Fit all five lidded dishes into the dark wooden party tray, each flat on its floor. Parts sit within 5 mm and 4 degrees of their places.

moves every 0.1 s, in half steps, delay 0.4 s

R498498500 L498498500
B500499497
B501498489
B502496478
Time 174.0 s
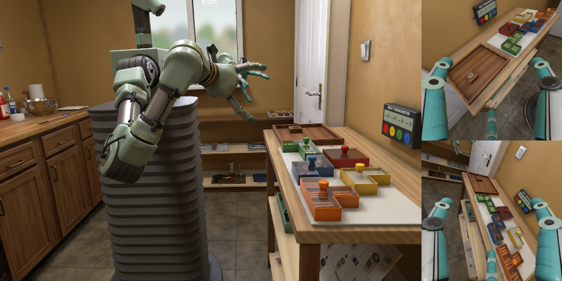C515 R521521456560537571574506433142t500418647i571541647m429541647e443554419 L553533615557557440444473421142t500582647i571459647m429459647e465512693

B504494467
B505491456
B505489446
B506488437
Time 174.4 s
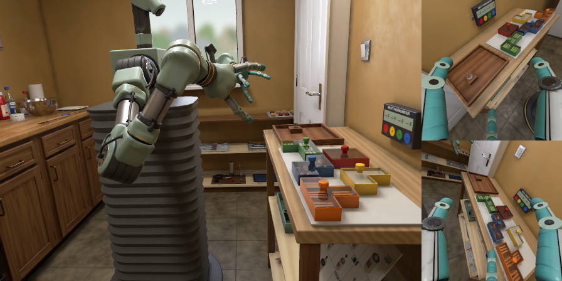C515 R518521452563537568572506431142t500418647i571541647m429541647e440554418 L556533609554557438441473424142t500582647i571459647m429459647e470512691

B506487430
L494496501 B507485423
B507484419
R496498500 B508483416
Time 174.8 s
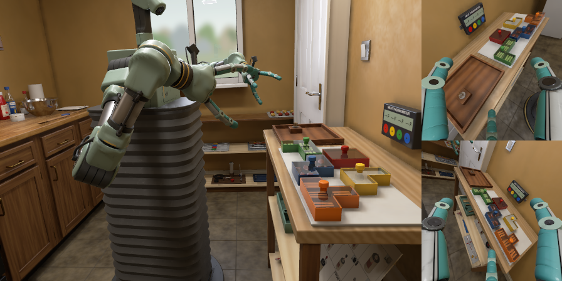C515 R506521437571537559562506422142t500418647i571541647m429541647e423554414 L564533588545557431432473432142t500582647i571459647m429459647e491513680

B508483414
B508483414
B507484416
B507484420
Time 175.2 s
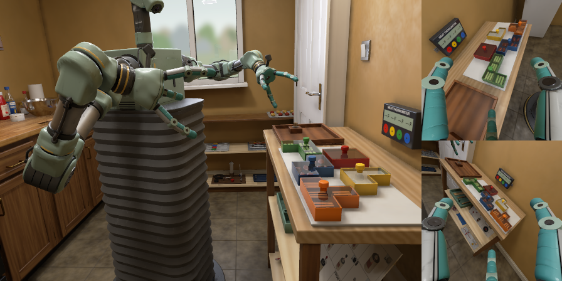C515 R477521414584537539540506409142t500418647i571541647m429541647e395554413 L571533546527557422417473451142t500582647i571459647m429459647e521512657

B507485425
B506486431
B505488439
B505490448
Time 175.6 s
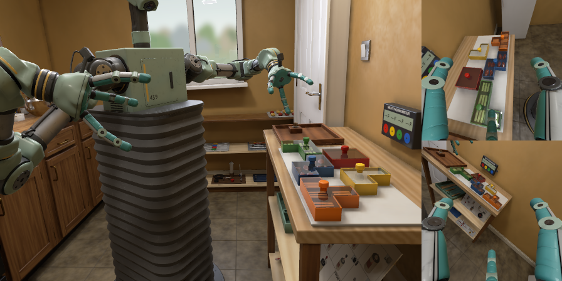C515 R446521401591537519518506402142t500418647i571541647m429541647e366554419 L568533507508557418408473472142t500582647i571459647m429459647e545512627

B505492458
B503494469
B502496480
hold
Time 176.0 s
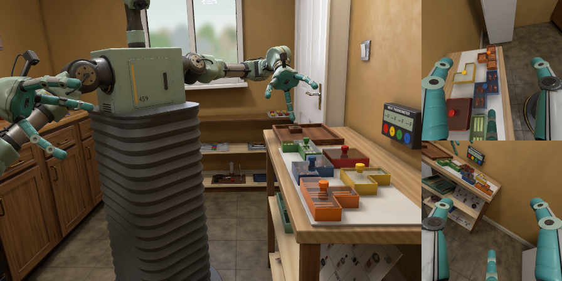C515 R425521396593537505503506400142t500418647i571541647m429541647e345554427 L562533482496557418405473486142t500582647i571459647m429459647e559512600

hold
hold
hold
hold
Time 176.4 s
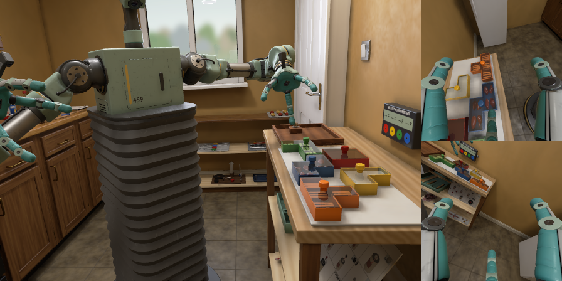C515 R416521394593537499497506400142t500418647i571541647m429541647e338554431 L558532472490557418404473492142t500582647i571459647m429459647e562512590

hold
L511504507504498498500t500496500i496502500m504502500
L527510514510496495500t500488500i489506500m511506500
L552522527521490492500t500488500i490506500m510506500
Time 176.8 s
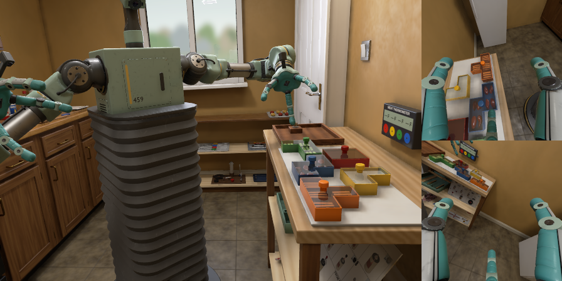C515 R416521395593537499497506400142t500418647i571541647m429541647e338554431 L558533473491557418404473492142t500582647i571459647m429459647e562512590

L575534535529486486500t500490500i491506500m509506500
L597546543536482483500t500494500i491506500m509506500
L612556550542478480500t500495500i490505500m510505500
L622562555544476478500t500495500i490505500m510505500
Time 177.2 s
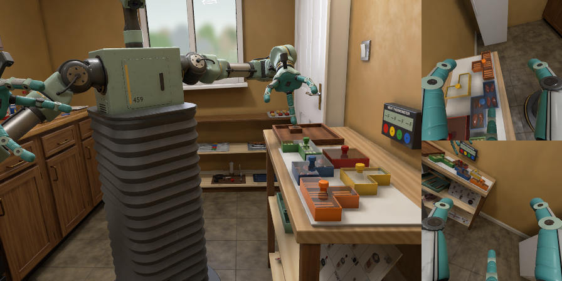C515 R416521395593537499497506400142t500418647i571541647m429541647e338554431 L562534474493561421404475489127t500572647i562464647m438464647e562512590

L626568555546474476500t500494500i490505500m510505500
L624572555546474474500t500493500i490506500m510506500
L618576552545472472500t500492500i490506500m510506500
L606572547540474473500t500491500i490506500m510506500
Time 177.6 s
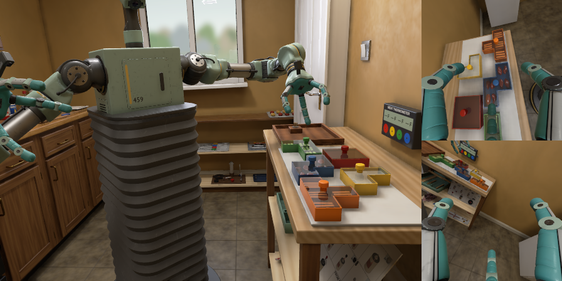C515 R416521395593537499497506400142t500418647i571541647m429541647e338554431 L579543481508576435404489475106t500564647i551470647m449470647e563513588

L589568540534478475500t500491500i490506500m510506500
L568556530526484480500t500491500i496503500m504503500
L544542522519488486500t500491500i496502500m504502500
L525524512511492491500t500489500
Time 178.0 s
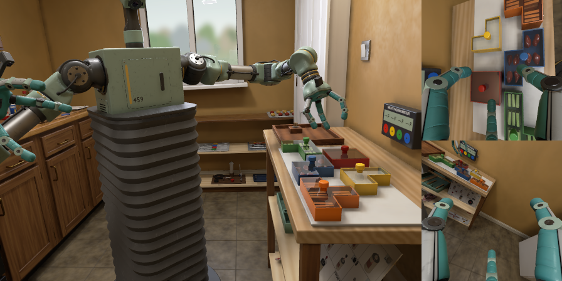C515 R416521395593537499497506400142t500418647i571541647m429541647e338554431 L599556490527586457408510461082t500555647i540477647m460477647e565517582

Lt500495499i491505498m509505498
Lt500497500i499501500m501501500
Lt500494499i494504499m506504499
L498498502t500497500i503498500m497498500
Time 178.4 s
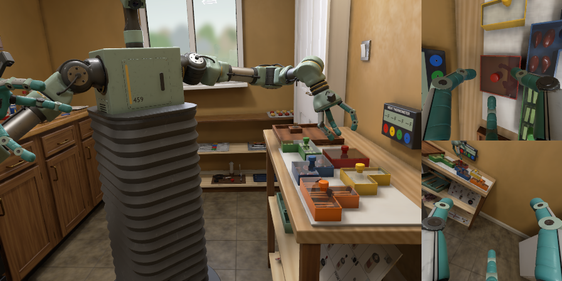C515 R416521395593537499497506400142t500418647i571541647m429541647e338554431 L609564494538588471413523456063t500542647i534480647m466480647e566520579

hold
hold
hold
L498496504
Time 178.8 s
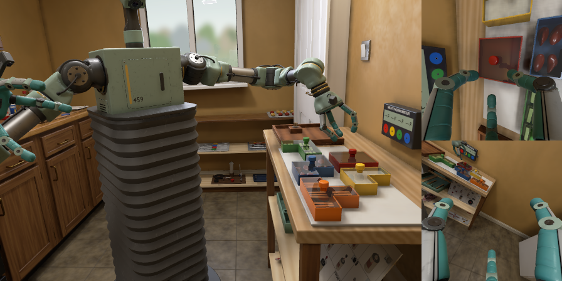C515 R416521395593537499497506400142t500418647i571541647m429541647e338554431 L609564494539588472414524456055t500537646i530483646m470483646e566520578

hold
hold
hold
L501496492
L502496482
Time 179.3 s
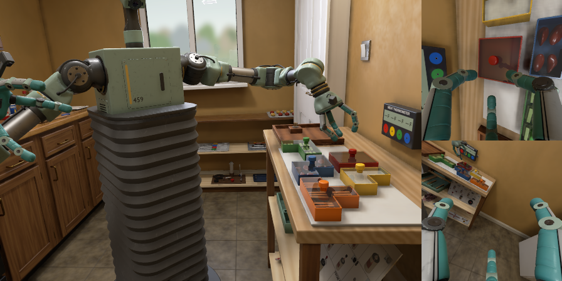C515 R416521395593537499497506400142t500418647i571541647m429541647e338554431 L609564494539588472414524456059t500538646i533481646m467481646e566520578

L505496466
L508498459
L508498457
L505498464
L502496478
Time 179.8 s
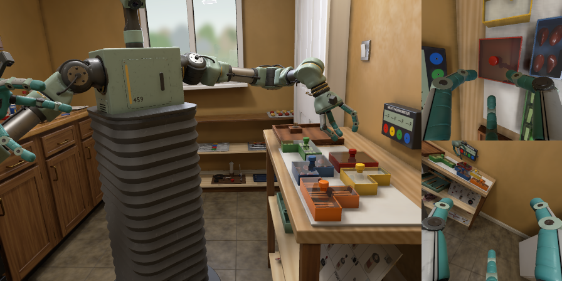C515 R416521395593537499497506400142t500418647i571541647m429541647e338554431 L609564493539588472414524456059t500538646i533481646m467481646e567521576

hold
hold
hold
hold
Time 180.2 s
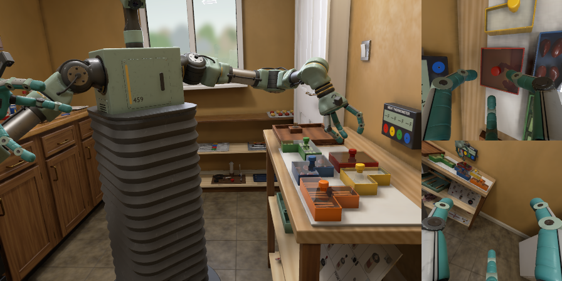C515 R416521395593537499497506400142t500418647i571541647m429541647e338554431 L610564486539588472413524456059t500538646i533481646m467481646e568524570

L500498500
L500504500t500495500i496502500m504502500
L502516498
L504530498t500495500
L506542497t500495500i497502500m503502500
L506548495t500495500i497502500m503502500
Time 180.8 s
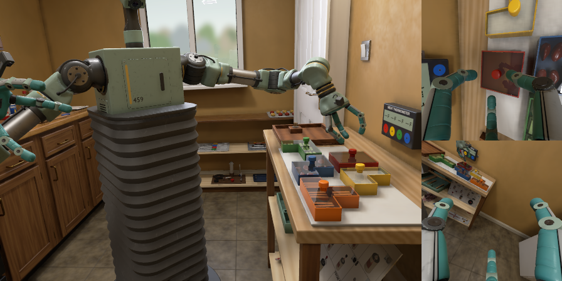C515 R416521395593537499497506400142t500418647i571541647m429541647e338554431 L611564485539588472414524456058t500537646i532481646m468481646e568524569

L506550495t500495500i497502500m503502500
L506544495t500495500i497502500m503502500
L504536498t500495500i497502500m503502500
L502524498t500496500i497502500m503502500
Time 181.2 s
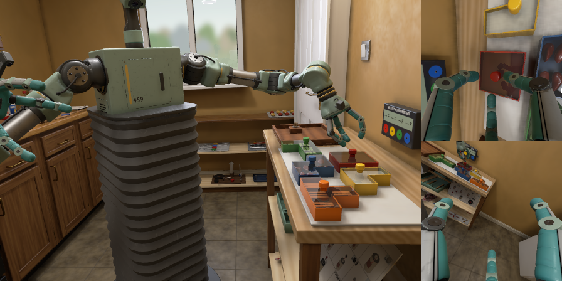C515 R416521395593537499497506400142t500418647i571541647m429541647e338554431 L611569485539588472413524456048t500531646i528483646m472483646e568526568

L502516500t500496500i497502500m503502500
L500510500t500496500i497502500m503502500
L500510502t500496501i497502501m503502501
Lt500496501i497502501m502502501
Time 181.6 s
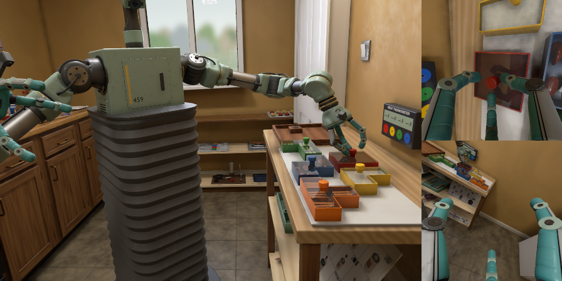C515 R416521395593537499497506400142t500418647i571541647m429541647e338554431 L612576484539588472413524456038t500524646i525485646m475485646e567529567

Lt500496501i496502501m502503501
Lt500501501i495503500m503503501
Lt500502500i495503499m503503500
Li499501499m503504500
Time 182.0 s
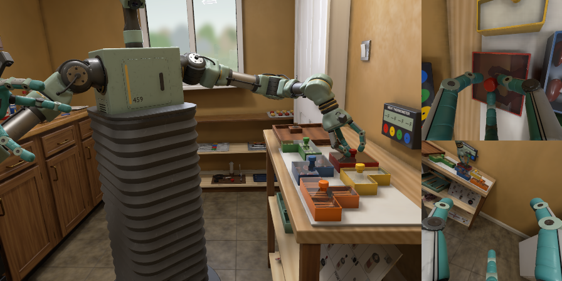C515 R416521395593537499497506400142t500418647i571541647m429541647e338554431 L612577483539588471414524456027t500518646i521488647m481487646e567530567

Lt500495498i492504496m504504497
Lt500485494i482510490m515510492
Lt500477488i472515482m524515483
Lt500478488i471517481m526516482
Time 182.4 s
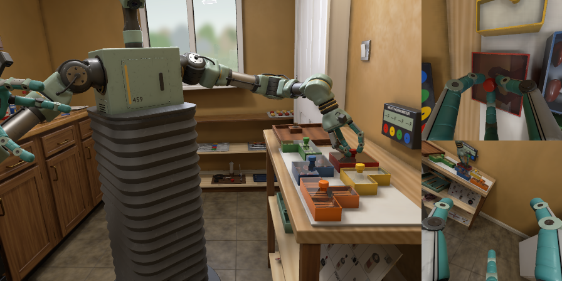C515 R416521395593537499497506400142t500418647i571541647m429541647e338554431 L613577483539588471414524456023t500517646i519490647m484489646e567530567

L502500504
L502490504
L502476504
L500458502
L500436502t500485492i478513487m520512488
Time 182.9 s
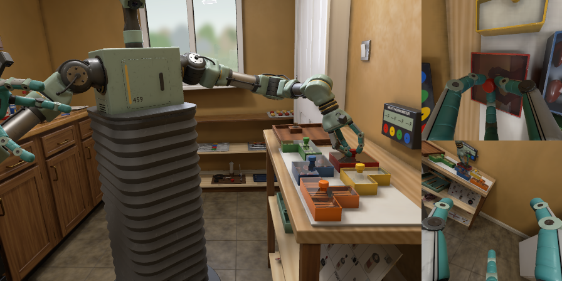C515 R416521395593537499497506400142t500418647i571541647m429541647e338554431 L613578483539588472413524456018t500514645i517490646m485490645e567530567

L498424502t500483491i478513486m521513487
L498418502t500481490i475514484m524514485
L496428502t500479488i473515482m526515482
L498446502
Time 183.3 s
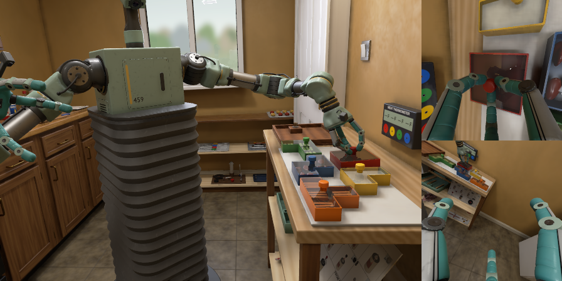C515 R417521395593537499497506400142t500418647i571541647m429541647e338554431 L613572484539588472413524456019t500514645i517491646m484490645e568528567

L498466502
hold
hold
L498494502
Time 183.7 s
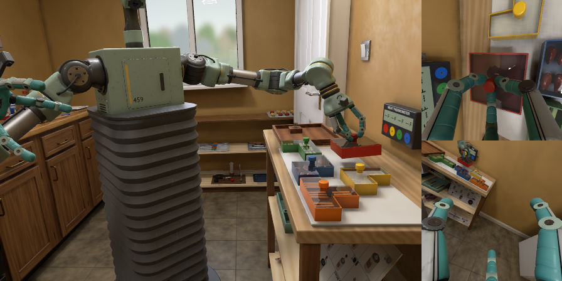C515 R416521395593537499497506400142t500418647i571541647m429541647e338554431 L613562484539588472413524456018t500514646i517491646m484490645e569523566

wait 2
L494490518
L489484535
L482476569
L474474594500500502500
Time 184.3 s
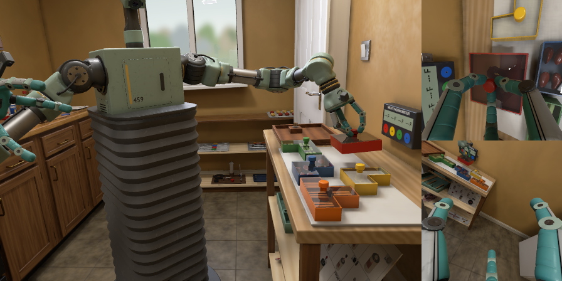C515 R416521395593537499497506400142t500418647i571541647m429541647e338554431 L613561484539588472413524456018t500514646i517491646m484490645e569522566

L467472624502500504500
L462474641501500508500
L459476653503500508500
L456480657503500510500
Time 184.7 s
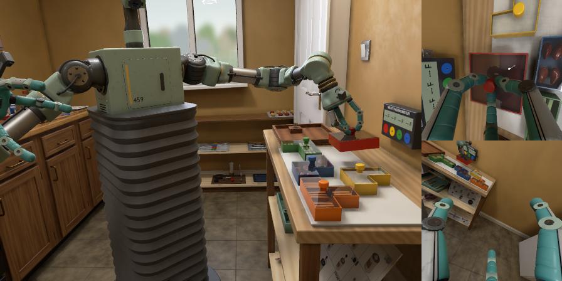C515 R416521394593537499497506400142t500418647i571541647m429541647e338554431 L611559489539588472414524456018t500514646i517491646m484490645e568519575

L456486659
L456490659501500508500
L456496659
L456500659
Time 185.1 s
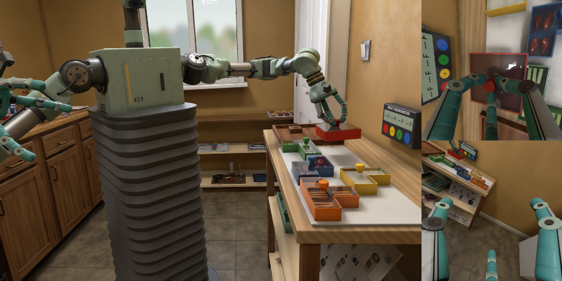C515 R416521395593537499497506400142t500418647i571541647m429541647e338554431 L606555511536589473413522456018t500514646i516491646m484490645e559503596

L456506659
L456512657e390448567
L459514645e401468558
L465518627
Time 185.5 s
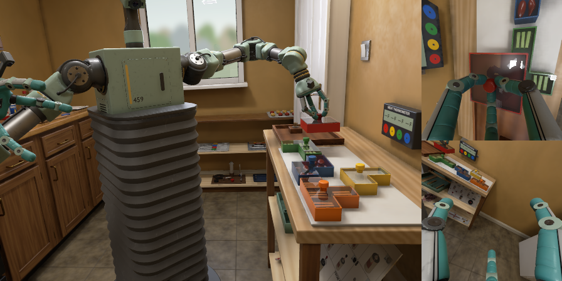C515 R416521395593537499497506400142t500418647i571541647m429541647e338554431 L599555539532591473412519457018t500514646i516491646m484490645e543482612

L471516598
L480516571
L488510541
hold
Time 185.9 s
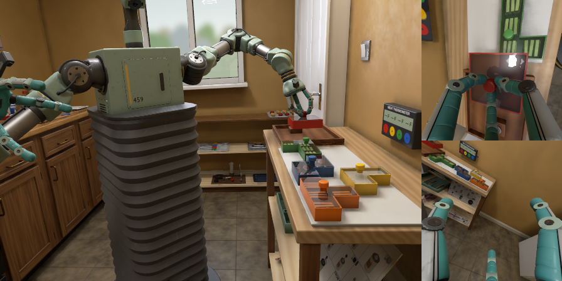C515 R416521395593537499497506400142t500418647i571541647m429541647e338554431 L593557563532591473412518456018t500514646i516491646m484490645e526475622

hold
hold
hold
L496504502
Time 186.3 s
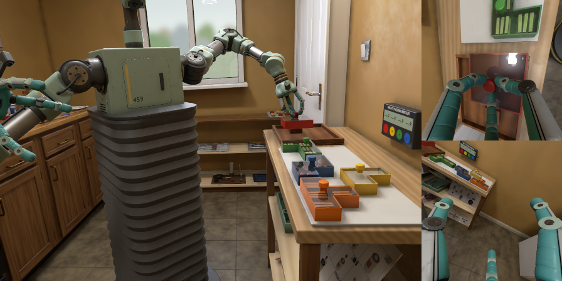C515 R416521395593537499497506400142t500418647i571541647m429541647e338554431 L590560572532591473412518457018t500514646i516491646m484490645e521475625

L498514500
L498526500
L498532500
L498536502
L498538502t500478487i474516482m527515481
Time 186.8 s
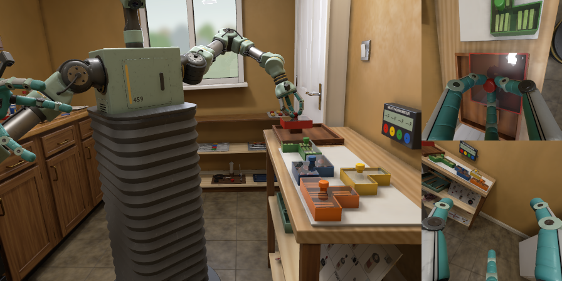C515 R416521395593537499497506400142t500418647i571541647m429541647e338554431 L590560572532591474412518456018t500514646i516491646m484490645e521475625

L498538502
L498536502
L498532500
L498528500
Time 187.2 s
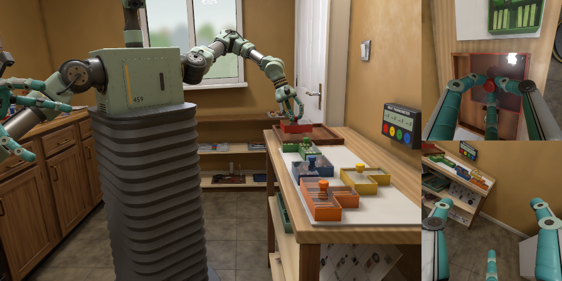C515 R416521395593537499497506400142t500418647i571541647m429541647e338554431 L590566572532591473412518457018t500514646i516491646m484490645e524477624

L496524500
L494524497
L494520497
L496518498t499480488i476517484m528515480
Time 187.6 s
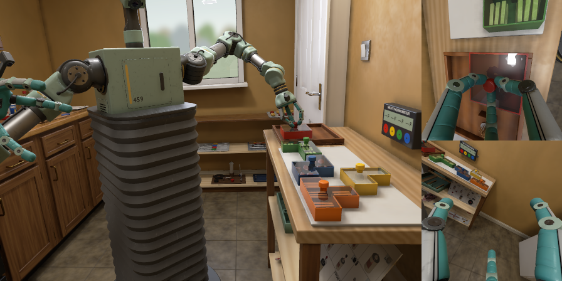C515 R416521395593537499497506400142t500418647i571541647m429541647e338554431 L590573572532591473412518456018t500514645i516491646m484490645e526479624

hold
Lt499482490i476518484
hold
hold
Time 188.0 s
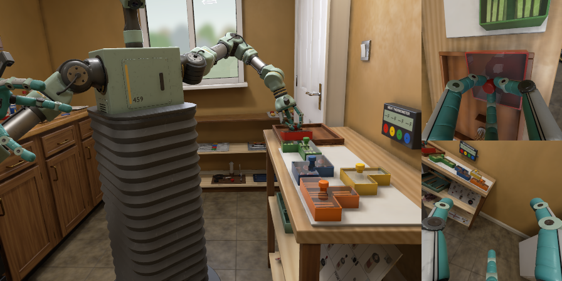C515 R416521395593537499497506400142t500418647i571541647m429541647e338554431 L590575572533591473412519456017t500512644i515489645m484489646e527480624

L498506500
L498496500e498504502
L498480500t499484491i475518483m528517480
L498460498t499483491m529517479
L500438500
L498424502t499481489i474515483
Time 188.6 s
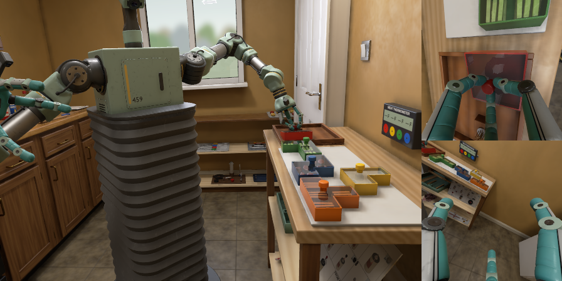C515 R416521395593537499497506400142t500418647i571541647m429541647e338554431 L590575572533591473412519456017t500511644i515489646m484488646e527480624

L496424502
L496432502t499480488i473513483m526518480
L498448500
L498462500
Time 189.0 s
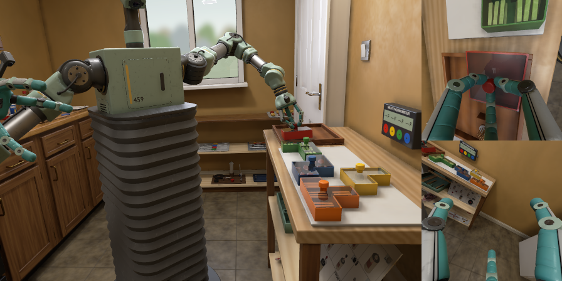C515 R417521395593537499497506400142t500418647i571541647m429541647e338554431 L590570572532591474412518456017t500513645i517492646m485488645e524477624

L498476502
L498486502
hold
Lt499481489i472512483m526518480
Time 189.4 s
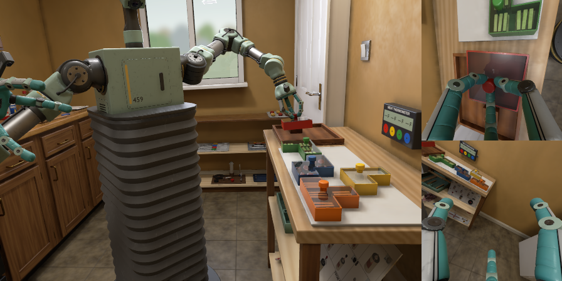C515 R416521395593537499497506400142t500418647i571541647m429541647e338554431 L590560572532591474412518457017t500513645i517492646m485489645e521473624

hold
hold
L500510500508496505500
L502522500513492509500
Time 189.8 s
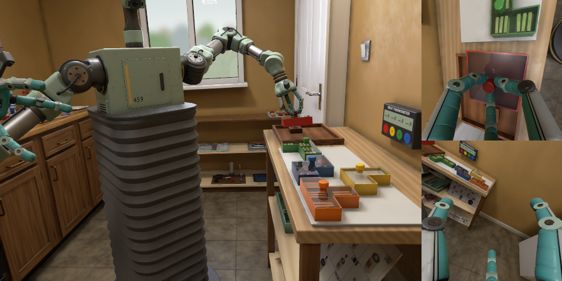C515 R416521395593537499497506400142t500418647i571541647m429541647e338554431 L590558572532591474412518456017t500513645i517492646m485489645e520473625

L502538500517490510500e548502474
L502544500515492507500
L500542500
L498536502504498502500
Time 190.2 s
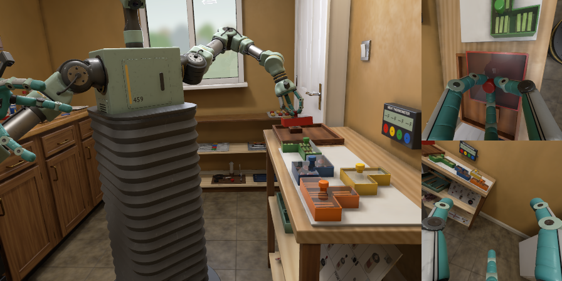C515 R416521395593537499497506400142t500418647i571541647m429541647e338554431 L590560572531592477412518456017t500513645i516491646m485489645e523472623

L498530502
L496524502
L498516500t499481488i472511483m527519479
hold
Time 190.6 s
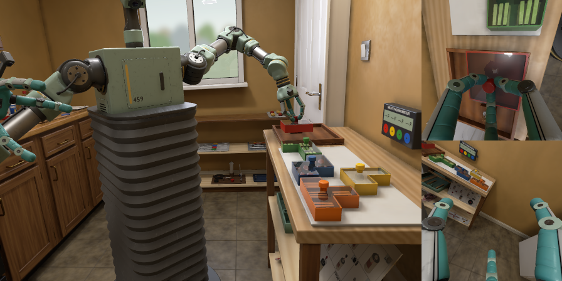C515 R417521395593537499497506400142t500418647i571541647m429541647e338554431 L590567572528595484413518454017t500513645i516491646m485489645e529474620

hold
hold
hold
L496496502504506498500t499481489i474513483
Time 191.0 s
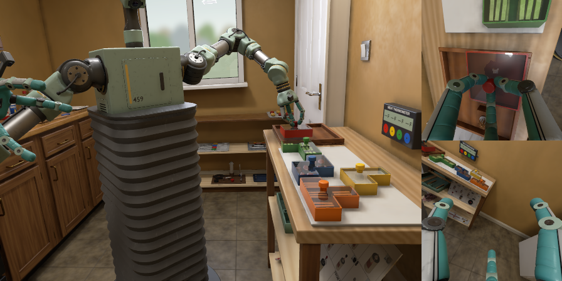C515 R416521395593537499497506400142t500418647i571541647m429541647e338554431 L590571572528595484413517454017t500513645i516491646m484490645e530476620

L496498500506510495500
L496502500506510495500
L496508500504508496500
L496516502t499481489m528516479
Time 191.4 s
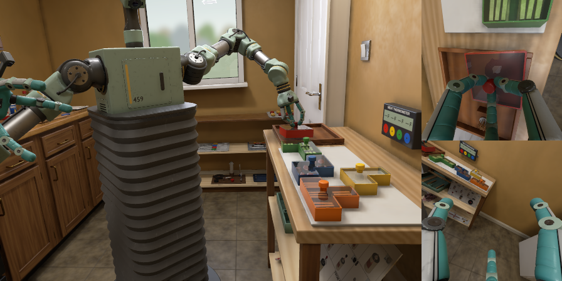C515 R416521395593537499497506400142t500418647i571541647m429541647e338554431 L590571572528595484413518454017t500513645i515490646m483490646e530476620

L496520502
L496524500t499481489
L494528499t499482490i474514484
L496532500t499482490
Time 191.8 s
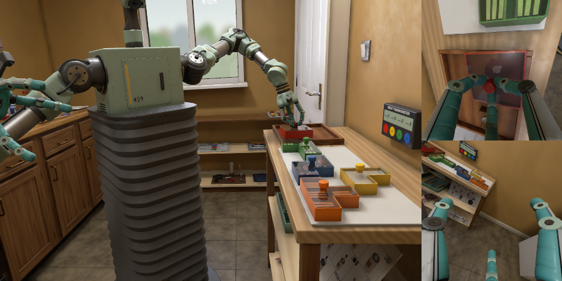C515 R416521395593537499497506400142t500418647i571541647m429541647e338554431 L590572572529595485411521459017t500513645i515490646m483490646e531476619

L498534502t500482489i473517481m526517482
hold
hold
hold
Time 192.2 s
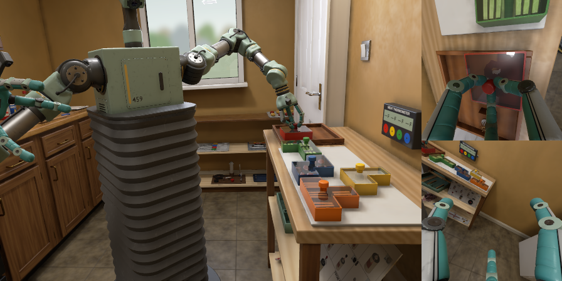C515 R415521394593537499497506400142t500418647i571541647m429541647e338554431 L590573571531594485412522459017t500511644i515489646m484488645e532476619

hold
L498522502
L500496500
L498478500
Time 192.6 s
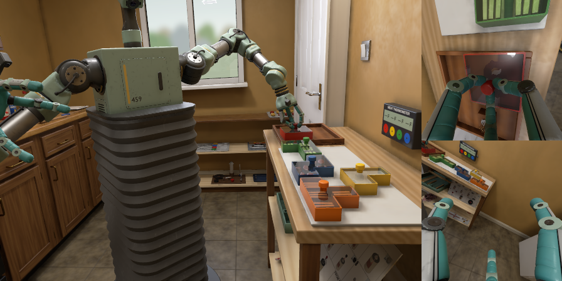C515 R415521394593537499497506400142t500418647i571541647m429541647e339554431 L590574571531594485412523459017t500510643i515489646m484487644e532477619

L498460500
L498438502e475476506
L496424502
L496424502i475516482m527516482
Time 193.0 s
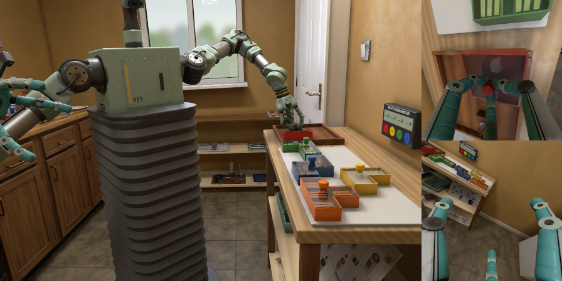C515 R416521395593537499497506400142t500418647i571541647m429541647e338554431 L590576571529594485411521459016t500510643i514489645m483488646e533477619

L496430502
L498446500
L498462500
L498476500
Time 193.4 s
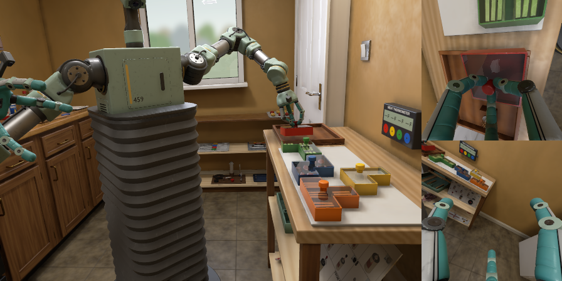C515 R416521395593537499497506400142t500418647i571541647m429541647e338554431 L590566571529595486411521459017t500511643i515490645m483489646e528473620

L498486502
hold
hold
hold
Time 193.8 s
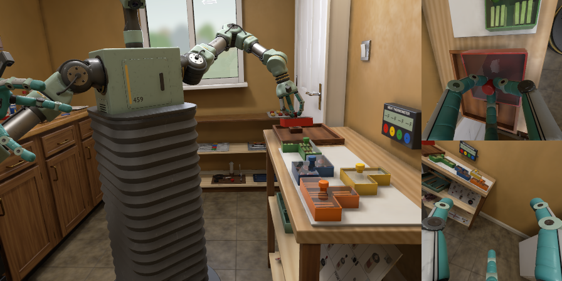C515 R416521395593537499497506400142t500418647i571541647m429541647e338554431 L590559571529595486411521459017t500511643i515490645m483489646e526469620

L500510498512500499500
L502526496524502498500
L503542494528502498500
L502548496524502498500
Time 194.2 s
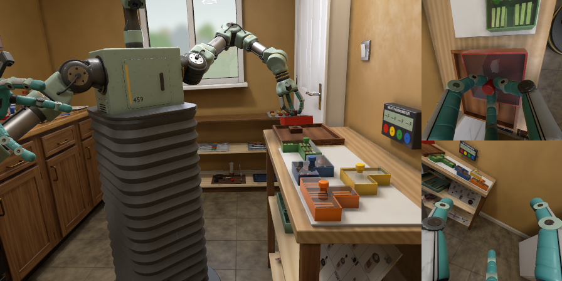C515 R416521395593537499497506400142t500418647i571541647m429541647e338554431 L590558571529595485411521459017t500511643i515490645m483489646e525469620

L502544498516502499500
L498538502t500482489i475516483
L498530504
L496524502
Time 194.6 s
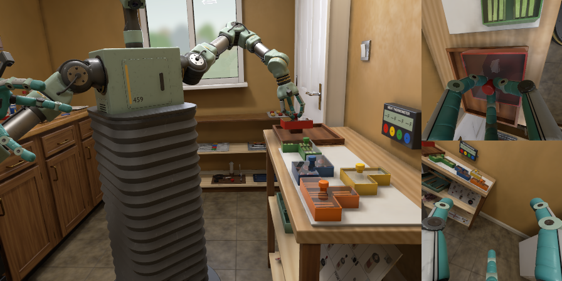C515 R417521395593537499497506400142t500418647i571541647m429541647e338554431 L590565571530596498411527463017t500511643i515490645m483489646e532469615

L498516500
hold
hold
hold
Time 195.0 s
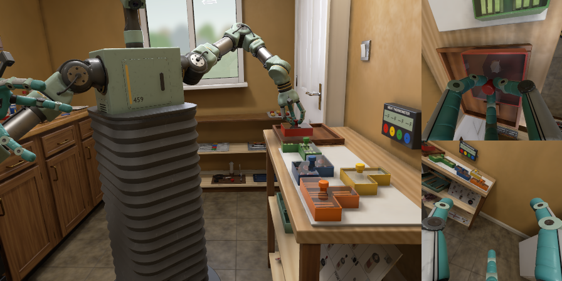C515 R416521395593537499497506400142t500418647i571541647m429541647e338554431 L590570571529596501411528465017t500511643i515490645m483489646e536472614

hold
L496496504498498500500
L496498504498498498500
L496502504
L496508502
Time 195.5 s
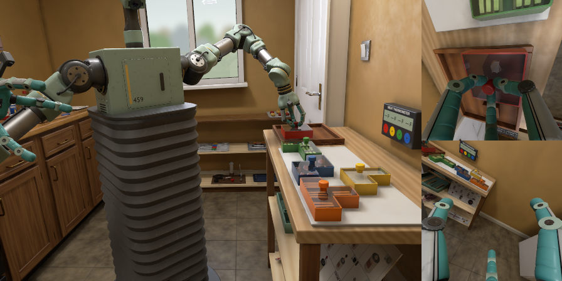C515 R416521395593537499497506400142t500418647i571541647m429541647e338554431 L591572571529596501411528465017t500511643i515490645m483489646e537473613

L498514502t500481488m526517483
L498520500e508520503
L496524500
L494524497
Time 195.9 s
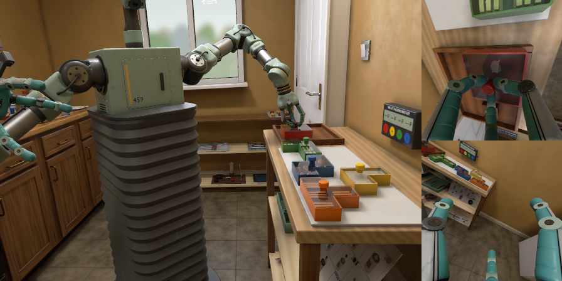C515 R416521395593537499497506400142t500418647i571541647m429541647e338554431 L590573571530595500411528464017t500511643i515490645m483489646e537473614

L494522499m528516482
L494520497t500483490i477518484m529517481
L496518498500500502500i478520484m530518480
hold
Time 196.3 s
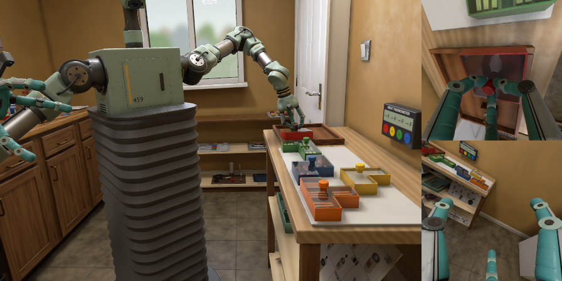C515 R416521395593537499497506400142t500418647i571541647m429541647e338554431 L590575571531595500411529464016t500509642i513488645m481489647e538475614

Lt500486493i476519483
hold
hold
hold
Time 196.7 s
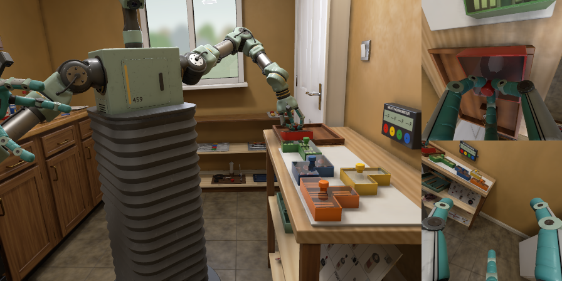C515 R416521395593537499497506400142t500418647i571541647m429541647e338554431 L590576571532595500412529464016t500507642i513487645m482487647e538476614

hold
L498508500
L496498500
L496480500
L496462500
L498438502
L496424502t500484490i475516482m528517481
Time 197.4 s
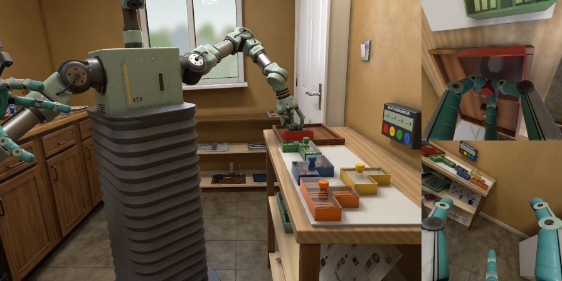C515 R416521395593537499497506400142t500418647i571541647m429541647e338554431 L590576571531595499412529464016t500508642i513487645m481488647e538476614

L496422502
L496428502
L500444502
L500458500
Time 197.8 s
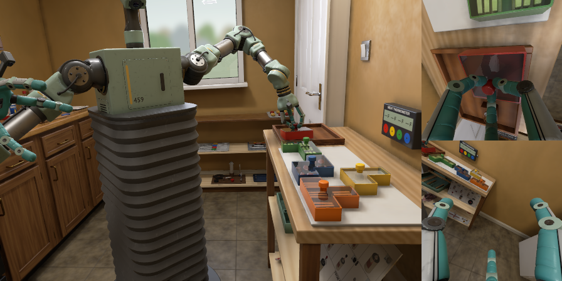C515 R417521395593537499497506400142t500418647i571541647m429541647e338554431 L590571571530595500411528464016t500510644i514490645m482489647e535471614

Lt500482489
hold
L498494502
hold
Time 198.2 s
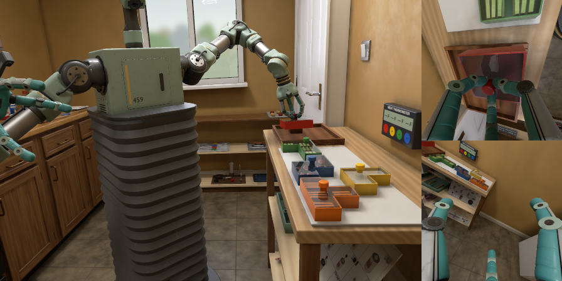C515 R416521395593537499497506400142t500418647i571541647m429541647e338554431 L590560571530595500411528464016t500510644i514489645m482489647e531466614

hold
L499500506504502500500
L499506508508504501500e510506497
L501518512512506501500
L501528512514506501500
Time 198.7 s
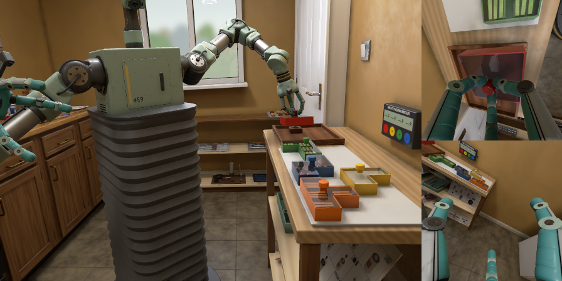C515 R416521395593537499497506400142t500418647i571541647m429541647e338554431 L590558571530595500411528464016t500510644i514489645m482489647e531465614

L501538512514506499500
L501540512512506499500t500482488i475515483m527516482
L499542508
L497540506
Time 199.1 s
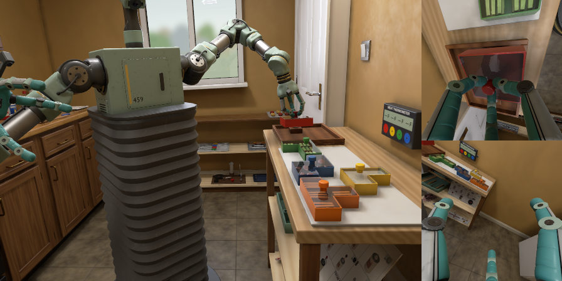C515 R416521395593537499497506400142t500418647i571541647m429541647e338554431 L590562572529595505410529468016t500510644i514489645m482489647e533466614

L498538502
L498534502
L498530500500500500500
L496528500
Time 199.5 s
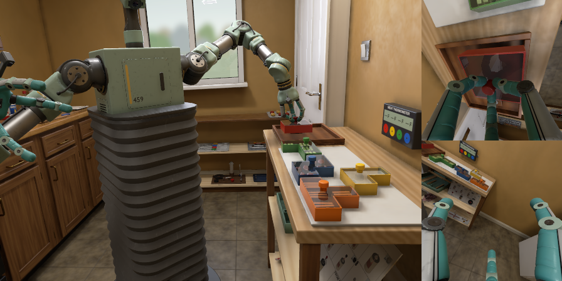C515 R416521395593537499497506400142t500418647i571541647m429541647e338554431 L591569574530595508409531471016t500510643i514489645m482489647e537469612

L494526497
L494522497
L494518497
L496514500t500481488i476516483
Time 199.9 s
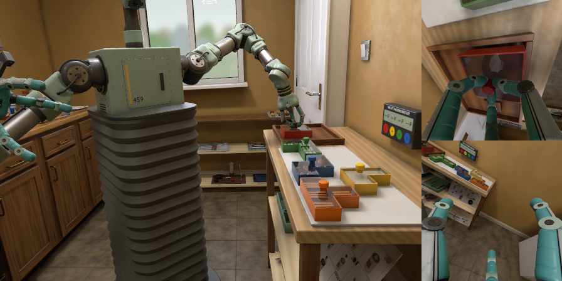C515 R416521395593537499497506400142t500418647i571541647m429541647e338554431 L591574574530595508409531472016t500510643i514489645m482489647e540473611

hold
hold
hold
hold
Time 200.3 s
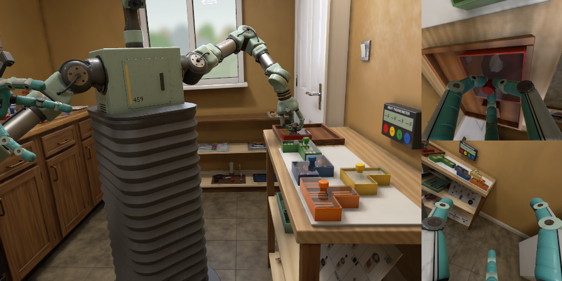C515 R416521395593537499497506400142t500418647i571541647m429541647e338554431 L590578573530595508409531471016t500510643i514489645m482489647e541475611

L498498500t500490494i487509493m514509493
Lt500501500i499500500m501500500
Lt500502500i501499500m499499500
Lt500502500i502499500m498499500
L498500502t500503500i503499499m498499499
Lt500512501i507497500m494497499
Lt500525502i515493500m487493499
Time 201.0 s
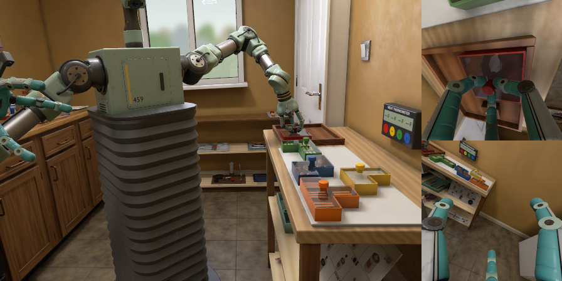C515 R416521395593537499497506400142t500418647i571541647m429541647e338554431 L590578573530595508409531471021t500512644i516487646m479488648e542475611

Lt500531503i515494501
Lt500532503m493496500
Lt500530503
Lt500527503
Lt500525504
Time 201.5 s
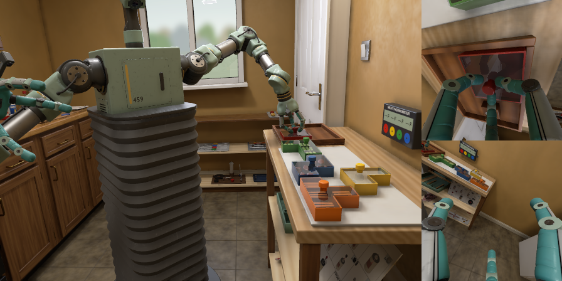C515 R416521395593537499497506400142t500418647i571541647m429541647e338554431 L590578573530595508409531471039t500521642i525483646m472484647e541475611

L496510502t500524504
L496508502t500523505
L496508502t500523505
L496506502
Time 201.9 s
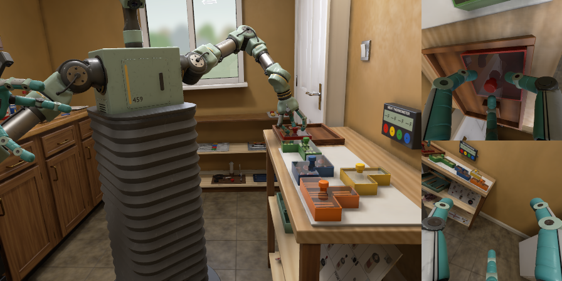C515 R416521395593537499497506400142t500418647i571541647m429541647e338554431 L590577573530595508409531471058t500536642i532481646m467481647e541475611

L496502502t500521504
L494498501t500519503
L494486501t500516503
L496470504498498498500t500512502
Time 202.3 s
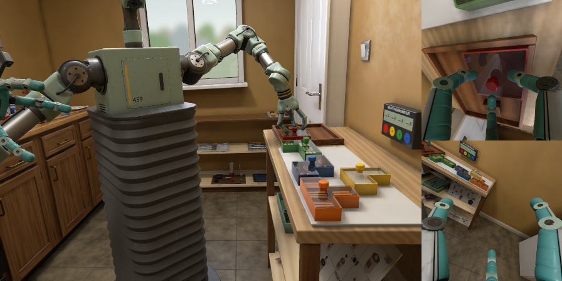C515 R416521395593537499497506400142t500418647i571541647m429541647e338554431 L590576573530595508409531471061t500540645i532481646m467481647e541474611

L496456502491492491500t500507501e466480519
L498448502478482480500t500494500e445484537
L494446497464472473500t500485498e427496554
L495446494452464470500t500485498
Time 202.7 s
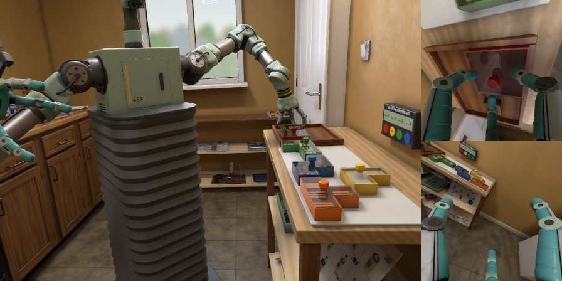C515 R416521395593537499497506400142t500418647i571541647m429541647e338554431 L590574573529595508409530471068t500550649i532481646m467481647e540472611

L493448483444460471500t500490498
L494452471440458475500
L495458459437456481500
L496466449435454488500
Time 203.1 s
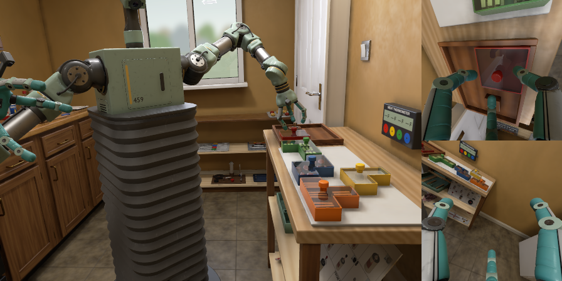C515 R416521395593537499497506400142t500418647i571541647m429541647e338554431 L590567572538593500416534459064t500545648i532481647m467481647e530471618

L497474444434454496500
L497482438435454504500
L496488433437454513500
L496494431440456521500
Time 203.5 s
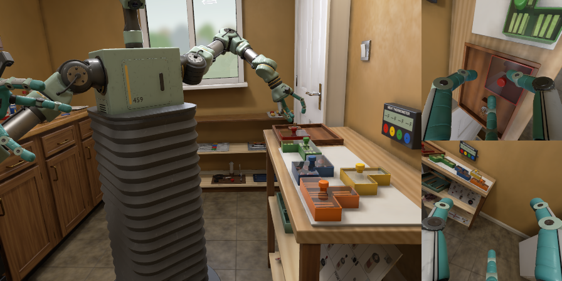C515 R416521395593537499497506400142t500418647i571541647m429541647e338554431 L589559567552583482433526431060t500539647i532481647m467481647e519479627

L496498431443456529500
L498502430449456538500
L498506432454456546500e552546480
L500510432459456553500e561542473
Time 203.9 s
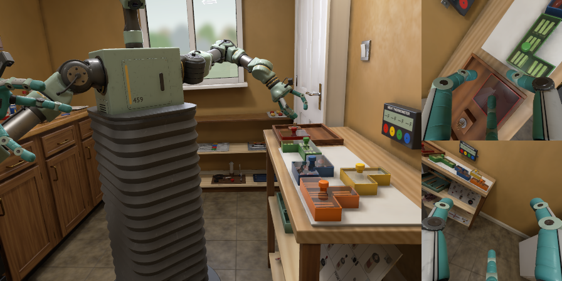C515 R416521395593537499497506400142t500418647i571541647m429541647e338554431 L589556557557576467453496412060t500539647i532481647m467481647e518491631

L499514438465458557500e563532467
L499520440471458560500
L501522448479462558500
L500522454485466557500
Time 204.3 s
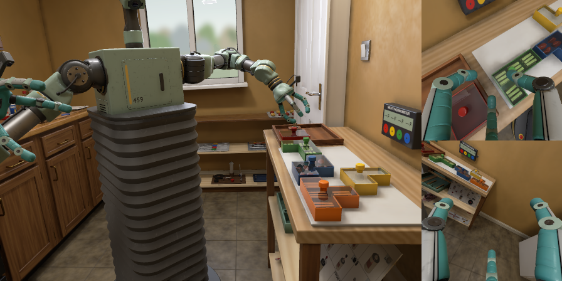C515 R416521395593537499497506400142t500418647i571541647m429541647e338554431 L589557545550576459480464409060t500539647i532481647m467481647e525499628

L501522466490472547500
L500516478495480538500
L499512488498488524500
L499504494499494514500
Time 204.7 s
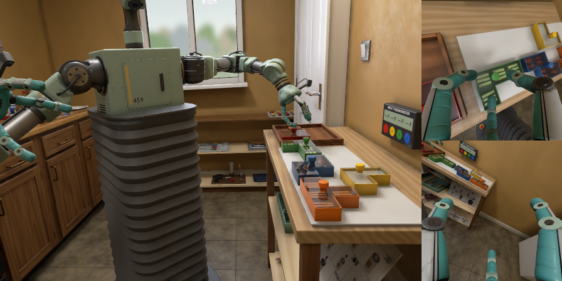C515 R416521395593537499497506400142t500418647i571541647m429541647e338554431 L588561535531584456519449416060t500539647i532481647m467481647e536502622

hold
hold
L498498502
hold
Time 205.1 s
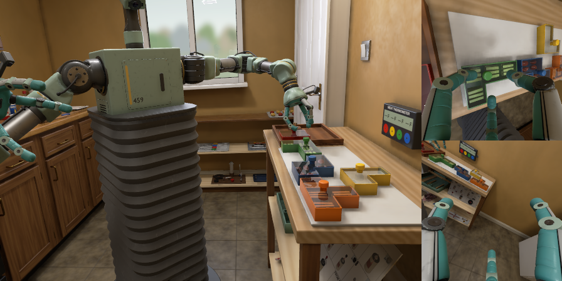C515 R416521395593537499497506400142t500418647i571541647m429541647e338554431 L588564532521588456534452420060t500539647i532481647m467481647e541503617

L498500502t500495500i497502500m504502500
L500508500i496503500
L500520498t500495500m504502500
L501536494t500495500i496503500m504502500
L501544492500500498500t500495500i496502500m504502500
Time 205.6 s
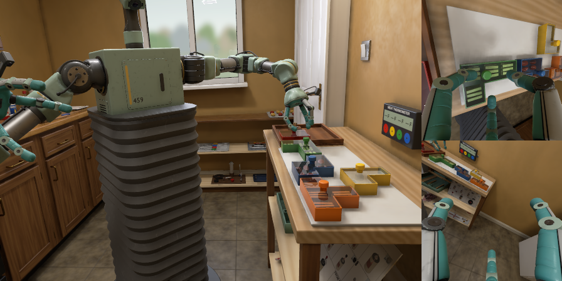C515 R416521395593537499497506400142t500418647i571541647m429541647e338554431 L588564531519588456536452420056t500536647i531482646m469482647e541503617

L501548492t500495500i496502500m504502500
L503546494t500495500i496502500m504502500
L502538496t500495500i496502500m504503500
L500530496t500495500i496502500m504503500
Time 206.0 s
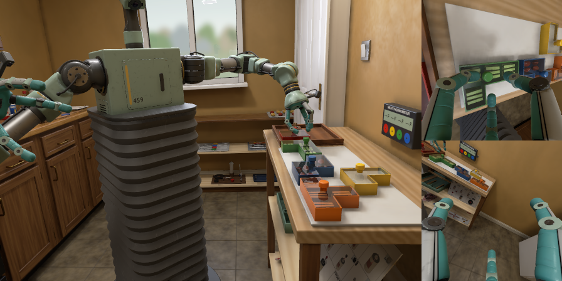C515 R416521395593537499497506400142t500418647i571541647m429541647e338554431 L588570530520588456536452420045t500530647i527485646m473484646e543503616

L500520498t500495500i496502500m504503500
L500514498t500495500i496502500m504502500
L500508500t500495500i496503500m504502500
Lt500497500i496502500m504502500
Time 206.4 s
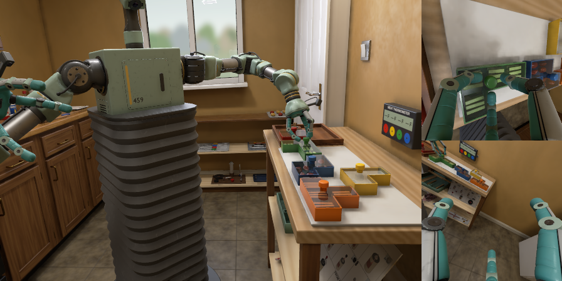C515 R416521395593537499497506400142t500418647i571541647m429541647e338554431 L589576529520588456535452420034t500524647i522487646m478487647e545504614

Lt500500499i496502501m504501501
Li496501501m503501501
Lt500498499i500499500m500499500
Lt500487496i490504495m510504495
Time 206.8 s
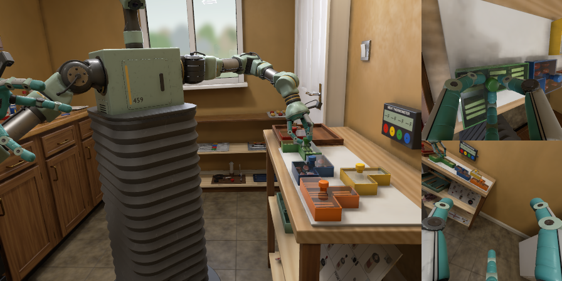C515 R416521395593537499497506400142t500418647i571541647m429541647e338554431 L589577529520588456535452420024t500520647i518490646m482491646e545504614

Lt500479490i480509487m521510487
L498502502t500475486i473514481m527514481
Lt500477487
Lt500478488
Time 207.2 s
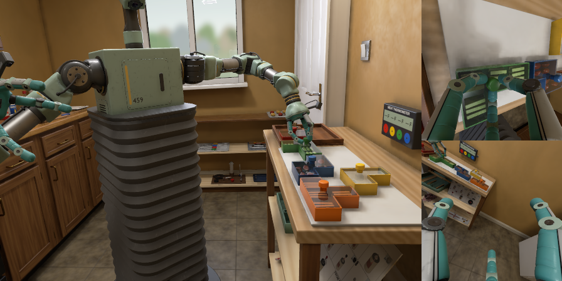C515 R416521395593537499497506400142t500418647i571541647m429541647e338554431 L589578529520588456535452420022t500520647i516492646m484492646e545504613

L498496502
L498492502
L498480502
L500464502
L498444502e491502511
L498428502
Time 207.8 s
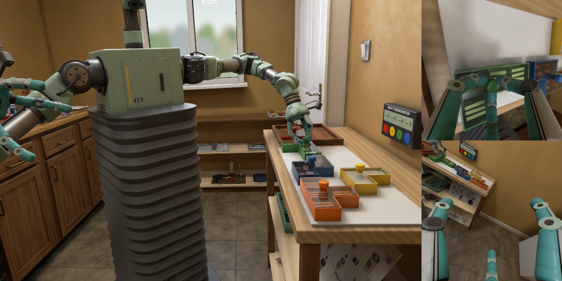C515 R416521395593537499497506400142t500418647i571541647m429541647e338554431 L589578529520588457536452420018t500517646i515492645m485492645e545504613

L498422502
L498424500
L498440500
L498456500
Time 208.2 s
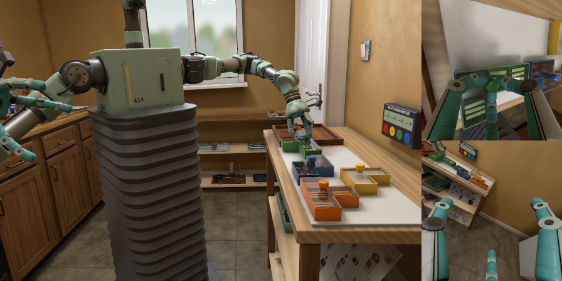C515 R416521395593537499497506400142t500418647i571541647m429541647e338554431 L589573529520588457536452420018t500517646i515492645m485492645e544504615

L498474502
hold
hold
hold
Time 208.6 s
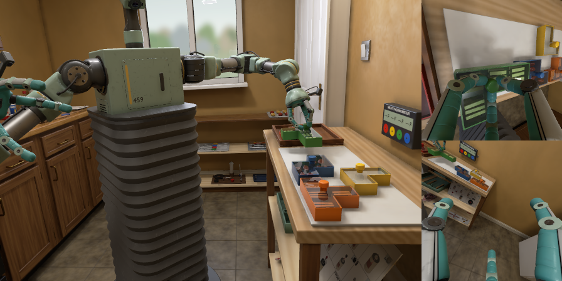C515 R416521395593537499497506400142t500418647i571541647m429541647e338554431 L589562529520588456535452420018t500517646i515492645m485492645e543503616

hold
L497492508500490500500
L497490516500480500500
L495486530500464500500
L495484540500452500500e476504522
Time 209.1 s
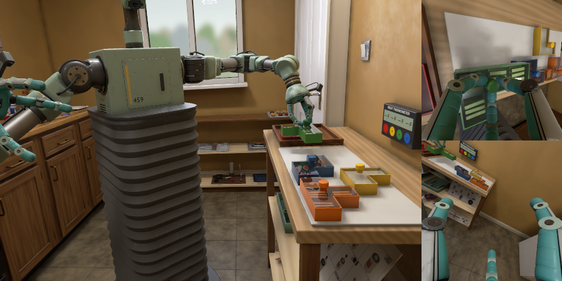C515 R416521395593537499497506400142t500418647i571541647m429541647e338554431 L589560529520588456535452420018t500517646i515492645m485492645e543503616

L494484552500438500500
L493484560500428502500
L492484564500422502500
L492486564500420502500
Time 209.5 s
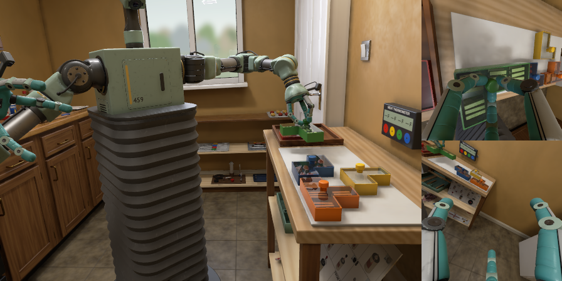C515 R416521395593537499497506400142t500418647i571541647m429541647e338554431 L589559533526588460547452426018t500517646i515492645m485492645e540502618

L492486564500420500500
L494488564500418500500e494496505
L494488564498418500500e498498500
L494490564498418500500e502498498
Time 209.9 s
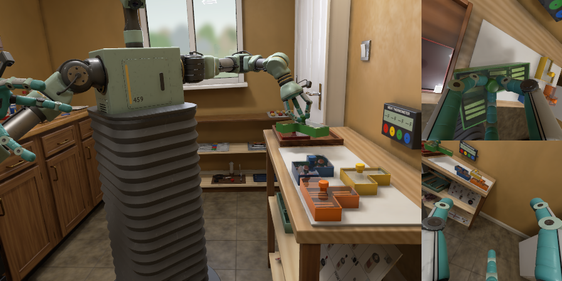C515 R416521395593537499497506400142t500418647i571541647m429541647e338554431 L589557541538588472570453447018t500517646i515492645m485492645e536502622

L496492564498420502500e506498495
L496494564500420502500
L496494564500420502500
L496496564500418500500
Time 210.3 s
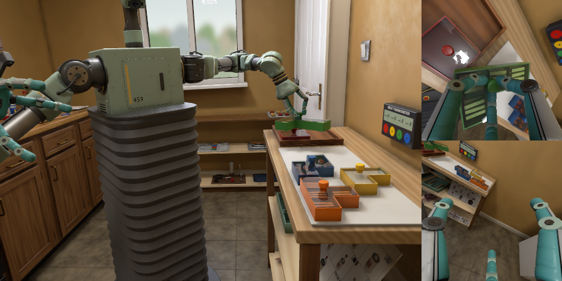C515 R416521395593537499497506400142t500418647i571541647m429541647e338554431 L588556553547588493587453488018t500517646i515492645m485492645e534502623

L496496564500418500500
L496496564500418500500
L496498564500420500500e513482489
L496498564500420500500t500479489m526515482e513472487
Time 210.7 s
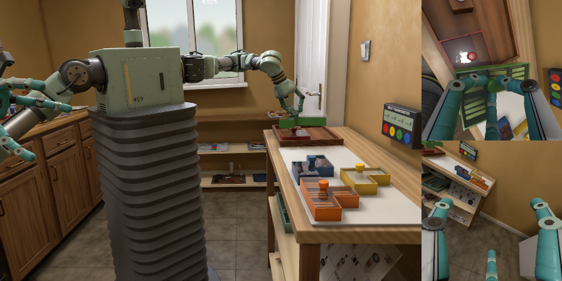C515 R416521395593537499497506400142t500418647i571541647m429541647e338554431 L588555562545589510586454522018t500517646i515492645m485492645e536500621

L498500566502420500500e511464489
L498502566502420500500e511464487
L498504566500420500500
L498504566500420500500e509480489
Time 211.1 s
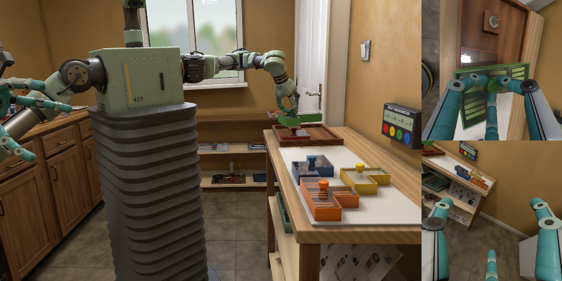C515 R416521395593537499497506400142t500418647i571541647m429541647e338554431 L588555573536589529568454557018t500517646i515492645m485492645e538498620

L498504566500420500500
L498504568502418500500
L498506568502420498500
L498508566502420498500
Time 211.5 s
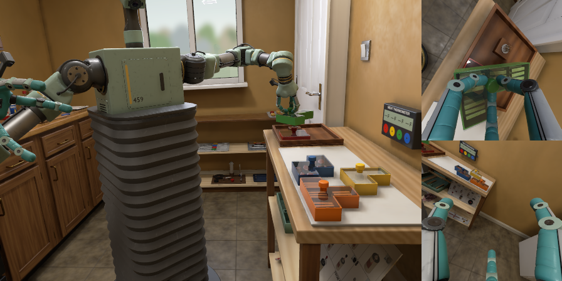C515 R416521395593537499497506400142t500418647i571541647m429541647e338554431 L587557584520589542537454581018t500517646i515492645m485492645e539493618

L499508562500426498500
L499508554500434500500
L498508544500450500500
L497506532500464500500
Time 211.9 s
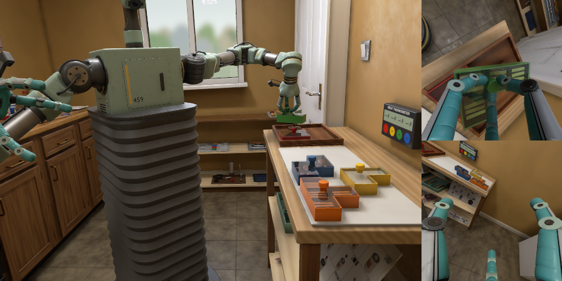C515 R416521395593537499497506400142t500418647i571541647m429541647e338554431 L587558595500589546499454589018t500517646i515492645m485492645e540493618

hold
L497500508500490498500
hold
hold
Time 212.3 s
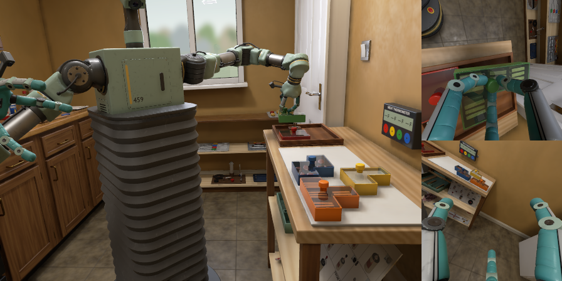C515 R416521395593537499497506400142t500418647i571541647m429541647e338554431 L587560603483589543468454583018t500517646i515492645m485492645e540494617

hold
L496504502500502500500
L496514502500504500500
L494524501
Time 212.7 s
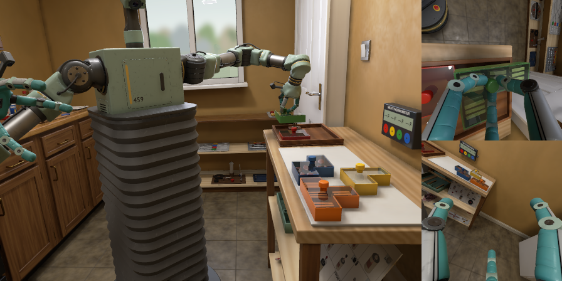C515 R416521395593537499497506400142t500418647i571541647m429541647e338554431 L587561605481589542462454580018t500517646i515492645m485492645e540494617

L496532502502504498500
L496536502
L496538500
L496534498500500500500e506518497
L496530496e506518497
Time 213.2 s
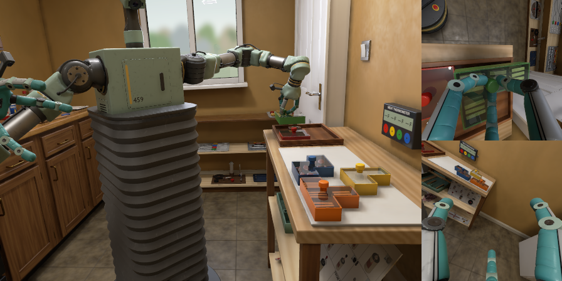C515 R416521395593537499497506400142t500418647i571541647m429541647e338554431 L586563605482589543464454581018t500517646i515492645m485492645e540495618

L498528498e506518497
L498530498
L496530500
L496526502
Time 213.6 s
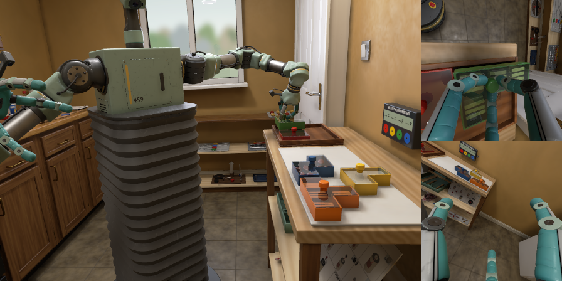C515 R416521395593537499497506400142t500418647i571541647m429541647e338554431 L586570605482588543464453581018t500517646i515492645m485492645e541498617

L496520502
L496514502
hold
hold
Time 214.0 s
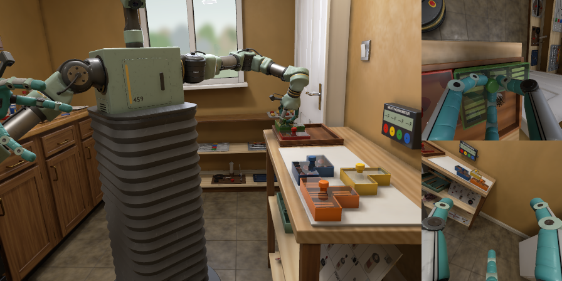C515 R416521395593537499497506400142t500418647i571541647m429541647e338554431 L586575604482588543464453581018t500517646i515492645m485492645e542500616

hold
L498500502t500485493i480512488m521512487
Lt500495498i493504497m508504497
Lt500501500i501500500m499500500
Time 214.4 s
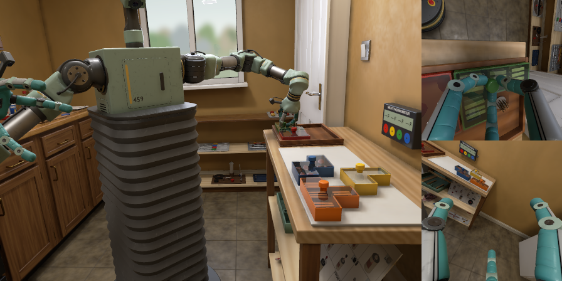C515 R416521395593537499497506400142t500418647i571541647m429541647e338554431 L586578604482588543464453581018t500518646i515492645m485492645e542500616

Lt500502500i502499500m498499500
Lt500502499i502498500m497498500
Lt500503499i503497500m497497500
Lt500513500i512491501m488492501
Lt500517501i520487502m481487502
Li522485502m479486502
Li521486502m480486501
Lt500502500i518487502m483487501
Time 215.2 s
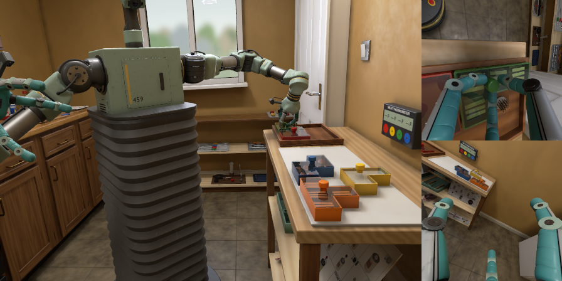C515 R416521395593537499497506400142t500418647i571541647m429541647e338554431 L586578604482588543464453581025t500522646i517491644m482491644e542500616

Li515487502m494495501
L498504500i515486503m501499501
L498502500m504500501
L496500500i513485504m505501501
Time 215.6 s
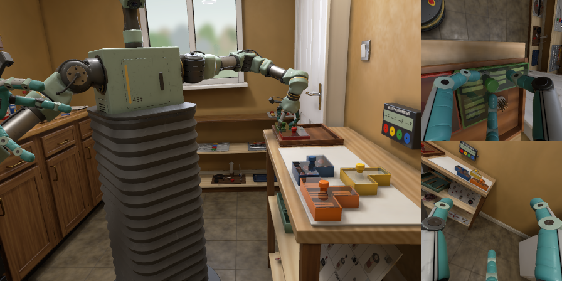C515 R416521395593537499497506400142t500418647i571541647m429541647e338554431 L586577605483588543464453581062t500538647i531485644m461478646e542500616

L496498502m506501501
L496496502i512485504m507502501
L498492500i510485503m505502500
L498484500
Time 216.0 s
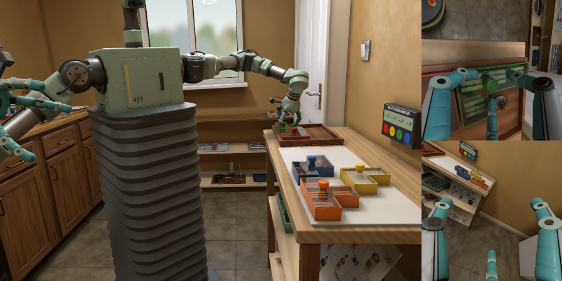C515 R416521395593537499497506400142t500418647i571541647m429541647e338554431 L586577604482589543464454581064t500538647i535483644m461478647e542500616

L498468498i507488502m500501499
L498448496500502500500i504491501
L496422476496504500500i497501500
L492404449492506499500i491510499
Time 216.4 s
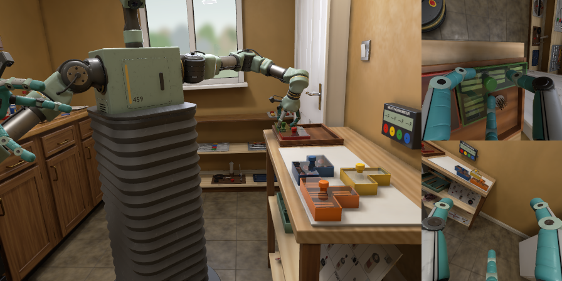C515 R416521395593537499497506400142t500418647i571541647m429541647e338554431 L586576604482589543464454581064t500538647i538479647m467480647e542500617

L488410409490510499500i490511498
L485428372488510501500i493509498
L483456346488512501500
L482476334486512501500
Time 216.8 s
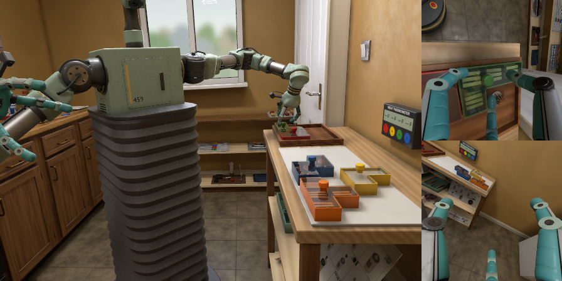C515 R417521395593537499497506400142t500418647i571541647m429541647e338554431 L586568602483589542465454582069t500538647i542470649m467481647e541496617

L480490332486512501500
L480496332486512501500
L478496334486512501500
L480498332486512499500
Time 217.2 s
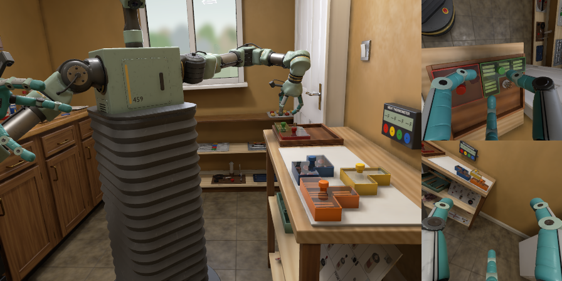C515 R416521395593537499497506400142t500418647i571541647m429541647e338554431 L583556579485592537471460587060t500538647i533481646m467481646e547496611

L478496332486512499500
L481498330486512499500e565542381
L480498332486512499500e559526373
L480496332486514499500e551508370
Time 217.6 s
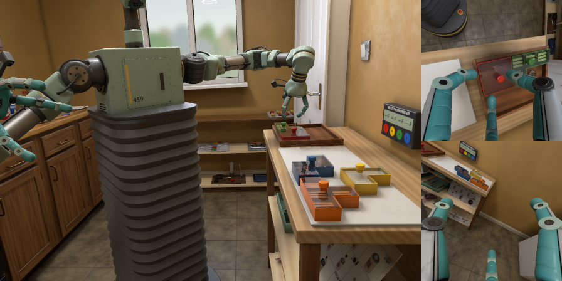C515 R416521395593537499497506400142t500418647i571541647m429541647e338554431 L581556555487594532476466591060t500538647i533481646m467481646e558502598

L480496332486514499500e544500365
L480494332486514499500e536492361
L480496332486512497500e526498358
L480496332486512497500e518498357
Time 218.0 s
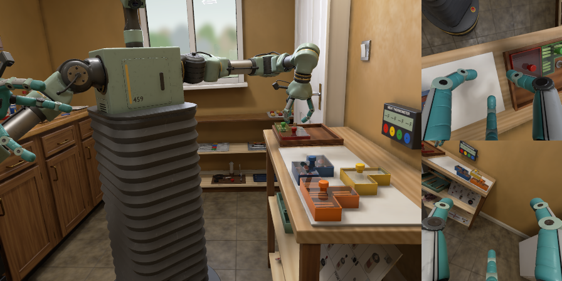C515 R416521395593537499497506400142t500418647i571541647m429541647e338554431 L578557525490596525483474595060t500538647i533481646m467481646e568508578

L480496332486512497500e509504354
L480498332486514497500
L480496332486514497500
L480496332486514497500
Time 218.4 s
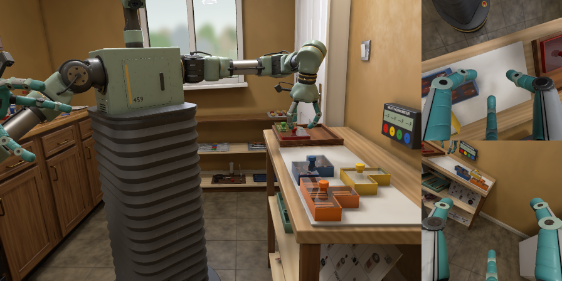C515 R416520395593537499497506400142t500418647i571541647m429541647e338554432 L575556497492598519490480598060t500538647i533481646m467481646e573507556

L482498332486514497500
L482500332486514495500
L482506334486514495500
L482514338486512495500
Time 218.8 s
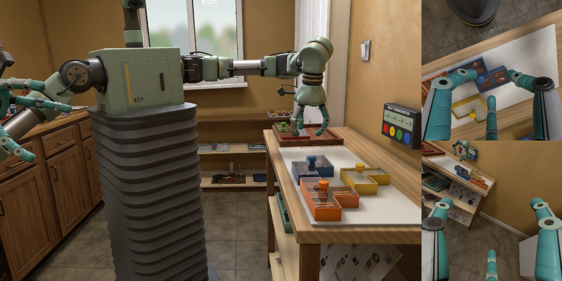C515 R416521395593537499497506400142t500418647i571541647m429541647e338554431 L572556473495599513496486599060t500538647i533481646m467481646e572508532

L483526352486512495500
L485536374488510495500
L490540409490508495500
L495536441492506497500
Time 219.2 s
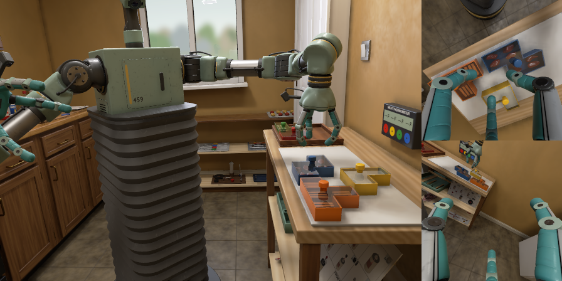C515 R416521394593537499497506400142t500418647i571541647m429541647e338554431 L569557446497600507504493600060t500538647i533481646m467481646e564508509

L499524470
hold
L500504498
hold
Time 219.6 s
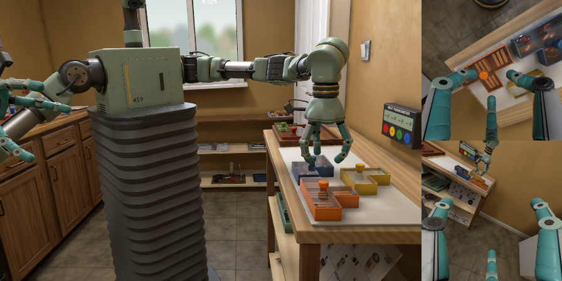C515 R416521394593537499497506400142t500418647i571541647m429541647e338554431 L567562426499600502509498600060t500538647i533481646m467481646e555510494

hold
hold
hold
hold
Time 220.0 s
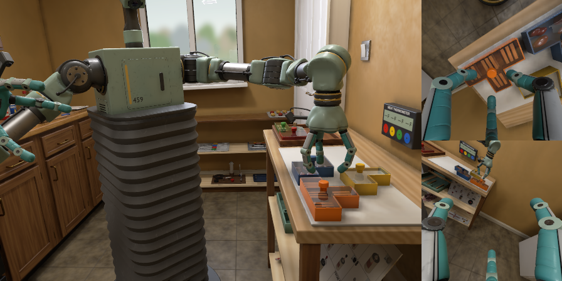C515 R416521395593537499497506400142t500418647i571541647m429541647e338554431 L567565423500600500510500600060t500538647i533481646m467481646e554511492

L501496506
hold
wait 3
L500508504t500495500i496502500m504503500
L500520504
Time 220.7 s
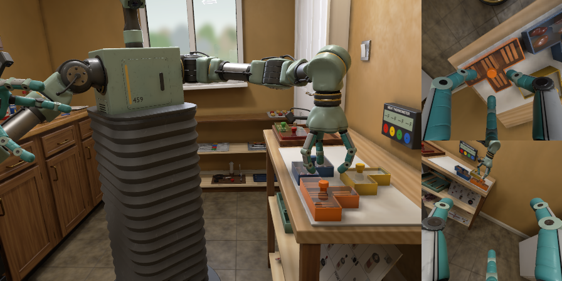C515 R416521394593537499497506400142t500418647i571541647m429541647e338554431 L567565423500600500510500600060t500538647i533481646m467481646e554511492

L500538504t500495500i496502500
L500546504t500495500i496502500m504502500
L500550504t500495500i496502500m504502500
L500546504t500495500i496502500m504502500
L500538504t500495500i496502500m504502500
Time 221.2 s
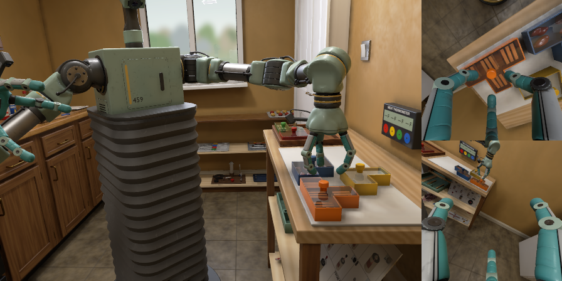C515 R416521394593537499497506400142t500418647i571541647m429541647e338554431 L567568423500600500510500600051t500533647i530483646m471483646e554513492

L500530504t500495500i496502500m504502500
L500520504t500495500i496502500m504502500
L500514504t500495500i496502500m504502500
L500508504t500495500i496502500m504502500
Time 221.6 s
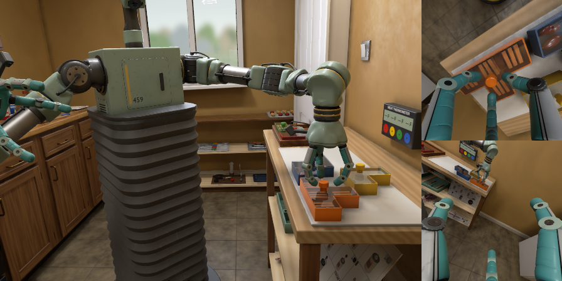C515 R416521394593537499497506400142t500418647i571541647m429541647e338554431 L567576423500600500510500600040t500526647i525485646m475486646e553518492

Lt500495500i496502500m504503500
Lt500495500i496503500m504502500
Lt500495500i496503500m501501500
Lt500495500i496503500m499499500
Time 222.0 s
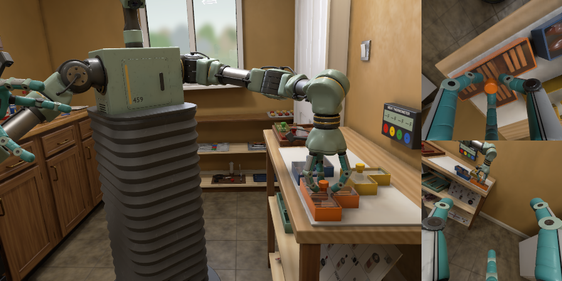C515 R416521394593537499497506400142t500418647i571541647m429541647e338554431 L567578423500600500510500600031t500521647i521487646m479488646e553520492

Lt500495500i501500500
Lt500496498i495504497m506504498
L500504504500502498500t500488493i484511490m517510491
Lt500482488i473516482m526516483
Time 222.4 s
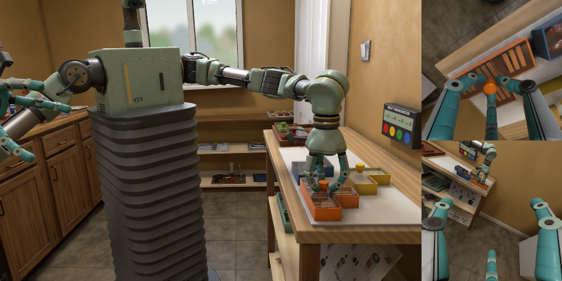C515 R416521395593537499497506400142t500418647i571541647m429541647e338554431 L567578423500600500510500600022t500515647i517489647m481489646e553520492

L500500504t500480488i472517481m527515482
L502496504500500500500t500481489i473516482
L502492504i474515483m526513483
L502480504
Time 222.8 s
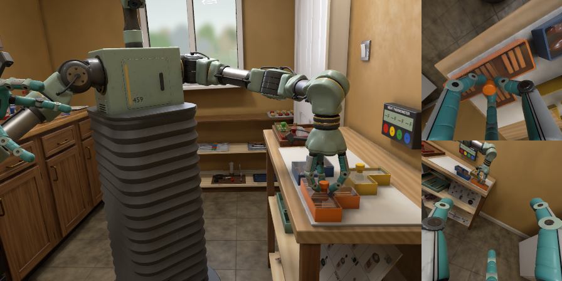C515 R416521394593537499497506400142t500418647i571541647m429541647e338554431 L567579423500600500510500599016t500512645i516491645m484492645e553520492

L500464502
L498442502
L498428504
L498420504
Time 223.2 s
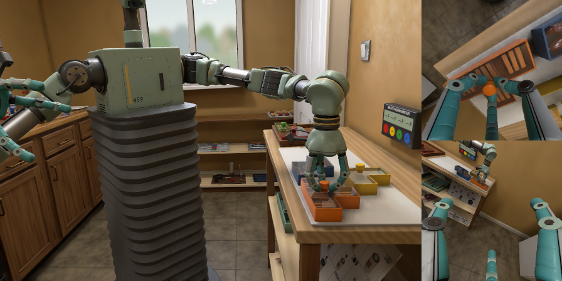C515 R416521394593537499497506400142t500418647i571541647m429541647e338554431 L567578423500600501510499599016t500512645i516491645m484492645e553519492

L500424504t500482489m527512483
L500438504
L500456504
L500474504
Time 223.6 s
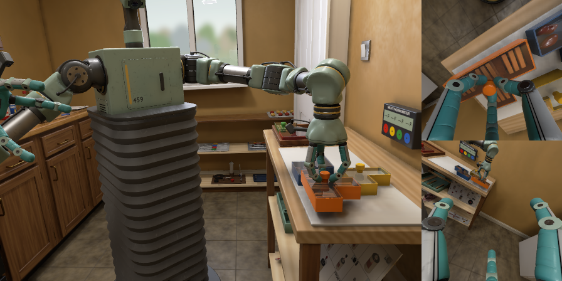C515 R416521394593537499497506400142t500418647i571541647m429541647e338554431 L567568423500600500510500599016t500512645i516491645m484492645e554514493

hold
hold
hold
L502492520500504500500
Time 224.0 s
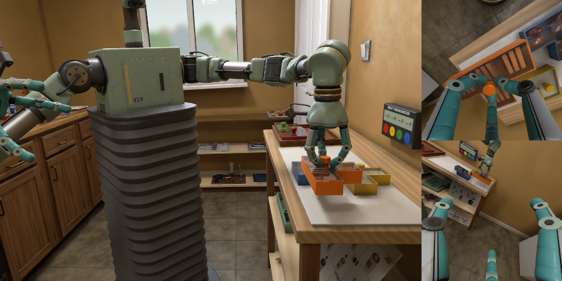C515 R416521394593537499497506400142t500418647i571541647m429541647e338554431 L567561423500600500510500599016t500512645i516491645m484492645e554509492

L509490539498508500500
L516488570498514500500m527511483
L524486596500520500500
L531486623500526500500
L536486644500530502500e559508630
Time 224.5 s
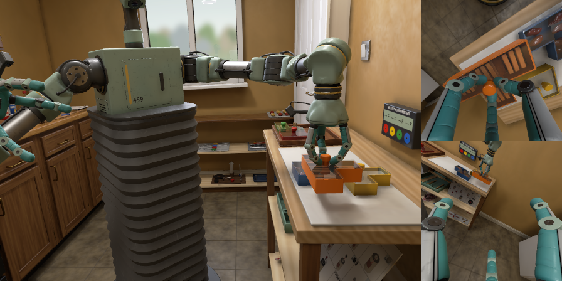C515 R416521394593537499497506400142t500418647i571541647m429541647e338554431 L567561425500600500512500599016t500512645i516491645m484492645e556508494

L537486654500534502500e554508643
L538488658500534502500e544504646
L538488658500536500500e535494648
L538488658500534500500e523488647
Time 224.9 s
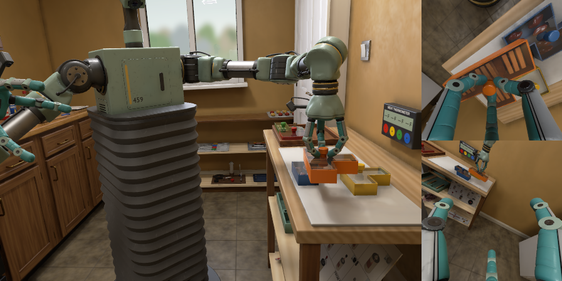C515 R416521395593537499497506400142t500418647i571541647m429541647e338554431 L572559441501600500524500597016t500512645i516491645m484491645e565509511

L536490658502536500500m528510483
L536490658502534500500
L538492658502534500500
L538496660500534502500
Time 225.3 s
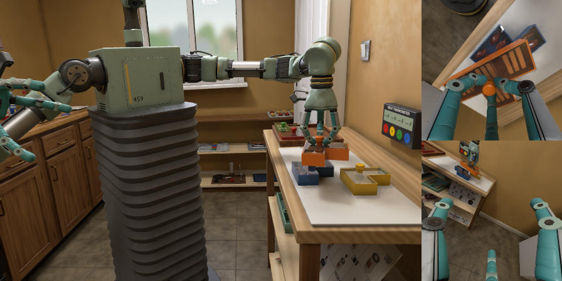C515 R416521395593537499497506400142t500418647i571541647m429541647e338554432 L578558466501600499542501591016t500512645i516491645m484491645e572509536

L538494658500534502500
L536494658500536500500
L537494656500536500500
L537494656500536500500
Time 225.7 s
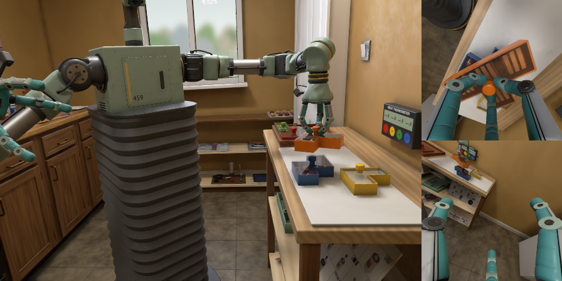C515 R416521395593537499497506400142t500418647i571541647m429541647e338554432 L585557491500600500559500581016t500512645i516491645m485491645e572507560

L537496656502534500500e452494612
L536496658502534500500e447496604
L536498658502534500500t501483490e446496596
L536498658500534500500e446492590
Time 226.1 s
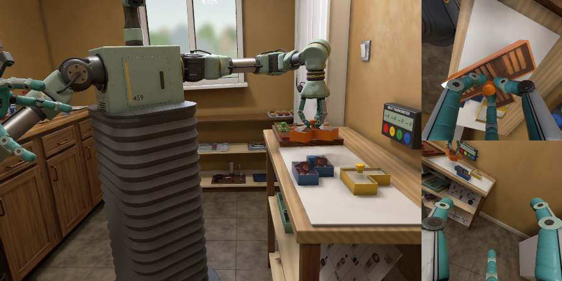C515 R416521395593537499497506400142t500418647i571541647m429541647e338554432 L590557512500600499572501570016t500512645i516491645m485491645e567504582

L537498656500536500500e447492580
L537500656500536498500
L537502656500536498500
L537504656500536498500
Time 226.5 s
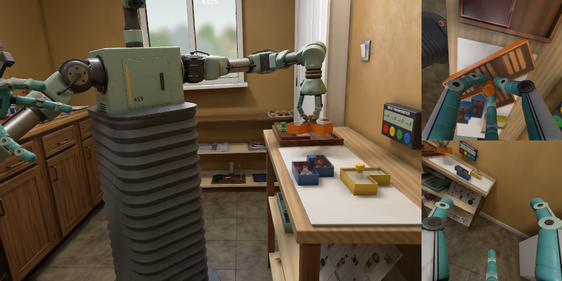C515 R416521395593537499497506400142t500418647i571541647m429541647e338554431 L598557540499600500585501553016t500512645i516491645m485491645e558503598

L537504656500536500500
L537502656502536500500
L536502658502534500500
L536504658502534498500e487498515
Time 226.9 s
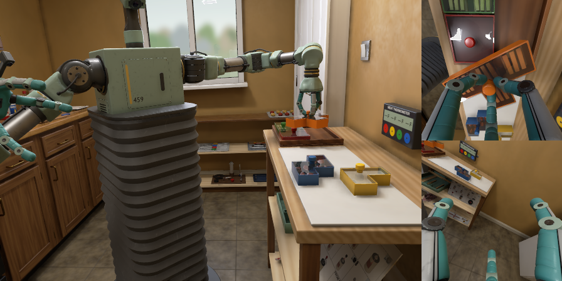C515 R416521395593537499497506400142t500418647i571541647m429541647e338554431 L604558565500600499593500535016t500512645i516491645m485491645e549502609

L537506656500534498500e494500505
L535508654500536498500t501483490i472514482m527510483
L532508641500532498500t501483490
L527506625502530498500t501484490
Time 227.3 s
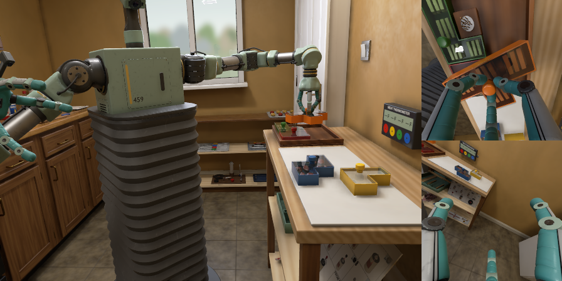C515 R416521395593537499497506400142t500418647i571541647m429541647e338554431 L610559587499600500598501519016t500512645i516491645m485491645e545499614

L522506596502522498500t501484491
L514504567502516498500t501484491i472513482
L507500541t501484491
Lt501484491
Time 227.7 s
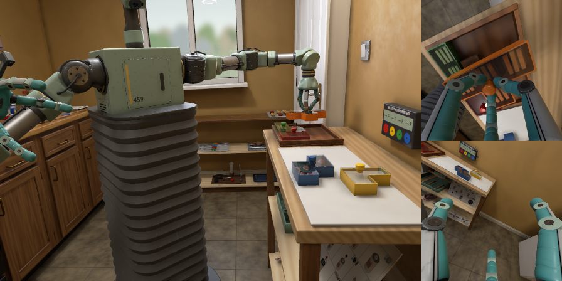C515 R417521395593537499497506400142t500418647i571541647m429541647e338554431 L617561613500600499600500500016t500512645i516491645m485491645e547500612

L497496508500502500500t501484491
Lt501484491
Lt501484491
Lt501484491
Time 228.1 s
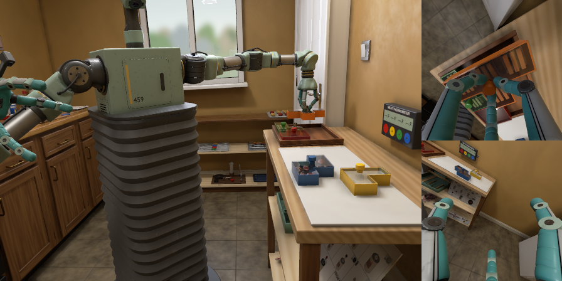C515 R417521395593537499497506400142t500418647i571541647m429541647e338554431 L619562621500600500600500493016t500512645i516491645m485491645e550500609

Lt501484491
Lt501484491
Lt502484491
L496494498t502484491
L494494497t502484491
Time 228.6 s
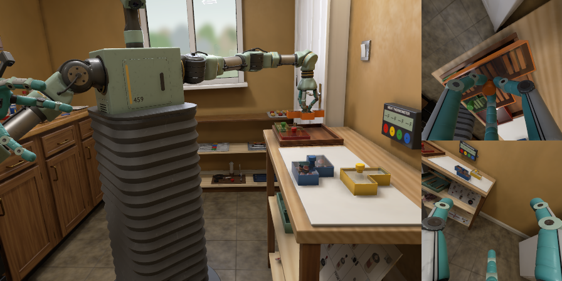C515 R417521395593537499497506400142t500418647i571541647m429541647e338554431 L619562622500600500600500492016t500512645i516491645m485491645e550501608

Lt502484491
Lt502484491
L496494500t502485491
Lt502485491
Lt502485491
L498498500t502485492
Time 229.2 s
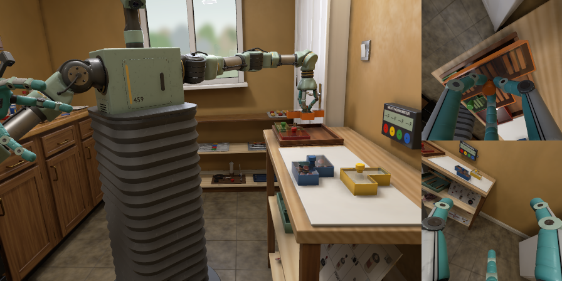C515 R417521395593537499497506400142t500418647i571541647m429541647e338554431 L619562621500600500600500492016t500512645i516491645m485491645e550500609

L498504498502498500500t502485492
L498514496t502485492
L499522494502496500500t502485491
L498530496t502485492
L498534498t502485492
L498534500t502485492
L496530500t502485492
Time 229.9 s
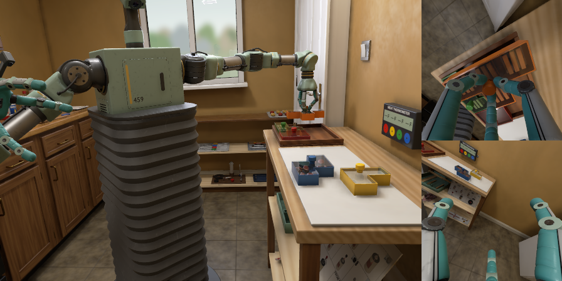C515 R417521395593537499497506400142t500418647i571541647m429541647e338554431 L619564621500600500600500493016t500512645i516491645m485491645e550501609

L494528501t502485492i472512482
L494528499t502485492
L496528502t502485492
L496528502t502485492
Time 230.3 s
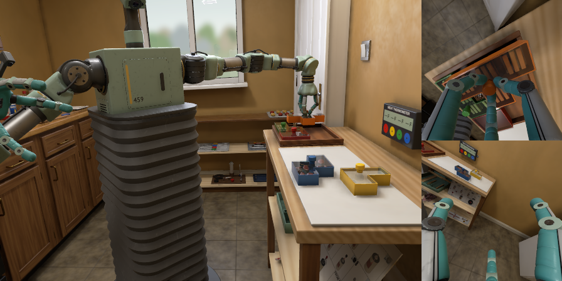C515 R417521395593537499497506400142t500418647i571541647m429541647e338554431 L619570620500600501600501494016t500512645i516491645m485491645e551503608

L496524504t502485492
L496518502t502485492
L498510502t502486492
Lt502486492
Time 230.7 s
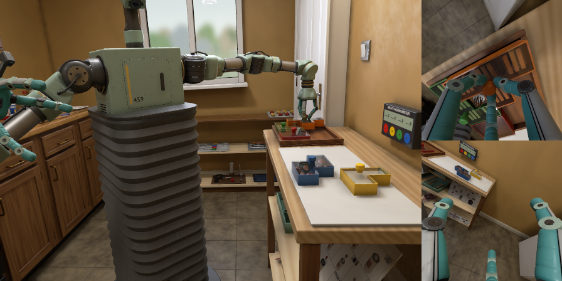C515 R416521395593537499497506400142t500418647i571541647m429541647e338554431 L619576620500600501600500494016t500512645i516491645m485491645e551504608

Lt502486492
Lt502486492m527510483
Lt502486492
Lt502486492i471512482
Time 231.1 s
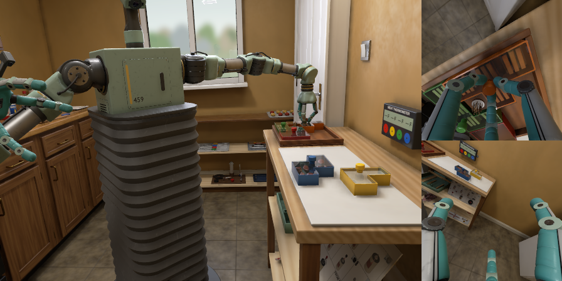C515 R417521395593537499497506400142t500418647i571541647m429541647e338554431 L619579621500600501600500494016t500512645i516491645m485491645e551505607

L496498500t502488493i475511485m523510486
Lt501495497i489505495m511504495
Lt500501500i501500500m500499500
Lt500502500i502499500m499499500
Lt500502500i502498500m498498500
Lt500503500i503498500m497498500
Lt500515501i510494501m490494501
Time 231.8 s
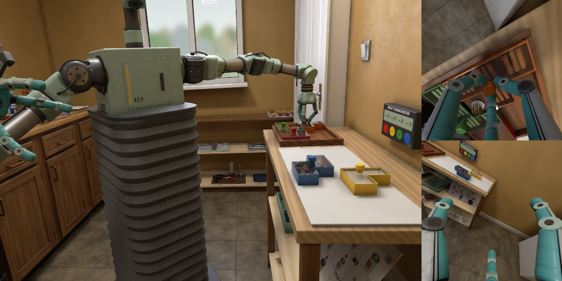C515 R416521395593537499497506400142t500418647i571541647m429541647e338554431 L618579621500600501600500494019t500513645i517491645m484490645e551505607

Lt500522501i519489501m480488501
Lt500528501i521487501m478487501
Lt500524500i518489500m480489500
Lt500511500i513492500m486492500
Lt500499500i501499500m498499500
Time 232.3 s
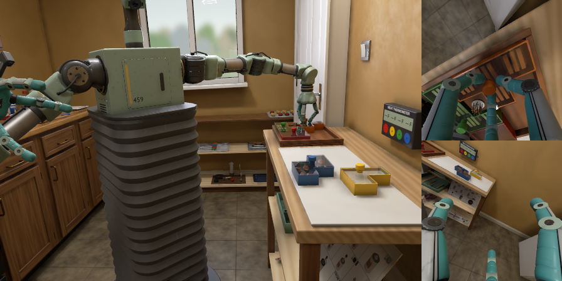C515 R416521395593537499497506400142t500418647i571541647m429541647e338554431 L618578621500600501600500494048t500530646i529484646m472483646e551505607

Lt500485498i484510497m516509498
Lt500476495i471517492m529517493
Lt500474493i467519488m533519488
L498496500t500505503i505497503m495497503
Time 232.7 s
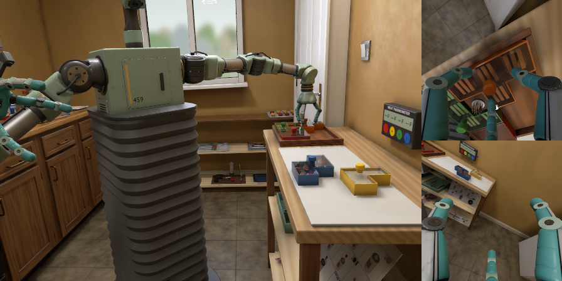C515 R416521395593537499497506400142t500418647i571541647m429541647e338554431 L618579621499600501600501494077t500544646i541476646m459476645e551505607

L498492500t500514505i516491507
L498488500i519487507m481487507
L498488502t500508502i508495502m491495502
L498484502i502499500m495497500
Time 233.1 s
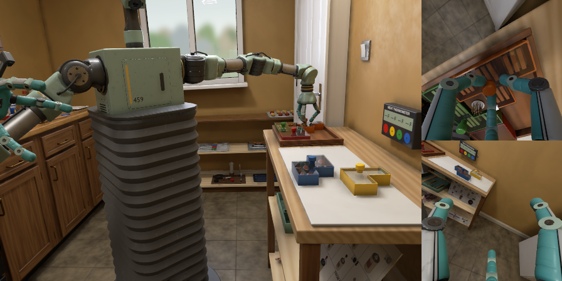C515 R417521395593537499497506400142t500418647i571541647m429541647e338554431 L619579621500600501600500494034t500527644i521488643m479488643e551505607

L498480500t500501500m501500500
L498464500m502501500
L496448500i499500500m502501500e489492511
L491424485496508498500e478482522
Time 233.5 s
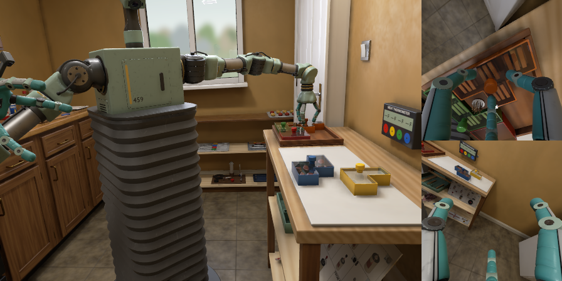C515 R416521395593537499497506400142t500418647i571541647m429541647e338554431 L619578621500600501600500494062t500538647i534480647m465480647e551504607

L485404465490516495500e465478535
L474404427487524493500
L463418392485530491500
L456444364485532489500
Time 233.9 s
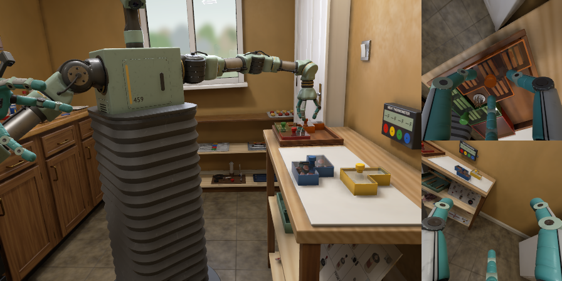C515 R417521395593537499497506400142t500418647i571541647m429541647e338554431 L618571620500600500600500493060t500538647i533481647m467481647e550503609

L449468347483532488500
L448484341483532488500e470512525
L446494337483532488500e478522518
L448498337483534488500e491524507
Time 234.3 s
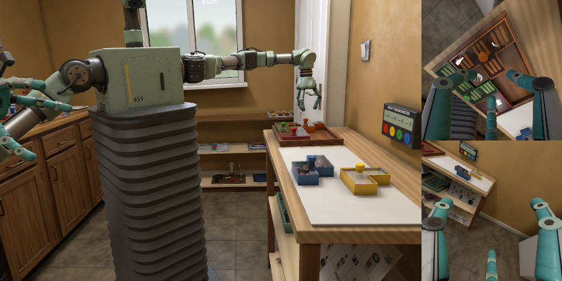C515 R416521395593537499497506400142t500418647i571541647m429541647e338554431 L614558606504600493598495479060t500538647i533481647m467481647e542499616

L448496339483534486500e502524500
L448498339483534486500e513522493
L448496339483532484500e519520488
L448498339483532484500e528516478
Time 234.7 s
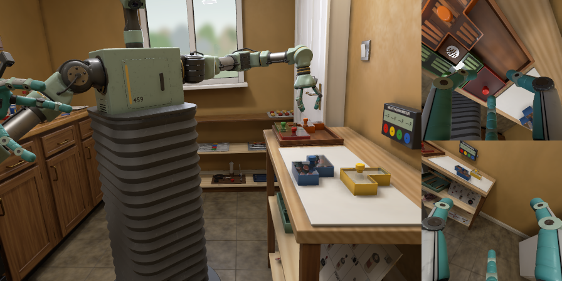C515 R416521395593537499497506400142t500418647i571541647m429541647e338554431 L605556577509598482591484461060t500538647i533481647m467481647e538501620

Re500502500 L448498339485532483500e535514469
L448498339485532483500
L448496339486532481500
L448498341486530481500
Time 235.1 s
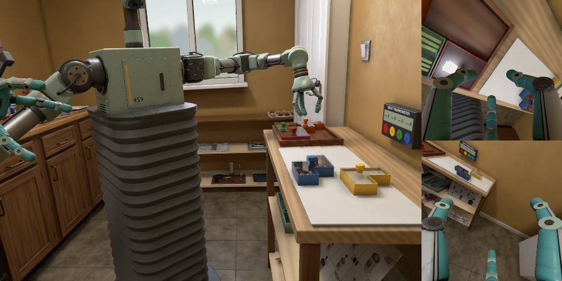C515 R416521395593537499497506400142t500418647i571541647m429541647e338554431 L597556551513595472581473447060t500538647i533481647m467481647e540504618

L448498341486530479500
L448498341488530479500
L448500339488530479500
L450504341488530479500
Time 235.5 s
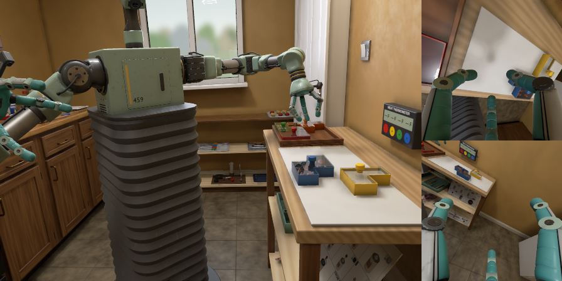C515 R416521395593537499497506400142t500418647i571541647m429541647e338554431 L590556528517592464569463438060t500538647i533481647m467481647e548505611

L449512343488528477500
L454522356488526477500e562502389
L457532372490524479500e553504394
L466534403491518483500
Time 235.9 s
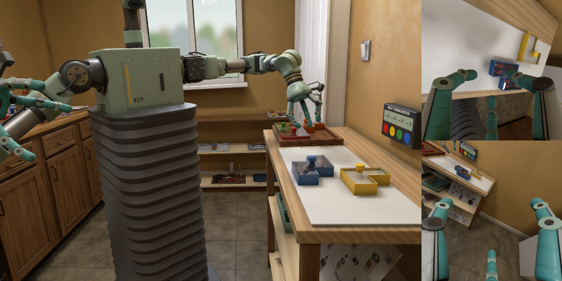C515 R416521395593537499497506400142t500418647i571541647m429541647e338554431 L582557499521586454551450430060t500538647i533481647m467481647e558505598

L476534434493514487500
L485524465
hold
hold
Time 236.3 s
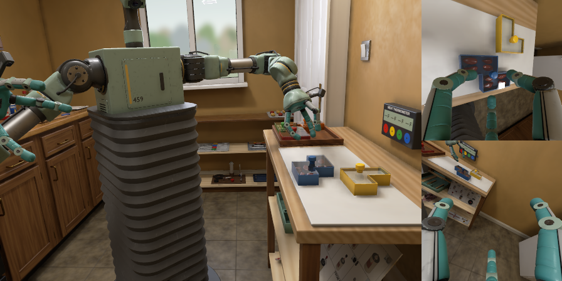C515 R416521395593537499497506400142t500418647i571541647m429541647e338554431 L576561480524582448537443427060t500538647i533481647m467481647e567505581

hold
hold
hold
hold
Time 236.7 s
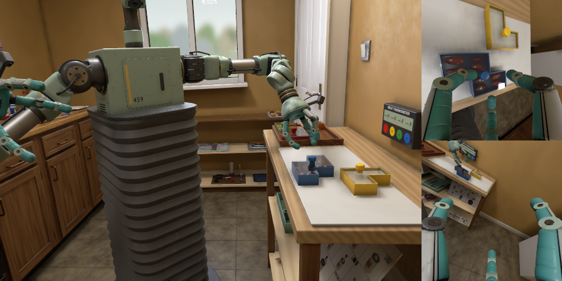C515 R416521395593537499497506400142t500418647i571541647m429541647e338554431 L574564475525580445533440427060t500538647i533481647m467481647e568506577

L500498502
L502498502
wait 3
L502508500t500497500i498502500m503502500
L502520498t500495500i496503500m505503500
L505536494t500495500i496503500
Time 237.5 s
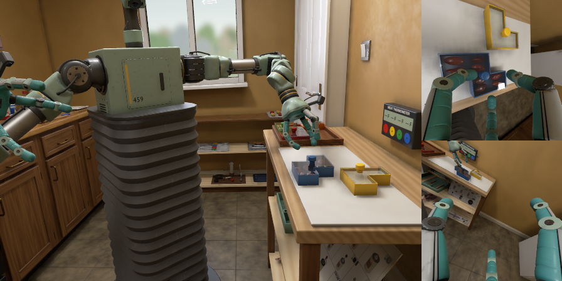C515 R416521395593537499497506400142t500418647i571541647m429541647e338554431 L574564475525580445533440427060t500538647i533481647m467481647e568506577

L505544492t500495500i495502500m505503500
L505548492t500495500i495502500m505503500
L505546492t500495500i496502500m505503500
L503538494t500495500i496503500m505503500
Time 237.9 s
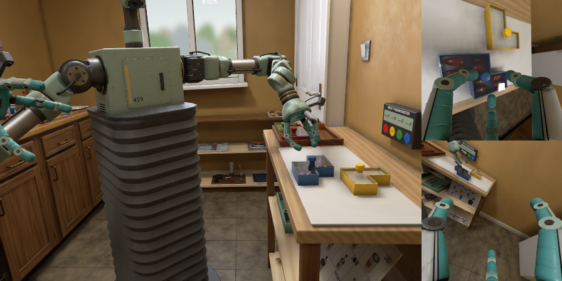C515 R416521395593537499497506400142t500418647i571541647m429541647e338554431 L575568475525580445533440427051t500534647i529483647m471483647e569507576

L502530496t500495500i496503500m505503500
L500520498t500495500i496503500m505503500
L502514498t500495500i496502500m505503500
L500508500t500495500i496502500m505503500
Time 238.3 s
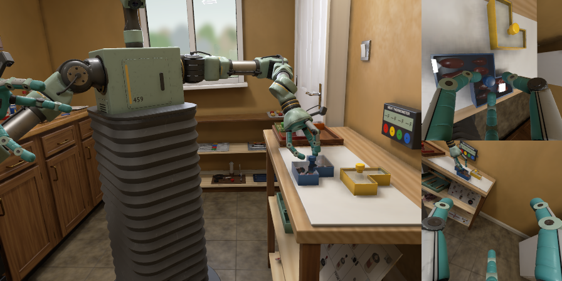C515 R416521395593537499497506400142t500418647i571541647m429541647e338554431 L576575473525580445533440427039t500528647i524486647m477486647e569510573

L500508500t500495500i496501500m505502500
Lt500495500i496501501m501499500
Lt500500499i496500501
Lt500500499i496501500m499498500
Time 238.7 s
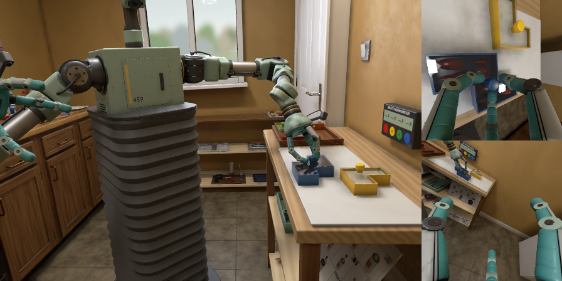C515 R416521395593537499497506400142t500418647i571541647m429541647e338554431 L576577473525580445533440427026t500522647i520491646m482491647e569511572

Lt500493497i495501498m506502498
Lt500483494i485506492m517508492
Lt500475488i476512484m527513483
Lt500474486i474514481m528515481
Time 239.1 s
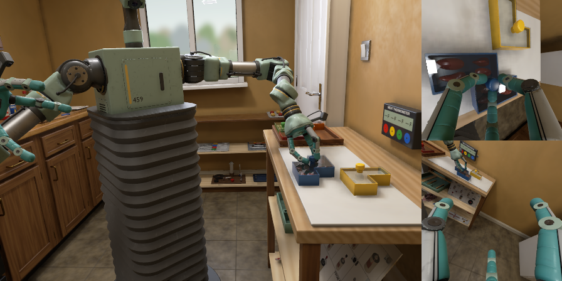C515 R416521395593537499497506400142t500418647i571541647m429541647e338554431 L576578473525580445533440427023t500522647i516493646m483492646e569511572

hold
L498498504t500476487i474514482
L498494504
L498482502
L500466502
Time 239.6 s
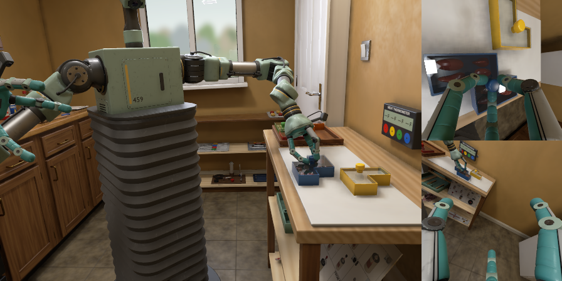C515 R416521395593537499497506400142t500418647i571541647m429541647e338554431 L576578472525580445533440427019t500519646i515493645m485492645e569511572

L500444500
L498428502
L498420502
L498424504e500474504
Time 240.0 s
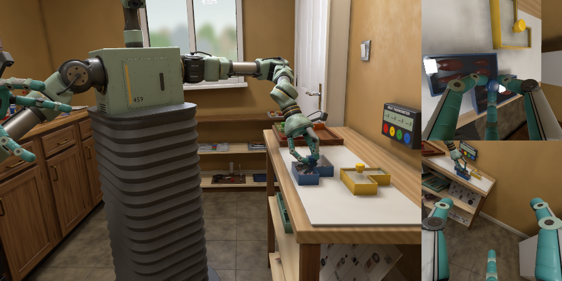C515 R416521395593537499497506400142t500418647i571541647m429541647e338554431 L576576473525580446533440427019t500519646i515492645m485492645e569511572

L498438502e502474502
L498456502
L498474502
hold
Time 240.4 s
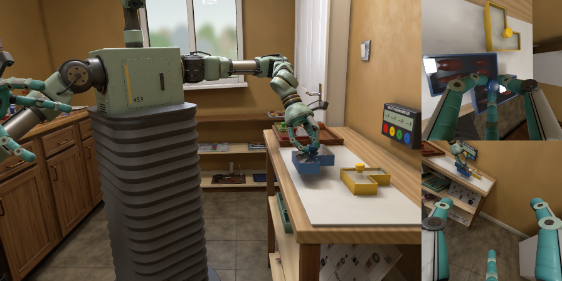C515 R416521395593537499497506400142t500418647i571541647m429541647e338554431 L576565473525580445533440427019t500519646i515492645m485492645e569507574

hold
hold
hold
L505492516
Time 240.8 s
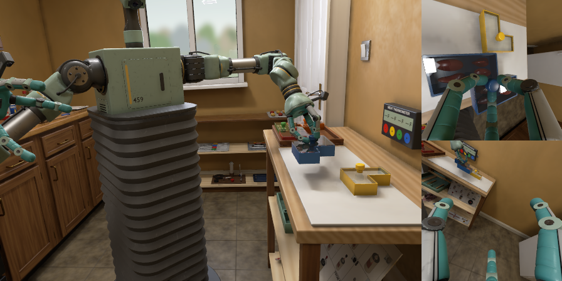C515 R416521395593537499497506400142t500418647i571541647m429541647e338554431 L576560473525580446533440427019t500519646i515492645m485492645e569505574

L511488535
L524484566
L532482593
L544480620
L548480637500502500500
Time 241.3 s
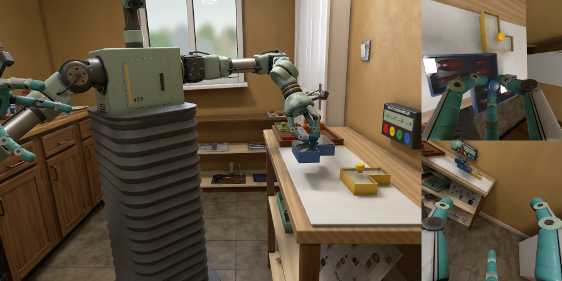C515 R416521394593537499497506400142t500418647i571541647m429541647e338554431 L577560475525580445533440427019t500519646i515492645m485492645e568505576

L553482647i475516482m526517481
L555484651
L557488654
L555488653e416508591
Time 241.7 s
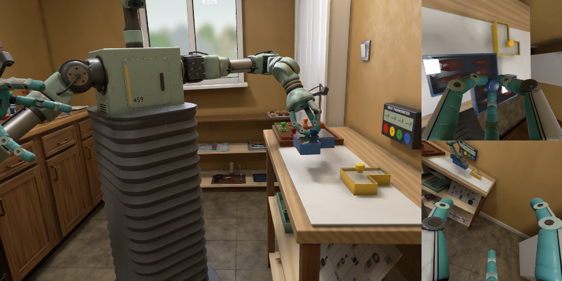C515 R416521395593537499497506400142t500418647i571541647m429541647e338554431 L584557494524580445533440427019t500519646i515492645m485492645e561505593

L555490653e423510578
L555492653e428512566
L555496653
L555496653
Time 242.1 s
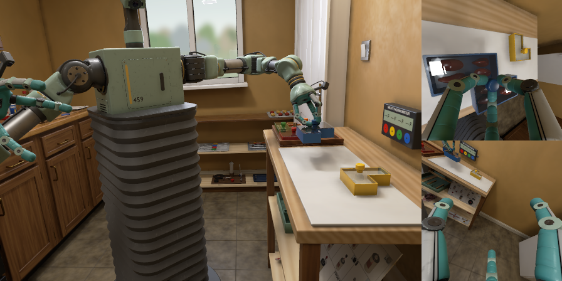C515 R416521395593537499497506400142t500418647i571541647m429541647e338554431 L594555518524580445533440427019t500519646i515492645m485492645e548505610

L555498653
L555500653e464508525
L555502651
L555506651
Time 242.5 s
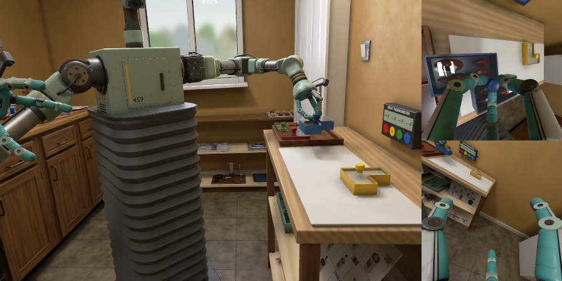C515 R416521395593537499497506400142t500418647i571541647m429541647e338554431 L602555539524580445533440427019t500519646i515492645m485492645e537506620

L555508651
L553510649500502498500
L548510639
L542510622
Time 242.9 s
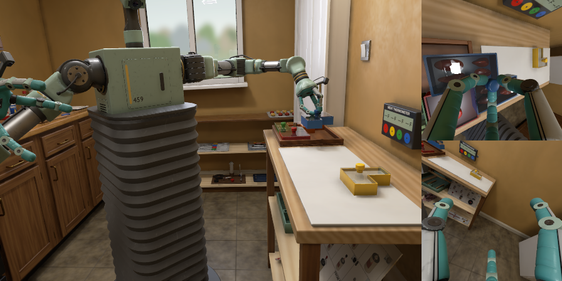C515 R416521395593537499497506400142t500418647i571541647m429541647e338554431 L611556563524580445533440427019t500519646i515492645m485492645e533507624

L532510595
L524508568
L513504539
hold
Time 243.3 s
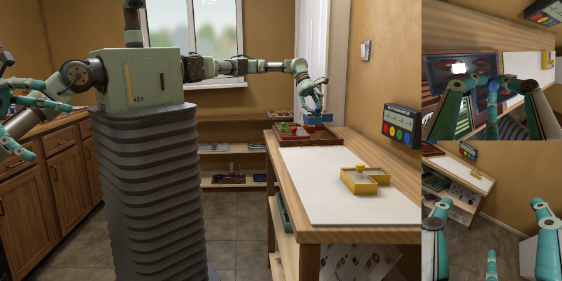C515 R417521395593537499497506400142t500418647i571541647m429541647e338554431 L620559587524580444532440427019t500519646i515492645m485492645e536507622

hold
hold
hold
Lt499477488m527517480
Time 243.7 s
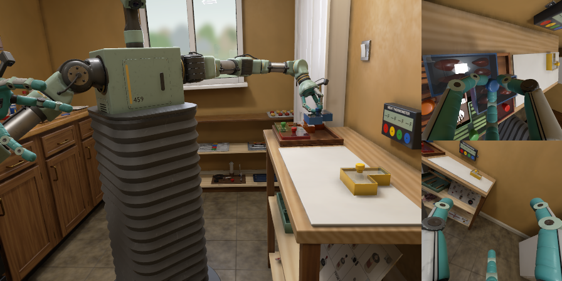C515 R417521395593537499497506400142t500418647i571541647m429541647e338554431 L623560594524580445532440427019t500519646i515492645m485492645e539506619

hold
L496494500
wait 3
L494504499
L494514499500500502500e500514498
L492526497
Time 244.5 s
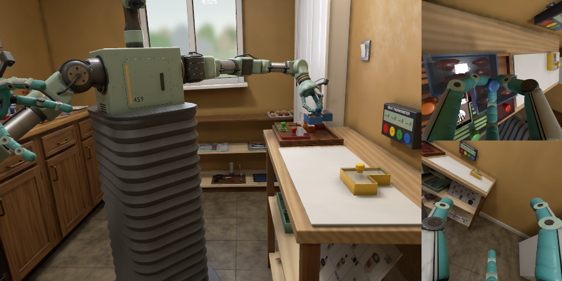C515 R417521395593537499497506400142t500418647i571541647m429541647e338554431 L623560594524580445532440427019t500519646i515492645m485492645e539506619

L494532497
L496536498
L496538500
L494536501
L492534503
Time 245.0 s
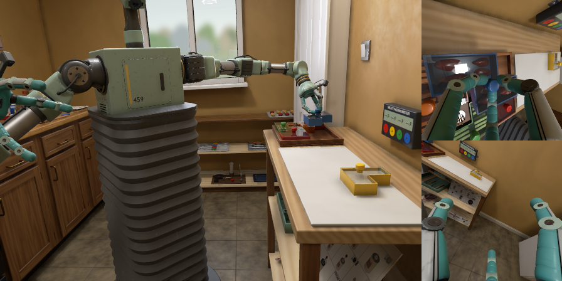C515 R417521395593537499497506400142t500418647i571541647m429541647e338554431 L623563593523580445532440427019t500519646i515492645m485492645e539509619

L494530503
L494528503
L498524504
L498522502
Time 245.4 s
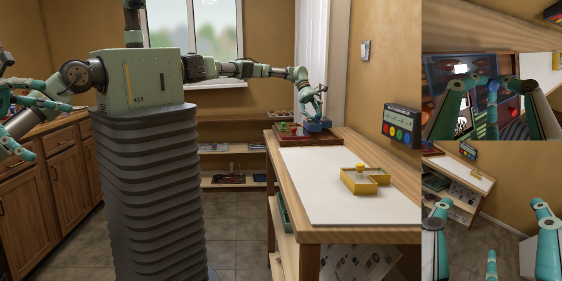C515 R417521395593537499497506400142t500418647i571541647m429541647e338554431 L622570593523580445532440427019t500519646i515492645m485492645e540511618

L498518502
L498514502
hold
hold
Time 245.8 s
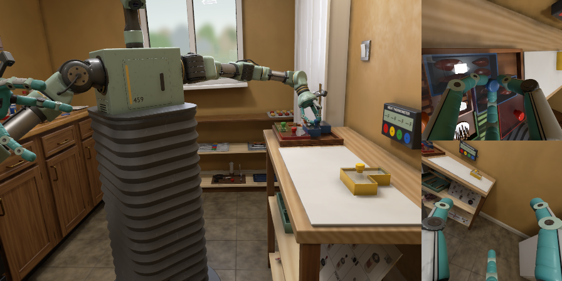C515 R417521395593537499497506400142t500418647i571541647m429541647e338554431 L622575594523580445532440427019t500519646i515492645m485492645e540513618

hold
hold
Lt499488495i486508493m515510492
Lt500501500i499500500m501500500
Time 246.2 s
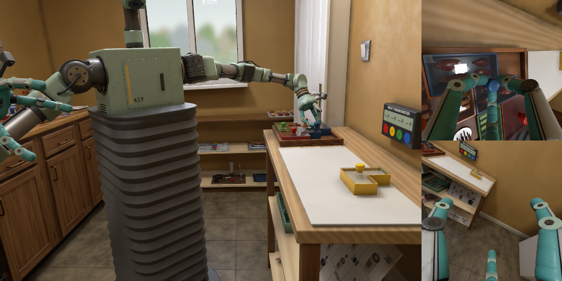C515 R416521395593537499497506400142t500418647i571541647m429541647e338554431 L622578594523580445532440427019t500519646i515493645m485492645e541514617

Lt500501500i501499500m499499500
Lt500502500i502499500m498499500
Lt500503499i503498499m497498499
Lt500507499i507495500m493495500
Lt500515499i517489500m484489500
Lt500514500i519487501m481487501
L496500502i519487501m481487501
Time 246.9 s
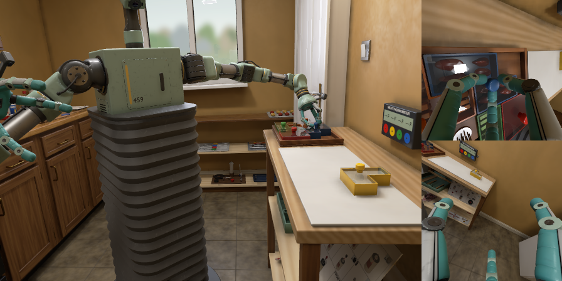C515 R416521395593537499497506400142t500418647i571541647m429541647e338554431 L622577594523580445532440427025t500522647i517491646m482491646e541513617

Li515488501m485489501
Li512490501m488490501
Li510490501
Li508491502
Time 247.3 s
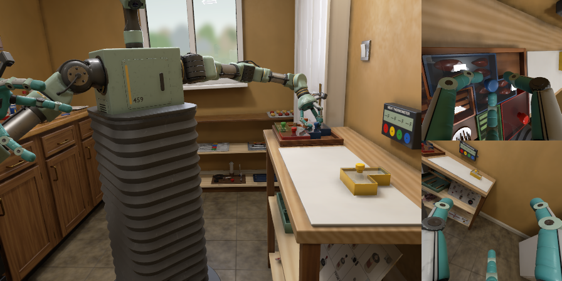C515 R416521395593537499497506400142t500418647i571541647m429541647e338554431 L622576593523580445532440427055t500537646i531484645m469484645e541513617

L499506506m494492502
L499504506i506491503
L499500506m496492503
L497496506i504491503m497492503
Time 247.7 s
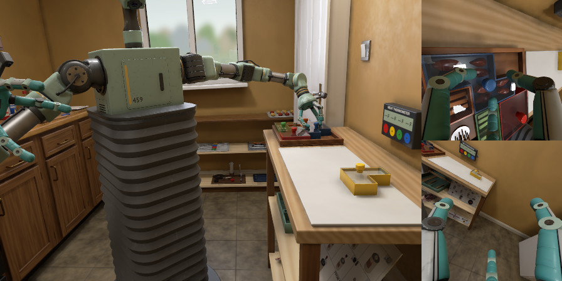C515 R416521395593537499497506400142t500418647i571541647m429541647e338554431 L622576593523580445532440427064t500538646i536481645m463481645e541513617

L497492508m499493502
L495478508i502493502m500494501
L495460506i501495501m501496501
L495434490496502496500i499498500m502500500
L491410463493506487500i496505499m504506499e468482525
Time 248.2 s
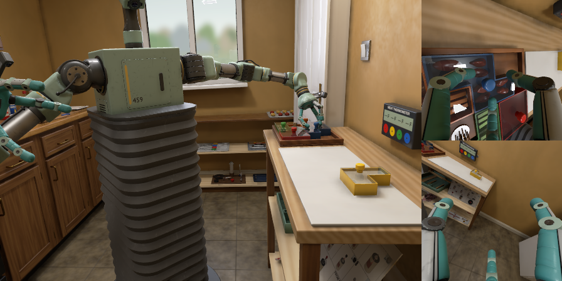C515 R416521395593537499497506400142t500418647i571541647m429541647e338554431 L622575593523580445532440427068t500538646i538478647m462478647e540513617

L486404425492512479500i495507498e463494529
L482418386490516475500m503505499
L480442356490518473500
L478468337492518475500
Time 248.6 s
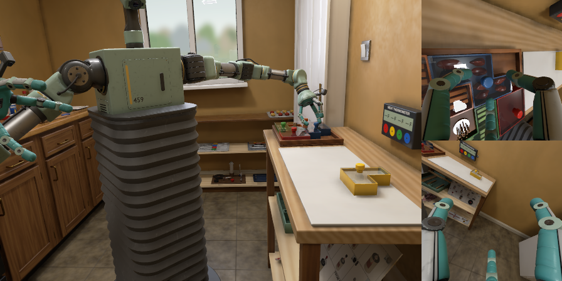C515 R417520395593537499497506400142t500418647i571541647m429541647e338554431 L622567593524579444531439427069t500538646i537475648m464476648e538510620

L477482329494518477500i499501500m501501500
L475492327498520482500e521506484
L475494327499520484500e536502473
L475496327503520486500e554498458
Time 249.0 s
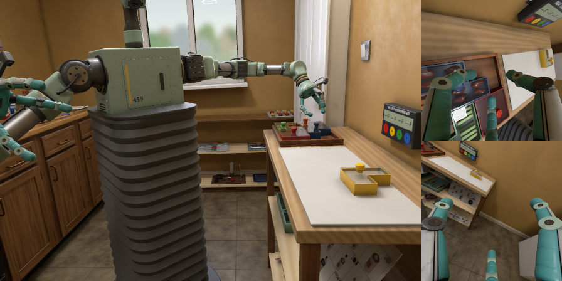C515 R416521395593537499497506400142t500418647i571541647m429541647e338554431 L619557572529573438515432428061t500538646i534480646m466480647e533511623

L477496327505520488500
L477496327507522491500
L477496327508524495500
L477496327512524499500
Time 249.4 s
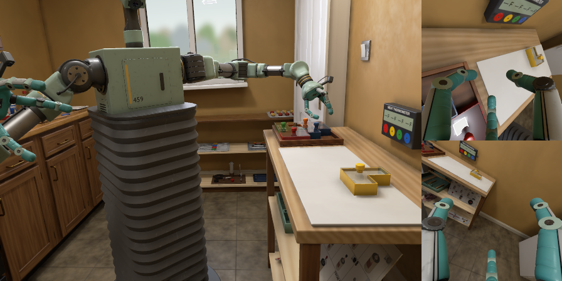C515 R416521395593537499497506400142t500418647i571541647m429541647e338554431 L615556545529570435501431427060t500538646i533481646m467481647e538511620

L479496328514524501500
L479494328516526503500
L479496328517526508500
L479496328519528512500
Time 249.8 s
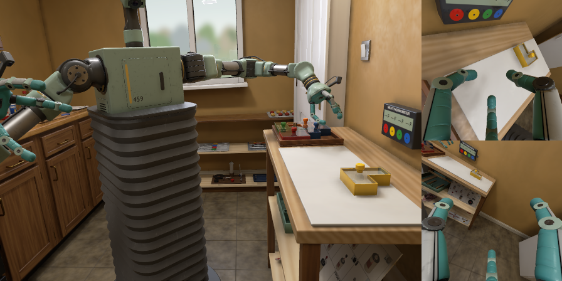C515 R416521395593537499497506400142t500418647i571541647m429541647e338554431 L612556520525571434491434425060t500538646i533481646m467481647e551507608

L479498326521530514500
L479504328521530518500
L480514336520530520500e542480291
L483524352520528520500
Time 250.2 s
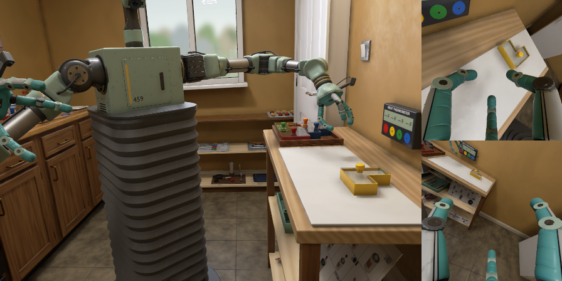C515 R416521395593537499497506400142t500418647i571541647m429541647e338554431 L609556493514578438481441421060t500538646i533481646m467481647e565503585

L486530380517524517500
L489530415513520515500
L492526449507512511500
L494516477
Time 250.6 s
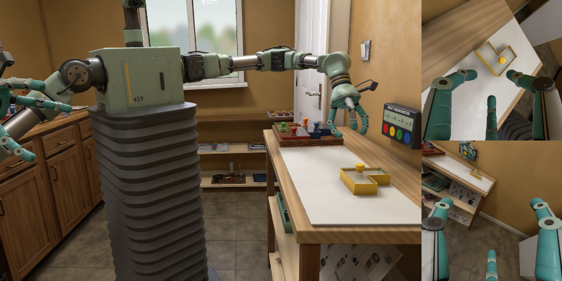C515 R416521395593537499497506400142t500418647i571541647m429541647e338554431 L605558466496585447474448419060t500538646i533481646m467481647e573500554

hold
L498500502
hold
hold
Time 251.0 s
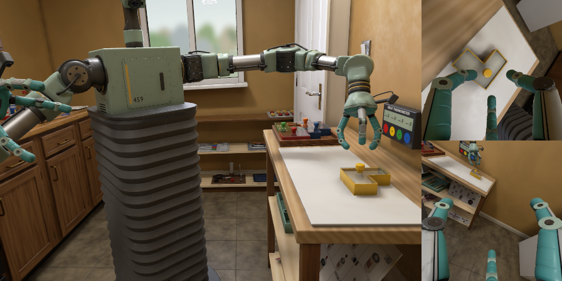C515 R416521394593537499497506400142t500418647i571541647m429541647e338554431 L603563451483588455469452418060t500538646i533481646m467481647e572502536

hold
hold
L500498504
hold
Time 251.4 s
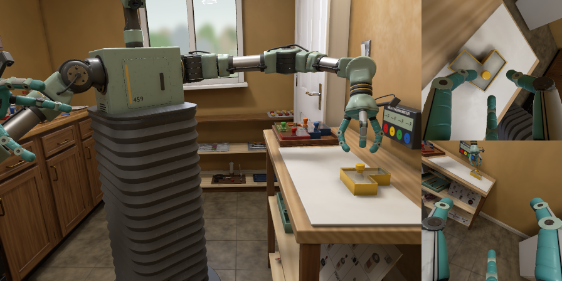C515 R416521395593537499497506400142t500418647i571541647m429541647e338554431 L603563451483588455469452418060t500538646i533481646m467481647e572502535

hold
hold
L500498502
hold
hold
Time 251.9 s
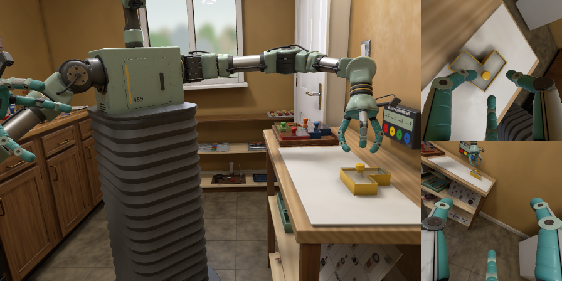C515 R416521395593537499497506400142t500418647i571541647m429541647e338554431 L604564452483588455469452418060t500538646i533481646m467481647e572502535

L498508500t500496500i497502500m504502500
L496520500500502500500i496502500m505503500
L496536498t500496500i496502500
L496546496t500496500i496502500m505503500
L497550494502500500500t500496500i496502500m505503500
L495548494t500496500i496502500m505503500
L494538495t500496500i497502500m505503499
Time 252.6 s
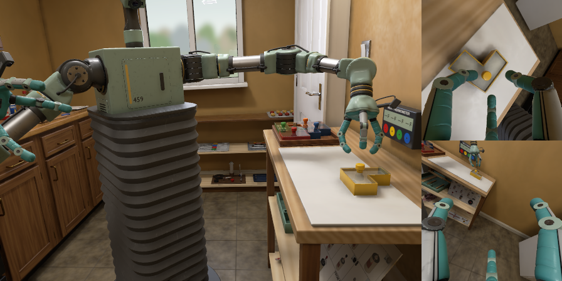C515 R416521395593537499497506400142t500418647i571541647m429541647e338554431 L603566451483588455469452418053t500535646i530482646m470483647e572503534

L496530498t500496500i497502500m505503499
L496520498t500496500i497502500m504503500
L498514500t500496500i497502500m504502500
L498508500t500496500i497502500m503502500
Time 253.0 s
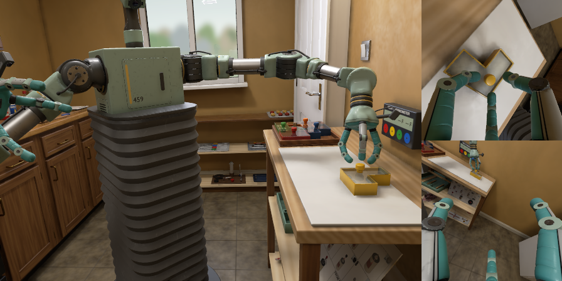C515 R416521395593537499497506400142t500418647i571541647m429541647e338554431 L603574450483588456469453418041t500530646i526485646m476486647e572508532

Lt500496500i497502500m504502500
Lt500496500i497501501m504502500
Lt500496500i497500501
Lt500501500i497500501m500499500
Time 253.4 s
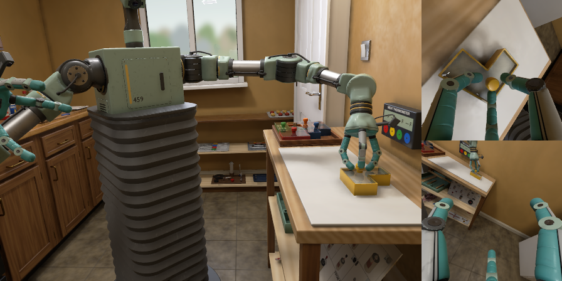C515 R416521395593537499497506400142t500418647i571541647m429541647e338554431 L603577449483588456468452418031t500524646i522488646m481489646e571509531

Lt500501500i496501501
Li498499500
Lt500490496i490504495m511506495
Lt500481492i480510488m522512488
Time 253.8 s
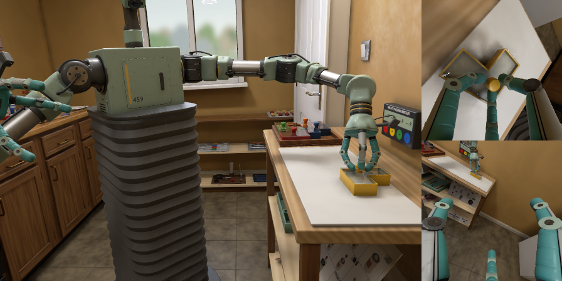C515 R416521395593537499497506400142t500418647i571541647m429541647e338554431 L603577449483588456468452418025t500522647i519491646m484491646e571510530

Lt500475487i474514482m528516481
L500496504t500480490i480511487m523513485
L500492504i480511487
L498480504i479512487m523514485
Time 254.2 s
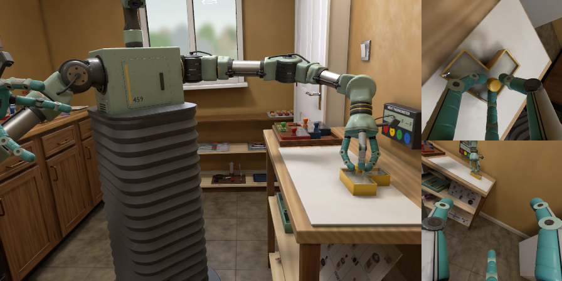C515 R416521395593537499497506400142t500418647i571541647m429541647e338554431 L603578449483588456468452418021t500521646i515492645m485492645e571510530

L498464502t500480490i479512486
L498442502
L498428502t500479489i477513484m525516482
L498420502t500479489i476513484
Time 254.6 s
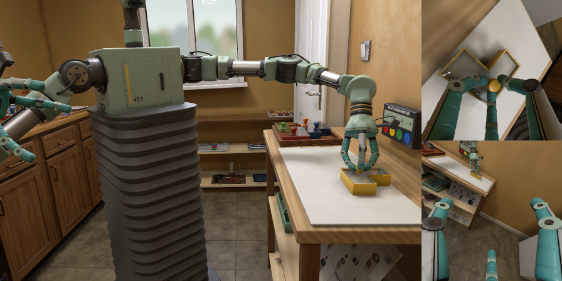C515 R416521395593537499497506400142t500418647i571541647m429541647e338554431 L603578449483588456468453418019t500520646i514492644m486492645e571509531

L498424502
L498440502
L498456502
hold
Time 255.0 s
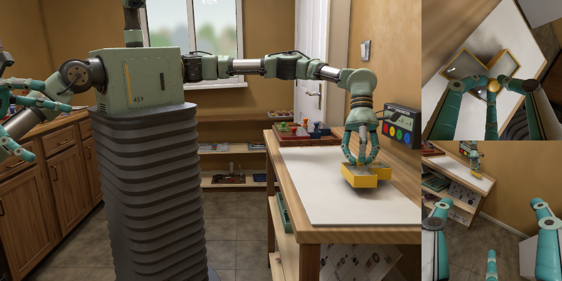C515 R416521395593537499497506400142t500418647i571541647m429541647e338554431 L603570449483588456469453418018t500519646i514492645m486491645e572504532

hold
hold
hold
L499492514498492500500
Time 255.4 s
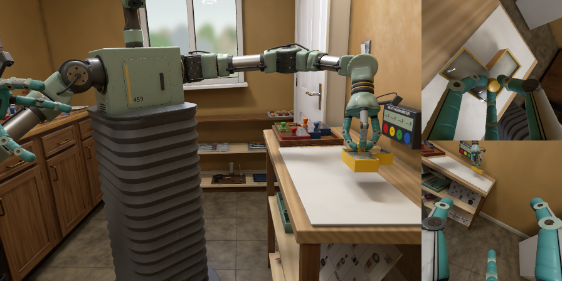C515 R416521395593537499497506400142t500418647i571541647m429541647e338554431 L603560449483588456469453418018t500519646i514492645m486491645e572500533

L500488526498482500500
L504486549500466500500
L506484567500452500500
L509484585500436500500
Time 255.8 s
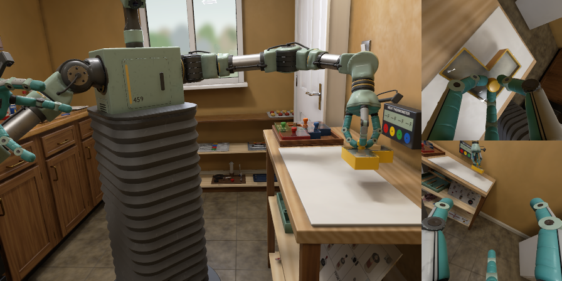C515 R416521395593537499497506400142t500418647i571541647m429541647e338554431 L603560449483588456469452418018t500519646i514492645m486491645e572500533

L510482595500428500500
L511484601502422502500
L511486603502420502500
L511488601502418502500m525517481
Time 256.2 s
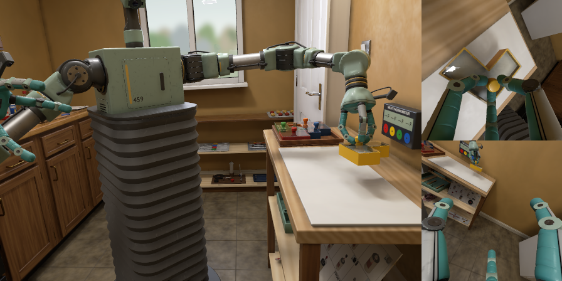C515 R416521395593537499497506400142t500418647i571541647m429541647e338554431 L605558460496588453493453412018t500519646i514492645m486491645e573498547

L511488601502418502500
L513488602502418502500
L513490602502418502500
L513492602502418502500e484502551
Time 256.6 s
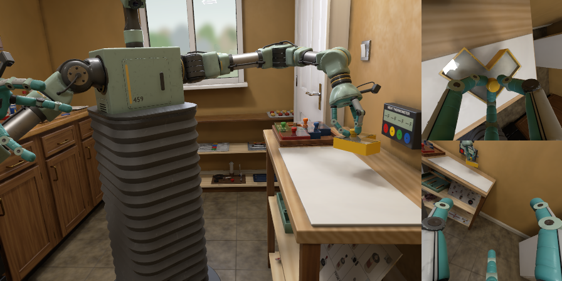C515 R416521395593537499497506400142t500418647i571541647m429541647e338554431 L607557474513589455526454415018t500519646i514492645m486491645e571497565

L513494602502418502500e484500545
L513492602502418502500
L513494602502418502500
L515496602502418502500
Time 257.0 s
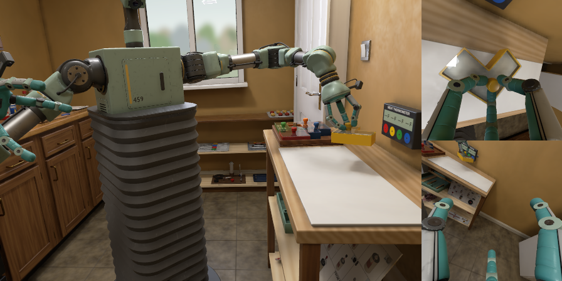C515 R416521395593537499497506400142t500418647i571541647m429541647e338554431 L610556491530589466561455435018t500519646i514492645m486491645e568498577

L515496600500418502500
L515498600500418502500
L515498600500418500500
L515500600500418500500
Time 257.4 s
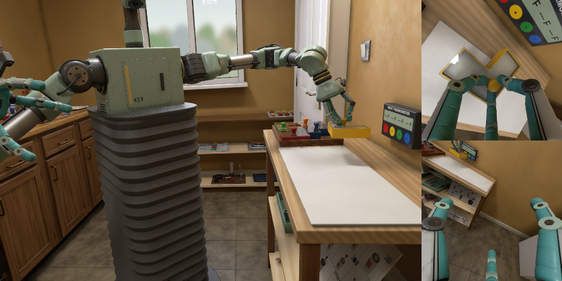C515 R416521395593537499497506400142t500418647i571541647m429541647e338554431 L613555507541590483584456468018t500519646i514492645m486491645e566499583

L515502600502418500500
L517502602502418500500
L517504602502420500500
L517504600500420500500
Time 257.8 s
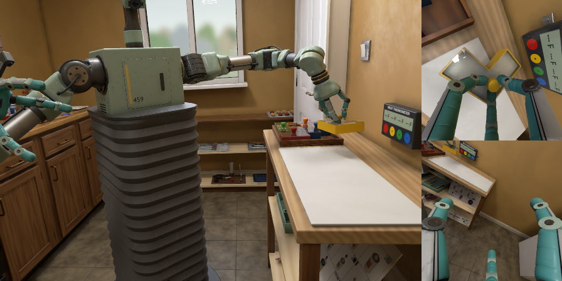C515 R416521395593537499497506400142t500418647i571541647m429541647e338554431 L617556525543590504589457513018t500519646i514492645m486491645e564501587

L517506600500420500500
L517506602500418500500
L517508600502420500500
L516508594502426500500
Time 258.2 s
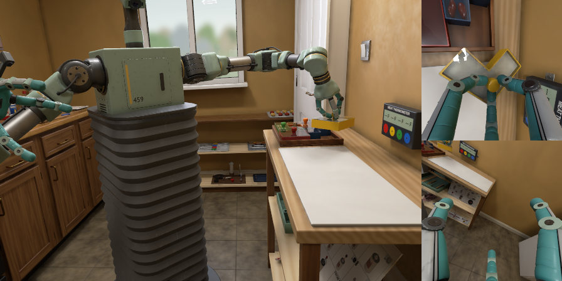C515 R416521395593537499497506400142t500418647i571541647m429541647e338554431 L620557542536590523575457550018t500519646i514492645m486491645e563502589

L515508582500434500500
L510508565500448500500
L506506547500462500500
L502502526
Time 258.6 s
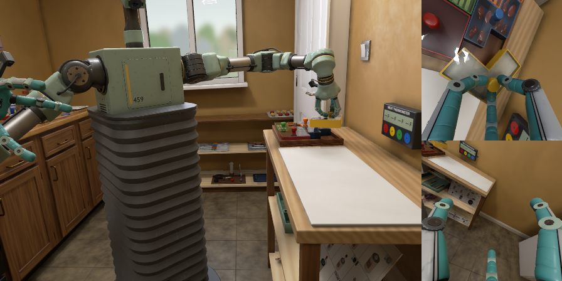C515 R416521395593537499497506400142t500418647i571541647m429541647e338554431 L622559556525590535551457575018t500519646i514492645m486491645e563502590

L499498512502490498500i477513484m525518481
hold
L498496502
L498496502500500500500
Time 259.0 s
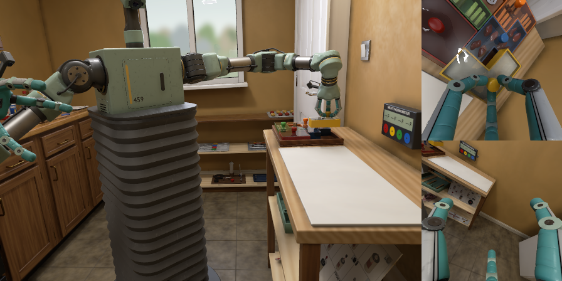C515 R417521395593537499497506400142t500418647i571541647m429541647e338554431 L624560565515591540531458585018t500519646i514492645m486491645e563503589

hold
hold
L498504500
L498514498
L498524496
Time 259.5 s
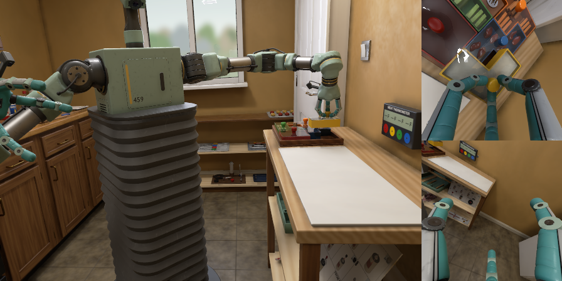C515 R416521395593537499497506400142t500418647i571541647m429541647e338554431 L624560565515590541530457585018t500519646i514492645m486492645e563503589

L498530496498500502500
L496536498
L496538500
L496538502
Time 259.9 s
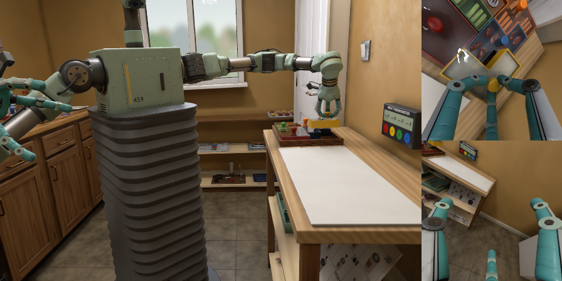C515 R416521395593537499497506400142t500418647i571541647m429541647e338554431 L624563565515590541530457585018t500519646i514492645m486492645e563503589

L494534503
L494530503
L496526504
Re502500498 L498526502e505496490
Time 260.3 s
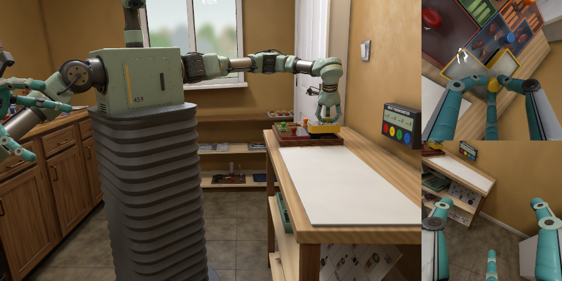C515 R416521395593537499497506400142t500418647i571541647m429541647e338554431 L624569565514591540530458586018t500519646i514492645m486492645e564504588

L498524500
L500518498
L498512500
L498506500
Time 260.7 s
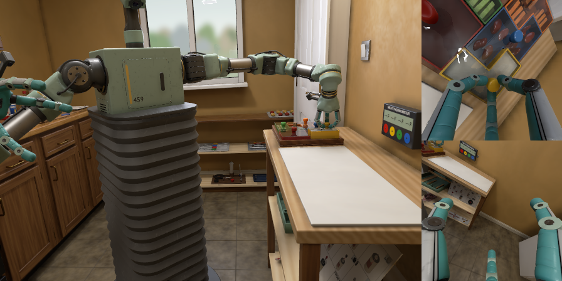C515 R416521395593537499497506400142t500418647i571541647m429541647e338554431 L624574565514591540530458586018t500519646i514492645m486492645e564505588

hold
hold
hold
hold
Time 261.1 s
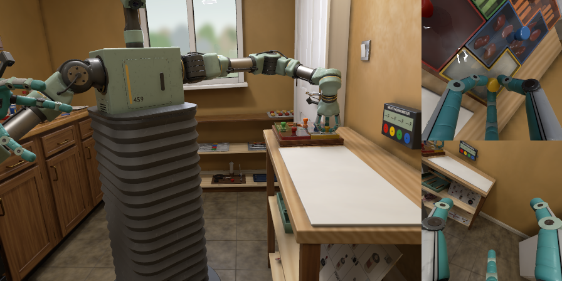C515 R416521395593537499497506400142t500418647i571541647m429541647e339554431 L624577565514591540530458586018t500519646i514492645m486492645e565504586

L498498502t500489495i488507493m514510492
Lt500500501i499500500m501500500
Lt500501500i501499500m499499500
Lt500502500i502499500m498499500
Lt500503499i503498500m497498500
Lt500508499i508495500m491495500
Lt500517500i515491501m481489501
Lt500513501i517490502m479487501
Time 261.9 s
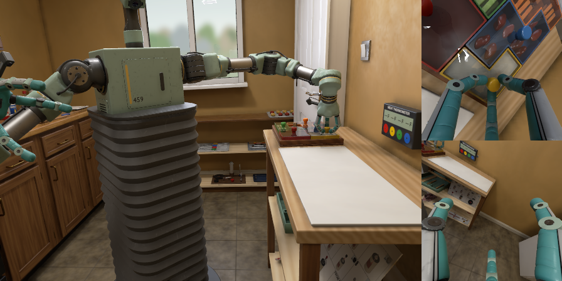C515 R416521395593537499497506400142t500418647i571541647m429541647e339554431 L624578565514591540530458586023t500522646i516491645m484491645e565504586

Li517490502m480487501
Li514491502m483488501
Li512491501m487490501
hold
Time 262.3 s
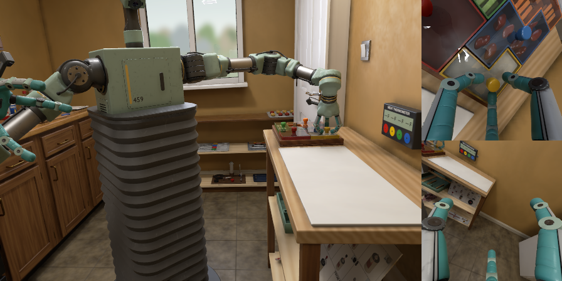C515 R416521395593537499497506400142t500418647i571541647m429541647e339554431 L624577565514591540530458586051t500537646i527485645m471485645e565504586

Li508492502m493492502
L500502502502500500500i507492502
L498500504m496493503
L498498504i505493503m497494503
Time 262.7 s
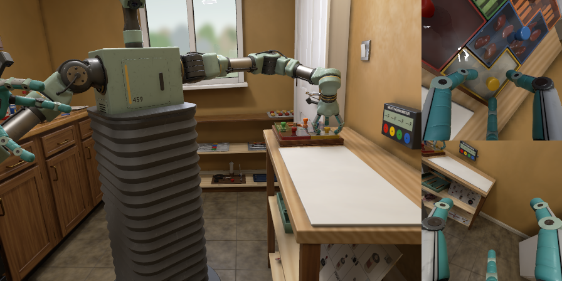C515 R416521395593537499497506400142t500418647i571541647m429541647e339554431 L624577565514591539530458586063t500538647i535482645m463480645e565504586

L498494504i504494502m499495502
L498488502i502495502m500496502
L498478500i501496501m501497501
L498460500i500498501m502499501
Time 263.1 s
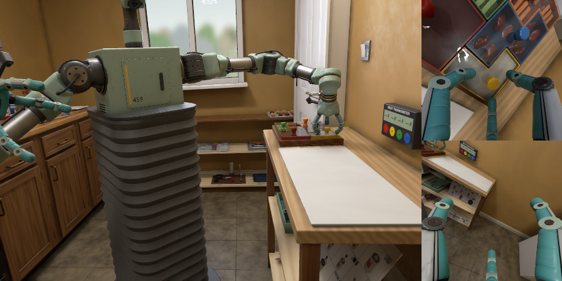C515 R416521395593537499497506400142t500418647i571541647m429541647e339554431 L624576565515591540530458585066t500538647i537480646m462479646e564504587

L496440502492502497500i496503499m504503499
L492422503479504492500i495505499m505505499
L486418505465506485500m504505499
L479422506452506480500i497503499
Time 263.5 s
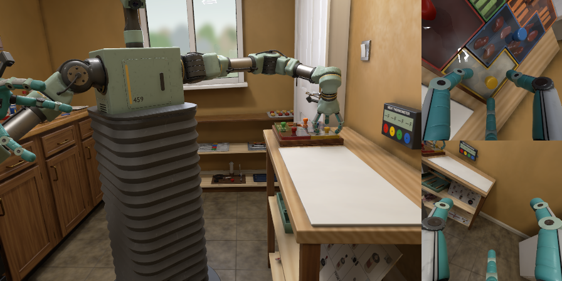C515 R417521395593537499497506400142t500418647i571541647m429541647e339554431 L624573565514591540530458585069t500538647i538475648m462475648e564504587

L475434506446508477500
L471446506442510475500e424562592
L470454503440510475500e421576581
L466458501440510475500
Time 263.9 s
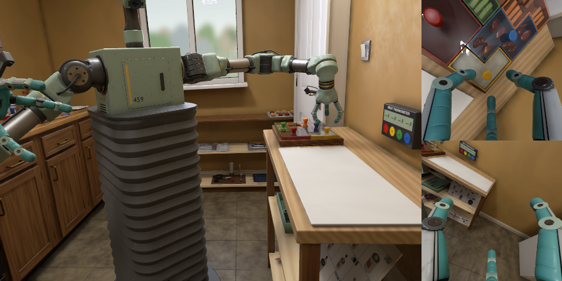C515 R416521395593537499497506400142t500418647i571541647m429541647e339554431 L622562565521594525530469590061t500538647i534480647m466480647e558506598

L462460501440510475500
L458462500440510473500
L454466502442508475500e415604535
L450466500448508477500e422602521
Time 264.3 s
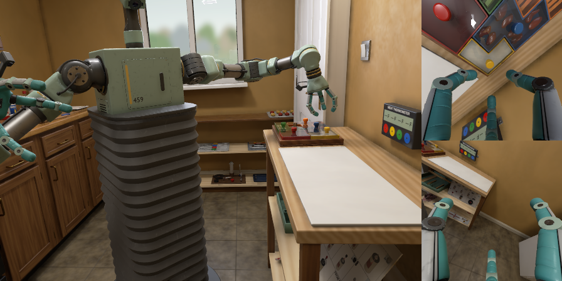C515 R416521395593537499497506400142t500418647i571541647m429541647e339554431 L618553564535593489533499594060t500538647i533481647m467481647e546516612

L450468500459506482500
L454474498471504487500
L464480497
L478488498492502497500
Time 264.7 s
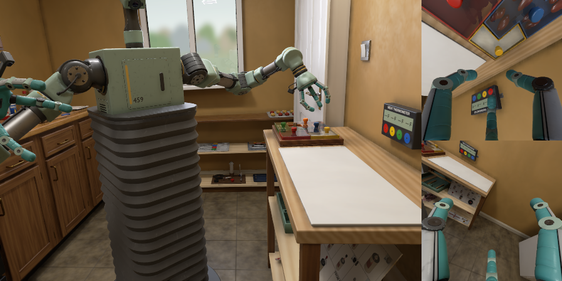C515 R416520395593537499497506400142t500418647i571541647m429541647e339554431 L612548564545581463538520590060t500538647i533481647m467481647e532532619

hold
hold
hold
hold
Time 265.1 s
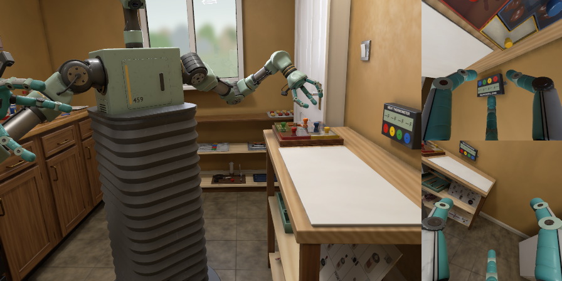C515 R416521395593537499497506400142t500418647i571541647m429541647e339554431 L606545563549573452541529586060t500538647i533481647m467481647e526539620

hold
hold
hold
hold
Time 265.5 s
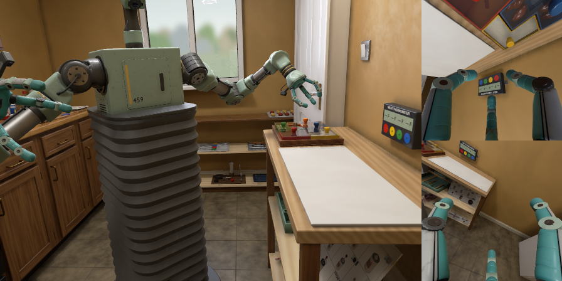C515 R416521395593537499497506400142t500418647i571541647m429541647e339554431 L606545563548573452542529586060t500538647i533481647m467481647e526539620

hold
hold
hold
hold
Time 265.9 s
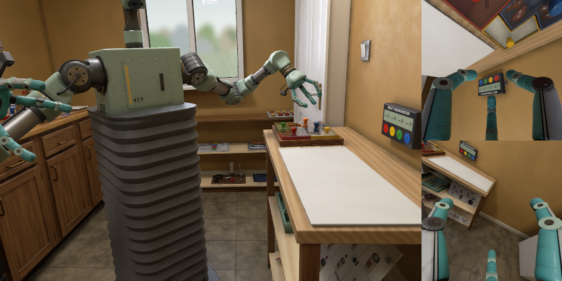C515 R416521395593537499497506400142t500418647i571541647m429541647e339554431 L606545563548573452542529586060t500538647i533481647m467481647e526539620

done
